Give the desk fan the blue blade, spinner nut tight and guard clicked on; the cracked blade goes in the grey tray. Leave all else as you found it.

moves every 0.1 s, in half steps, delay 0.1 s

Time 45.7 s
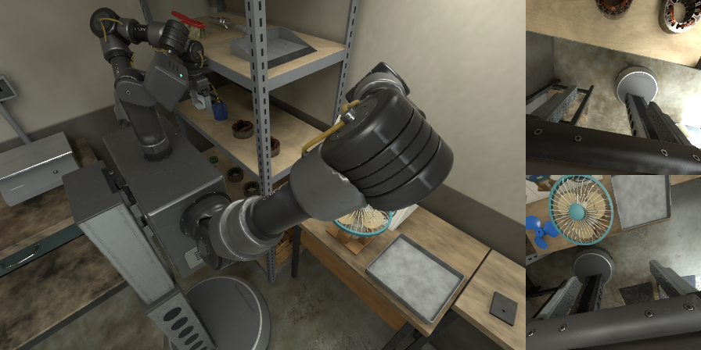C543 R562625362500600500561500421110e530545306 L431631494500600500561500421110e368557498

hold
R500506500 L500504500
R500518500e500518500 L500518500e500518500
R500536500e500536500 L500536500e500536500
R500550500e502548499 L500550500e499548502
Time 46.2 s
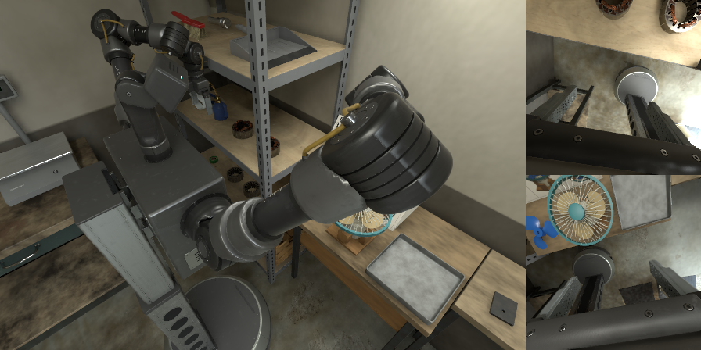C543 R562628362500600500561500421110e530548306 L431635494500600500561500421110e368560498

R500554500e504548499 L500554500e501548504
R500548500e502546499 L500550500e501546502
R500544500e500544500 L500544500e500544500
R500542500e500544500 L500540500e500542500
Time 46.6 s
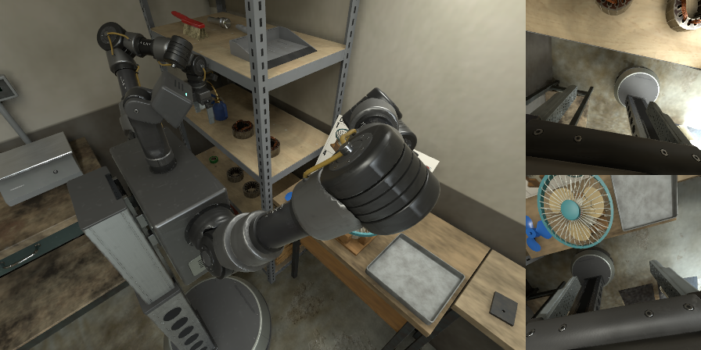C543 R562638362500600500561500421110e531558305 L431645494500600500561500421110e368570499

R500536500e496540501 L500536500e499540498
R500522500e494530500 L500522500e498530493
R500506500
hold
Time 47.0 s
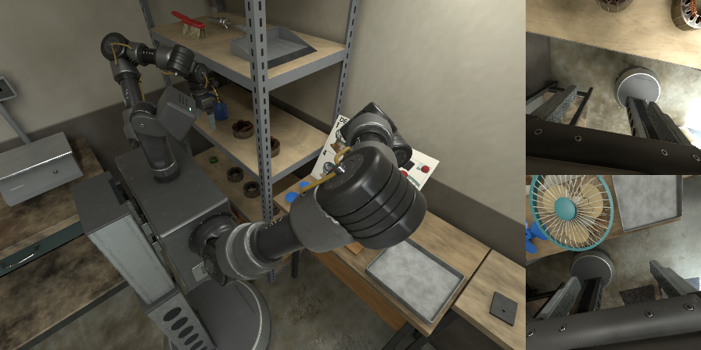C543 R562643362500600500561500421110e530564306 L431650494500600500561500421110e368576498

hold
hold
hold
R497502481500508500460e506510479
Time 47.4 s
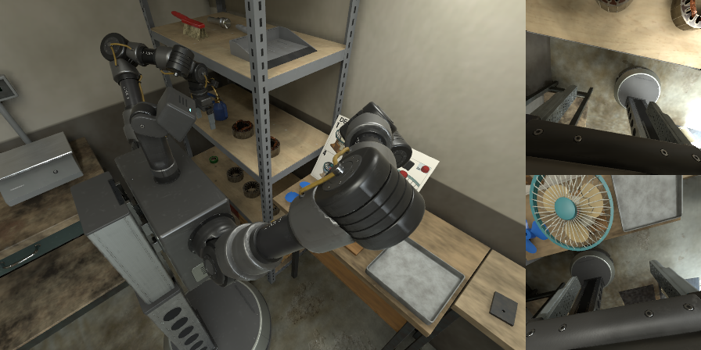C543 R562643362500600500561500421110e530564306 L431650494500600500561500421110e368576498

R495504457500518500460
R491508425500528500461
R490510402500536500500
R487512389500540500500e470526407
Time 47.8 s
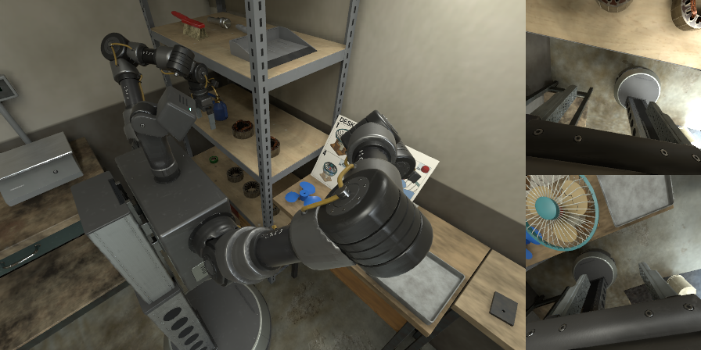C543 R560645349500600500546500411069e529568293 L431650494500600500561500421110e368576498

R486512384500542500500e450516412
R486512384498542499500e436508422
R484510384498544499500e432506430
R484510384498544499500e428504437
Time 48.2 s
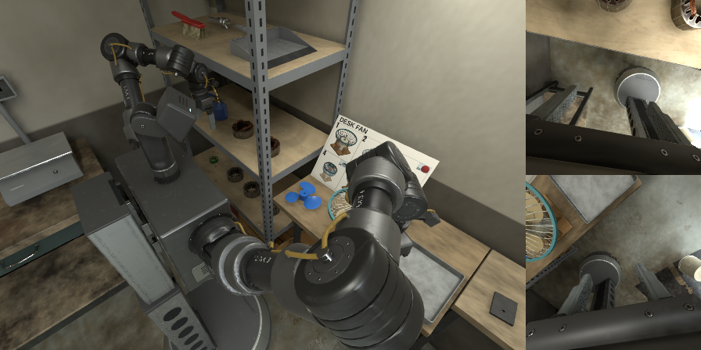C543 R558647326501600500519500402069e518571276 L431650494500600500561500421110e368576498

R486512384500542500500e431508442
R488512385498542501500e429502456
R488510391498542501500e438504462
R489506412498534499500e452508470 L500500500
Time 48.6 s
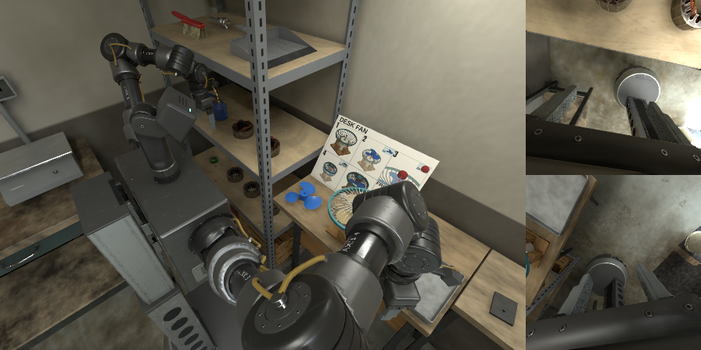C543 R555650303500600501490501401069e504573266 L431650494500600500561500421110e368576498

R492504438498526499500
R495502465498514499500
R499500487
hold
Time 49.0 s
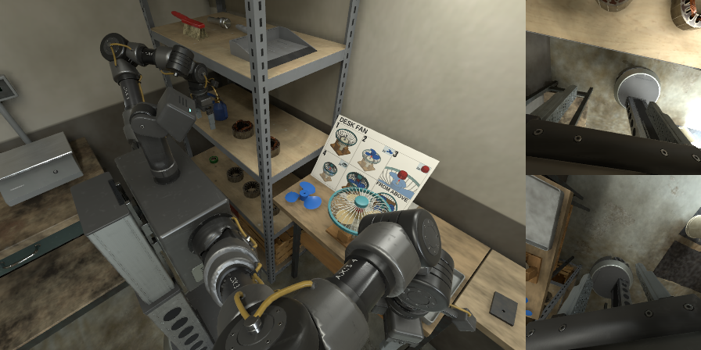C543 R554650295500600500478501402069e500574262 L431650494500600500561500421110e368576498

hold
hold
B501500503
R501500498 B503500513
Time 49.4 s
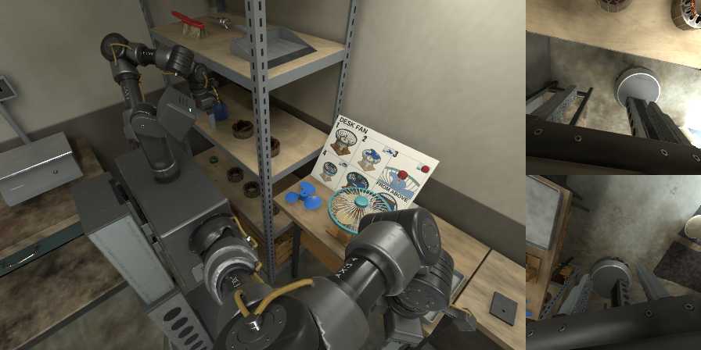C543 R554650295500600500478500402069e501574263 L431650494500600500561500421110e368576498

B507500528
R501500504 B511500543
R502500507 L499502504 B513501554
R502500507 B516501564
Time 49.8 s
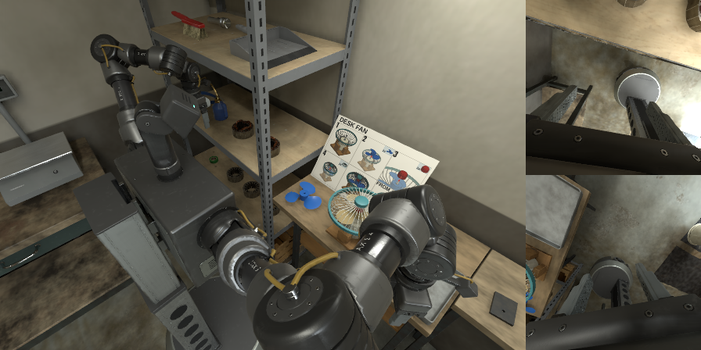C543 R565650314500600500490500401069e515574275 L420650497500600500570500429110e357576493

L496500501 B518501570
B518501573
B518501573
B517501569
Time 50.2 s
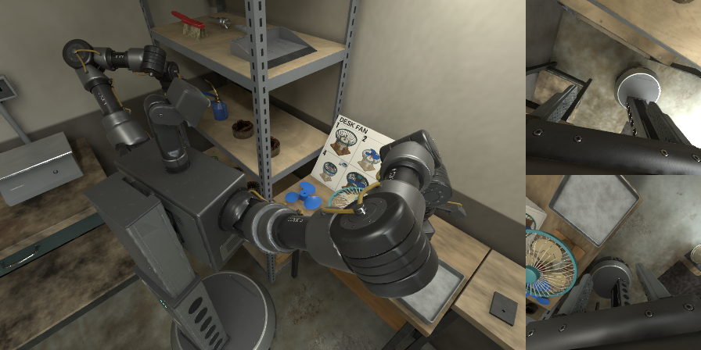C543 R579650352500600500511500401069e539574303 L398650499500600500584500445110e337576482

B516501564
B513501554
B511501542
R499500496 L501498498 B507500528
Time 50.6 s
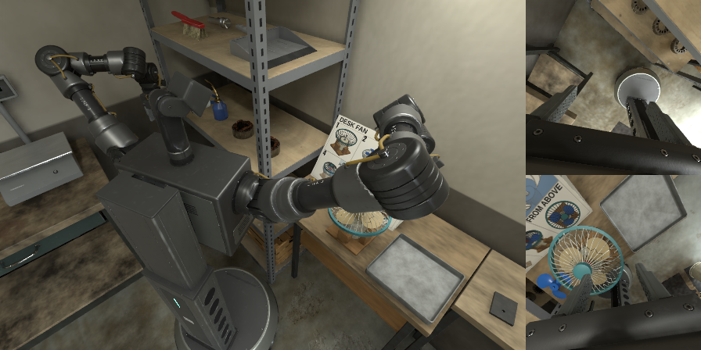C543 R584650383500600500528500404069e553574328 L380650497500600500592500460110e323576470

L502498499 B503500514
R500500494 B496500511
B483500522
R499498496 B470499539
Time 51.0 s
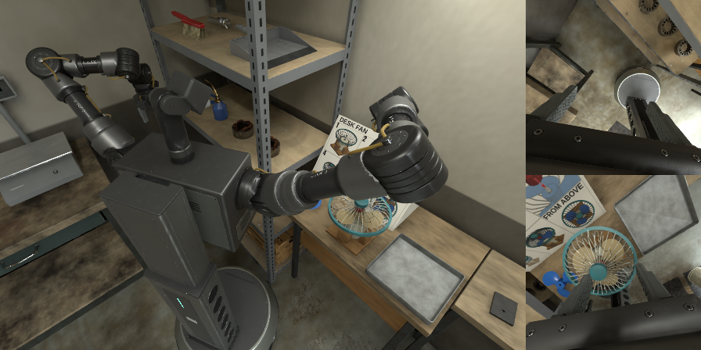C543 R584651389500600500533500405069e554574332 L375650493500600499594500465110e319576463

R495496495 B462499551
L492498492 B463499549
B471499539
B486500521
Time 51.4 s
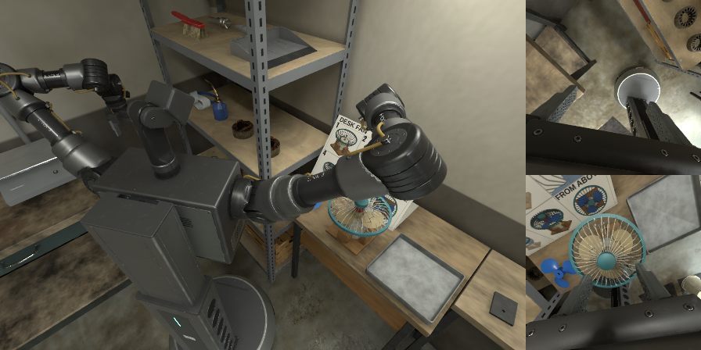C543 R576650393501600501545500411069e556574335 L354650468500600501598500478110e304576432

R506506508
L507504512
R501500502 L503502505
hold
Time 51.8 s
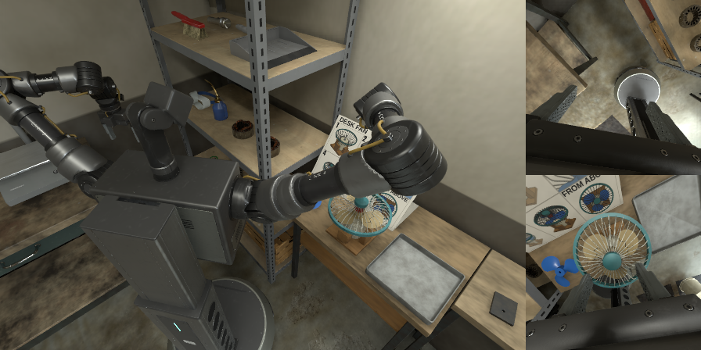C543 R576651396500600500546500411069e556574336 L354650469500600500598500479110e303576430

hold
hold
hold
hold
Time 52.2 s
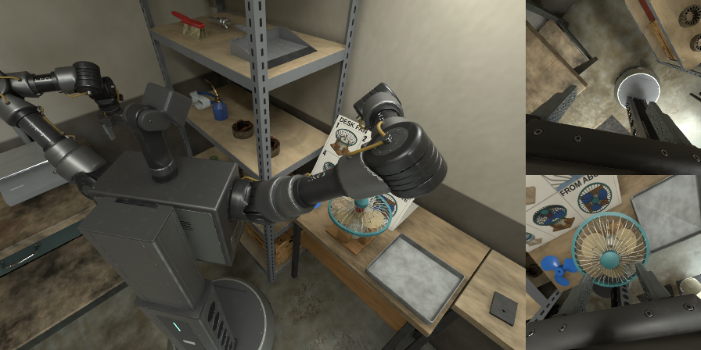C543 R576650395500600500546500411069e556574335 L354650468500600500598500479110e303576431

hold
hold
R496516499
R493538502
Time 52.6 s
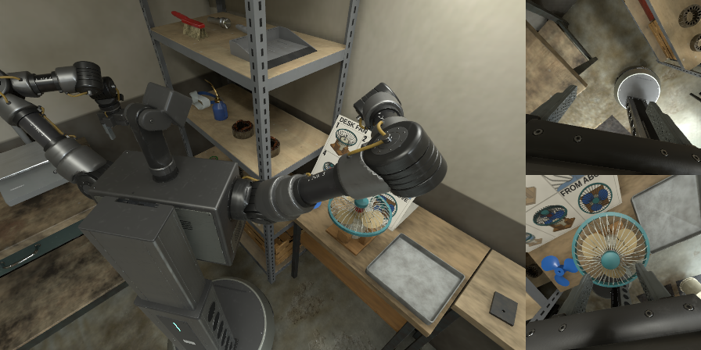C543 R576651395500600500546500411069e556575335 L354650468500600500598500479110e303576431

R490566506500496500500
R488580505500494500500e525522507
R491576504500490500500e518516509
R494560500500488500500e517516507
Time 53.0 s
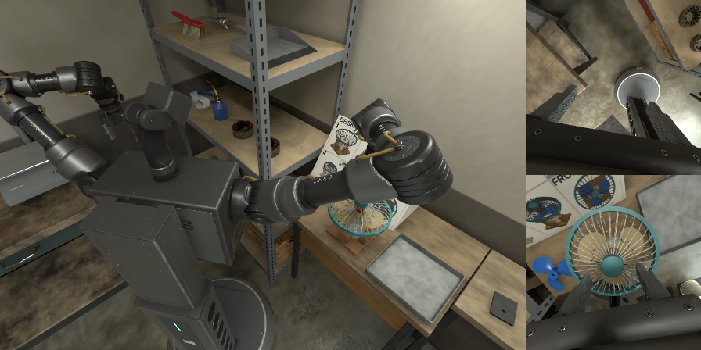C543 R574665396500600500549500413069e561579336 L354650468500600500598500479110e303576431

R496542501502488501500
R498528499500492500500
R500514500500496500500
hold
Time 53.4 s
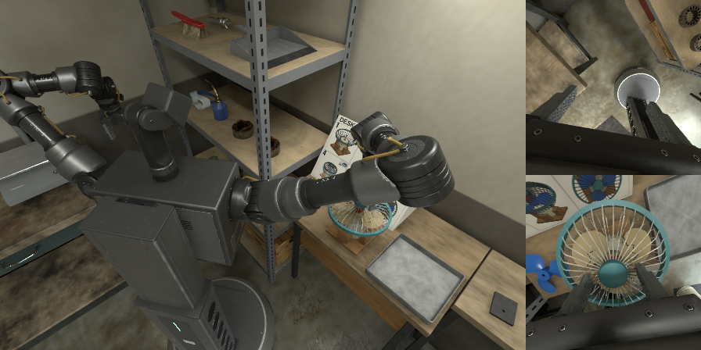C543 R574672396500600500555500416069e564583337 L354650468500600500598500479110e303576431

hold
hold
hold
R502500501
R502502501500500500462
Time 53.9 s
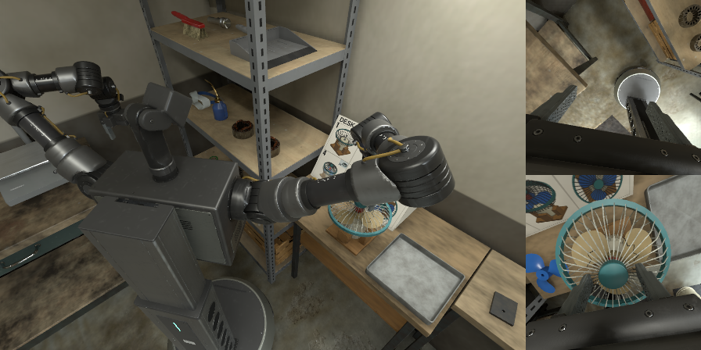C543 R574672396500600500555500416069e564583337 L354650468500600500598500479110e303576431

hold
hold
hold
hold
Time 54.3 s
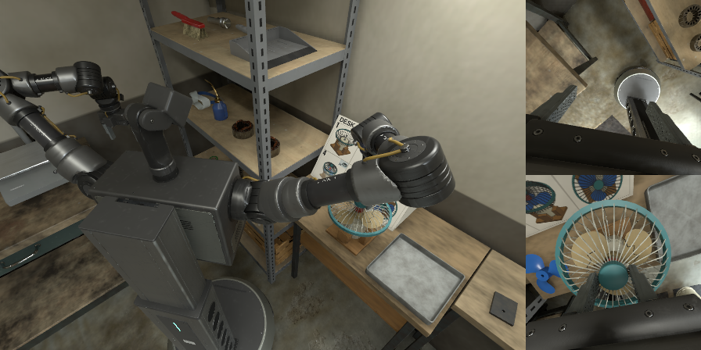C543 R574672396500600500555500416043e565583337 L354650468500600500598500479110e303576431

hold
R500498500
R500490500
R500478500
R500456500
R498442499
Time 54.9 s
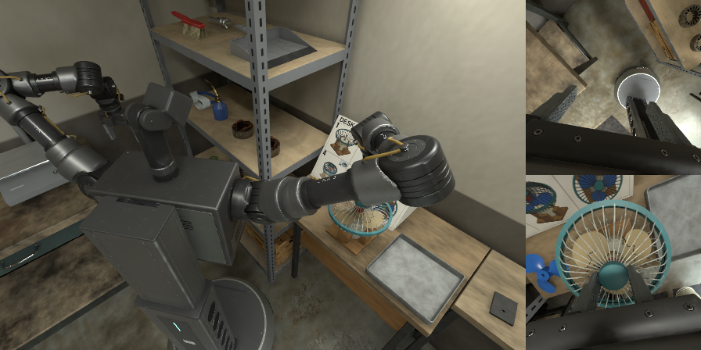C543 R574670396500600500555500416042e562581337 L354650468500600500598500479110e303576431

R498440499
R500450500
R500470500
hold
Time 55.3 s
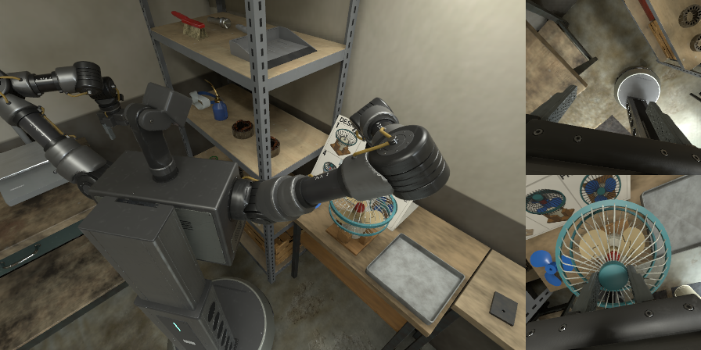C543 R574659396500600500555500416042e557575336 L354650468500600500598500479110e303576431

hold
hold
R514500487499500502500
R531500471498502501500
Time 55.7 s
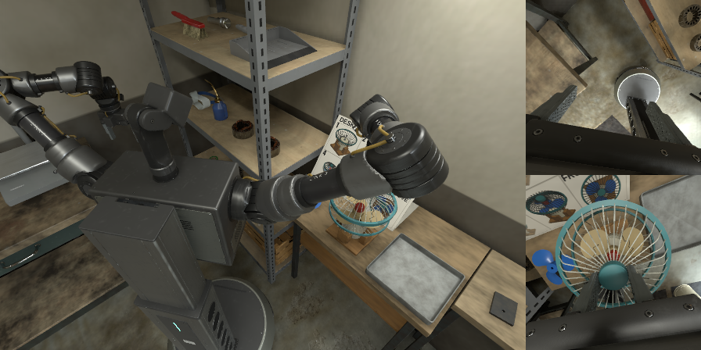C543 R575658395500600500555500416042e557575336 L354650468500600500598500479110e303576431

R553500450497504503500
R572500433497504503500
R583500423497504503500
R584500419496506501500
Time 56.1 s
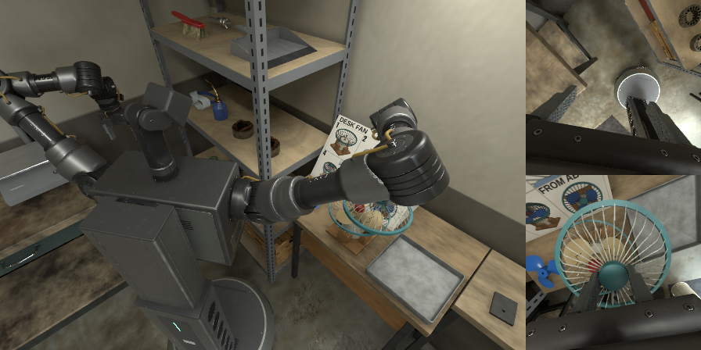C543 R588659383497600498553500415042e557577332 L354650468500600500598500479110e303576431

R584500421496506501500
R586502422496506501500
R592510436496504501500
R598520452496504501500e536508551
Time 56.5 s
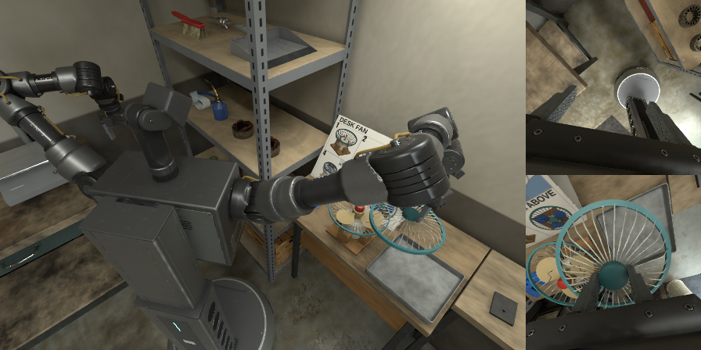C543 R605659368495600497550500413042e559578334 L354650468500600500598500479110e303576431

R601534480495504503500e547512579
R600544507496506501500e557526594
R595554532496506501500
R589558545498504501500
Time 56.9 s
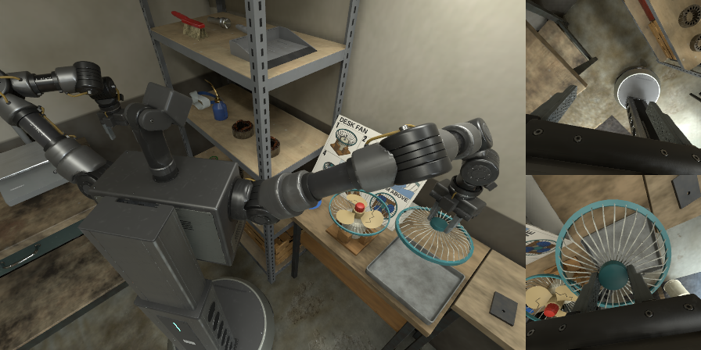C543 R625668368492600494546498411042e570584352 L354650468500600500598500479110e303576431

R585558546498504501500
R583558546498504501500
R581558545498504501500e541582609
R579558544498504501500e534592596
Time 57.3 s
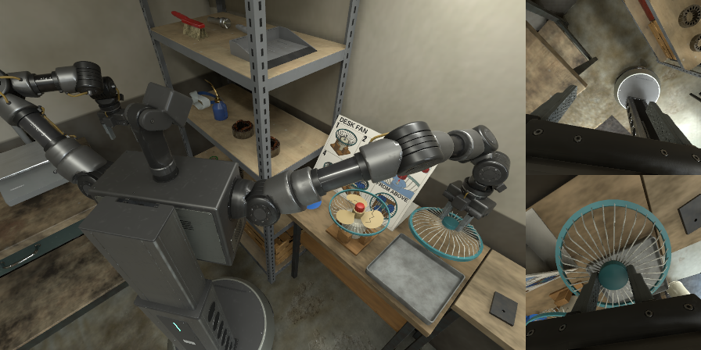C543 R641679377490599492544497410042e581599374 L354650468500600500598500479110e303576431

R568564539498504501500e529600570
R556578532498504501500e526610542
R538582519e520596518
R519572507e512566503
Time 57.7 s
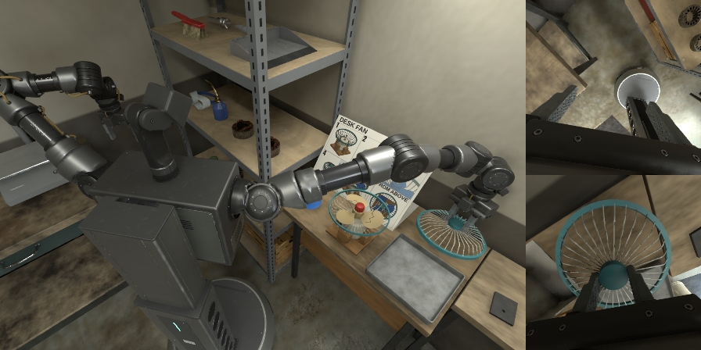C543 R653693383488599490542495409042e586620385 L354650468500600500598500479110e303576431

R503554503e507538496
R498532501e502520499
R498516501e501506498
R499506502500500500526
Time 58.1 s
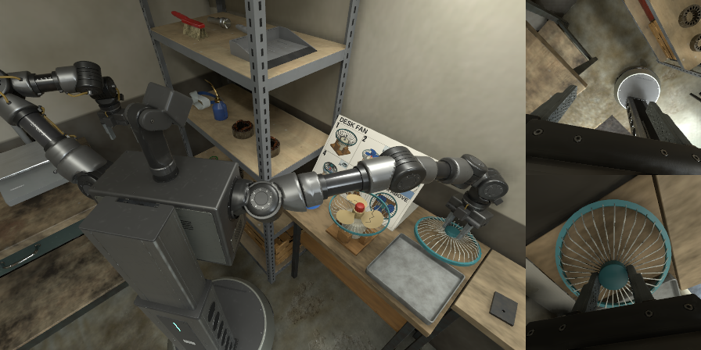C543 R653701384489599491542496409042e587625384 L354650468500600500598500479110e303576431

hold
R500502500
hold
hold
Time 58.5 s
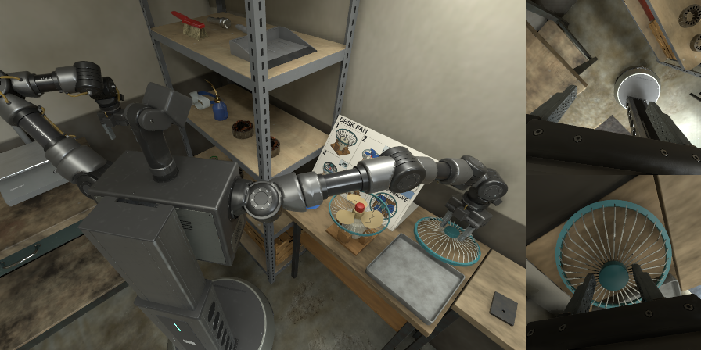C543 R654702384489599491542496409068e587625384 L354650468500600500598500479110e303576431

hold
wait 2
R500496500
R501482502
R501460504
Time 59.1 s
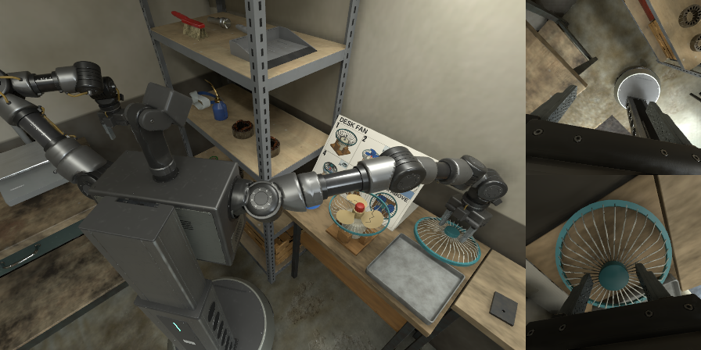C543 R654701384489599491542496409068e587625384 L354650468500600500598500479110e303576431

R490436506
R474416503502498499478
R451408503503496497500
R433406502503496497500
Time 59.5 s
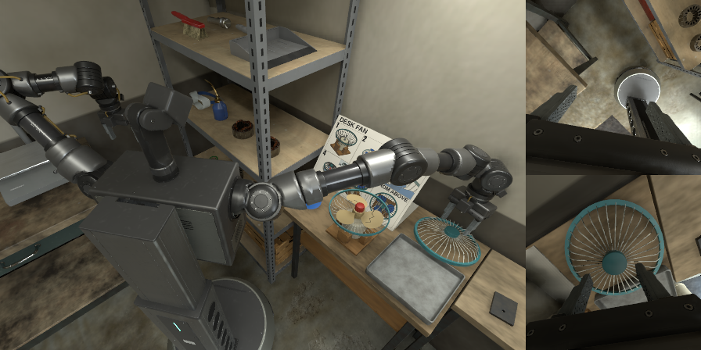C543 R651688385490599492543497410068e583610384 L354650468500600500598500479110e304576431

R417416502502496499500
R407428506502494499500
R398444509e444398431
R393458512500494500500e443414428
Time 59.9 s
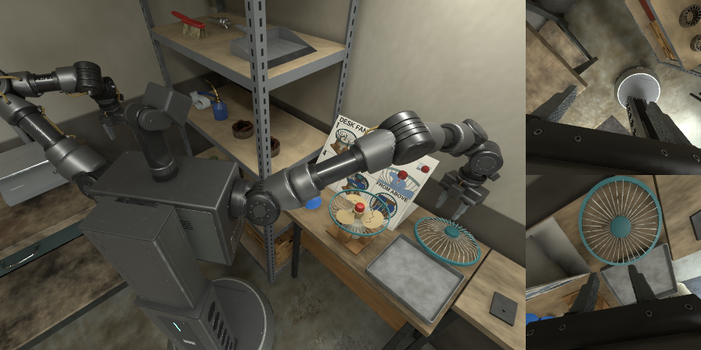C543 R634672386492600494546498411046e574586371 L354650468500600500598500479110e304576431

R388474515501494498500e450434424
R387486519502494499500e457454424
R383496520502496499500e462468427
R385500520502496499500
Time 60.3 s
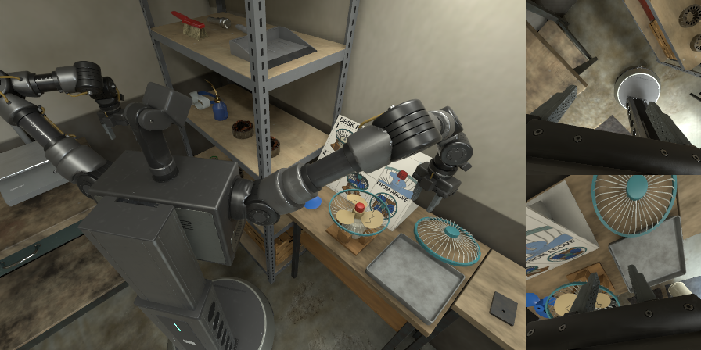C543 R612668389494600495549498413046e564575356 L354650468500600500598500479110e304576431

R385500520502496499500e479498432
R386500521502494499500e488508437
R386500521504494499500e499522442
R393502518502494499500e501518457
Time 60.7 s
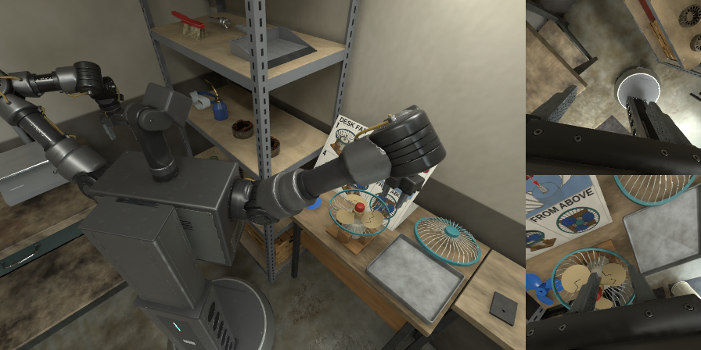C543 R589668393497600496552499414046e561576343 L354650468500600500598500479110e304576431

R415512516502496499500
R441526513502496499500
R468542510504494501500
R489552503502494501500
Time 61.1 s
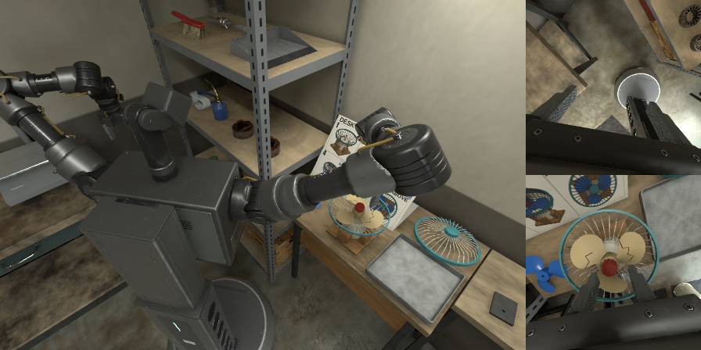C543 R574671396499600498554499416046e563580339 L354650468500600500598500479110e303576431

R498546501502496499500
R500532500503498497500
R498516501
hold
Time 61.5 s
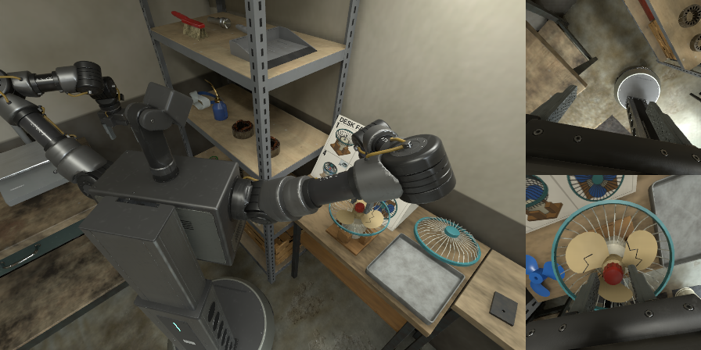C543 R574679396500600500556500417046e567584339 L354650468500600500598500479110e303576431

R500500500
hold
hold
hold
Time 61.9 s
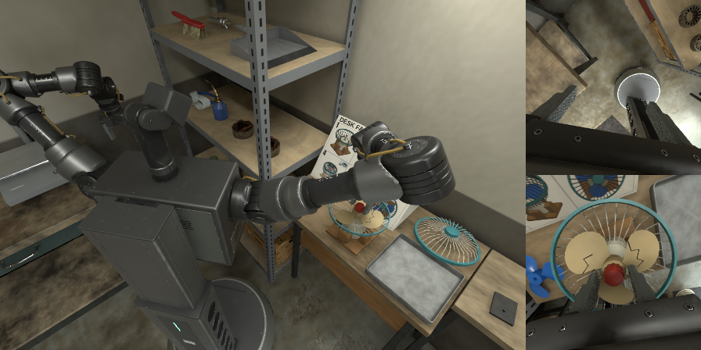C543 R574680396500600500556500417046e567584339 L354650468500600500598500479110e303576431

hold
R500498500500500500473
hold
hold
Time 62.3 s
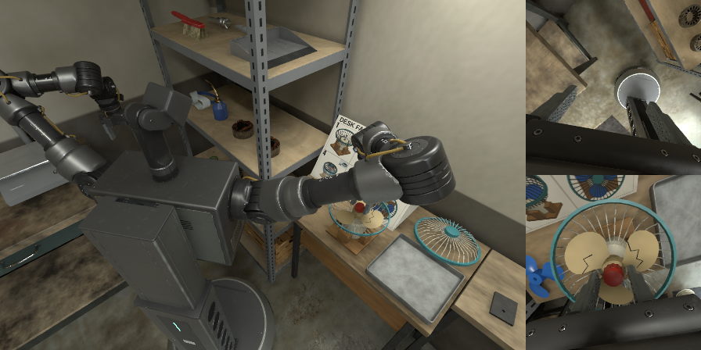C543 R574679396500600500556500417032e567584339 L354650468500600500598500479110e303576431

hold
R500500500500492500500
R500500500500454500500
R500500500500410500500
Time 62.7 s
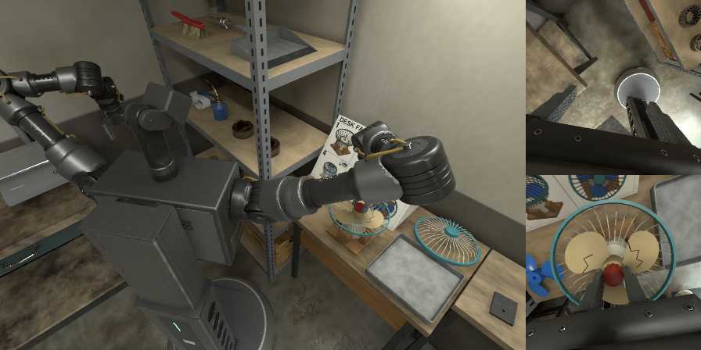C543 R574679396500600500565500424031e567584339 L354650468500600500598500479110e303576431

R500500500500384500500
R500500500500378500500
R500500500500380500500
R500500500500382500500
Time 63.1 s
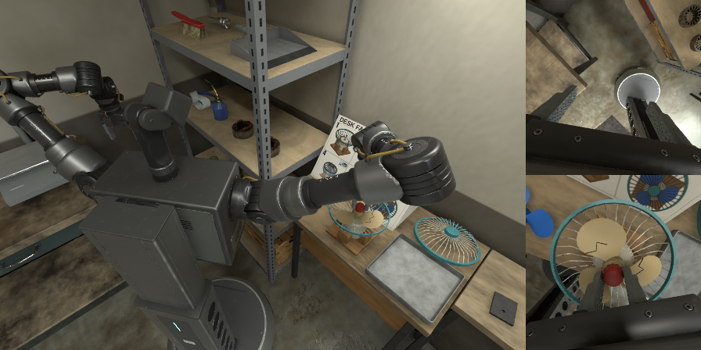C543 R574679396500600500600500495031e567585339 L354650468500600500598500479110e303576431

R500500500500382500500e497494503
R500500500500380500500
R500500500500382500500
R500500500500382500500
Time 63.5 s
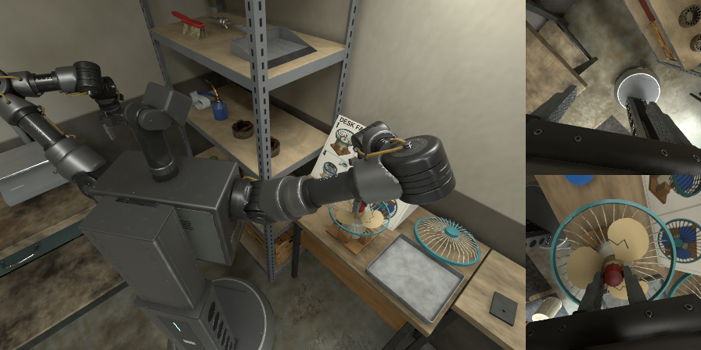C543 R574679396500600500571500570031e566584339 L354650468500600500598500479110e303576431

R500500500500380500500
R500500500500380500500
R500500500500380500500
R500500500500380500500
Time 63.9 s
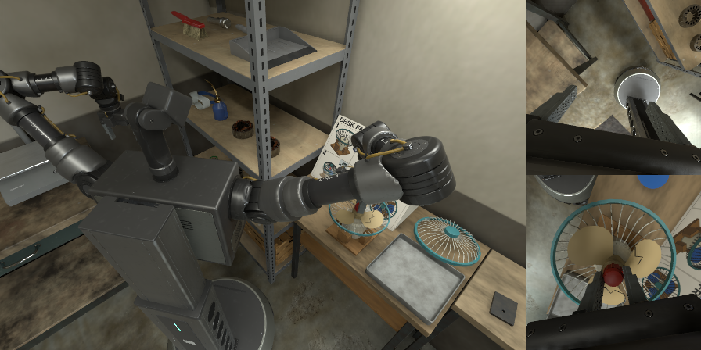C543 R574679396500600500496500600031e567584339 L354650468500600500598500479110e303576431

R500500500500380500500
R500500500500382500500
R500500500500380500500e496494501
R500500500500380500500
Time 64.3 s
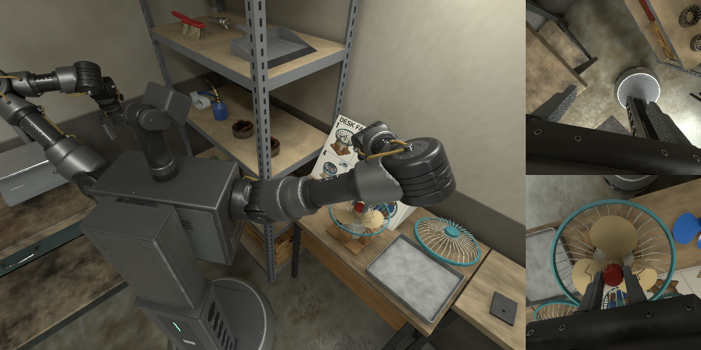C543 R574679396500600500423500564031e566584339 L354650468500600500598500479110e303576431

R500500500500380500500
R500500500500382500500
R500500500500380500500
R500500500500378500500
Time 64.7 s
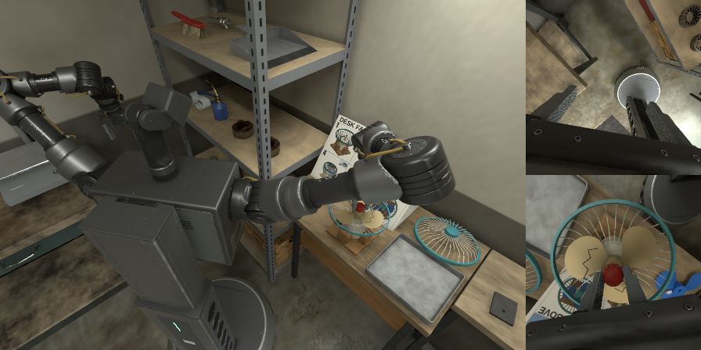C543 R574679396500600500401500487031e566584339 L354650468500600500598500479110e303576431

R500500500500380500500
R500500500500382500500
R500500500500380500500
R500500500500380500500
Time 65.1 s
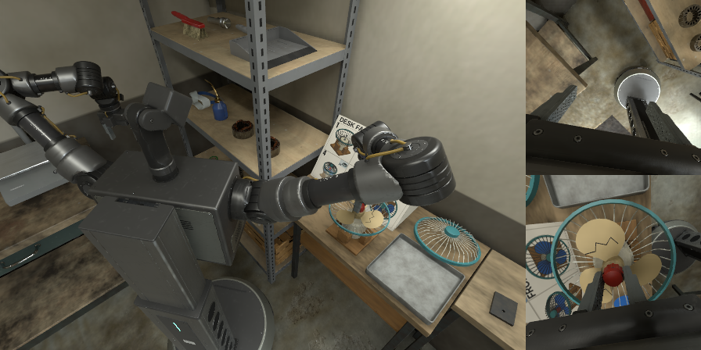C543 R574679396500600500443500418031e566584339 L354650468500600500598500479110e303576431

R500500500500380500500
R500500500500388500500
R500500500500428500500
R500500500500468500500
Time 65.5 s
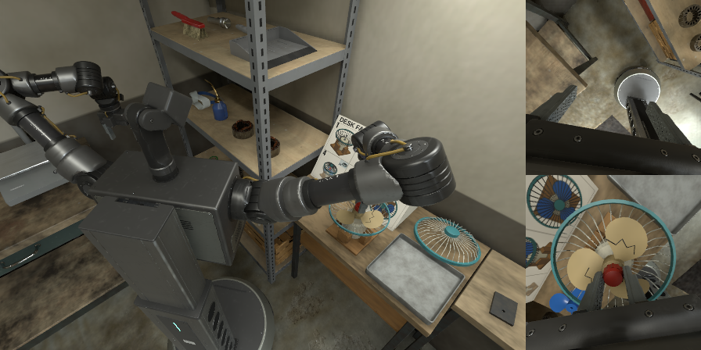C543 R574679396500600500510500401031e567585339 L354650468500600500598500479110e303576431

hold
hold
R500500500500500500514
R500500500500500500509
hold
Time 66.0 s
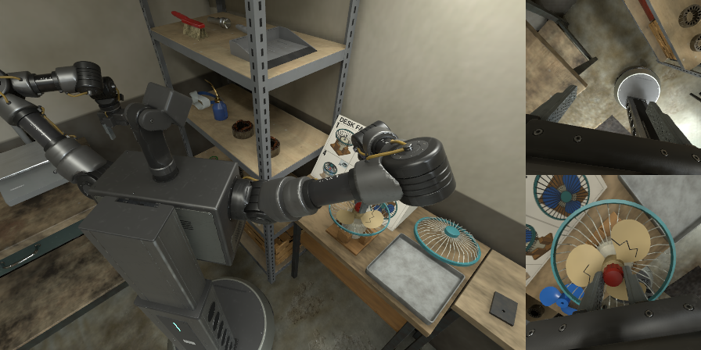C543 R574679396500600500514500401032e567585339 L354650468500600500598500479110e303576431

hold
R500500500500508500500e497494503
R500500500500546500500
R500500500500586500500
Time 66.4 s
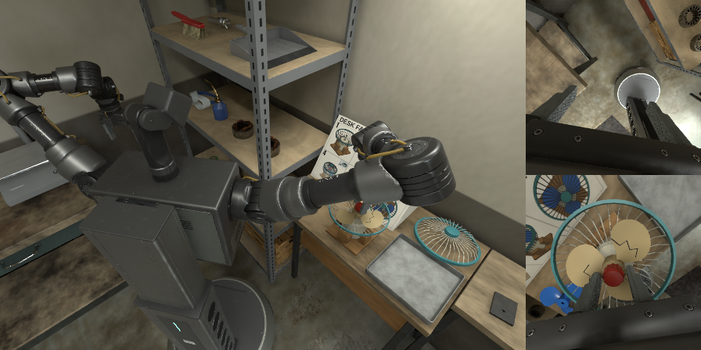C543 R574679396500600500509500400040e566584339 L354650468500600500598500479110e303576431

R500500500500610500500
R500500500500616500500
R500500500500618500500
R500500500500616500500
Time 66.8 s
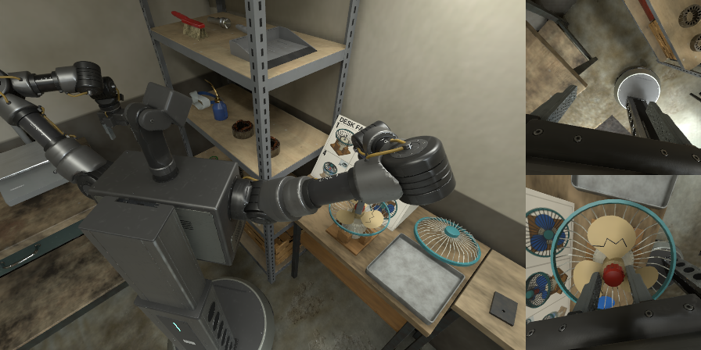C543 R574679396500600500439500421040e567584339 L354650468500600500598500479110e303576431

R500500500500616500500
R500500500500616500500
R500500500501618498500
R500498500501616498500e495494503
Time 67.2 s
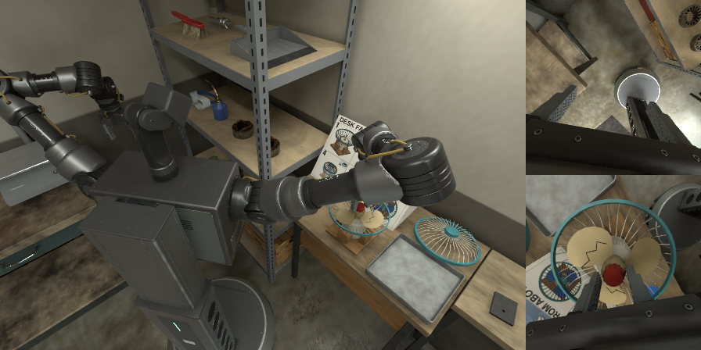C543 R574679396500600500400500490040e567585339 L354650468500600500598500479110e303576431

R500498500500616500500
R500500500500618500500
R500500500500618500500
R500500500500616500500
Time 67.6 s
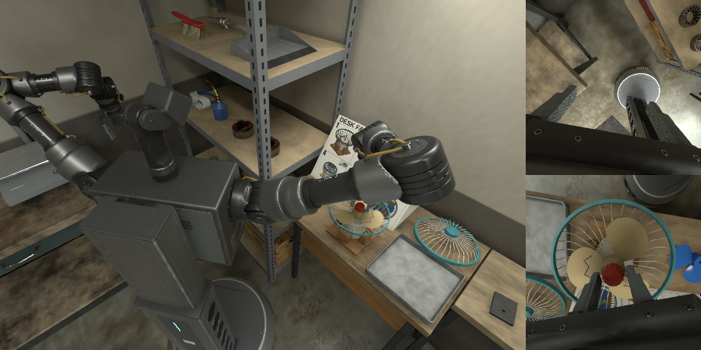C543 R574679396500600500424500565040e566584339 L354650468500600500598500479110e303576431

R500500500500618500500
R500500500500616500500
R500500500500616500500
R500500500500616500500
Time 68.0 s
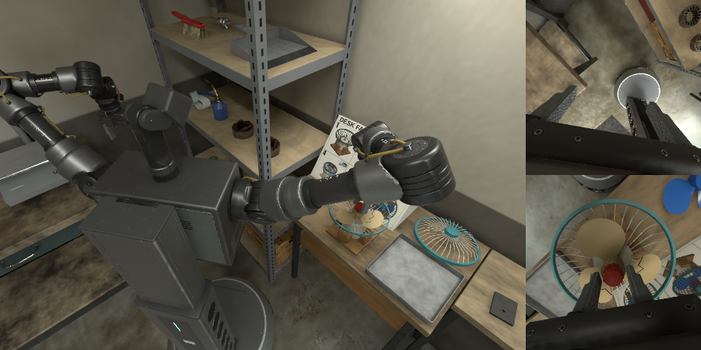C543 R574679396500600500495500600040e567584339 L354650468500600500598500479110e303576431

R500500500500616500500e497494503
R500500500500616500500
R500500500500618500500
R498500499500610500500
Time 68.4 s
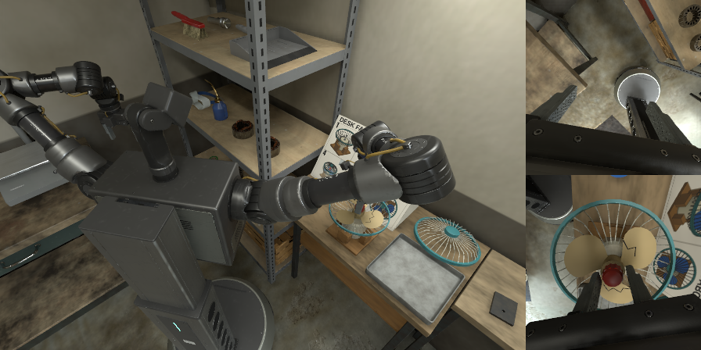C543 R574679396500600500569500572040e566584340 L354650468500600500598500479110e303576431

R500498500500572500500
R501500498500530500500
hold
R500500500500500500480
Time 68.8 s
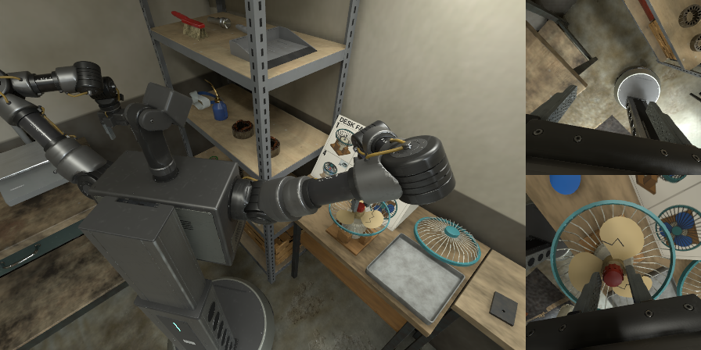C543 R574679396500600500593500537040e566584339 L354650468500600500598500479110e303576431

hold
hold
R500500500
R500500500500492500500
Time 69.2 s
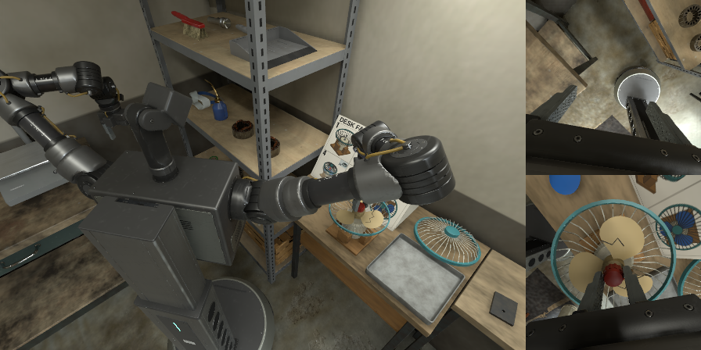C543 R574679396500600500593500537031e566584339 L354650468500600500598500479110e303576431

R500500500500454500500
R500500500500414500500
R500500500500388500500
R500500500500384500500
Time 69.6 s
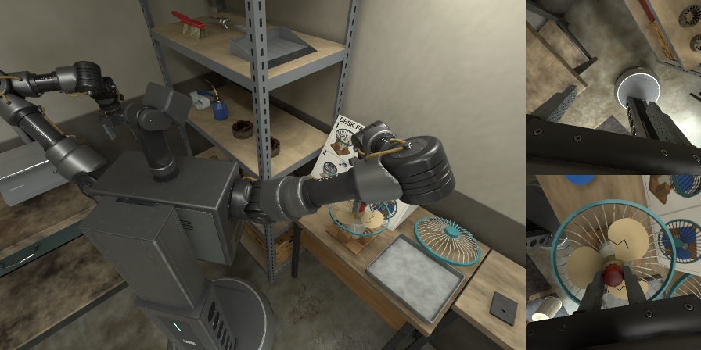C543 R574679396500600500572500570030e566584339 L354650468500600500598500479110e303576431

R500500500500382500500
R500500500500382500500
R500500500500384500500
R500500500500384500500e497494503
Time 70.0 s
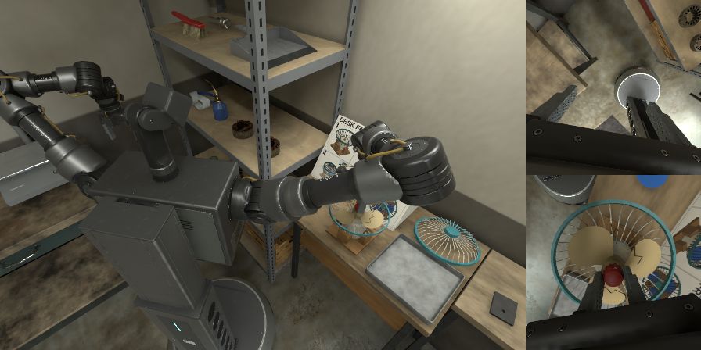C543 R574679396500600500498500600030e567585339 L354650468500600500598500479110e303576431

R500500500500382500500
R500500500500384500500
R500500500500384500500
R500500500500384500500
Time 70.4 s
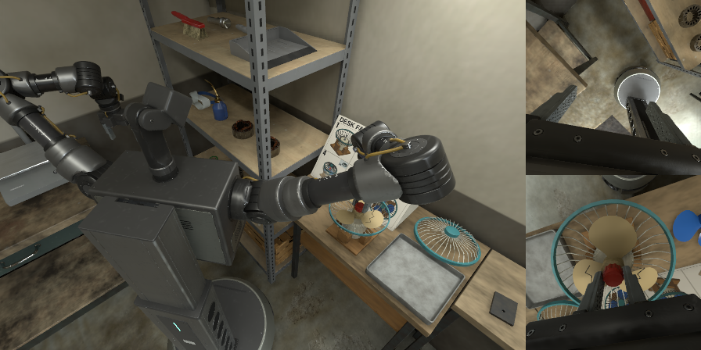C543 R574679396500600500427500568030e566584339 L354650468500600500598500479110e303576431

R500500500500382500500
R500500500500382500500
R500500500500384500500
R500500500500384500500
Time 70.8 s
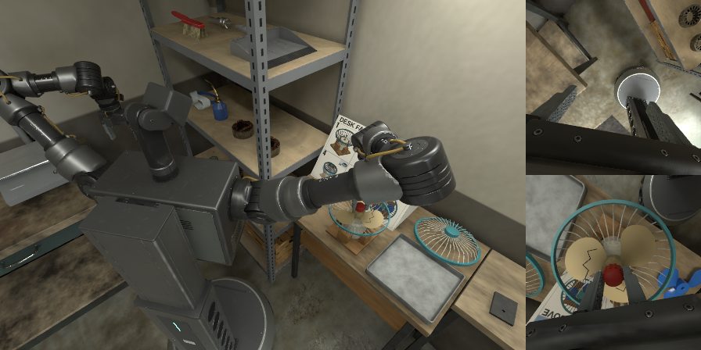C543 R574679396500600500400500493030e566584339 L354650468500600500598500479110e303576431

R500500500500382500500
R500500500500382500500e497494503
R500500500500384500500
R500500500500384500500
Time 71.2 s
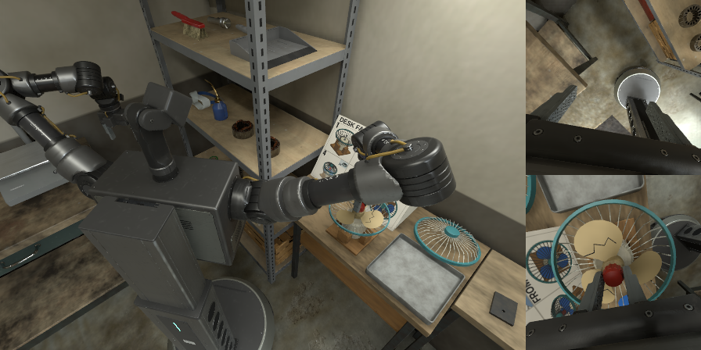C543 R574679396500600500436500423030e566584339 L354650468500600500598500479110e303576431

R500498500500382500500
R500498500500390500500
R500500500500428500500
hold
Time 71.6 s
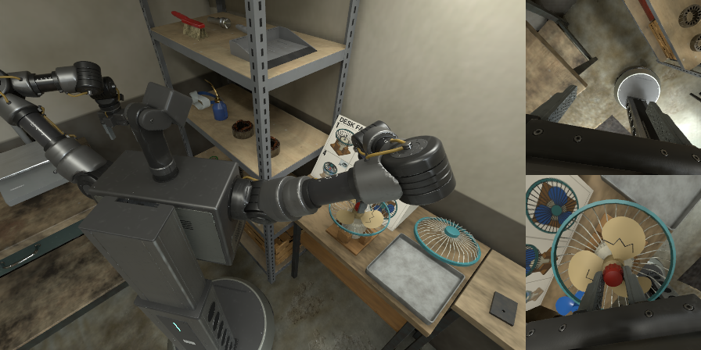C543 R574679396500600500507500400030e566584339 L354650468500600500598500479110e303576431

R500500500500494500500
hold
hold
R500500500500500500515
R500500500500500500510
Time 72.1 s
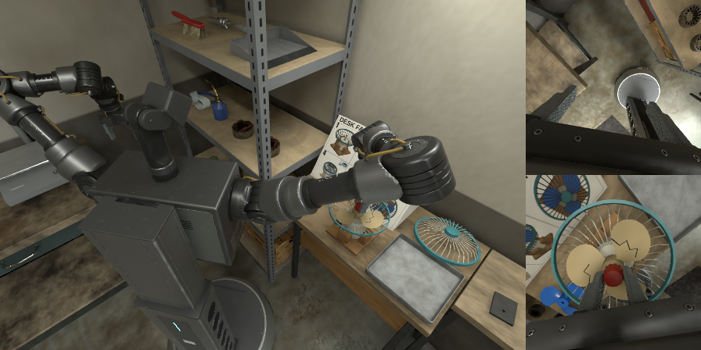C543 R574679396500600500513500401030e566584339 L354650468500600500598500479110e303576431

hold
hold
R500500500500524500500
R500498500500568500500
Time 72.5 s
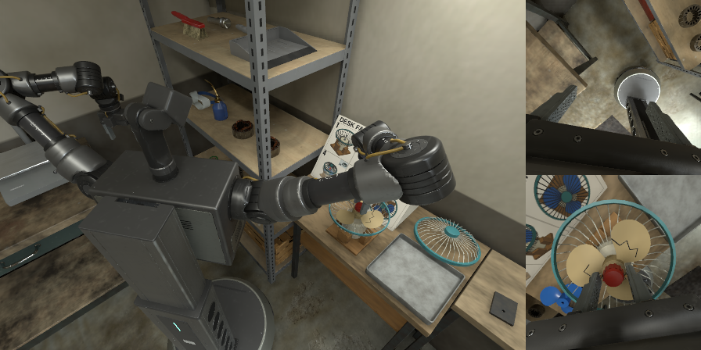C543 R574679396500600500512500401040e566584339 L354650468500600500598500479110e303576431

R500498500500602500500
R500500500500614500500
R500500500500616500500
R500500500500618500500
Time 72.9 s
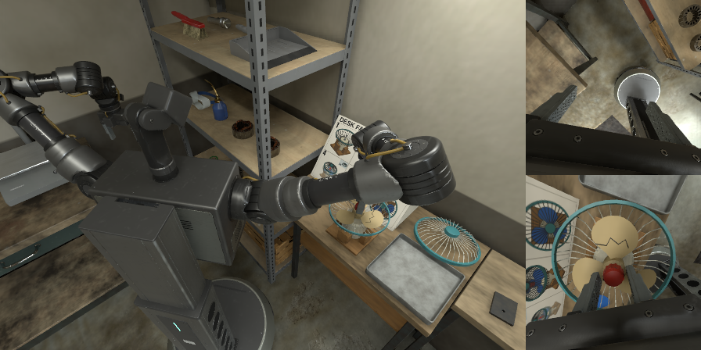C543 R574679396500600500447500415040e566584339 L354650468500600500598500479110e303576431

R500500500500616500500
R500500500500616500500e497496503
R500500500500616500500
R500500500500616500500
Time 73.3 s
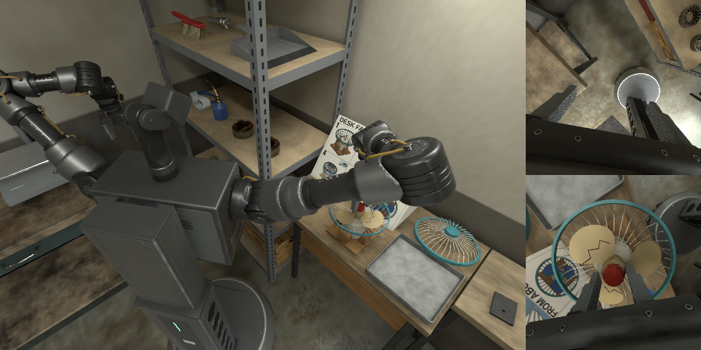C543 R574679396500600500402500480040e566584339 L354650468500600500598500479110e303576431

R500500500500618500500
R500500500500618500500
R500500500500618500500
R500500500500616500500
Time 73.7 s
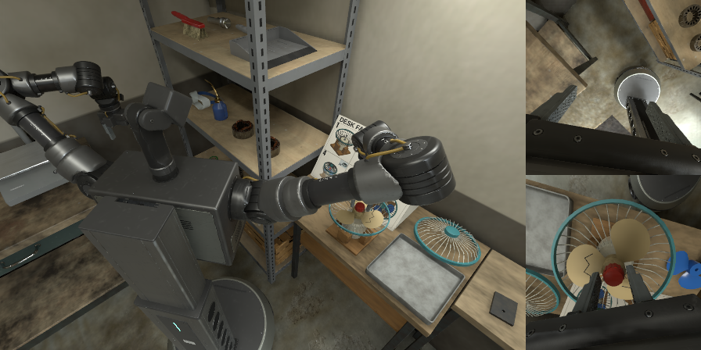C543 R574679396500600500418500557040e566584339 L354650468500600500598500479110e303576431

R498500499498616499500
R498500499498618499500
R500500500500618500500
R500500500501616498500e496494501
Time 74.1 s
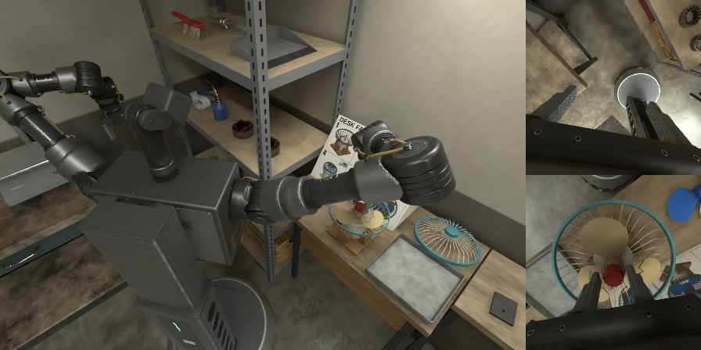C543 R574679396500600500486500599040e567584339 L354650468500600500598500479110e303576431

R500500500500616500500
R500498500500616500500
R500498500500616500500
R500500500500616500500
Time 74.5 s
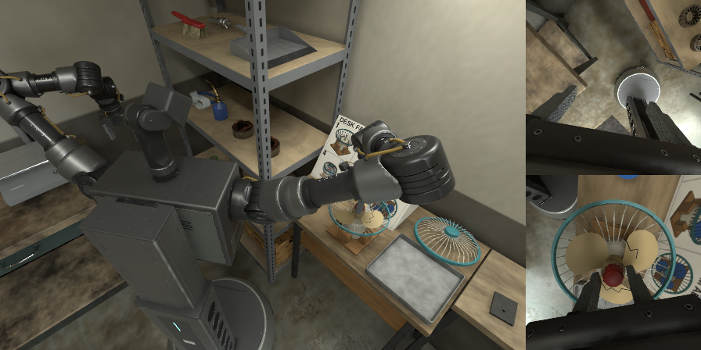C543 R574679396500600500562500579040e566584339 L354650468500600500598500479110e303576431

R500500500500592500500
R500500500500548500500
hold
R500500500500502500500
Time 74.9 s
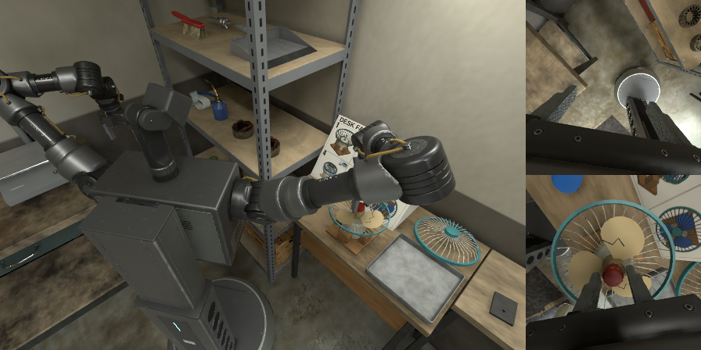C543 R574679396500600500593500538040e566584339 L354650468500600500598500479110e303576431

R500500500500500500479
hold
hold
hold
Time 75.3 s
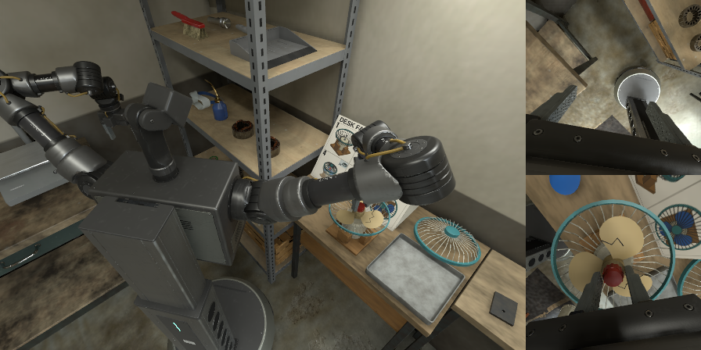C543 R574679396500600500593500537031e566584339 L354650468500600500598500479110e303576431

hold
hold
R500500500500476500500
R500500500500432500500
R500500500500398500500
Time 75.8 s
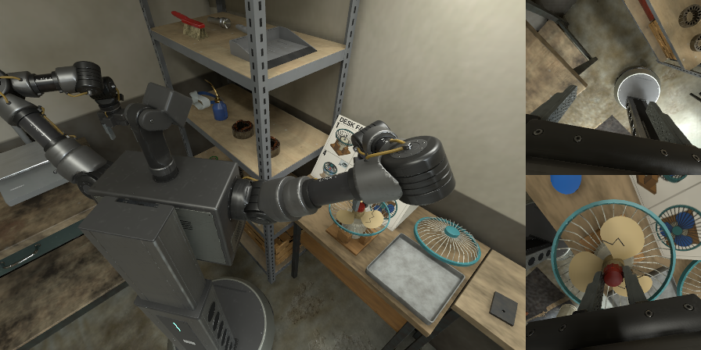C543 R574679396500600500588500548031e566584339 L354650468500600500598500479110e303576431

R500500500500386500500
R500500500500384500500
R500500500500384500500e498494501
R500500500500384500500
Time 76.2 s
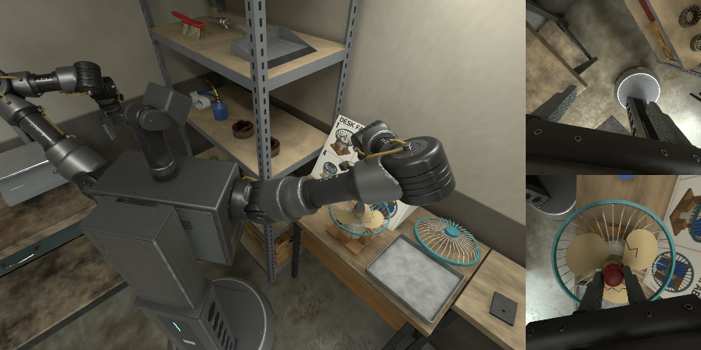C543 R574679396500600500528500596031e566584339 L354650468500600500598500479110e303576431

R500500500500384500500
R500500500500382500500
R500500500500384500500
R500500500500382500500
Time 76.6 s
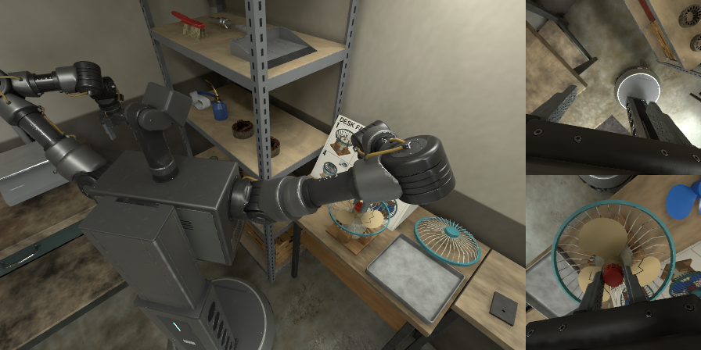C543 R574679396500600500450500587031e566584339 L354650468500600500598500479110e303576431

R500500500500384500500
R500500500500384500500
R500500500500384500500
R500500500500382500500e497496503
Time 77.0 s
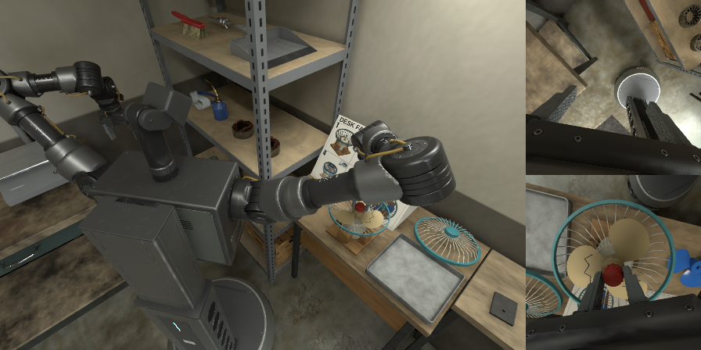C543 R574679396500600500403500524031e566584339 L354650468500600500598500479110e303576431

R500500500500382500500
R500500500500382500500
R500500500500384500500
R500500500500384500500
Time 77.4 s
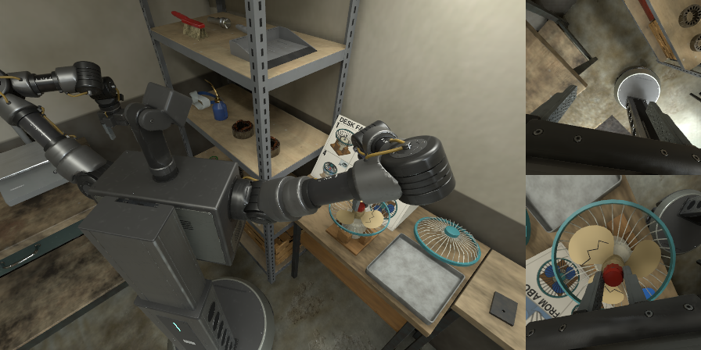C543 R574679396500600501416500445031e566584339 L354650468500600500598500479110e303576431

R500500500500384500500
R500500500500382500500
R500500500500382500500
R500500500500408500500
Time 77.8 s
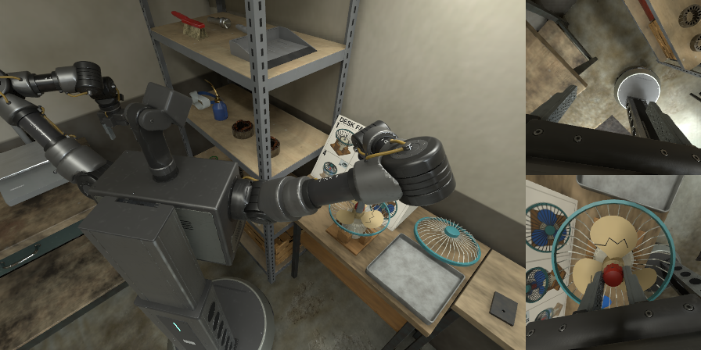C543 R574679396500600500481500402031e566584339 L354650468500600500598500479110e303576431

R500500500500450500500
hold
hold
hold
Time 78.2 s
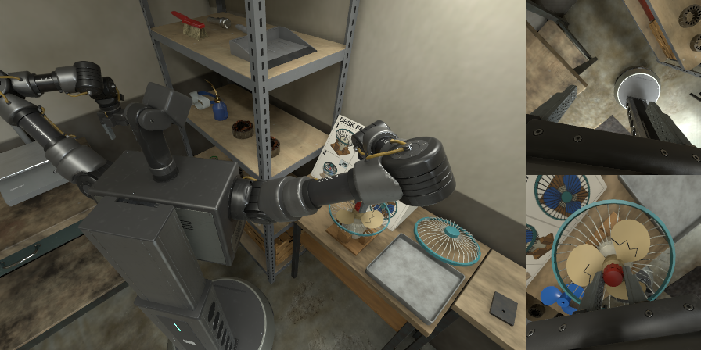C543 R574679396500600500513500401031e566584339 L354650468500600500598500479110e303576431

R500500500500500500515
R500500500500500500509
hold
hold
hold
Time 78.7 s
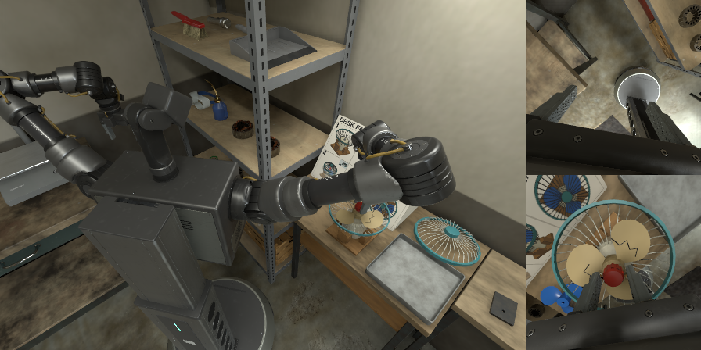C543 R574679396500600500513500401040e566584339 L354650468500600500598500479110e303576431

hold
R500498500500524500500
R500498500500568500500
R500500500500602500500e497494503
R500500500500614500500
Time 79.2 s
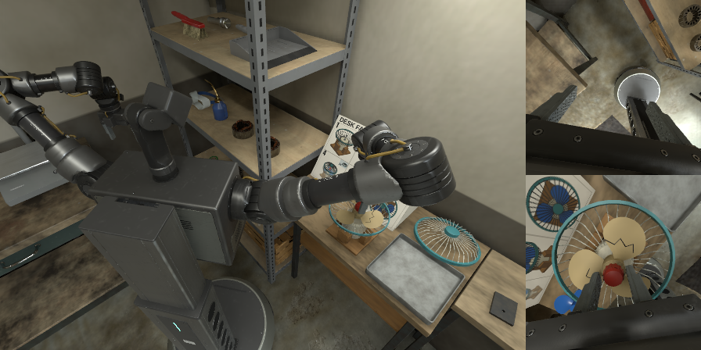C543 R574678396500600500474500403040e566584339 L354650468500600500598500479110e303576431

R500500500500616500500
R500500500500616500500
R500500500500616500500
R500500500500616500500
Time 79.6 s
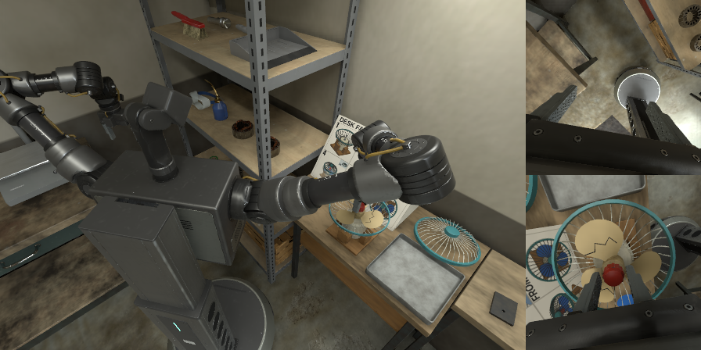C543 R574678396500600500413500451040e566584339 L354650468500600500598500479110e303576431

R500500500500618500500
R500500500500616500500
R500500500500616500500
R500500500500616500500
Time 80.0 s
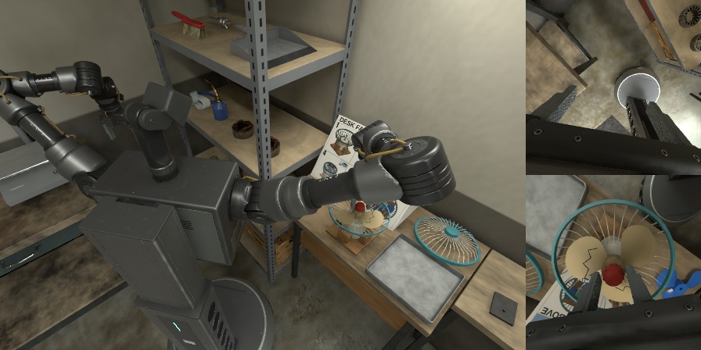C543 R574679396500600500405500530040e566584339 L354650468500600500598500479110e303576431

R500500500500616500500
R500500500498616499500
R500500500498616499500e496494505
R500500500500618500500
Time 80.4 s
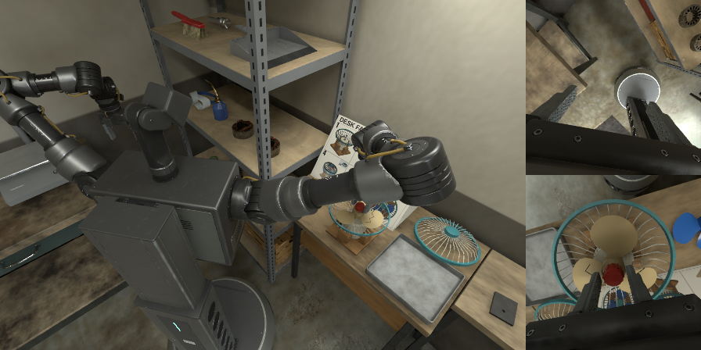C543 R574679396500600500456500590040e566584340 L354650468500600500598500479110e303576431

R500498500501616498500
R500498500500616500500
R500500500500616500500
R500500500500616500500
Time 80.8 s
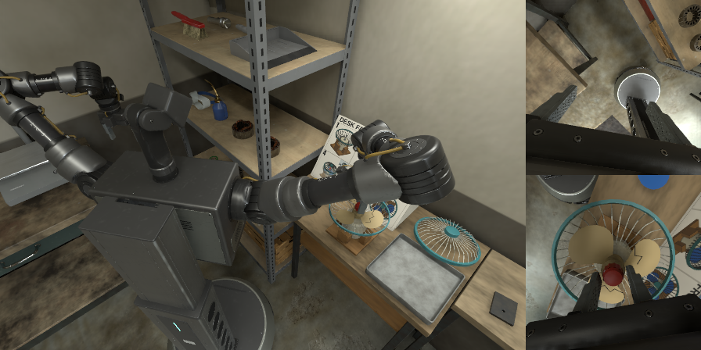C543 R574678396500600500535500594040e566584339 L354650468500600500598500479110e303576430

R498500499500616500500
R498500499500616500500
R500500500500592500480
R500500500500550500500
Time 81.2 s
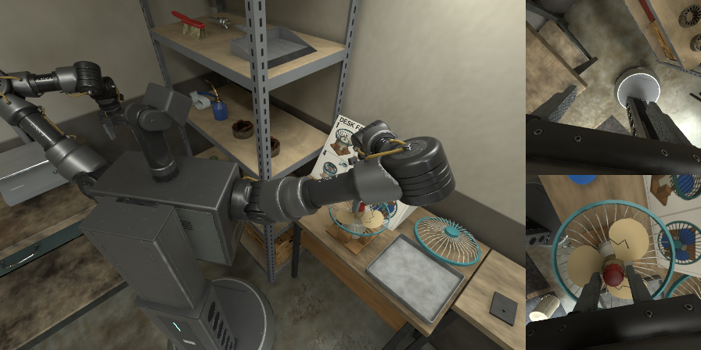C543 R574678396500600500590500544040e566584339 L354650468500600500598500479110e303576431

hold
hold
hold
hold
R500500500500476500500e497492503
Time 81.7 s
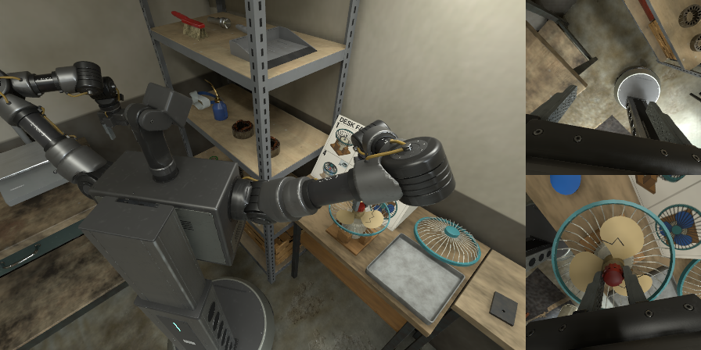C543 R574678396500600500593500538031e566584339 L354650468500600500598500479110e303576431

R500500500500432500500
R500500500500398500500
R500498500500386500500
R500498500500384500500
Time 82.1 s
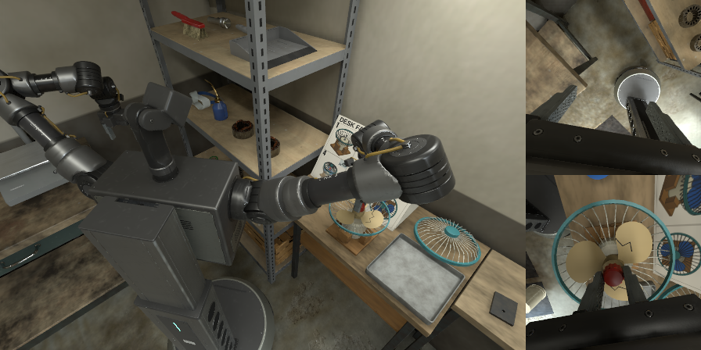C543 R574678396500600500556500583031e566584339 L354650468500600500598500479110e303576431

R500498500500384500500
R500498500500382500500
R500498500500382500500
R500498500500384500500
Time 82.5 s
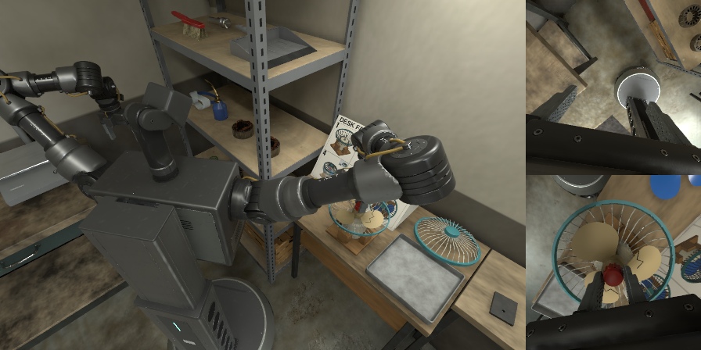C543 R574678396500600500478500598031e566584339 L354650468500600500598500479110e303576431

R500496500500384500500
R500496500500384500500
R500496500500382500500e495492503
R500496500500384500500
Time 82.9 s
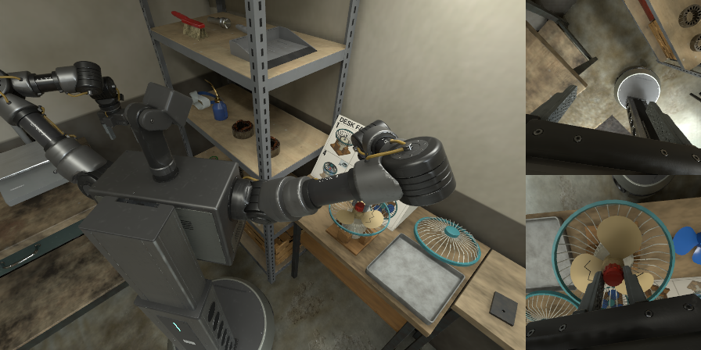C543 R574678396500600500414500551031e566584339 L354650468500600500598500479110e303576431

R500496500500384500500
R500496500500384500500
R500494500500384500500
R500494500500382500500
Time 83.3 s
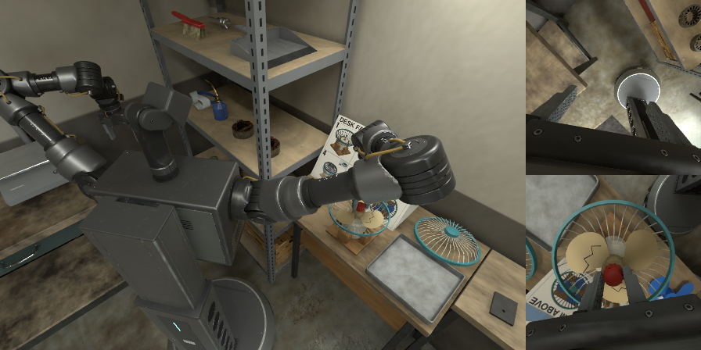C543 R574678396500600500404500474031e566584339 L354650468500600500598500479110e303576431

R500494500500382500500
R500494500500384500500
R500494500500384500500
R500494500500384500500
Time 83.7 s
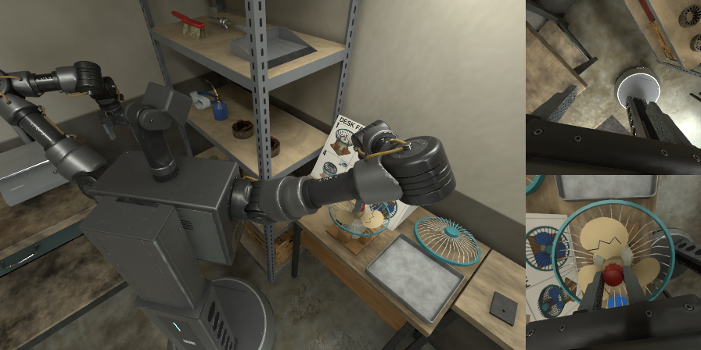C543 R574678396500600500453500412031e566584339 L354650468500600500598500479110e303576431

R500492500500384500500
R500492500500406500500e493490504
R500496500500450500500
hold
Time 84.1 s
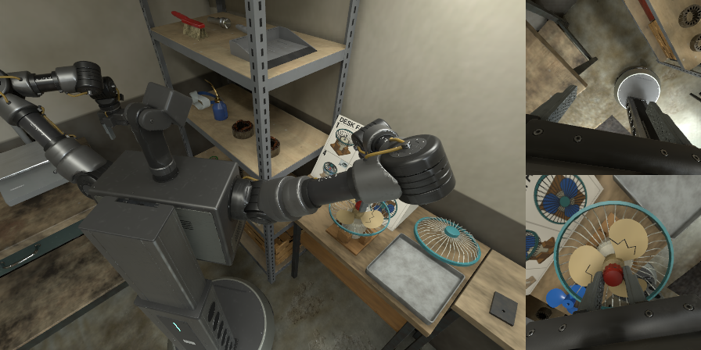C543 R574677396500600500513500401031e565583339 L354650468500600500598500479110e303576431

R500502500500498500500
hold
R500498500
R500488500
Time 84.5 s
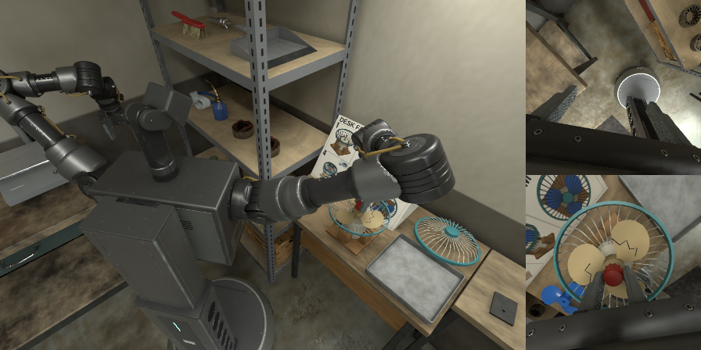C543 R574677396500600500514500401031e565583339 L354650468500600500598500479110e303576431

R498478499
R498468499
R498462499
R500472500
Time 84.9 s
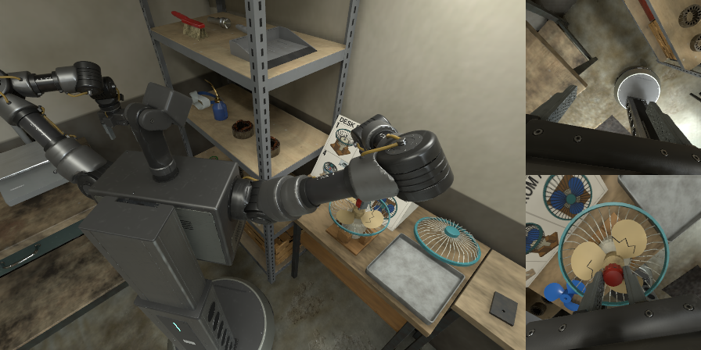C543 R574672396500600500513500401031e562579338 L354650468500600500598500479110e303576431

hold
hold
hold
hold
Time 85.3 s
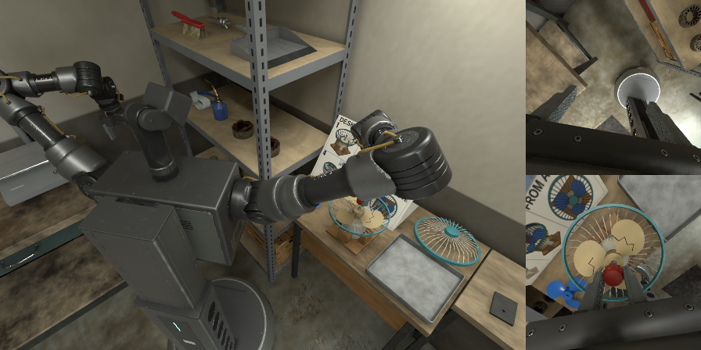C543 R574670396500600500513500401031e561579338 L354650468500600500598500479110e303576431

R516500488500514500500
R534498476500530500500
R559498458500550500500
R577500444500564500500
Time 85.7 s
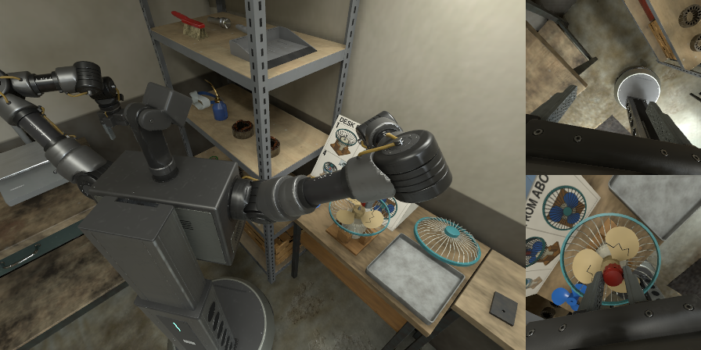C543 R580670392499600500495500400031e561580335 L354650468500600500598500479110e303576431

R591500434498572499500
R593500432499572498500
R593498432499572498500
R593500432499574498500
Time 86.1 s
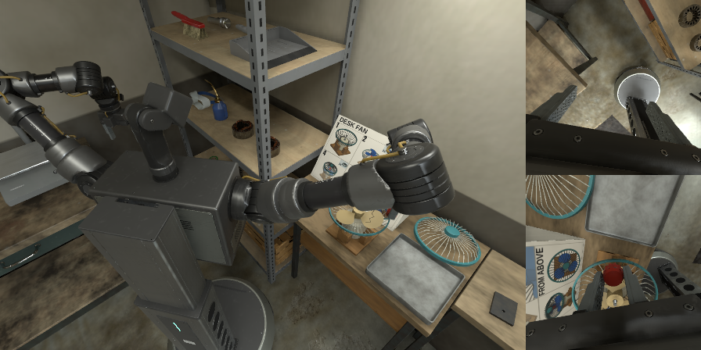C543 R598670379499600500448500415031e561582331 L354650468500600500598500479110e303576431

R595502433499574498500
R595508433499574498500
R591522434500572500500
R585538438498572499500
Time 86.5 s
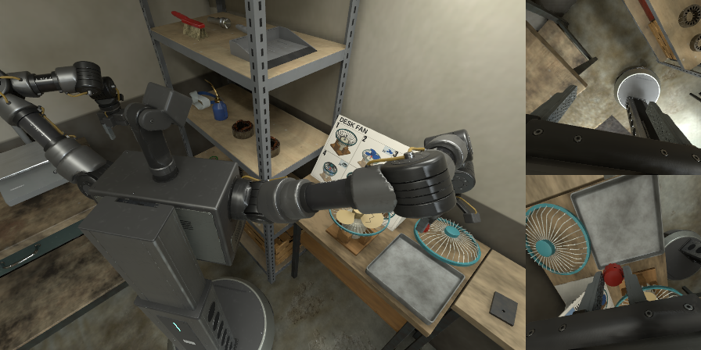C543 R617672365499600501413500451031e565587332 L354650468500600500598500479110e303576431

R574560448499572498500
R564580457499572498500
R546596467499574498500
R531606477498570499500
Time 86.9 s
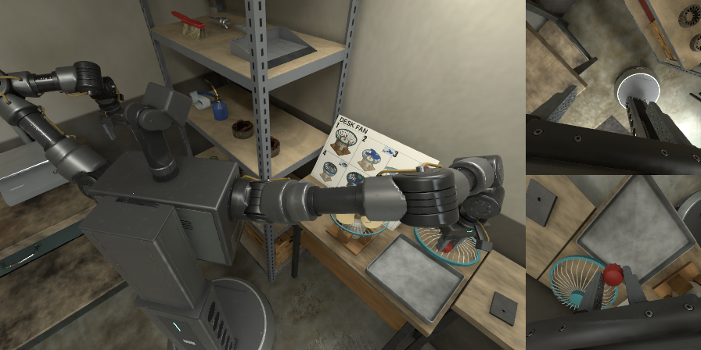C543 R629686356500600500400500500031e573600333 L354650468500600500598500479110e303576431

R515612490500558500500
R507610498501542498500
R502592501499524498500e516560494
R499568502
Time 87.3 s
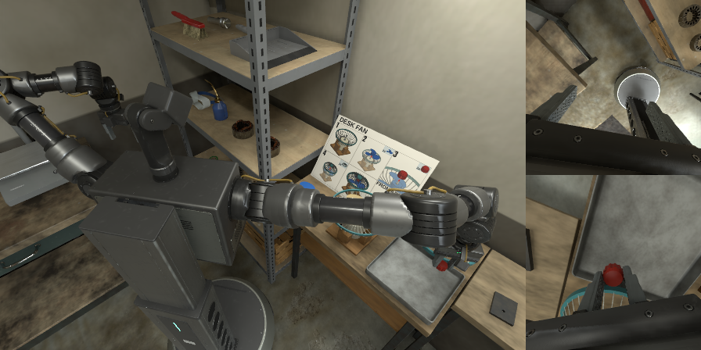C543 R632708354500600500405500531031e578614333 L354650468500600500598500479110e303576431

R499542502
R498524499
R498510499
R498504499500500500516
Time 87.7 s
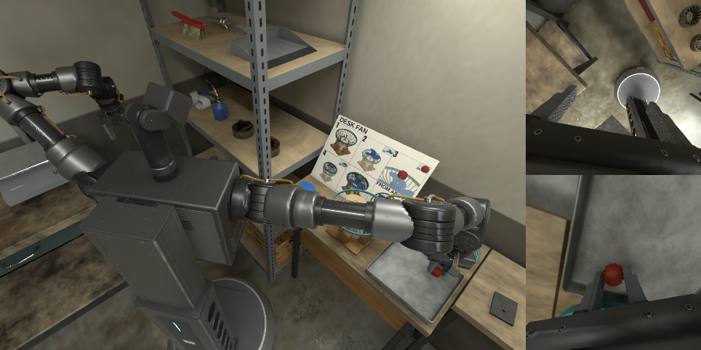C543 R632714354500600500405500531031e579617333 L354650468500600500598500479110e303576431

R500502500
hold
hold
hold
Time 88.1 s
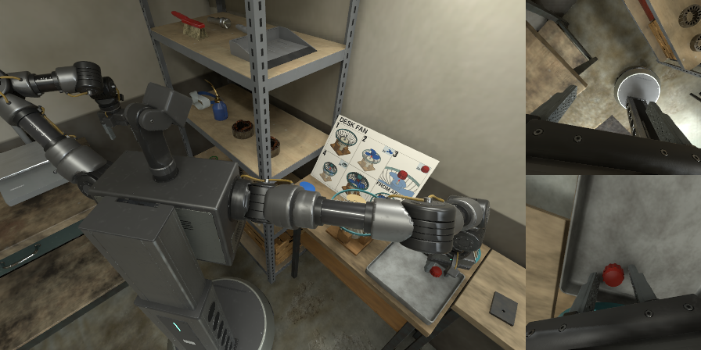C543 R632714355500600500405500531047e579617333 L354650468500600500598500479110e303576431

hold
hold
hold
R495482503
R492458506
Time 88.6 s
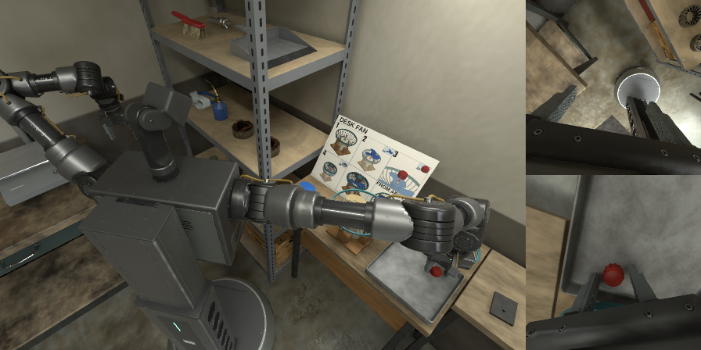C543 R631713355500600500405500531047e579617333 L354650468500600500598500479110e303576431

R485428510500492500500
R480406513502484501510
R475392516502474501500
R472390519500466500500
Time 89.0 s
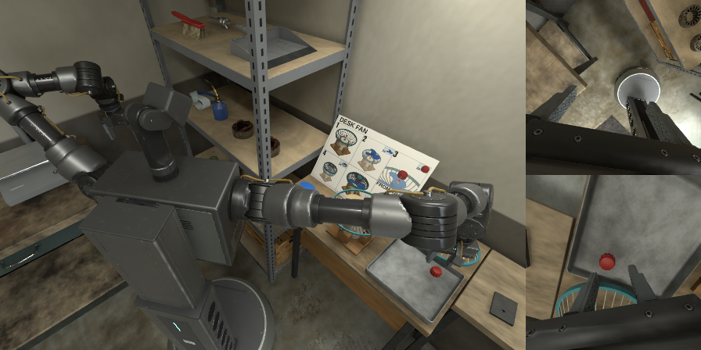C543 R628696357500600500402500522055e575606330 L354650468500600500598500479110e304576431

R463394527500460500500e465416507
R453402537499460502500e462420508
R437420547499462502500
R425436554499460502500
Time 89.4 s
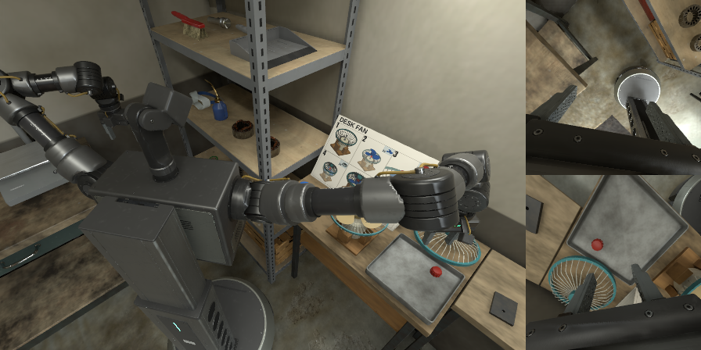C543 R619676364501600500400501495057e567591331 L354650468500600500598500479110e304576431

R415456560501460502500
R410474564501460502500
R407490566502462501500
R404498569502460501500
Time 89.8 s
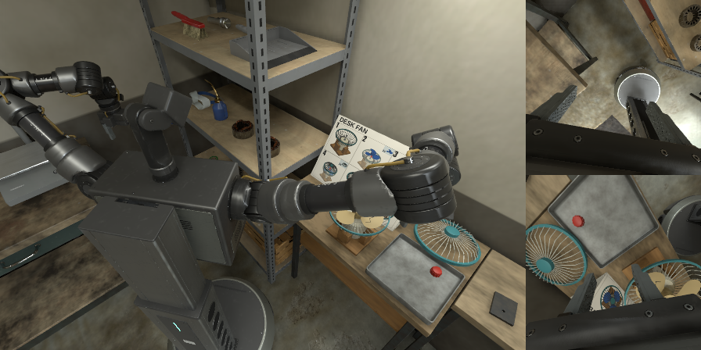C543 R601670376501600500405501468057e562585330 L354650468500600500598500479110e303576431

R404500569501460502500
R407502568499462502500
R412504565499462502500
R420508559501460502500
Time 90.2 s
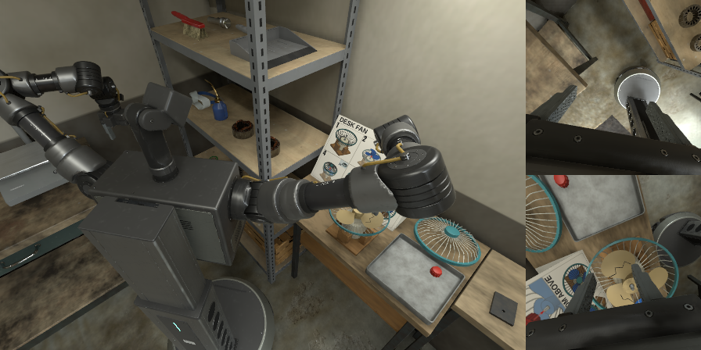C543 R583670389501600499417500444057e563583333 L354650468500600500598500479110e303576431

R440520544501460502500
R461532529501462502500
R481536516501468502500
R494528507501478502500
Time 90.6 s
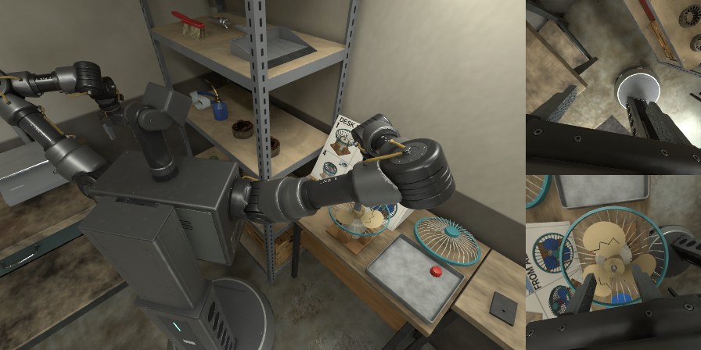C543 R574675396500600500435500424057e566585338 L354650468500600500598500479110e303576431

R498518499502488501500
R498506499
hold
hold
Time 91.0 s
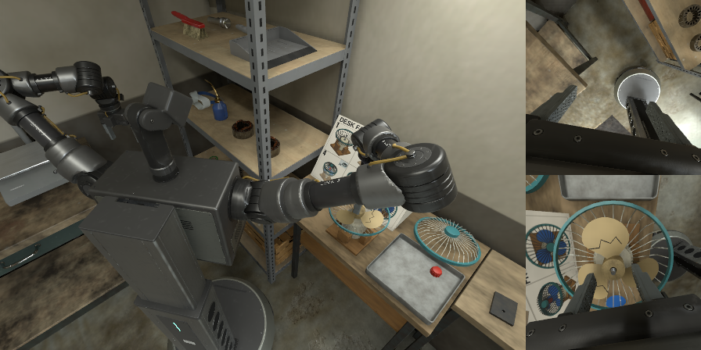C543 R573677396500600501439501421057e567587337 L354650468500600500598500479110e303576431

hold
R502510501
R502518501498500501500
R501524498
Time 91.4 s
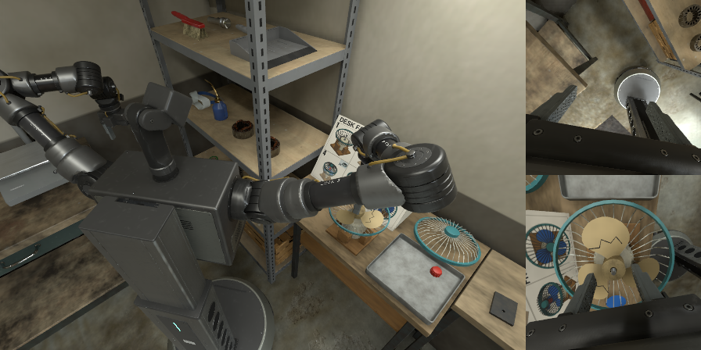C543 R574679396500600500439500421057e568588338 L354650468500600500598500479110e303576431

R502522501
R500514500
hold
hold
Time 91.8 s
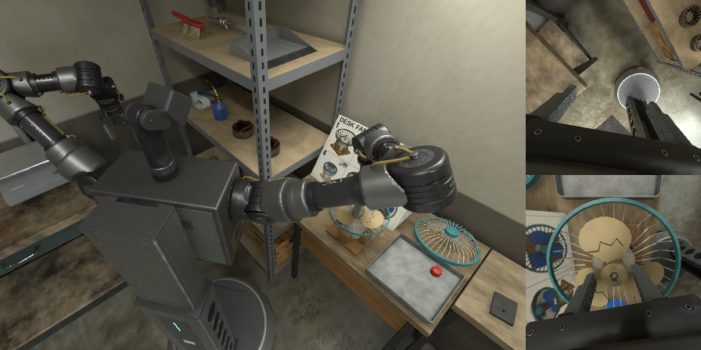C543 R574682396500600499439499421057e570590339 L354650468500600500598500479110e303576431

R500498500500500500471
hold
hold
hold
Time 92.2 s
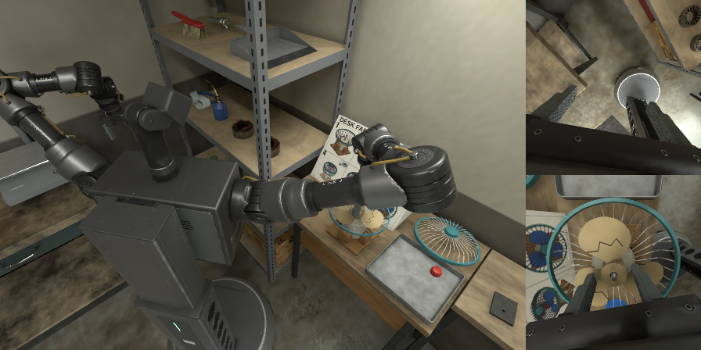C543 R574682396500600499439499421042e570589339 L354650468500600500598500479110e303576431

hold
hold
hold
R500492500
R500480500
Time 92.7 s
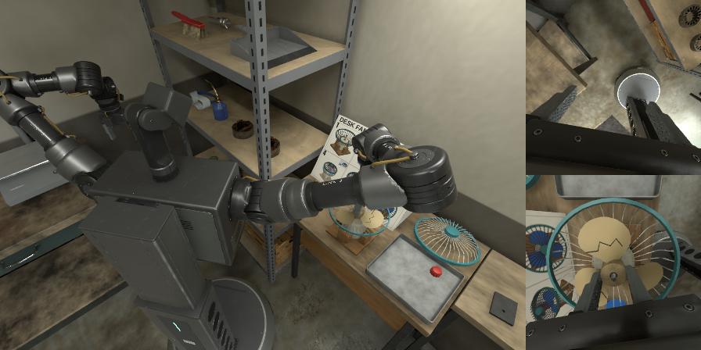C543 R574681396499600499439499421038e570589339 L354650468500600500598500479110e303576431

R500460500
R500444500
R500442500
R500452500
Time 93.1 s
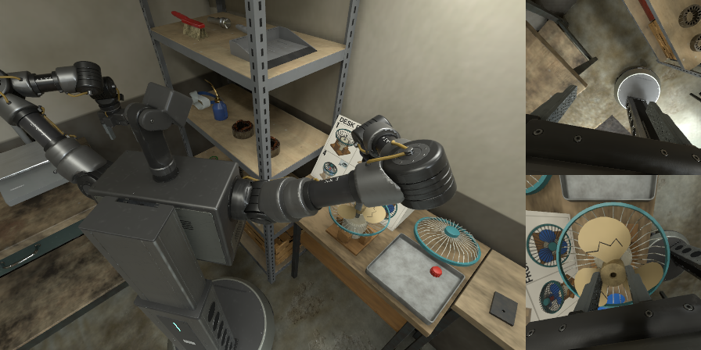C543 R574672396500600499439499421038e565584337 L354650468500600500598500479110e303576431

R500472500
R500490500
hold
hold
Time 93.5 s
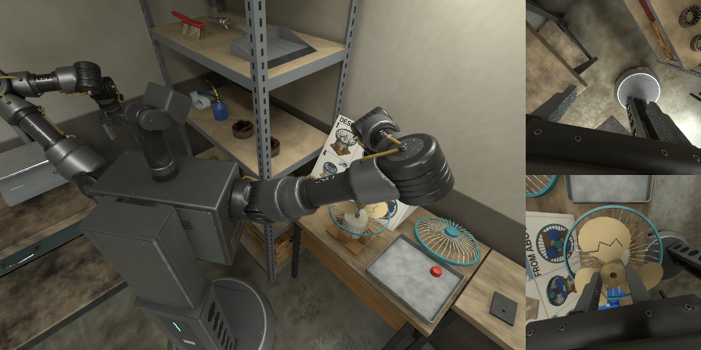C543 R574668396500600499439499421038e563582337 L354650468500600500598500479110e303576431

hold
R513498483500502500500
R528498464500504500500
R550500437501508498500
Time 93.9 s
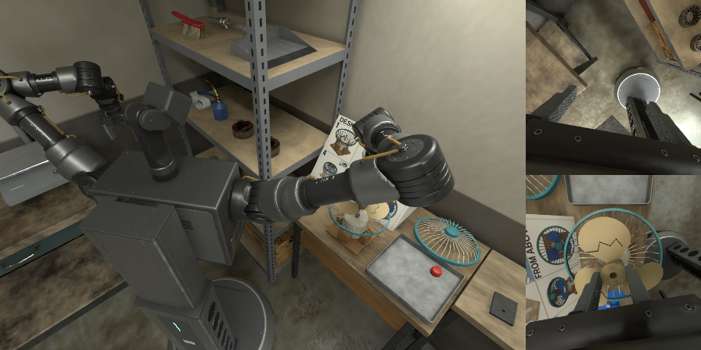C543 R576668393499600500438499422038e563582334 L354650468500600500598500479110e303576431

R566500417501510498500
R576500405501510498500
R576500405500510500500
R576504405498510499500
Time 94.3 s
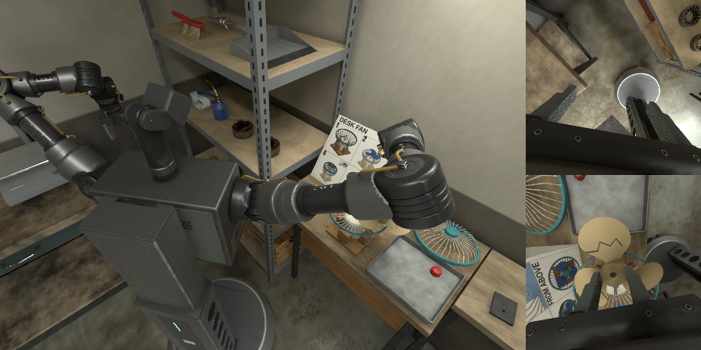C543 R590668375499600501433500426038e558584324 L354650468500600500598500479110e303576431

R573512406499510498500
R570532411499510498500
R563554420499510498500
R550582439498510499500
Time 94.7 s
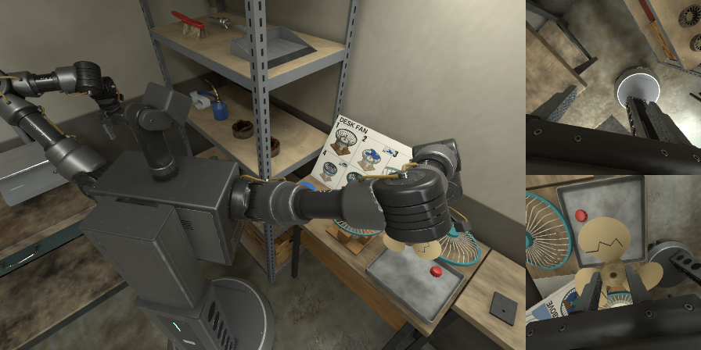C543 R604674358500600500428500431038e558588320 L354650468500600500598500479110e303576431

R536602458499510498500
R520616479501508498500
R509616490501506498500e534568491
R501600498e530562496
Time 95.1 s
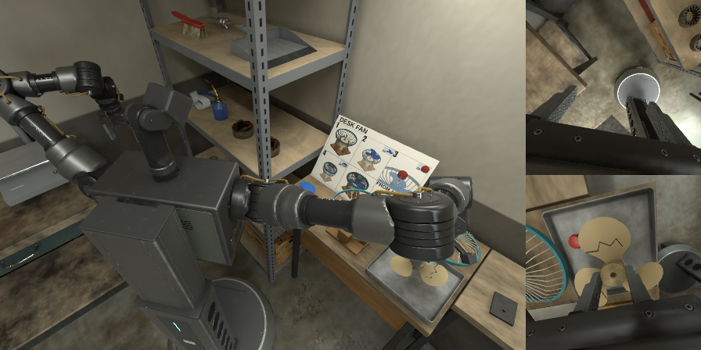C543 R609696352500600500424500435038e564600318 L354650468500600500598500479110e303576431

R499580502
R499552502
R500530500
R498512499
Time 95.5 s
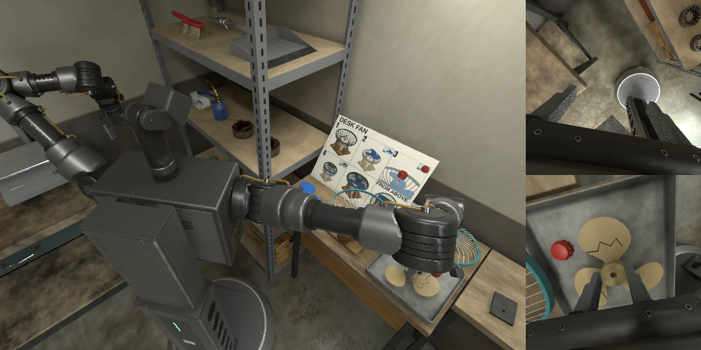C543 R609708352500600500424500435038e568607318 L354650468500600500598500479110e303576431

R498504499500500500518
hold
hold
hold
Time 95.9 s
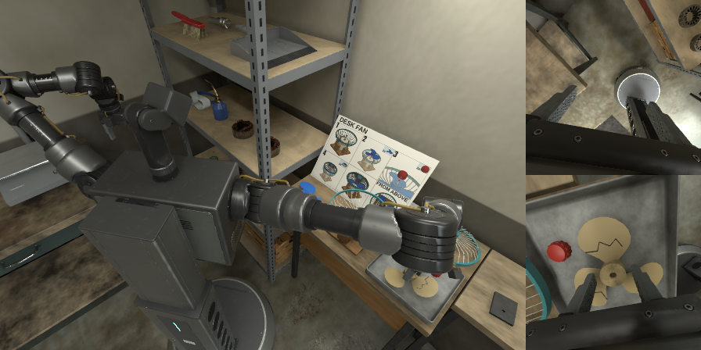C543 R609709352500600500424500435056e568607318 L354650468500600500598500479110e303576431

hold
R500498500
hold
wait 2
R497480503500494500500
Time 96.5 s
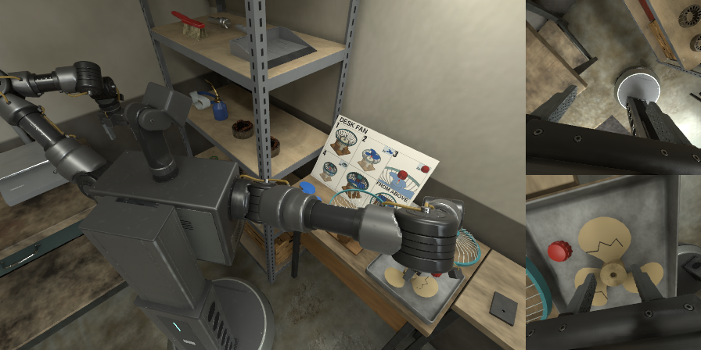C543 R609709352500600500424500435056e568607318 L354650468500600500598500479110e303576431

R494458507500486500500
R488428513500476500500
R485404519500470500500
R480392526500474500500e470442504
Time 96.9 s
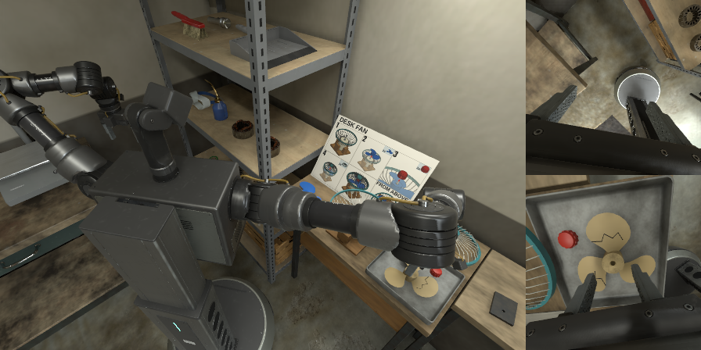C543 R608696354501600500434501425056e564599318 L354650468500600500598500479110e303576431

R472394534500478500500e469444506
R462404548499478502500e474448512
R453418560499474502500
R440438575499466502500
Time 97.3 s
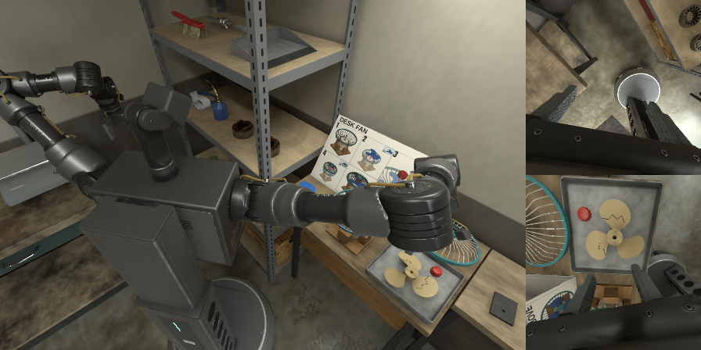C543 R600676363501600500447500415056e558588320 L354650468500600500598500479110e303576431

R432458583500458500500
R428476588502454501500
R426490590501454502500
R425498591501460502500
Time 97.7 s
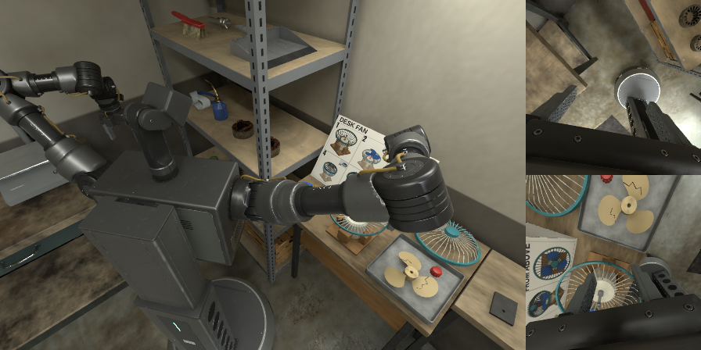C543 R586670380501600500474500403056e559583326 L354650468500600500598500479110e303576431

R425502593499462502500
R425502593499464502500
R423502593501466502500
R423502593501466502500
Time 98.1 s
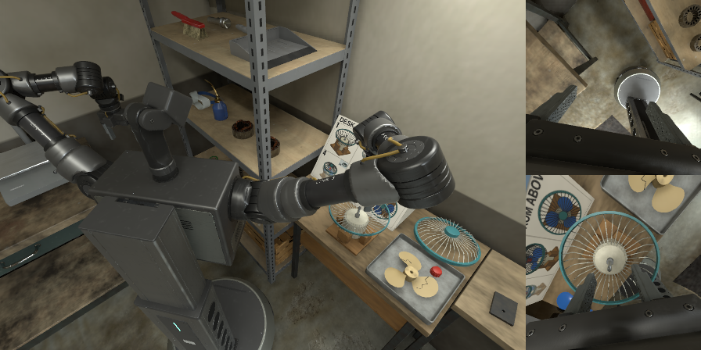C543 R572670398501600499499499400056e564581339 L354650468500600500598500479110e303576431

R423502593501466502500
R425502591501466502500
R425500593502466501500
R423504593502466501500
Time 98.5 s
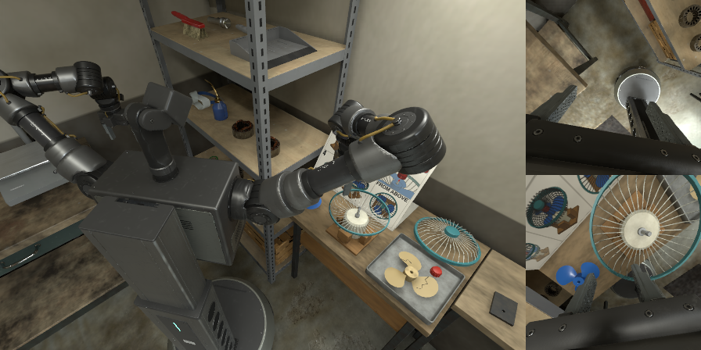C543 R557670416501600499523499403056e566576359 L354650468500600500598500479110e303576431

R423510593501466502500
R426526590501466502500e491496616
R434542583501466502500e506522616
R446564568503466503500e516544608
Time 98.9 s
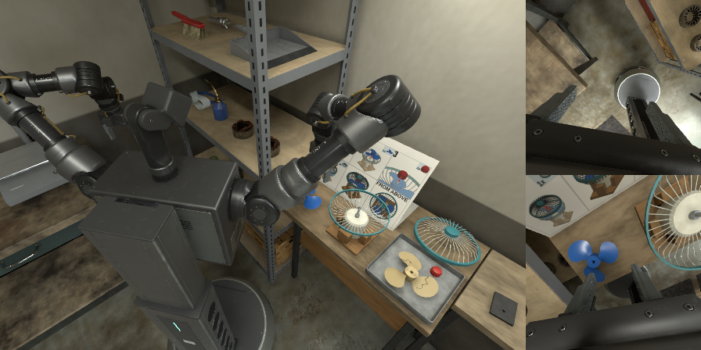C543 R542675433501600499546499411056e563574383 L354650468500600500598500479110e303576431

R461582552503468503500e512548601
R472600534501474502500e518564592
R481606524502480501500e525578584
R490594514
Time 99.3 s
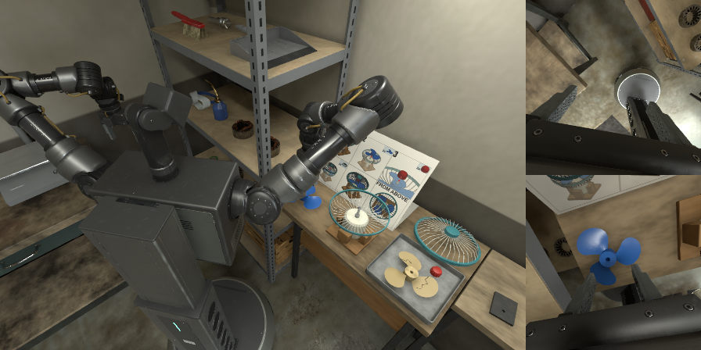C543 R535693441500600499562499421056e566586403 L354650468500600500598500479110e303576431

R496576507502496501500
R499554502
R501534498
R500516500
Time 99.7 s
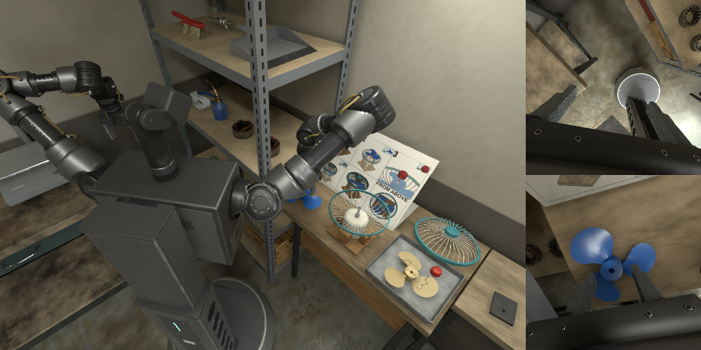C543 R535705442500600500563500423056e568594410 L354650468500600500598500479110e303576431

R500506500
hold
hold
R496506501
R491514502
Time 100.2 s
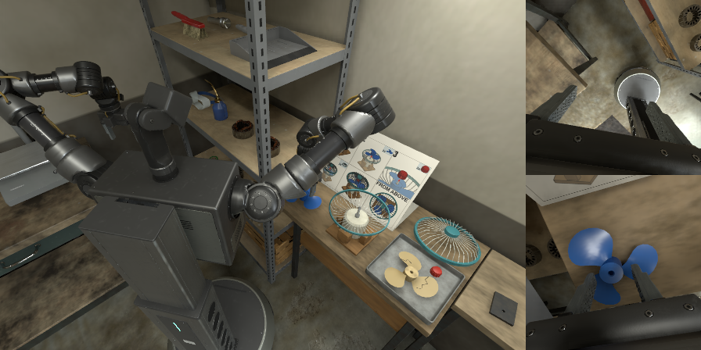C543 R535706442500600500563500423056e568595411 L354650468500600500598500479110e303576431

R491518502
R496518501
R498512499
hold
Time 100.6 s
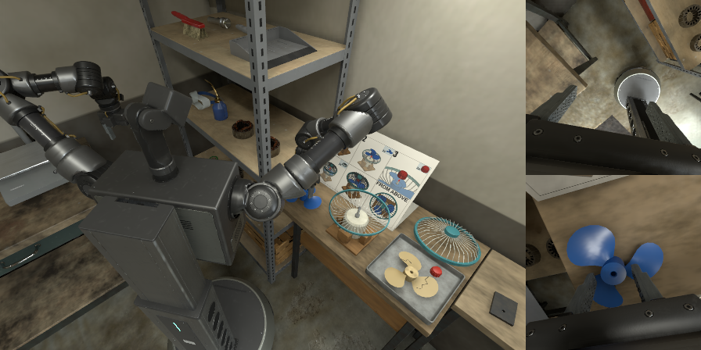C543 R533709443500600500563500423056e567597414 L354650468500600500598500479110e303576431

hold
R500500500500500500472
hold
hold
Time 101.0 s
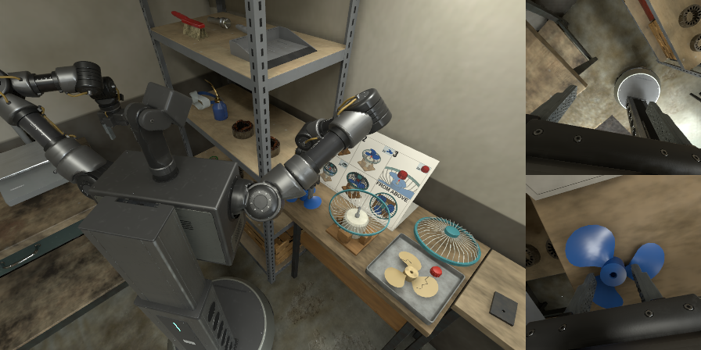C543 R533710443500600500563500423043e567597414 L354650468500600500598500479110e303576431

hold
hold
R500492500
R500484500
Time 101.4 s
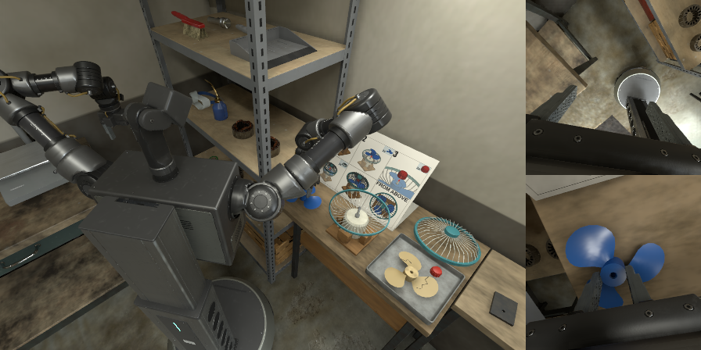C543 R533709443500600500563500423038e567597414 L354650468500600500598500479110e303576431

R500468500
R500456500
R500454500
R500460500
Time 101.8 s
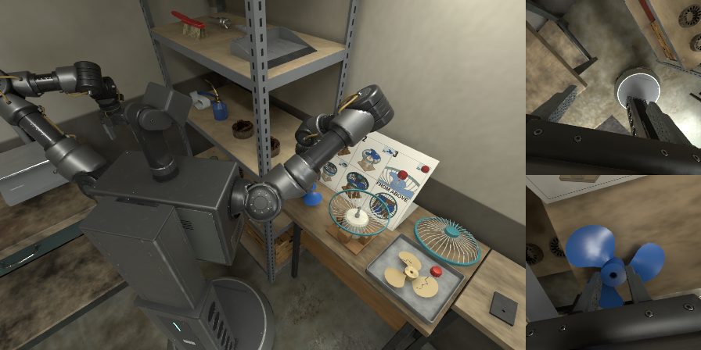C543 R533702443500600500563500423038e567592409 L354650468500600500598500479110e303576431

R500476500
hold
hold
hold
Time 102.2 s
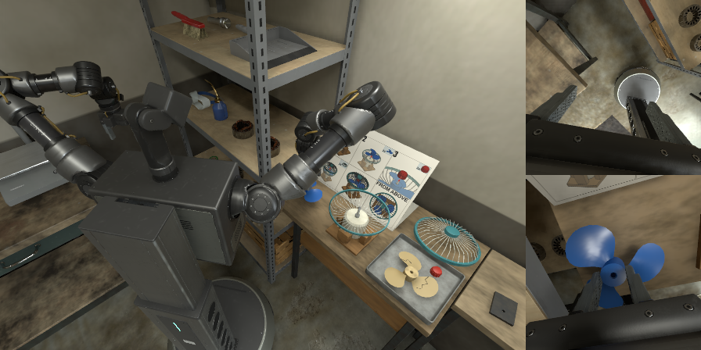C543 R533699443500600500563500423038e566590408 L354650468500600500598500479110e303576431

R504482495
R508462488
R516434479500506500500
R521414475500512500500
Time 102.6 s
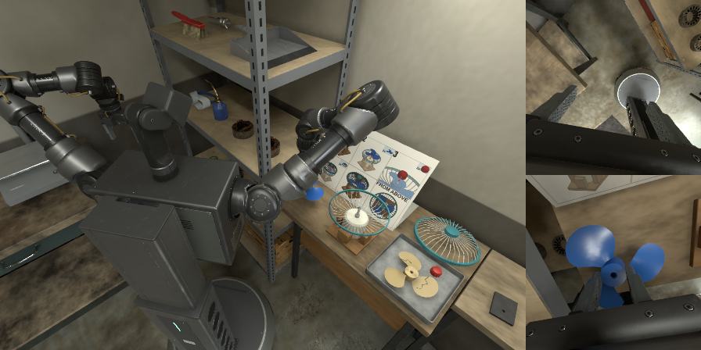C543 R535692441500600500562500422038e567586401 L354650468500600500598500479110e303576431

R527402468500518500500e507464405
R531402461500524500500
R543416450500528500500
R555434436498528499500
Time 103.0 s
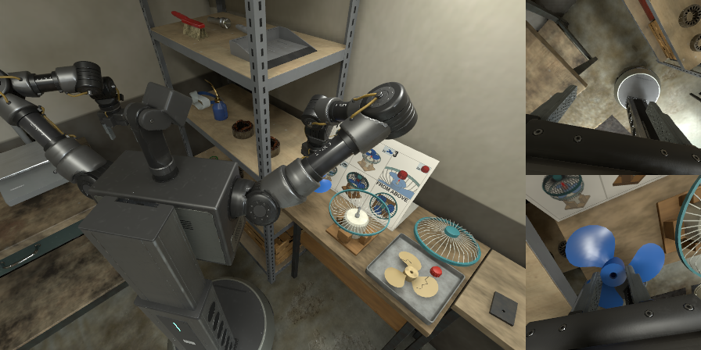C543 R542673433500600501550501413038e569580381 L354650468500600500598500479110e303576431

R566458425498528499500
R572478418498528499500e511518391
R573494414498528499500e492504394
R574498412499528498500e477490396
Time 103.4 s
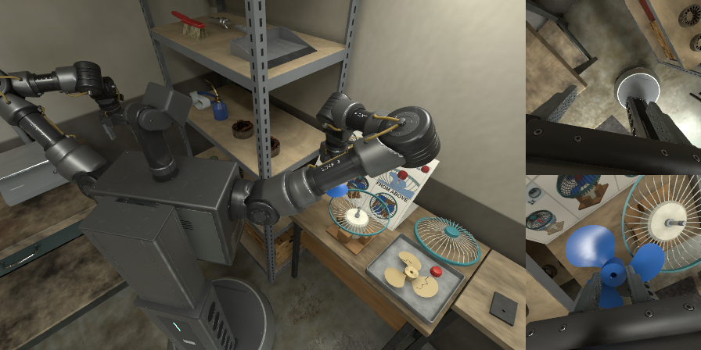C543 R555667417499600501532501405038e571583358 L354650468500600500598500479110e303576431

R571498414499528498500e468488404
R571498414499528498500e466488414
R564502424498528499500e473498431
R554506440498526499500
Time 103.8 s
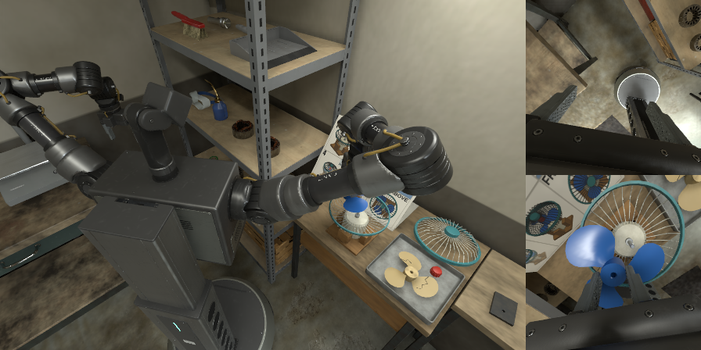C543 R569667401499600501514501401038e566583340 L354650468500600500598500479110e303576431

R535514462499522498500
R518516480499518498500
R506512493
hold
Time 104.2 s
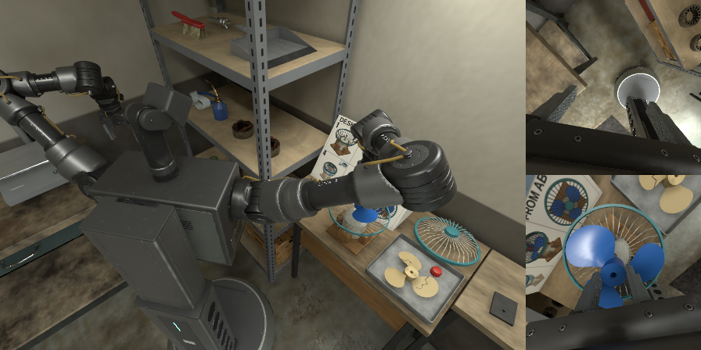C543 R574670396500600500501500400038e565585336 L354650468500600500598500479110e303576431

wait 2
R500500500
R500502500
R500504500
R500508500
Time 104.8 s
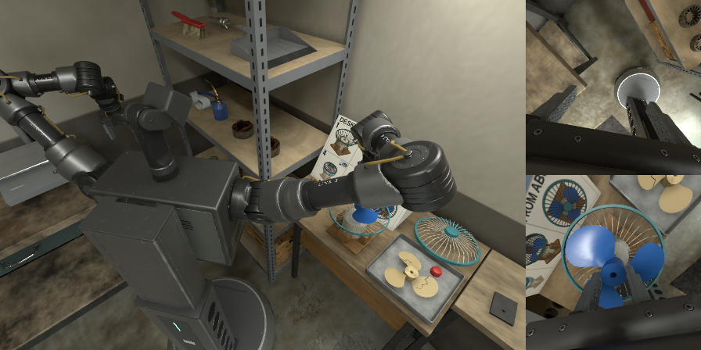C543 R574671396500600500501500400038e566585336 L354650468500600500598500479110e303576431

R500510500
R500510500
hold
hold
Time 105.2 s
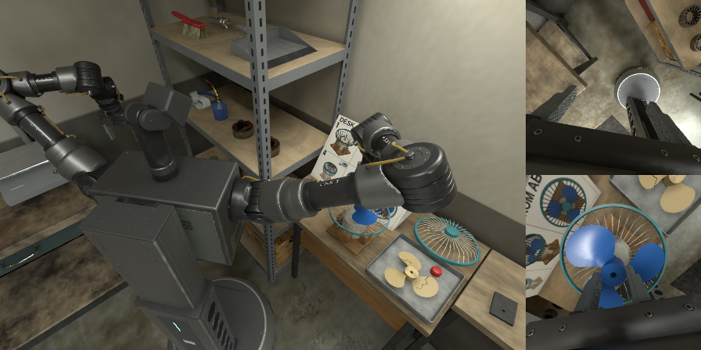C543 R574673396500600500501500400038e567586336 L354650468500600500598500479110e303576431

hold
R500512500
R500526500
R500536500
R500538500
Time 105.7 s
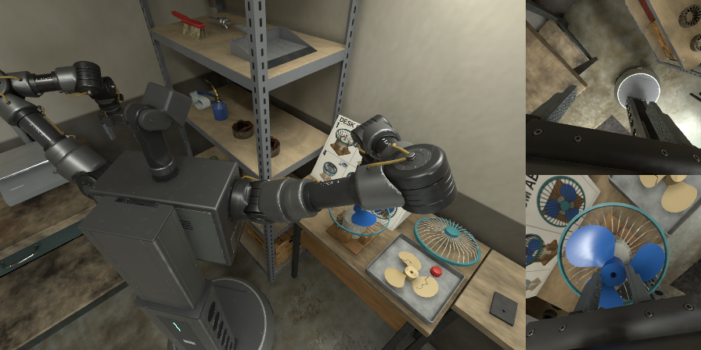C543 R574676396500600500501500400038e569589337 L354650468500600500598500479110e303576431

R500532500
R500522500
hold
R500502500500500500518
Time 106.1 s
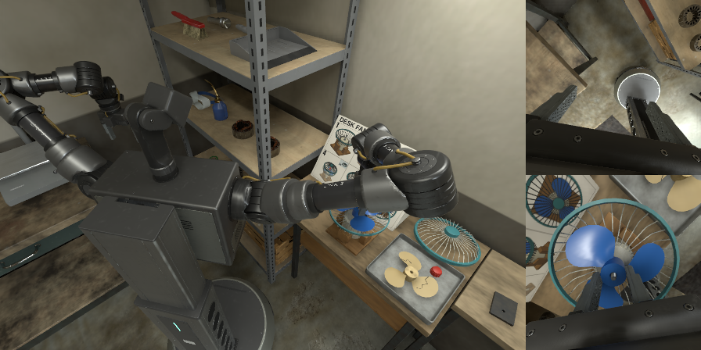C543 R574682396500600500501500400038e571592338 L354650468500600500598500479110e303576431

hold
hold
hold
hold
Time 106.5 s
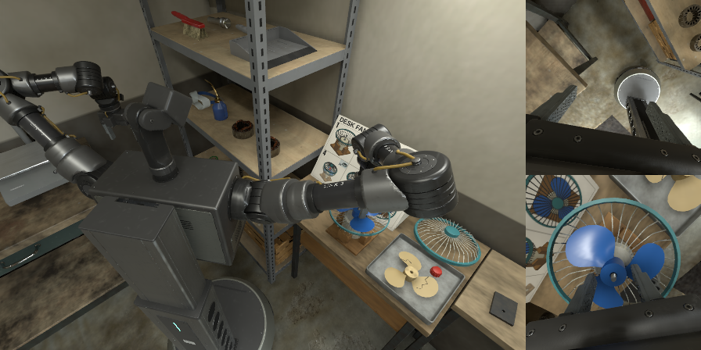C543 R574682396500600500501500400056e571592338 L354650468500600500598500479110e303576431

hold
R500480500500514500500
R501458498500532500500
R508444492500552500500
R521446483500564500490e456448486
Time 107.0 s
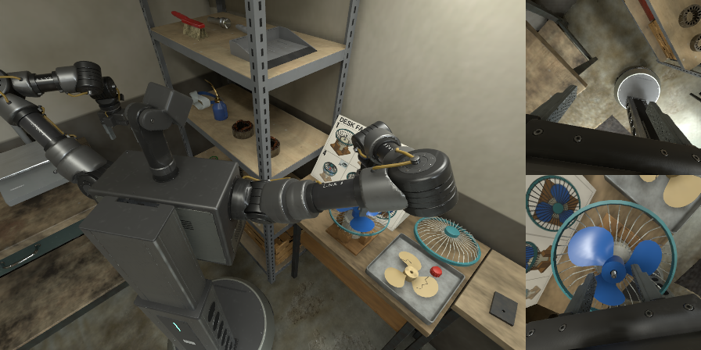C543 R574677396500600500487500401056e568588336 L354650468500600500598500479110e303576431

R547462465500570500500e458456480
R572482449500572500500
R588496437500574500500
R598500431500574500500
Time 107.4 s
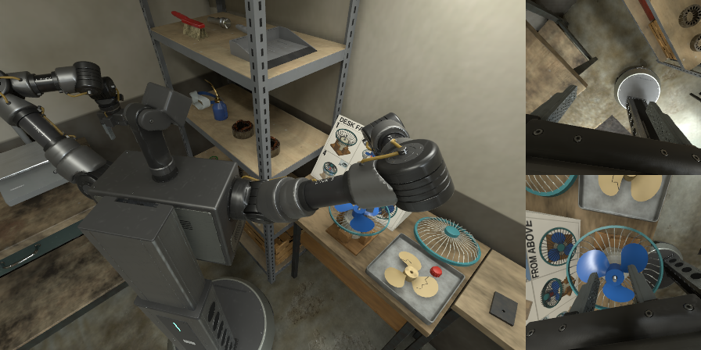C543 R584670388500600500442500419046e562583332 L354650468500600500598500479110e303576431

R599500428501572498500
R598500429499572498500
R596504429498572499500
R596512429498574499500e516506519
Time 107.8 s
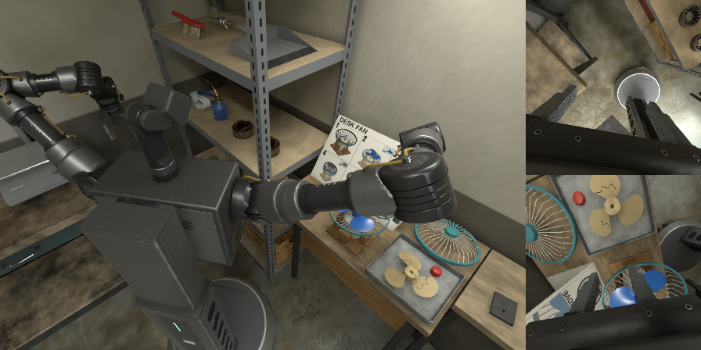C543 R604670374500600500410500457046e563586330 L354650468500600500598500479110e303576431

R596526431499574498500e521514520
R590540436499572498500e533534517
R577566444499572498500e543562508
R562588457498572499500
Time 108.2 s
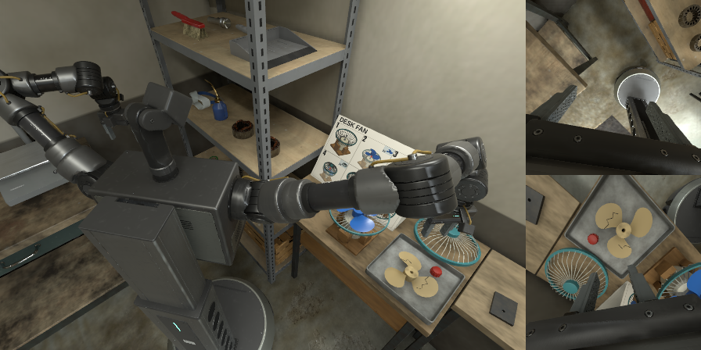C543 R623676361500600500400500507046e569592333 L354650468500600500598500479110e303576431

R543606470498572499500
R528612481499574498500
R515600490499574498500
R510580494501570498500
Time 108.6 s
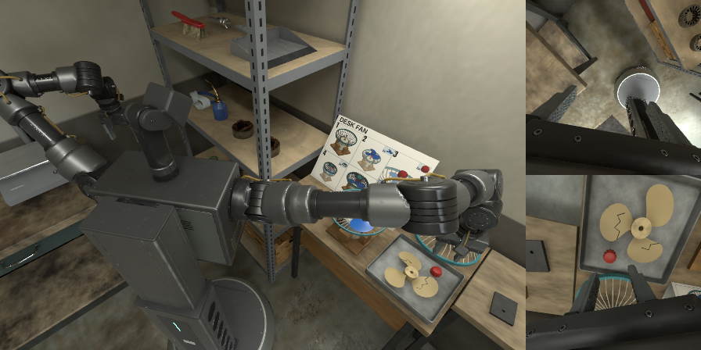C543 R631696355500600500417500555046e576608333 L354650468500600500598500479110e303576431

R505556497501558498500
R502538501500544500500
R499518502498524499500
hold
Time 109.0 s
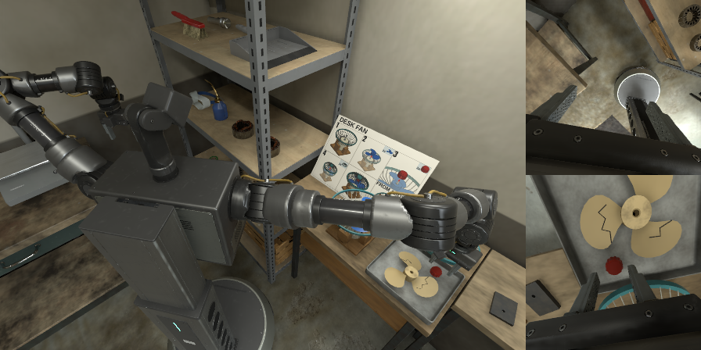C543 R632706354500600500443500582046e578614332 L354650468500600500598500479110e303576431

hold
hold
hold
R501516498502500501500
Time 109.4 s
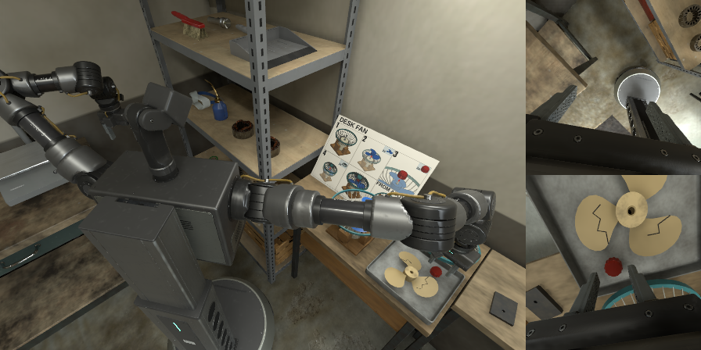C543 R632707354500600499444501583046e578614332 L354650468500600500598500479110e303576431

R499532498
R498536499
R500530500
R500518500
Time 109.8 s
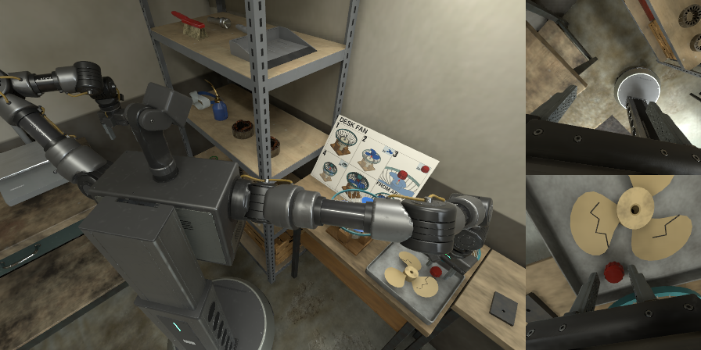C543 R632713354500600500444500583046e579617332 L354650468500600500598500479110e303576431

hold
hold
R498500499500500500474
hold
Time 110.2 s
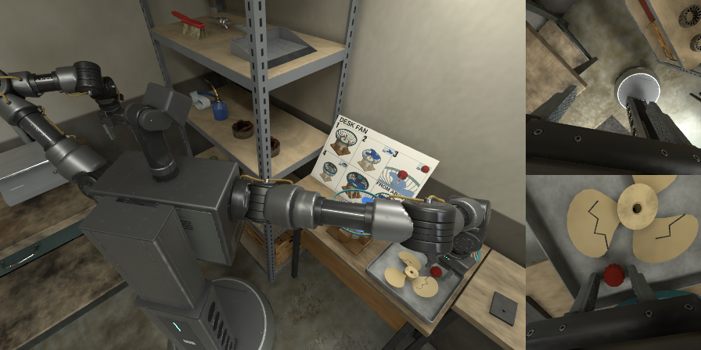C543 R631714354500600500444500583042e579617333 L354650468500600500598500479110e303576431

R500500500
hold
R500498500
R500492500
R500480500
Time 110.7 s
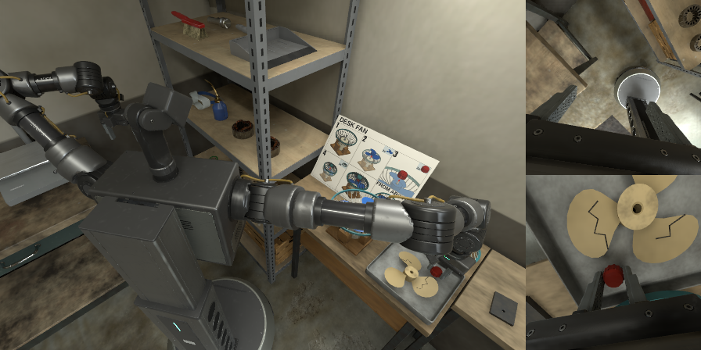C543 R632714354500600500444500583031e579617333 L354650468500600500598500479110e303576431

R500464500
R500450500e490482491
R498446499
R498454499
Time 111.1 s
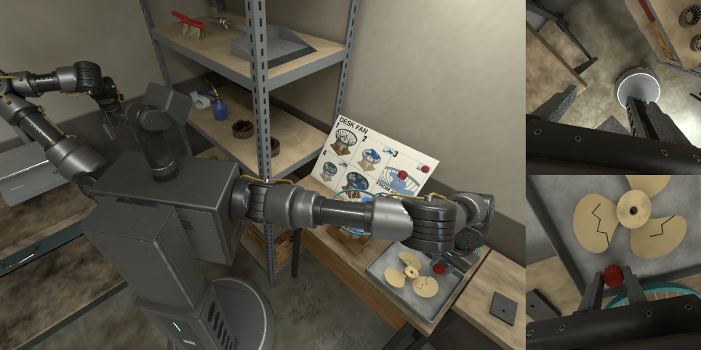C543 R632706354500600500444500583031e578614331 L354650468500600500598500479110e304576431

R500474500
R500492500500500500500
hold
R500500500
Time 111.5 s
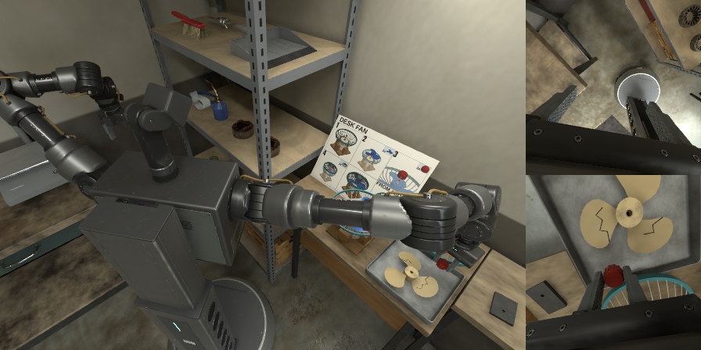C543 R631701354500600500444500583031e577612331 L354650468500600500598500479110e304576430

hold
hold
R495480503500482500500
R489460509500460500500
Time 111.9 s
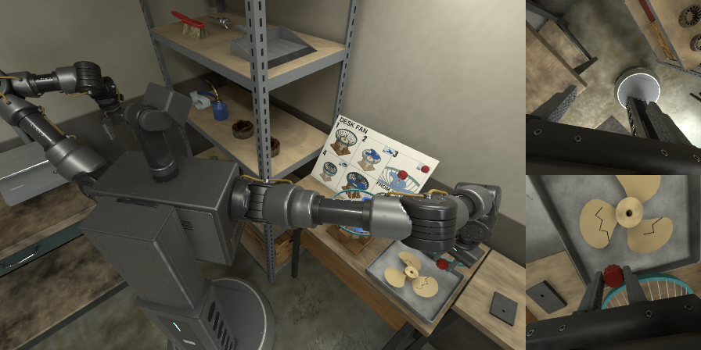C543 R631700354500600500441500581031e577611331 L354650468500600500598500479110e303576430

R477430516500436500500
R466410524500420500500
R454400533500410500500
R443406542501406502500e463426500
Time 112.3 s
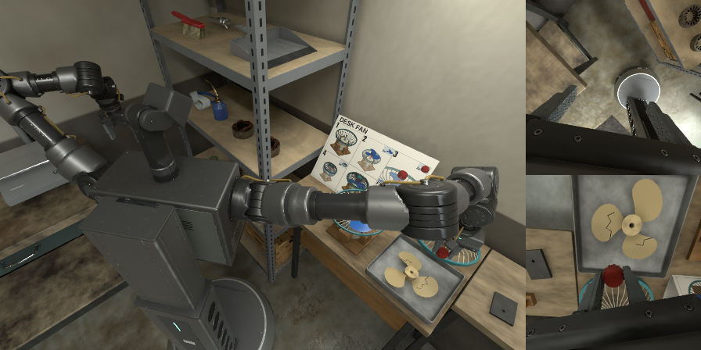C543 R625684359501600500409501541031e571598331 L354650468500600500598500479110e304576431

R430422551501406502500
R422442557499408502500
R412462563499408502500
R407476568501408502500
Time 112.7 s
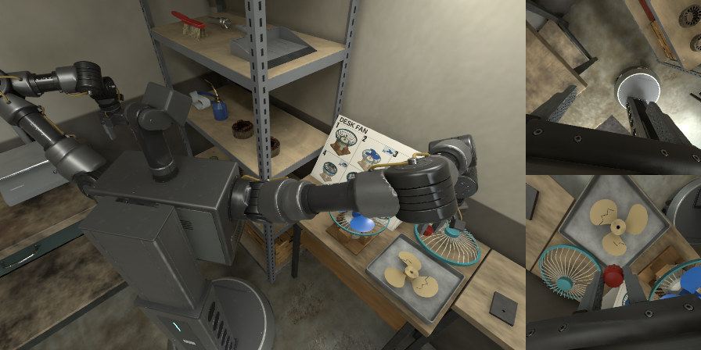C543 R610671370501600500403500477031e563585331 L354650468500600500598500479110e303576431

R404490569501408502500
R402498569501406502500
R404502569501408502500
R407502568501410502500
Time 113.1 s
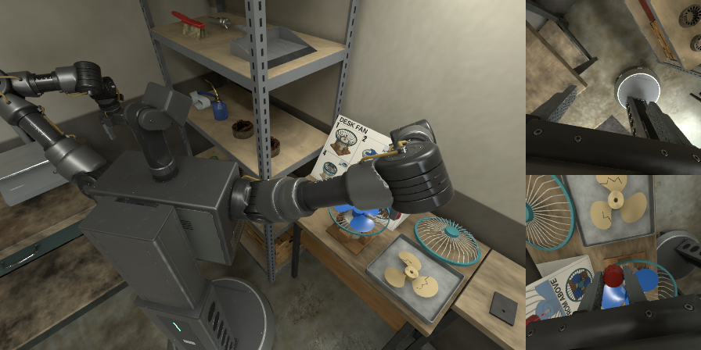C543 R591670383500600500436500423031e560580333 L354650468500600500598500479110e303576431

R410502564499408502500
R418506558499410502500
R443516542501424502500
R468526525501444502500
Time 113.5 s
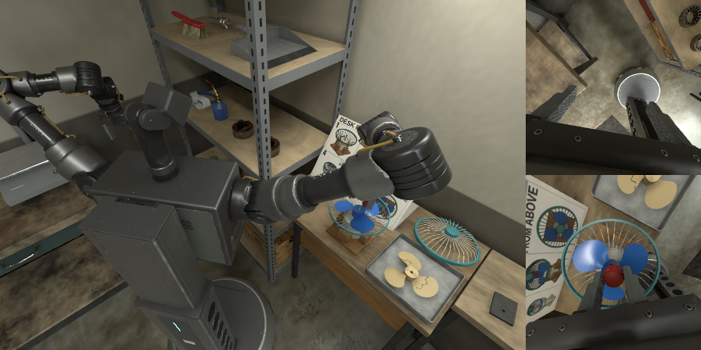C543 R575671395500600499491499400031e561578338 L354650468500600500598500479110e303576431

R489522509501470502500
R497510503
hold
hold
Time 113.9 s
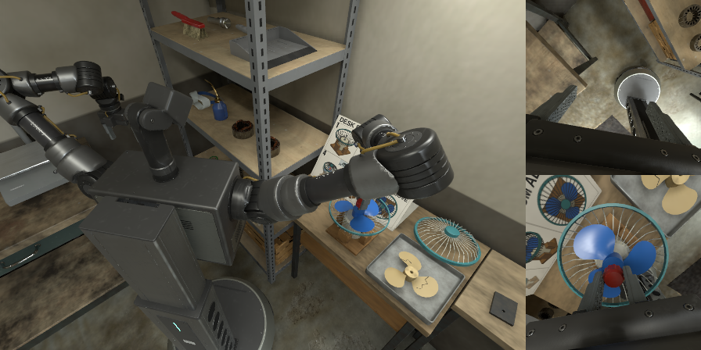C543 R574674396499600500504500400031e563580339 L354650468500600500598500479110e303576431

hold
hold
R502508499
R504514499
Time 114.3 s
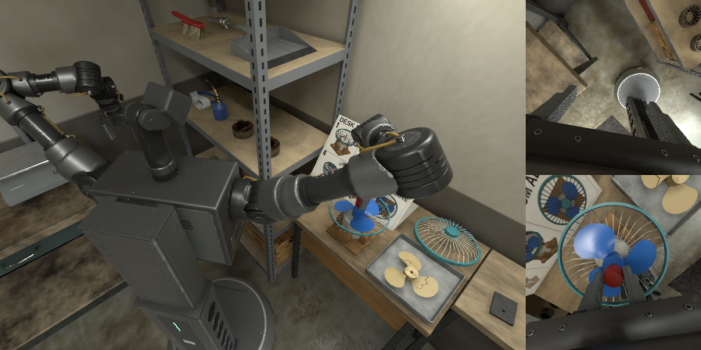C543 R574674396499600500504500400031e563580339 L354650468500600500598500479110e303576431

R502518501501498498500
R501516502
R500516500
R500514500
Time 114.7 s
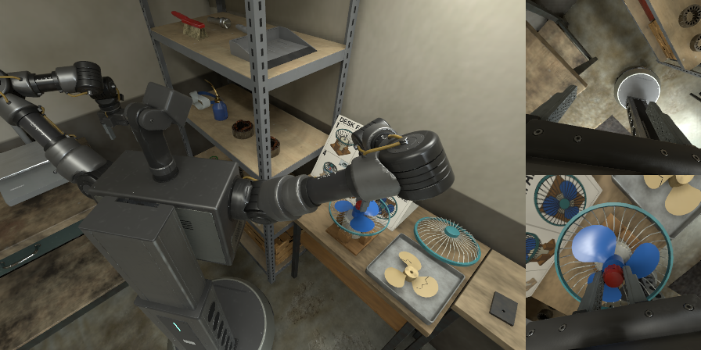C543 R574678396500600500505500400031e565582340 L354650468500600500598500479110e303576431

R500510500
hold
hold
hold
R502504501500546500500
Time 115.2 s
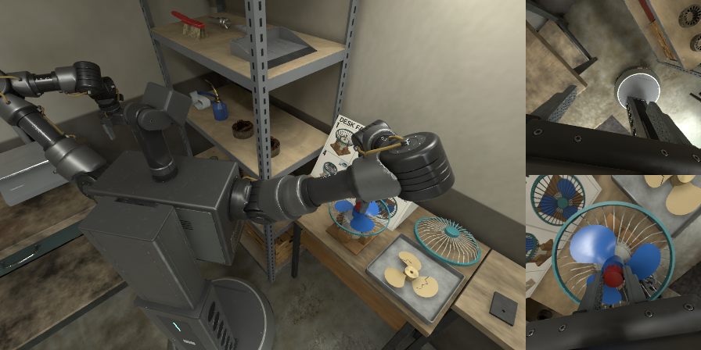C543 R574678396500600500505500400031e566583340 L354650468500600500598500479110e303576431

R502504501500594500500
R502504501501618498500
R502504501501620498500
R501504502501620498500
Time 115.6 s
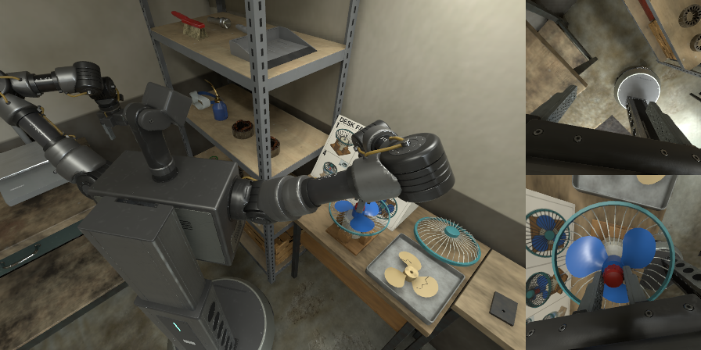C543 R574678396500600500439500421031e566583340 L354650468500600500598500479110e303576431

R501504502501622498500
R501504502501620498500
R503504503501620498500
R503504503501620498500
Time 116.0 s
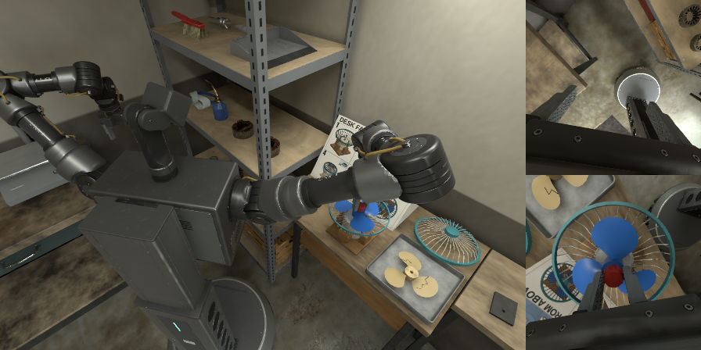C543 R574679395500600500400500491031e566583340 L354650468500600500598500479110e303576431

R503504503501622498500
R505504504501622498500
R505504504501622498500
R505504504499622498500
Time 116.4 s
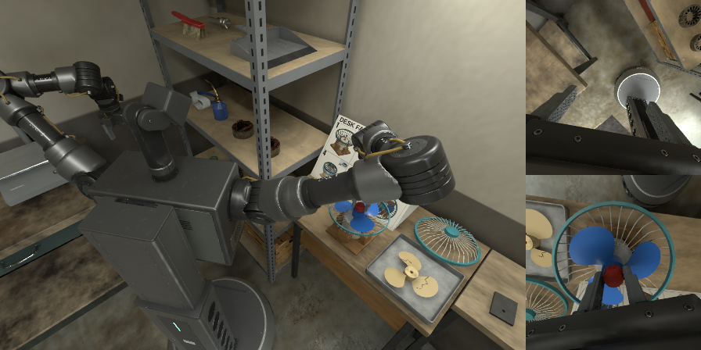C543 R573679396499600500427500568031e566584339 L354650468500600500598500479110e303576431

R506504502498622499500
R506504502498622499500
R506504502499622498500e497496503
R506502502499620498500
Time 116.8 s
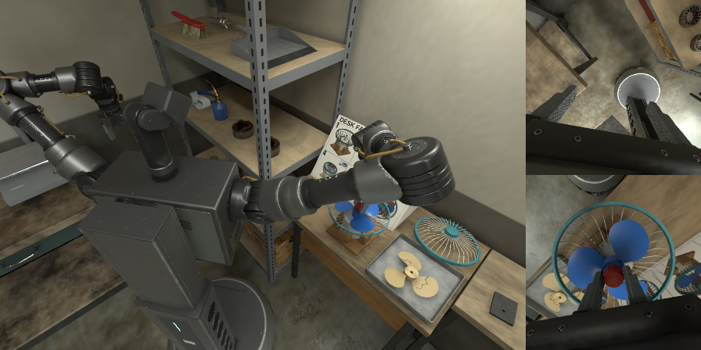C543 R573679396499600500501500600031e566584339 L354650468500600500598500479110e303576431

R506502502499620498500
R506502500498622499500
R506502500498622499500
R506502500498622499500
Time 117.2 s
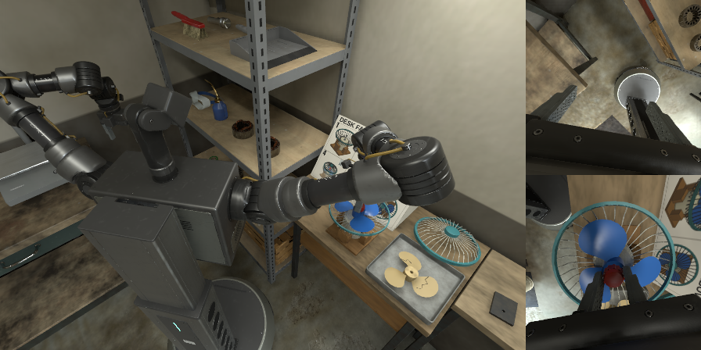C543 R573679396500600501575500567031e566584339 L354650468500600500598500479110e303576430

R506502500498622499500
R504502499498620499500
R504502499498620499500
R504502499500620500500
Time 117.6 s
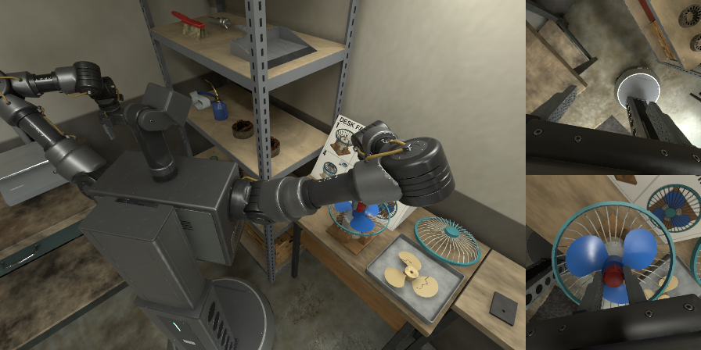C543 R574679396500600501600500490031e567585339 L354650468500600500598500479110e303576431

R504502499500622500500e499496502
R502502499500622500500
R502502499500614500500
R502502499500574500500
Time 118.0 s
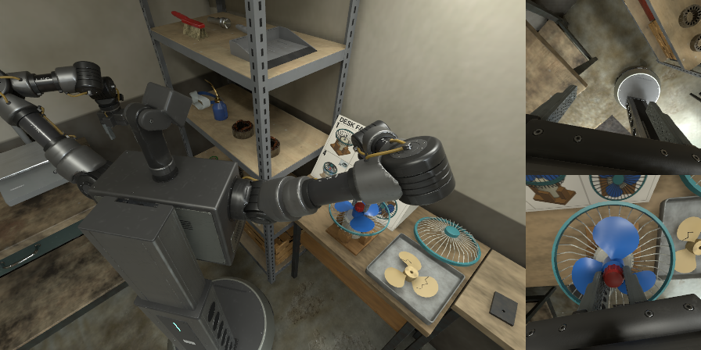C543 R574679396500600500561500421031e566584339 L354650468500600500598500479110e303576431

R502502499500532500500
hold
R502502499500502500500
hold
hold
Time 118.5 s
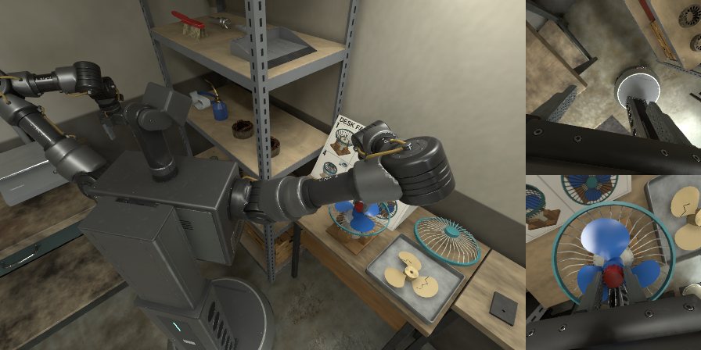C543 R574679396500600500549500413031e566584339 L354650468500600500598500479110e303576431

R502502501500500500514
R502502501500500500509
hold
hold
R498500499500476500500
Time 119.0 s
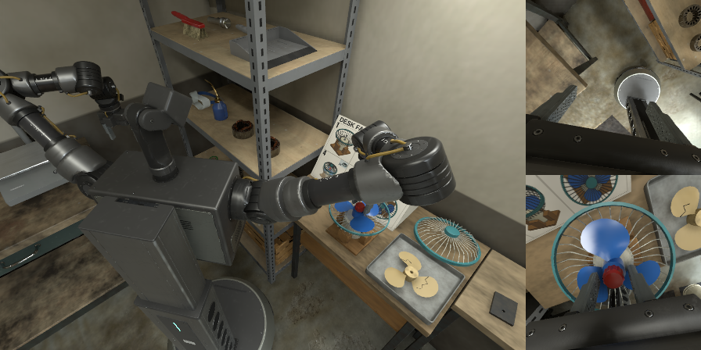C543 R574679396500600500549500413040e567584339 L354650468500600500598500479110e303576431

R498498499500432500500
R500500500500398500500
R500500500500386500500
R500500500500384500500
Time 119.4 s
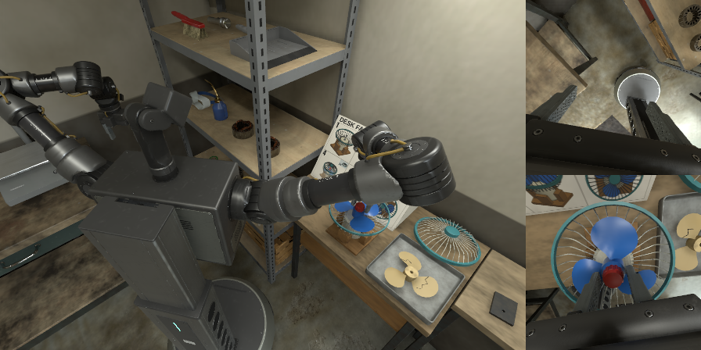C543 R574679396500600500584500446040e567585339 L354650468500600500598500479110e303576431

R500500500500384500500
R500500500500382500500
R501500498500382500500e497494503
R501500498500384500500
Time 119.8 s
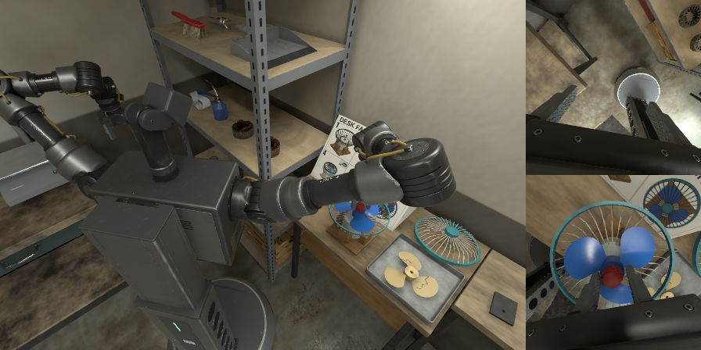C543 R574679396500600501597500524040e567585339 L354650468500600500598500479110e303576431

R500500500500384500500
R500500500500382500500
R500500500500382500500
R500500500500384500500
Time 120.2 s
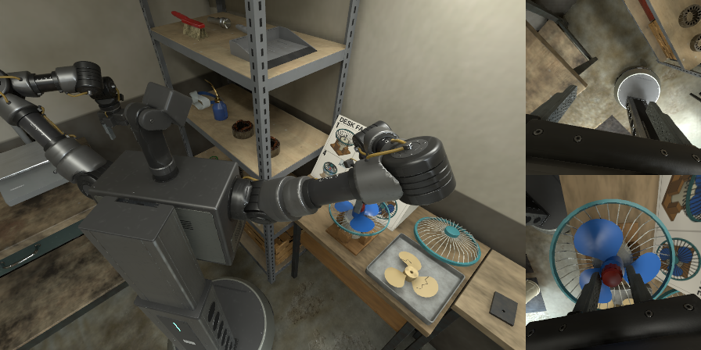C543 R574679396499600500549500587040e567584339 L354650468500600500598500479110e303576431

R498500499500384500500
R498498499500384500500
R500498500500384500500
R500500500500384500500
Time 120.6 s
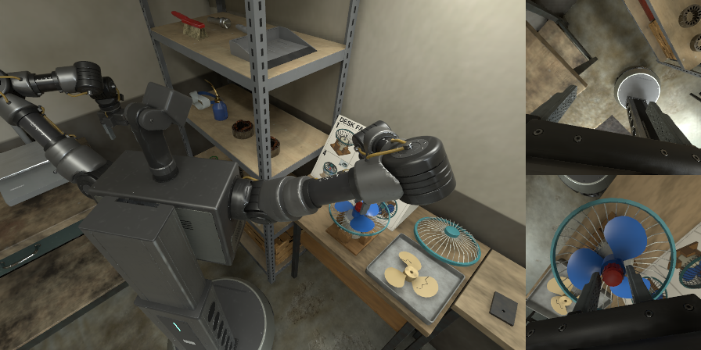C543 R574679396499600500471500596040e567584340 L354650468500600500598500479110e303576431

R500500500500384500500
R500500500500384500500
R500500500502382501500e494494500
R500500500502382501500
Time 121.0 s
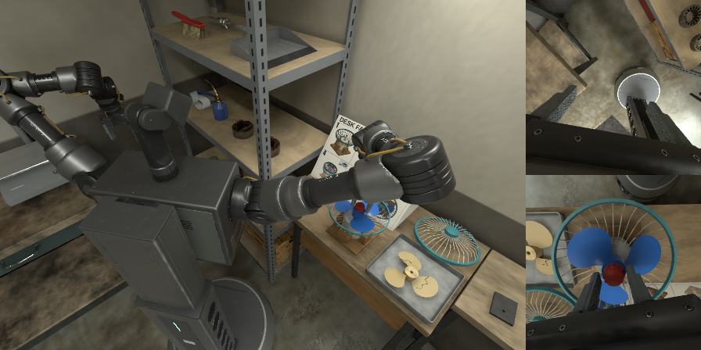C543 R574679396500600499411500545040e566584340 L354650468500600500598500479110e303576431

R500500500500382500500
R500500500500408500500
R500500500500450500500
hold
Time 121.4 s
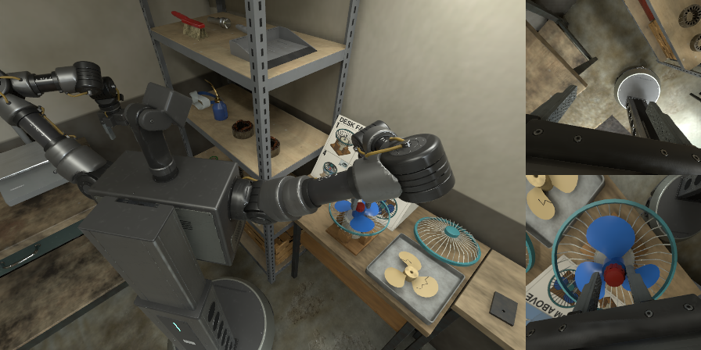C543 R574679396500600500403500476040e566583340 L354650468500600500598500479110e303576431

hold
R500500500500502500480
hold
hold
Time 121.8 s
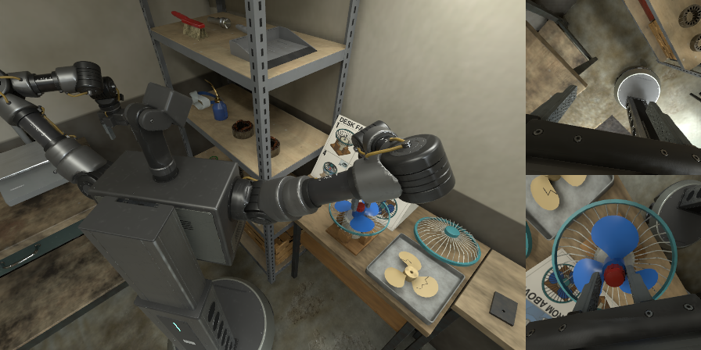C543 R574679396500600500403500474031e566584340 L354650468500600500598500479110e303576431

hold
R504500501500524500500
R504500501501568498500
R504500501501602498500
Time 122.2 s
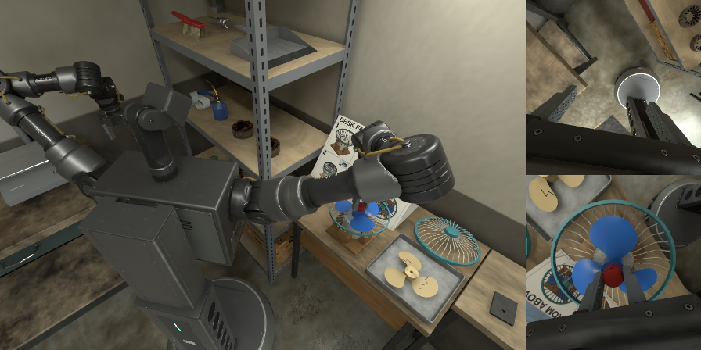C543 R574679396500600500401500485030e566584340 L354650468500600500598500479110e303576431

R504500501501616498500
R504500501501618498500
R504500501500618500500
R504500501498618499500
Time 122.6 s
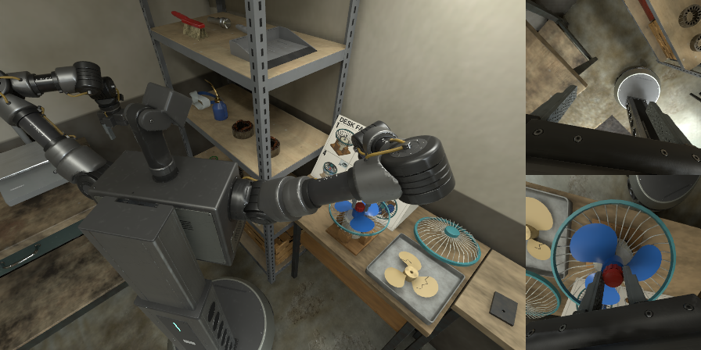C543 R574679396499600500419499559030e566584339 L354650468500600500598500479110e303576431

R504500501499618498500
R504498501499620498500
R504498501498620499500
R504498501498620499500
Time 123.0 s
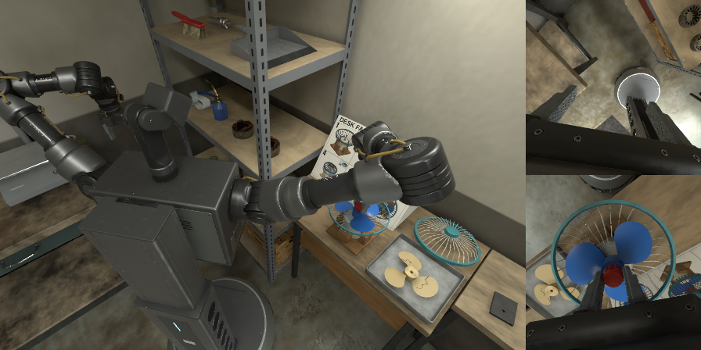C543 R574679396499600500487500599030e567585339 L354650468500600500598500479110e303576431

R504498501499620498500e497494503
R504498501498618499500
R504498501498618499500
R504498501498618499500
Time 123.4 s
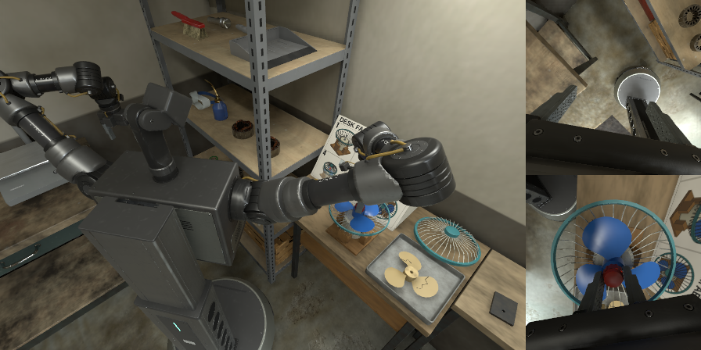C543 R574679396499600501563500578030e566585339 L354650468500600500598500479110e303576431

R504498501498620499500
R504498501498620499500
R504498501498618499500
R504498501500618500500e498496506
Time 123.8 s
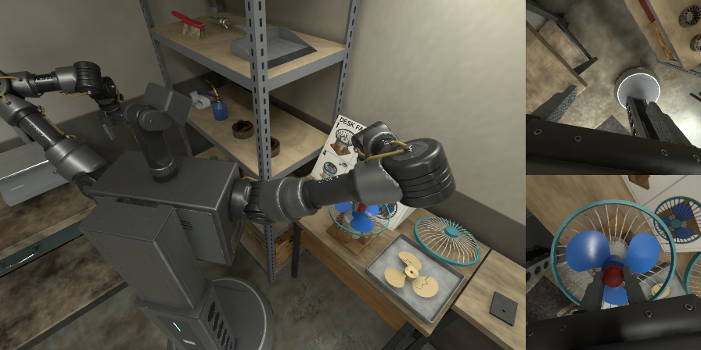C543 R574679396500600501600500508030e567585339 L354650468500600500598500479110e303576431

R504498501500618500500
R504498501500620500500
R504498501500618500500
R504498501500596500500
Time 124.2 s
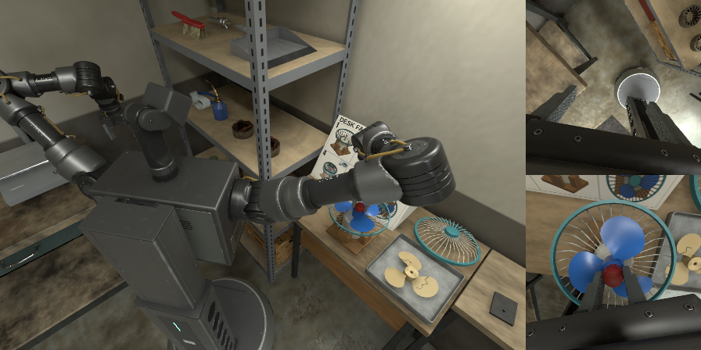C543 R574679396500600500574500433030e567585339 L354650468500600500598500479110e303576431

R504498501500552500500
hold
hold
hold
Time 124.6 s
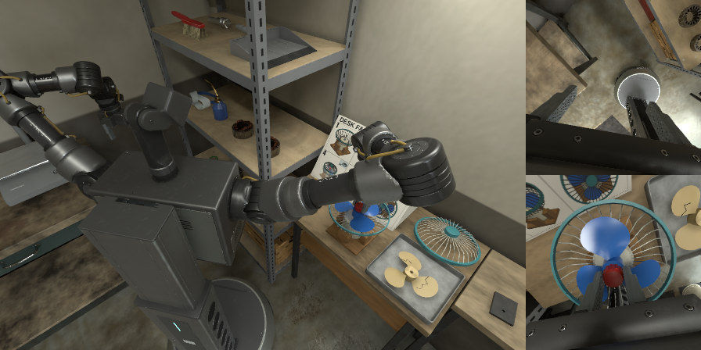C543 R574679396500600500549500413030e567585339 L354650468500600500598500479110e303576431

R504498501500500500514
R504498501500500500510
hold
hold
R500500500500476500500
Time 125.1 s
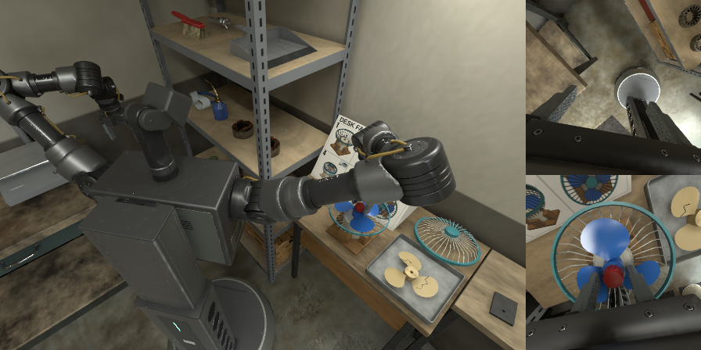C543 R574679396500600500549500413040e567585339 L354650468500600500598500479110e303576431

R498500499500434500500
R498500499500400500500
R500500500500386500500
R500500500500382500500
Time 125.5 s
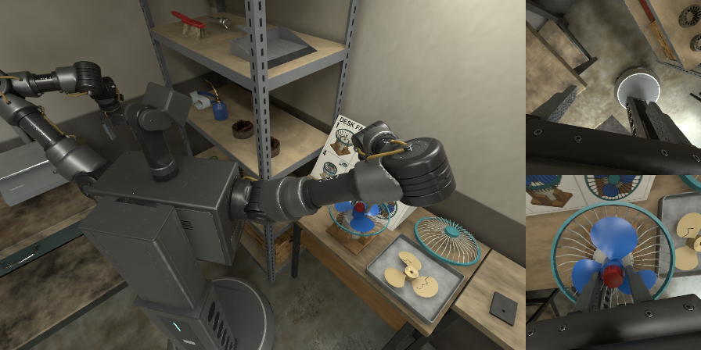C543 R574679396500600500584500446040e567585339 L354650468500600500598500479110e303576431

R500500500500384500500e497494503
R500500500500384500500
R500498500500384500500
R500498500500382500500
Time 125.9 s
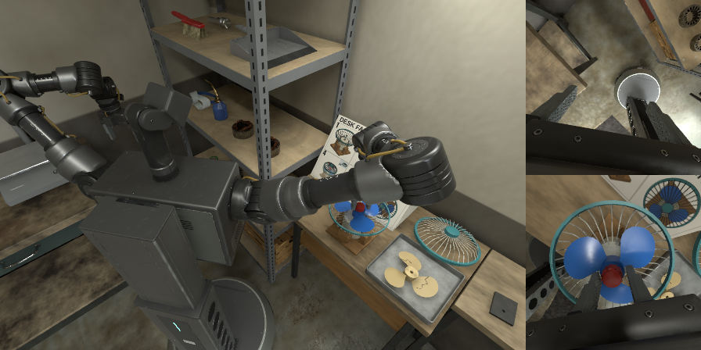C543 R574679396500600500597500523040e566584339 L354650468500600500598500479110e303576431

R500500500500382500500
R501500498500384500500
R500500500500384500500
R500500500500384500500
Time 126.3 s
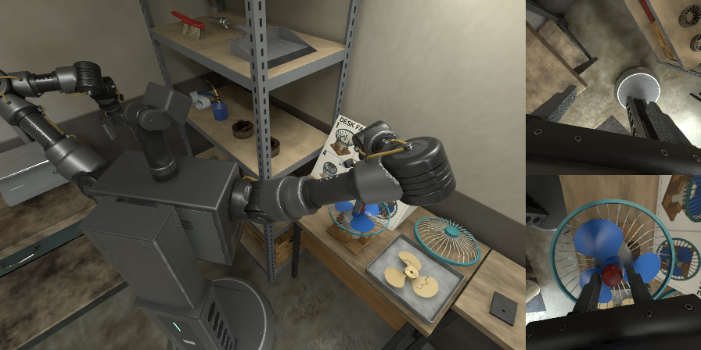C543 R574679396500600500549500587040e567584339 L354650468500600500598500479110e303576431

R500500500500384500500
R500500500500382500500
R500500500500382500500
R500500500500384500500e496494505
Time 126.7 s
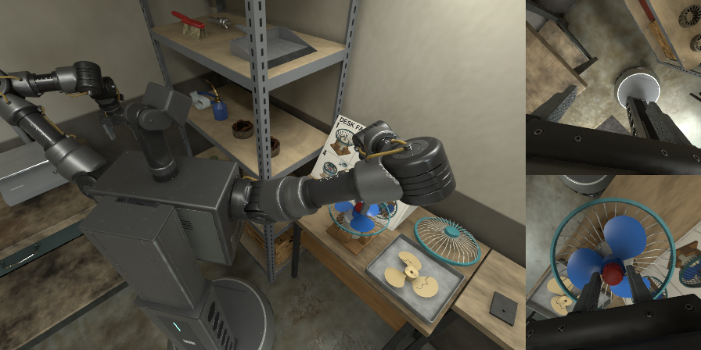C543 R574679396500600500471500596040e567585339 L354650468500600500598500479110e303576431

R500500500500384500500
R498498499500382500500
R498498499500382500500
R500500500500382500500
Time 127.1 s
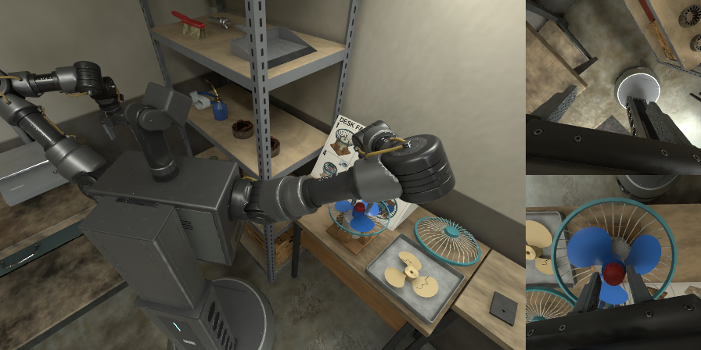C543 R574679396500600499411500545040e566584340 L354650468500600500598500479110e303576431

R502500501500384500500
R500500500500408500500
R500500500500450500500
hold
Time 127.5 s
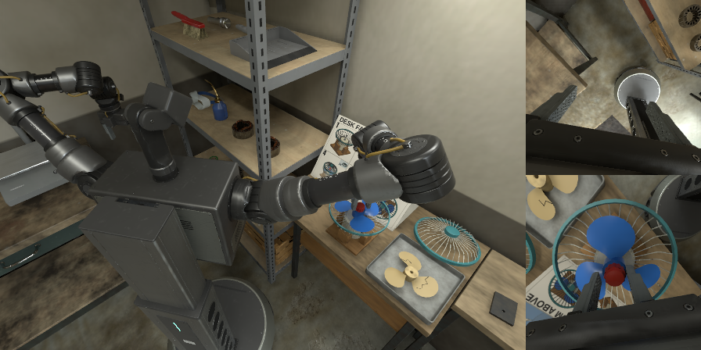C543 R574679396500600500403500477040e566584340 L354650468500600500598500479110e303576431

hold
R500500500500502500479
hold
hold
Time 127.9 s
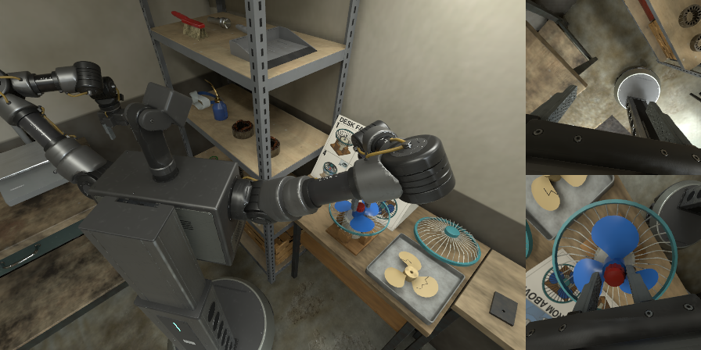C543 R574679396500600499403500474034e566584340 L354650468500600500598500479110e303576431

hold
R504500501500524500500
R504500501500566500500
R504500501501602498500
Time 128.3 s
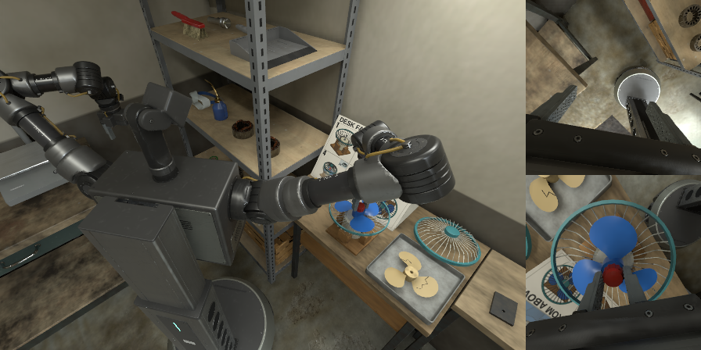C543 R574679396500600499401500485031e567584340 L354650468500600500598500479110e303576431

R504500501501616498500
R504500501501618498500e496496499
R504500501501618498500
R504500501501620498500
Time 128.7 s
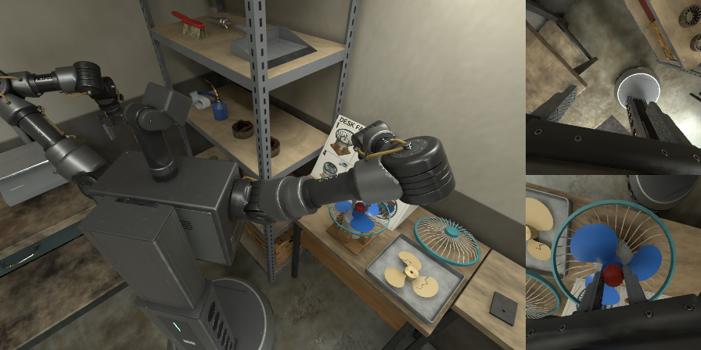C543 R574679396499600500419500559031e566584340 L354650468500600500598500479110e303576431

R504500501501620498500
R504500501501618498500
R504500501499616498500
R504500501498618499500
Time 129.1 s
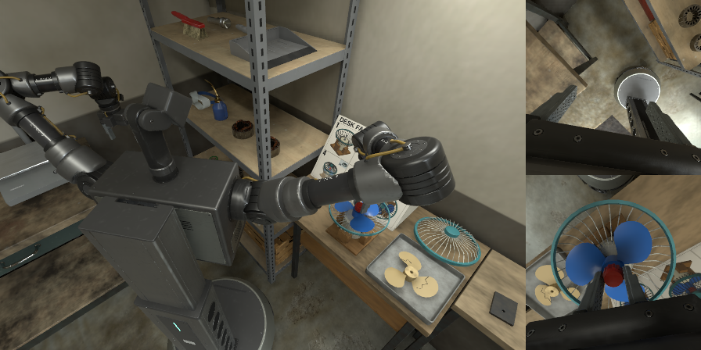C543 R574679396499600500487500599031e567585339 L354650468500600500598500479110e303576431

R504500501498620499500
R504500501498620499500
R504500501498620499500e499494504
R504500501498618499500
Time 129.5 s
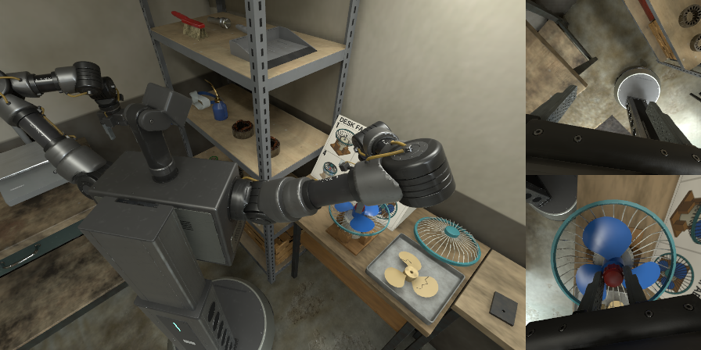C543 R574679396499600501563500578031e567585339 L354650468500600500598500479110e303576431

R504500501498618499500
R504500501498620499500
R504500501500618500500
R504500501500620500500
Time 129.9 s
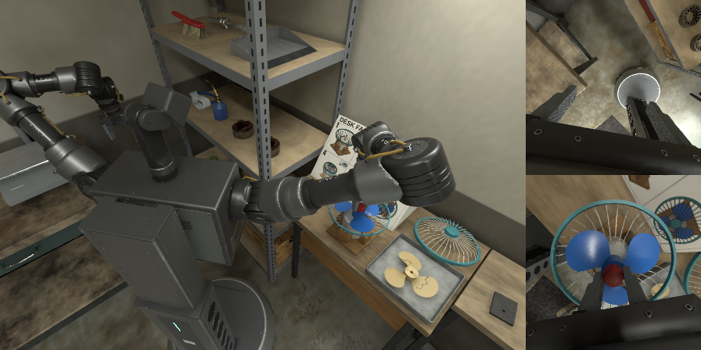C543 R574679396500600500600500508031e567585339 L354650468500600500598500479110e303576431

R504500501500618500500
R504500501500618500500
R504500501500618500500
R504500501500596500500e497494503
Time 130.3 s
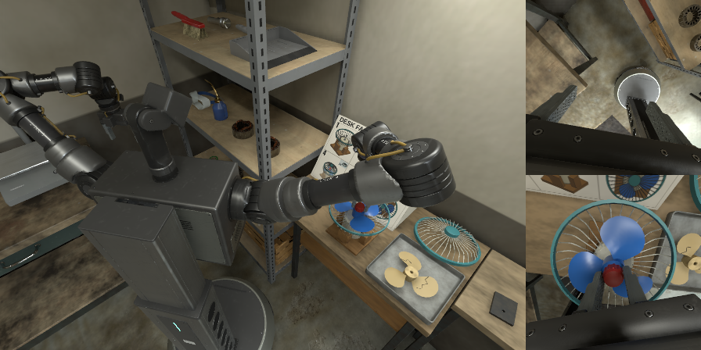C543 R574679396500600500574500433031e567585339 L354650468500600500598500479110e303576431

R504500501500552500500
hold
hold
hold
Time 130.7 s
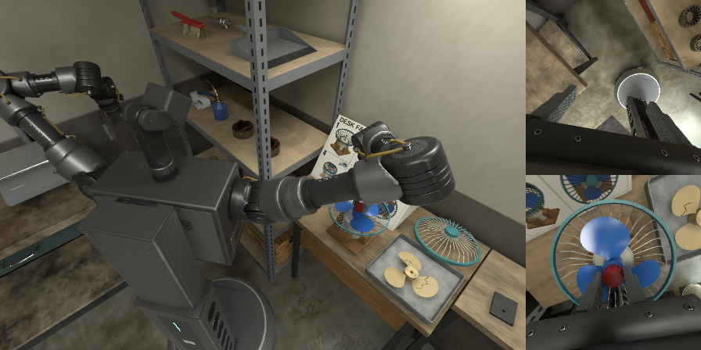C543 R574679396500600500549500413031e567584339 L354650468500600500598500479110e303576431

R504500501500500500515
R504500501500500500509
hold
hold
R500500500500476500500
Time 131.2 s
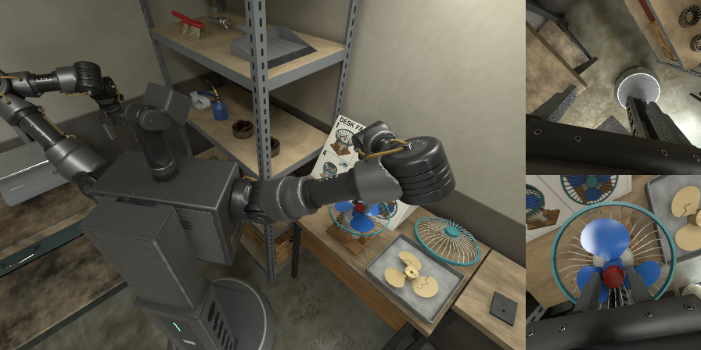C543 R574679396500600500549500413040e567584339 L354650468500600500598500479110e303576431

R498498499500434500500
R498500499500400500500
R500500500500386500500
R500500500500382500500
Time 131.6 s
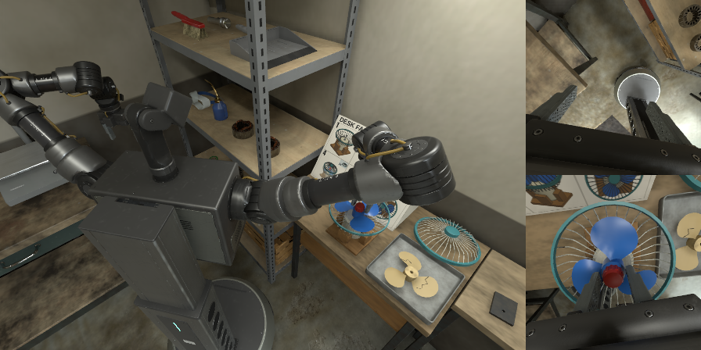C543 R574679396500600500584500446040e567585339 L354650468500600500598500479110e303576431

R500500500500382500500
R500500500500382500500
R500500500500384500500
R500500500500384500500
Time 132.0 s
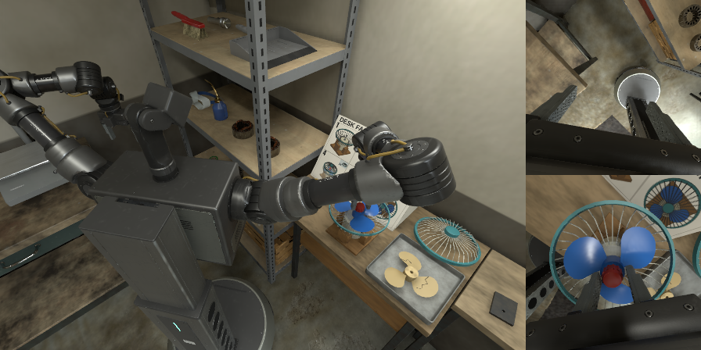C543 R574679396500600500597500524040e567585339 L354650468500600500598500479110e303576431

R500500500500384500500
R500500500500384500500
R500498500500384500500e495492503
R500498500500384500500
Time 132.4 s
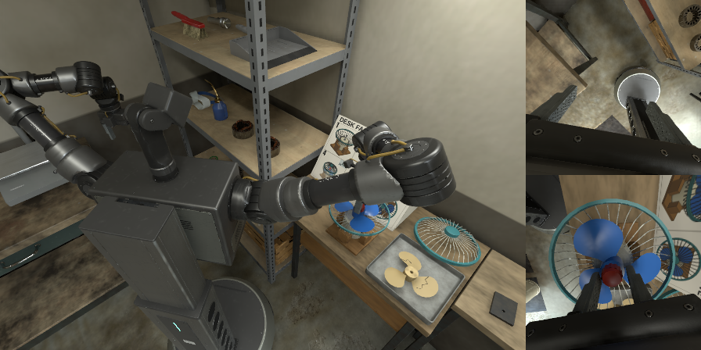C543 R574679396500600500550500587040e567585340 L354650468500600500598500479110e303576431

R501500498500382500500
R500500500500382500500
R500500500500384500500
R500500500500384500500
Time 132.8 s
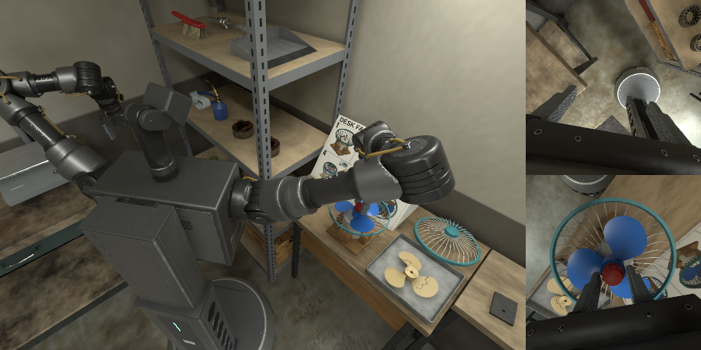C543 R574679396500600500471500596040e567584340 L354650468500600500598500479110e303576431

R500500500500384500500
R500500500500384500500
R500500500500384500500
R500500500500382500500
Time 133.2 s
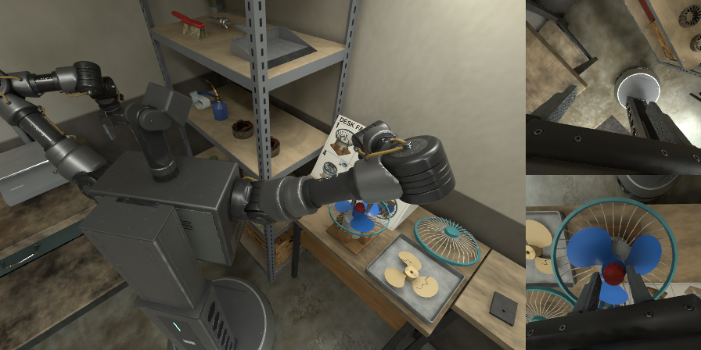C543 R574679396500600500411500545040e567584340 L354650468500600500598500479110e303576431

R500500500500384500500
R500500500500408500500
R500500500499452502500e498494501
hold
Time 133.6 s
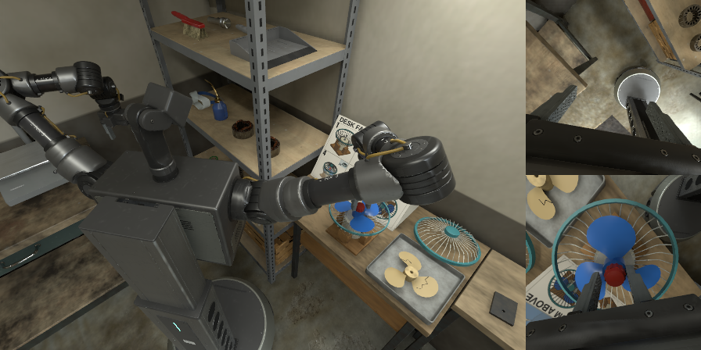C543 R574679396501600500403500476040e567584340 L354650468500600500598500479110e303576431

hold
R498500499500500500480
hold
hold
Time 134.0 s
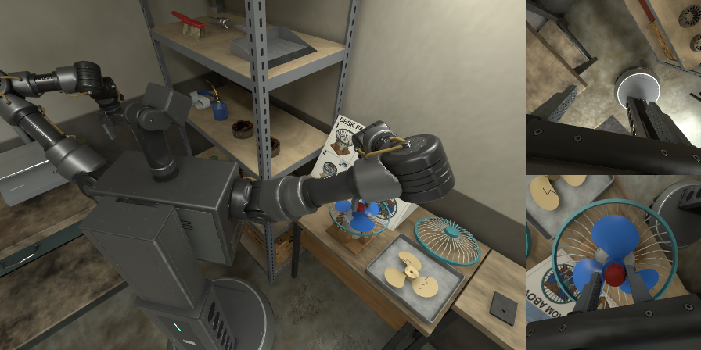C543 R574679396499600499403499474031e566584340 L354650468500600500598500479110e303576431

hold
R504498501501526498500
R504498501501568498500
R504498501501602498500
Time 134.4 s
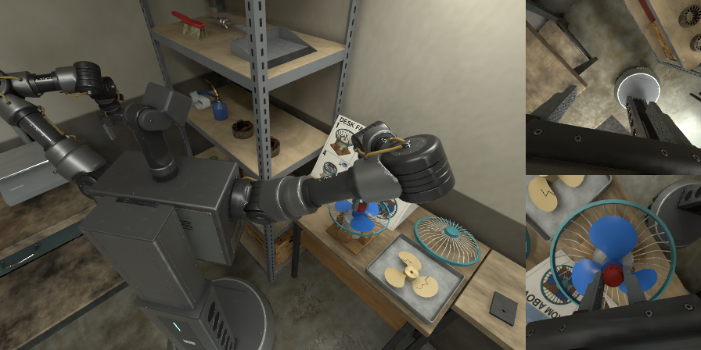C543 R574679396499600499401499485030e566584340 L354650468500600500598500479110e303576431

R504498501501616498500
R504498501501618498500
R504500501499618498500
R504500501499618498500
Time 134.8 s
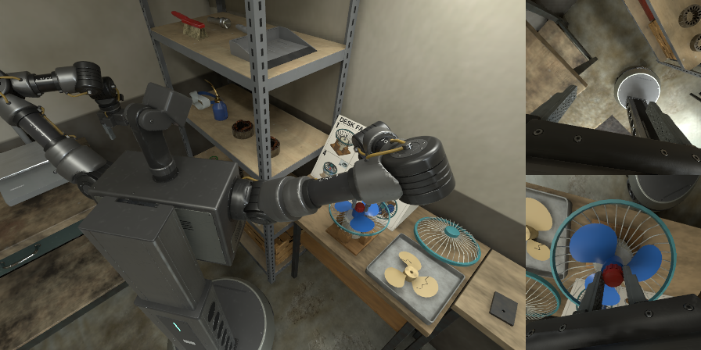C543 R574679396499600500419499559030e567585339 L354650468500600500598500479110e303576431

R504500501499618498500
R504500501499620498500
R504500501499620498500
R504500501499618498500e496492505
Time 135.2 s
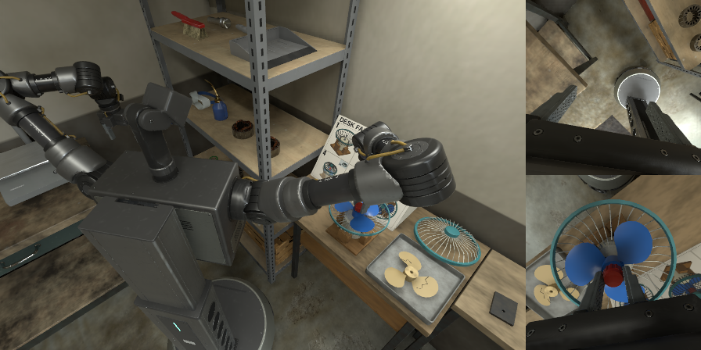C543 R574679396499600500487499599030e567585339 L354650468500600500598500479110e303576431

R504500501498618499500
R504500501498618499500
R504500501498620499500
R504500501498620499500
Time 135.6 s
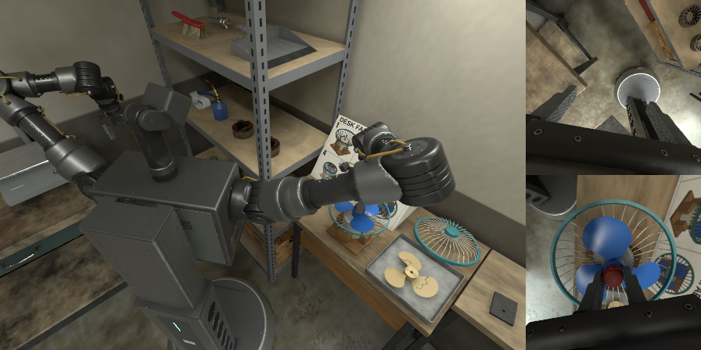C543 R574680396500600501563500578030e567585339 L354650468500600500598500479110e303576431

R504500501498620499500
R504500501498618499500
R504500501498618499500
R504500501500618500500
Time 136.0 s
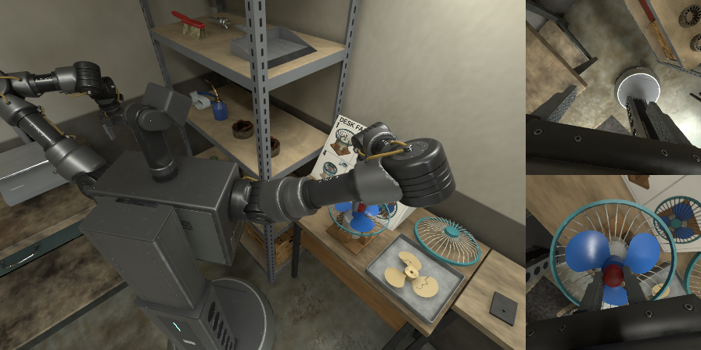C543 R574680396500600501600500508030e567585339 L354650468500600500598500479110e303576431

R504500501500618500500
R504500501500618500500
R504500501500620500500
R504500501500596500500e497494503
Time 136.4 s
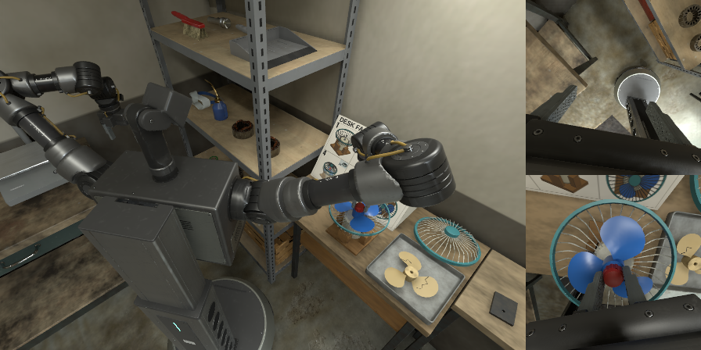C543 R574680396500600500575500434030e567585339 L354650468500600500598500479110e303576431

R504500501500554500500
hold
R501500498500506500500
hold
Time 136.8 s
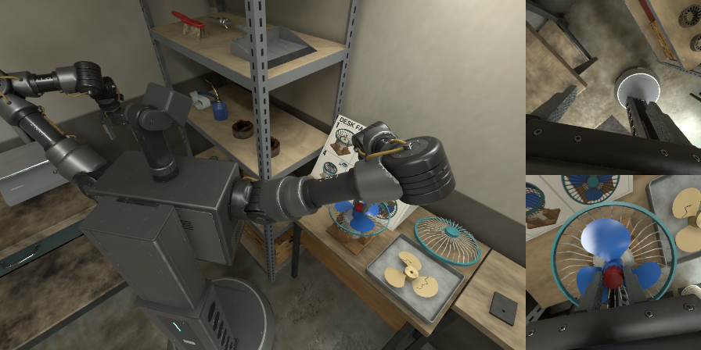C543 R574680396500600500550500414031e567585340 L354650468500600500598500479110e303576431

R501500498500504500515
hold
hold
hold
R500496500
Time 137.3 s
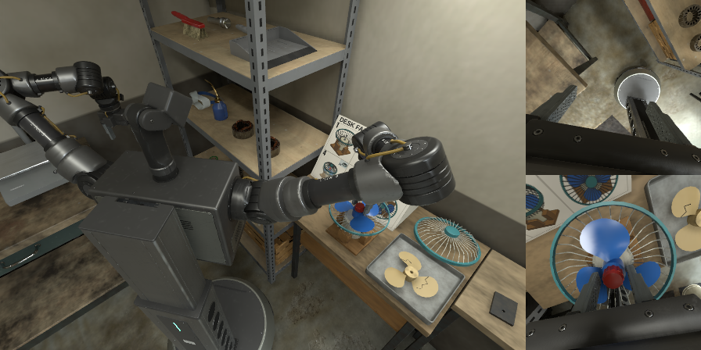C543 R574680396500600500549500413046e567585339 L354650468500600500598500479110e303576431

R498478501499500502500
R500458500498498501500
R513444497497500503500
R530444496497500503522
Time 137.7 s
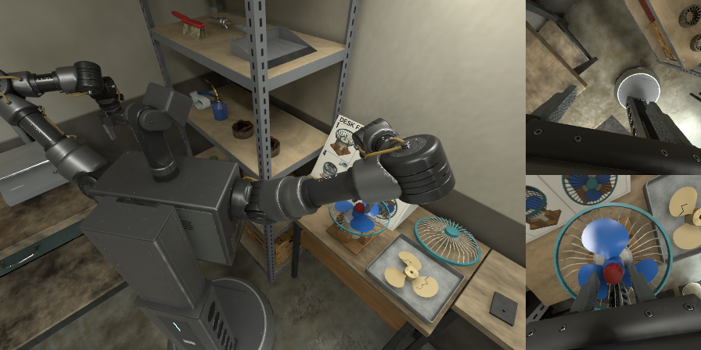C543 R575674396499600499549500413046e563581339 L354650468500600500598500479110e304576431

R561462490
R589484485497500503500
R611498481
R620502477497500503500
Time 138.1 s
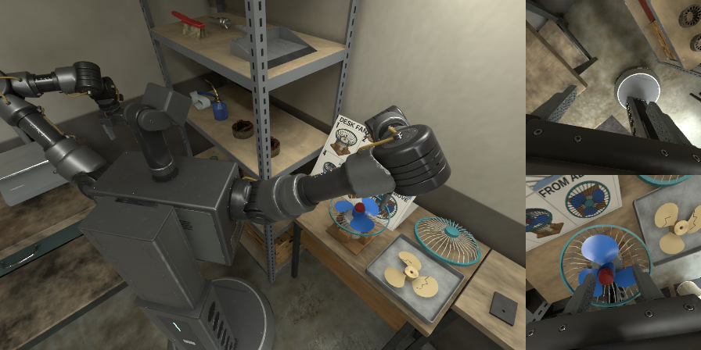C543 R588667394497600498549500413068e563579342 L354650468500600500598500479110e303576430

R622502478497500503500
R620500477e527508568
R620500477498500501500e528512580
R622502478496500501500e533522592
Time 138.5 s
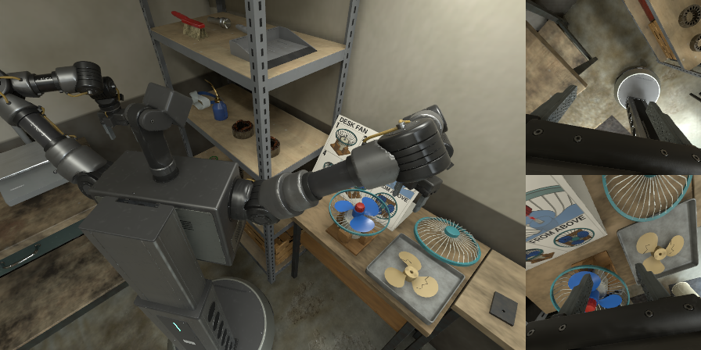C543 R612667389494600496549500413068e569581355 L354650468500600500598500479110e303576431

R622508479e540540602
R621518481498500501500e545564610
R616538486498500501500
R609556488498500501500
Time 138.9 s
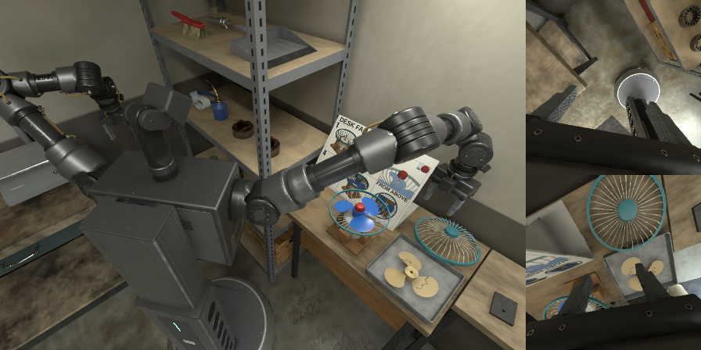C543 R636669385492600495549499413068e577593377 L354650468500600500598500479110e303576431

R588582495498500501500e545624554
R569598498498500501500
R544596498498500501500
R524580496498500499500
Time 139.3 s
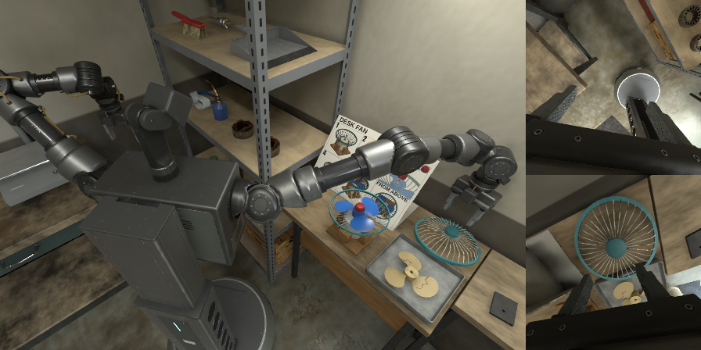C543 R652685385490599492549498413068e585618386 L354650468500600500598500479110e303576430

R509558496498500499500e510540494
R501538496499500502500e504520493
R499518498
hold
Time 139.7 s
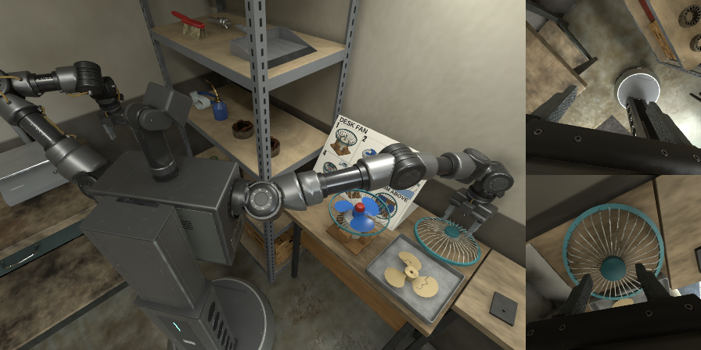C543 R654696384488599491549498413068e587624385 L354650468500600500598500479110e303576431

hold
hold
R498510499
R496520499498500499500
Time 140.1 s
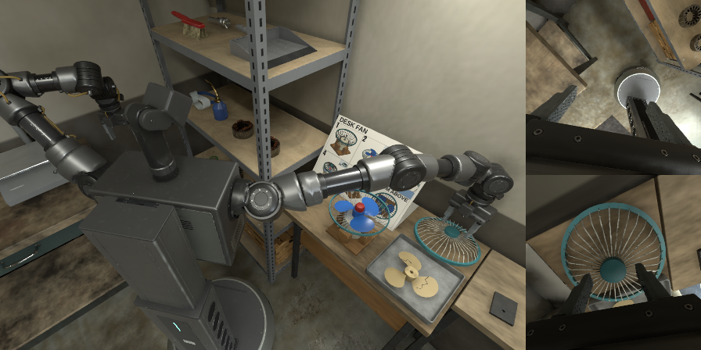C543 R654697384488599491549498413068e587624384 L354650468500600500598500479110e303576431

R494526498
R496522499
R498512499
hold
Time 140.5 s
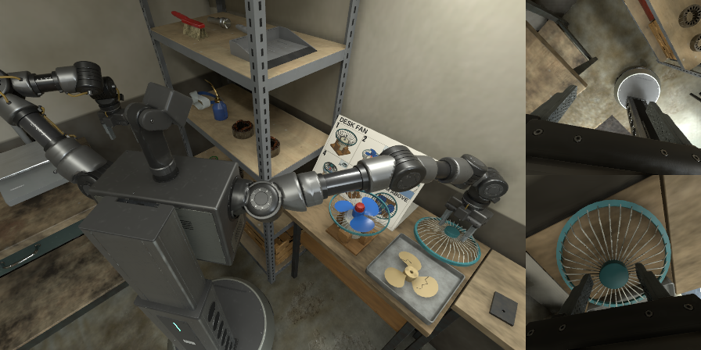C543 R653701384488599490549497413068e587625384 L354650468500600500598500479110e303576431

hold
R500500500500500500463
hold
hold
hold
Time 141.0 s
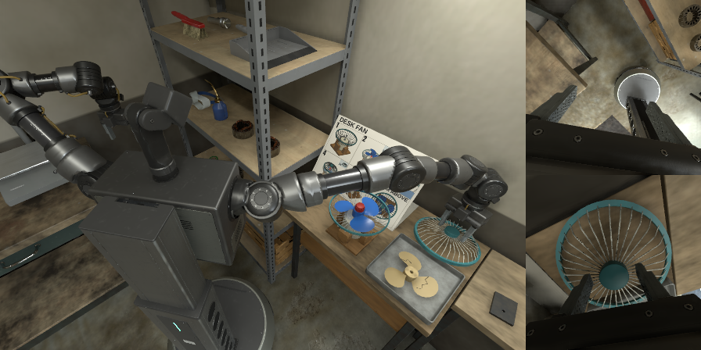C543 R653701384488599490549497413054e587625384 L354650468500600500598500479110e303576431

hold
hold
R498498499
R498494499
R498486499501500498500
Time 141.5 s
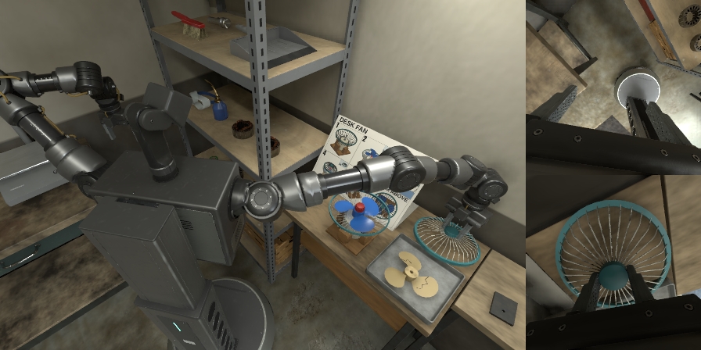C543 R653701384488599490549497413042e587624384 L354650468500600500598500479110e303576431

R498478499504500495500
R496470499507500491500
R495458496509500490500
R493448494509500490500
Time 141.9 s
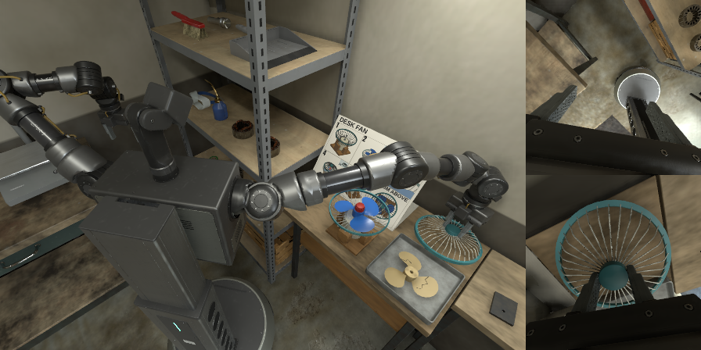C543 R653697384493600493549498413042e586616381 L354650468500600500598500479110e303576431

R495454495509500490500
R497466497507500489500
R496484499504500493500
R498494499
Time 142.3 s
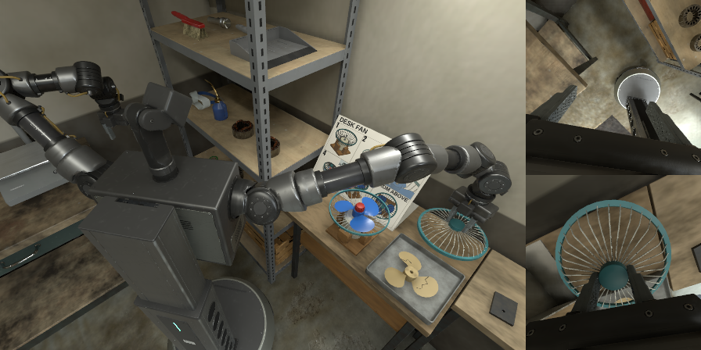C543 R652689383500600499549499413042e583606374 L354650468500600500598500479110e303576431

hold
hold
hold
R483486493
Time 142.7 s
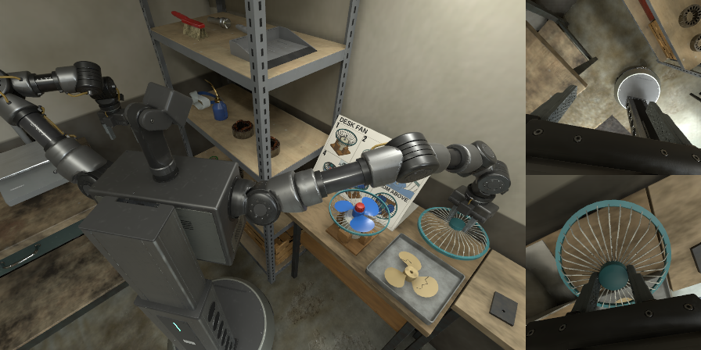C543 R652689383500600500549499413042e583606374 L354650468500600500598500479110e303576431

R467472485
R444452470500498500500
R424440459
R411432453499498502500
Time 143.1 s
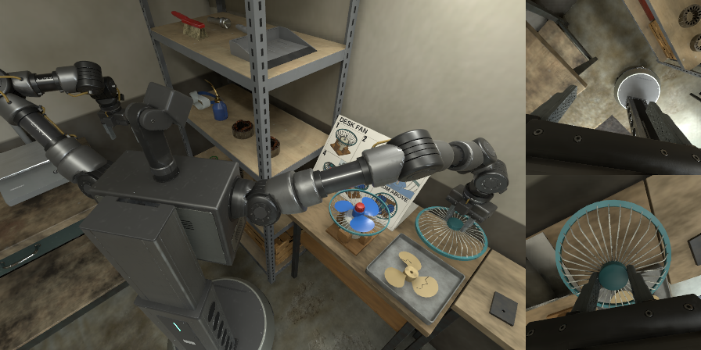C543 R644683379501600500550499413042e578594362 L354650468500600500598500479110e303576431

R408430450499498502500
R408430450499498502500e430422421
R407432452499498502500e424426429
R402436465499496502500e422434437
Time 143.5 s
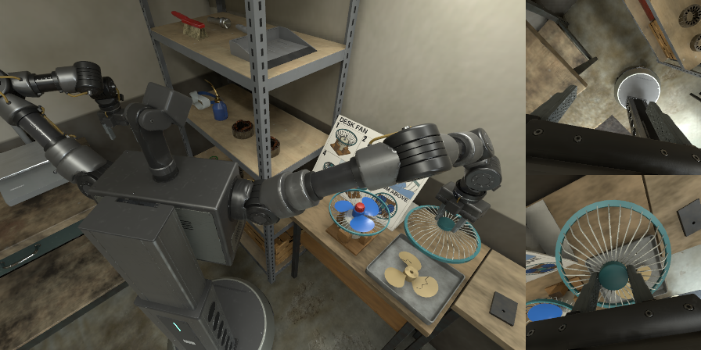C543 R627669369501600500551499414042e565579345 L354650468500600500598500479110e303576431

R397442484
R396458517e445472443
R399474545501498502500e472504445
R405488567e500526454
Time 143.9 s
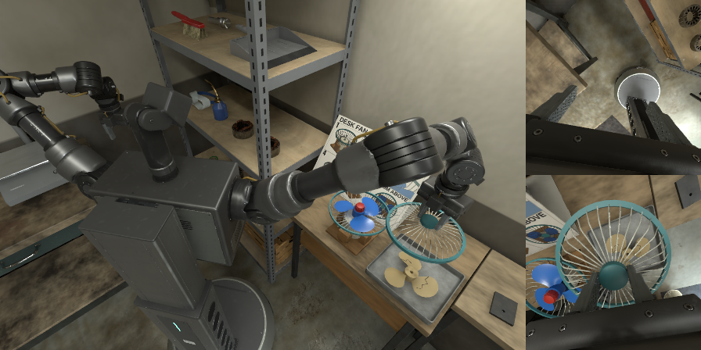C543 R606659368501600500553499415042e553573333 L354650468500600500598500479110e303576431

R408494578499496502500e510522480
R411498583499496502500
R411500583
R414504580501498502500
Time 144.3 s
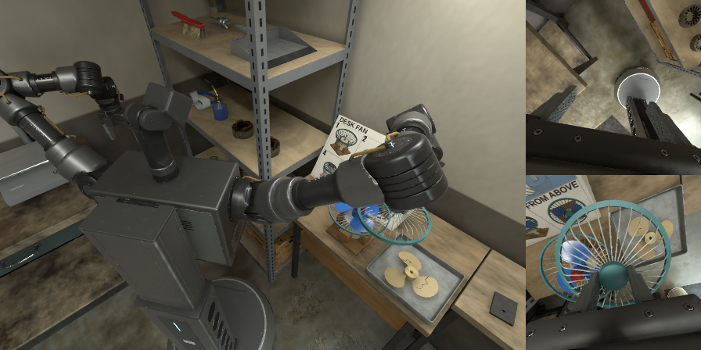C543 R588658383501600500555500416042e555575331 L354650468500600500598500479110e304576431

R423514570501498502500
R447536550501496502500
R469552531
R486548515
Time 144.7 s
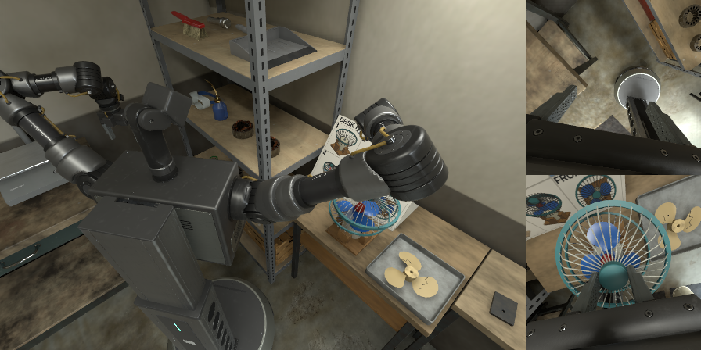C543 R575663395500600500556500417042e560578336 L354650468500600500598500479110e303576431

R494534507499498502500
R498516501
hold
hold
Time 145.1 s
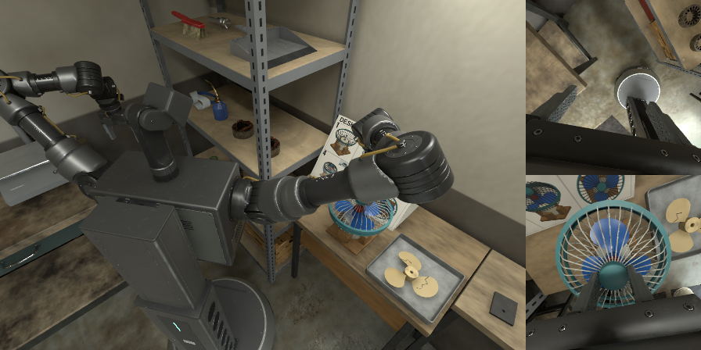C543 R574669396499600500557500418042e562580337 L354650468500600500598500479110e303576431

R500500500
hold
R502502501
R502508501
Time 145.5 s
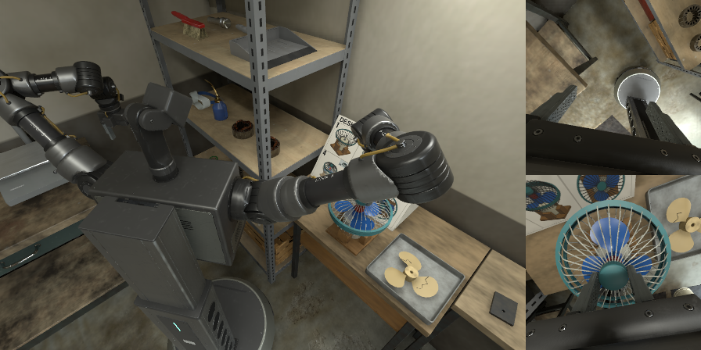C543 R574669396499600500557500418042e563580337 L354650468500600500598500479110e303576431

R500512500
R500514500501500498500
R500514500
R500516500
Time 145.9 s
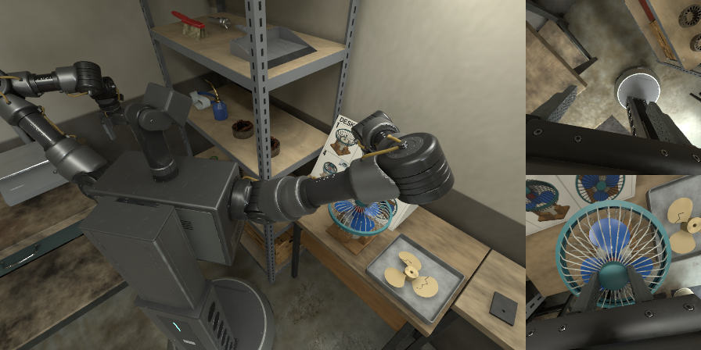C543 R574672396500600500557500418042e564582338 L354650468500600500598500479110e303576431

R500512500
R502512501
hold
hold
hold
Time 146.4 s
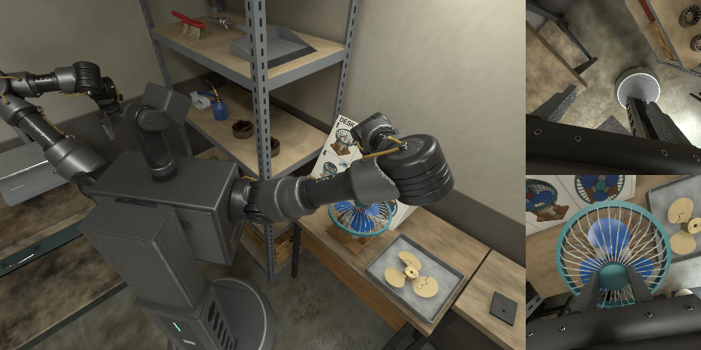C543 R574672396501600500557500418042e564582338 L354650468500600500598500479110e303576431

R502506501
R502500501
R502498501
R502496501
hold
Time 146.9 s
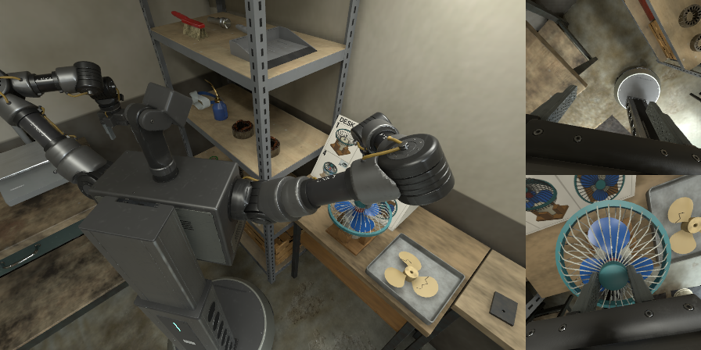C543 R574672396500600500557500418042e564582338 L354650468500600500598500479110e303576431

hold
hold
R502496501500500500526
hold
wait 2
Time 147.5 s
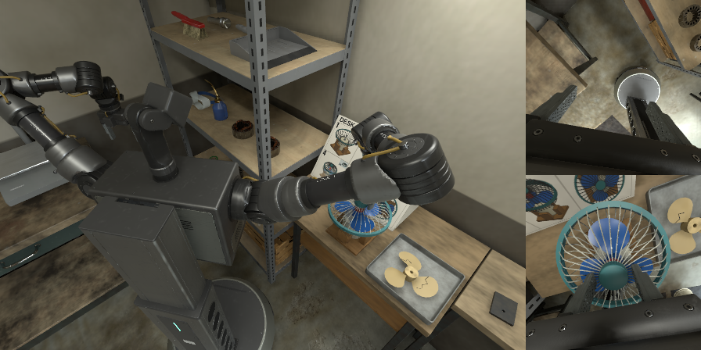C543 R574672396500600500557500418068e564582338 L354650468500600500598500479110e303576431

hold
hold
R500492500
R500474500
R500446500
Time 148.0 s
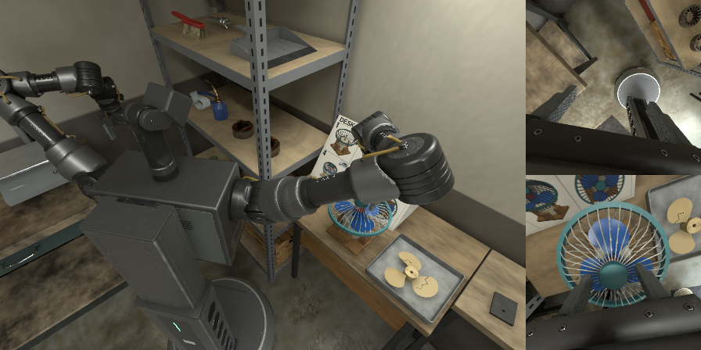C543 R574670396500600500557500418068e563581337 L354650468500600500598500479110e303576431

R499418502
R498414501e451450497
R498428499e456458500
R500456500e473474501
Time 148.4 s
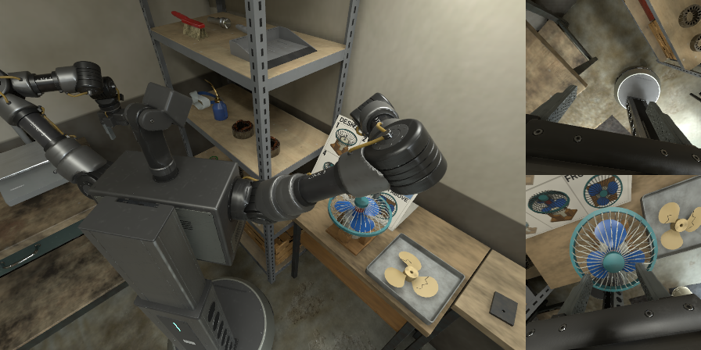C543 R574654396500600500557500418068e554572337 L354650468500600500598500479110e303576431

R502482501
hold
hold
hold
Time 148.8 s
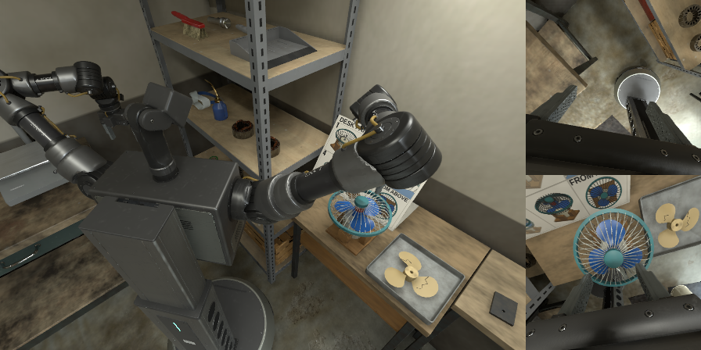C543 R574652396500600500557500418068e553571337 L354650468500600500598500479110e303576431

hold
hold
hold
hold
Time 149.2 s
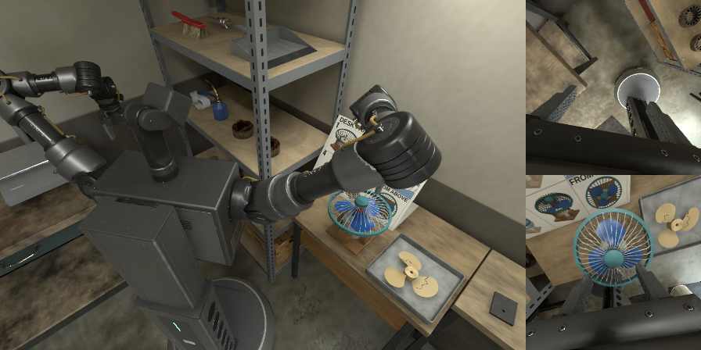C543 R574652396500600500557500418068e553571337 L354650468500600500598500479110e303576431

hold
hold
hold
hold
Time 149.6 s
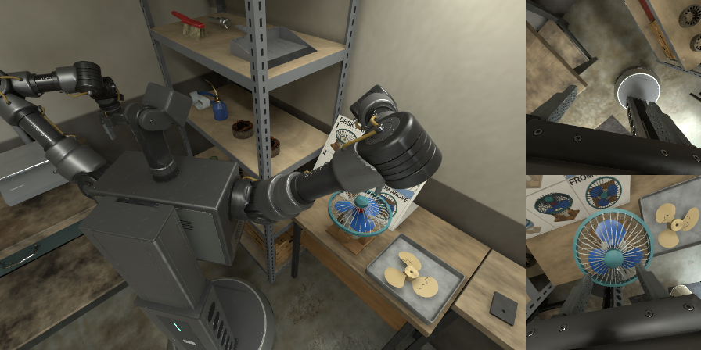C543 R574652396500600500557500418068e553571337 L354650468500600500598500479110e303576431

hold
hold
hold
hold
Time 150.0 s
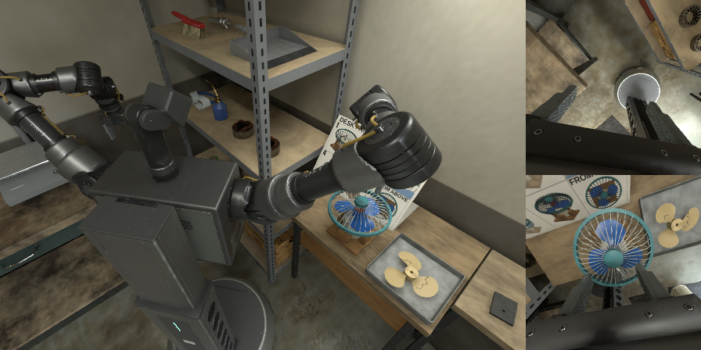C543 R574652396500600500557500418068e553571337 L354650468500600500598500479110e303576431

done
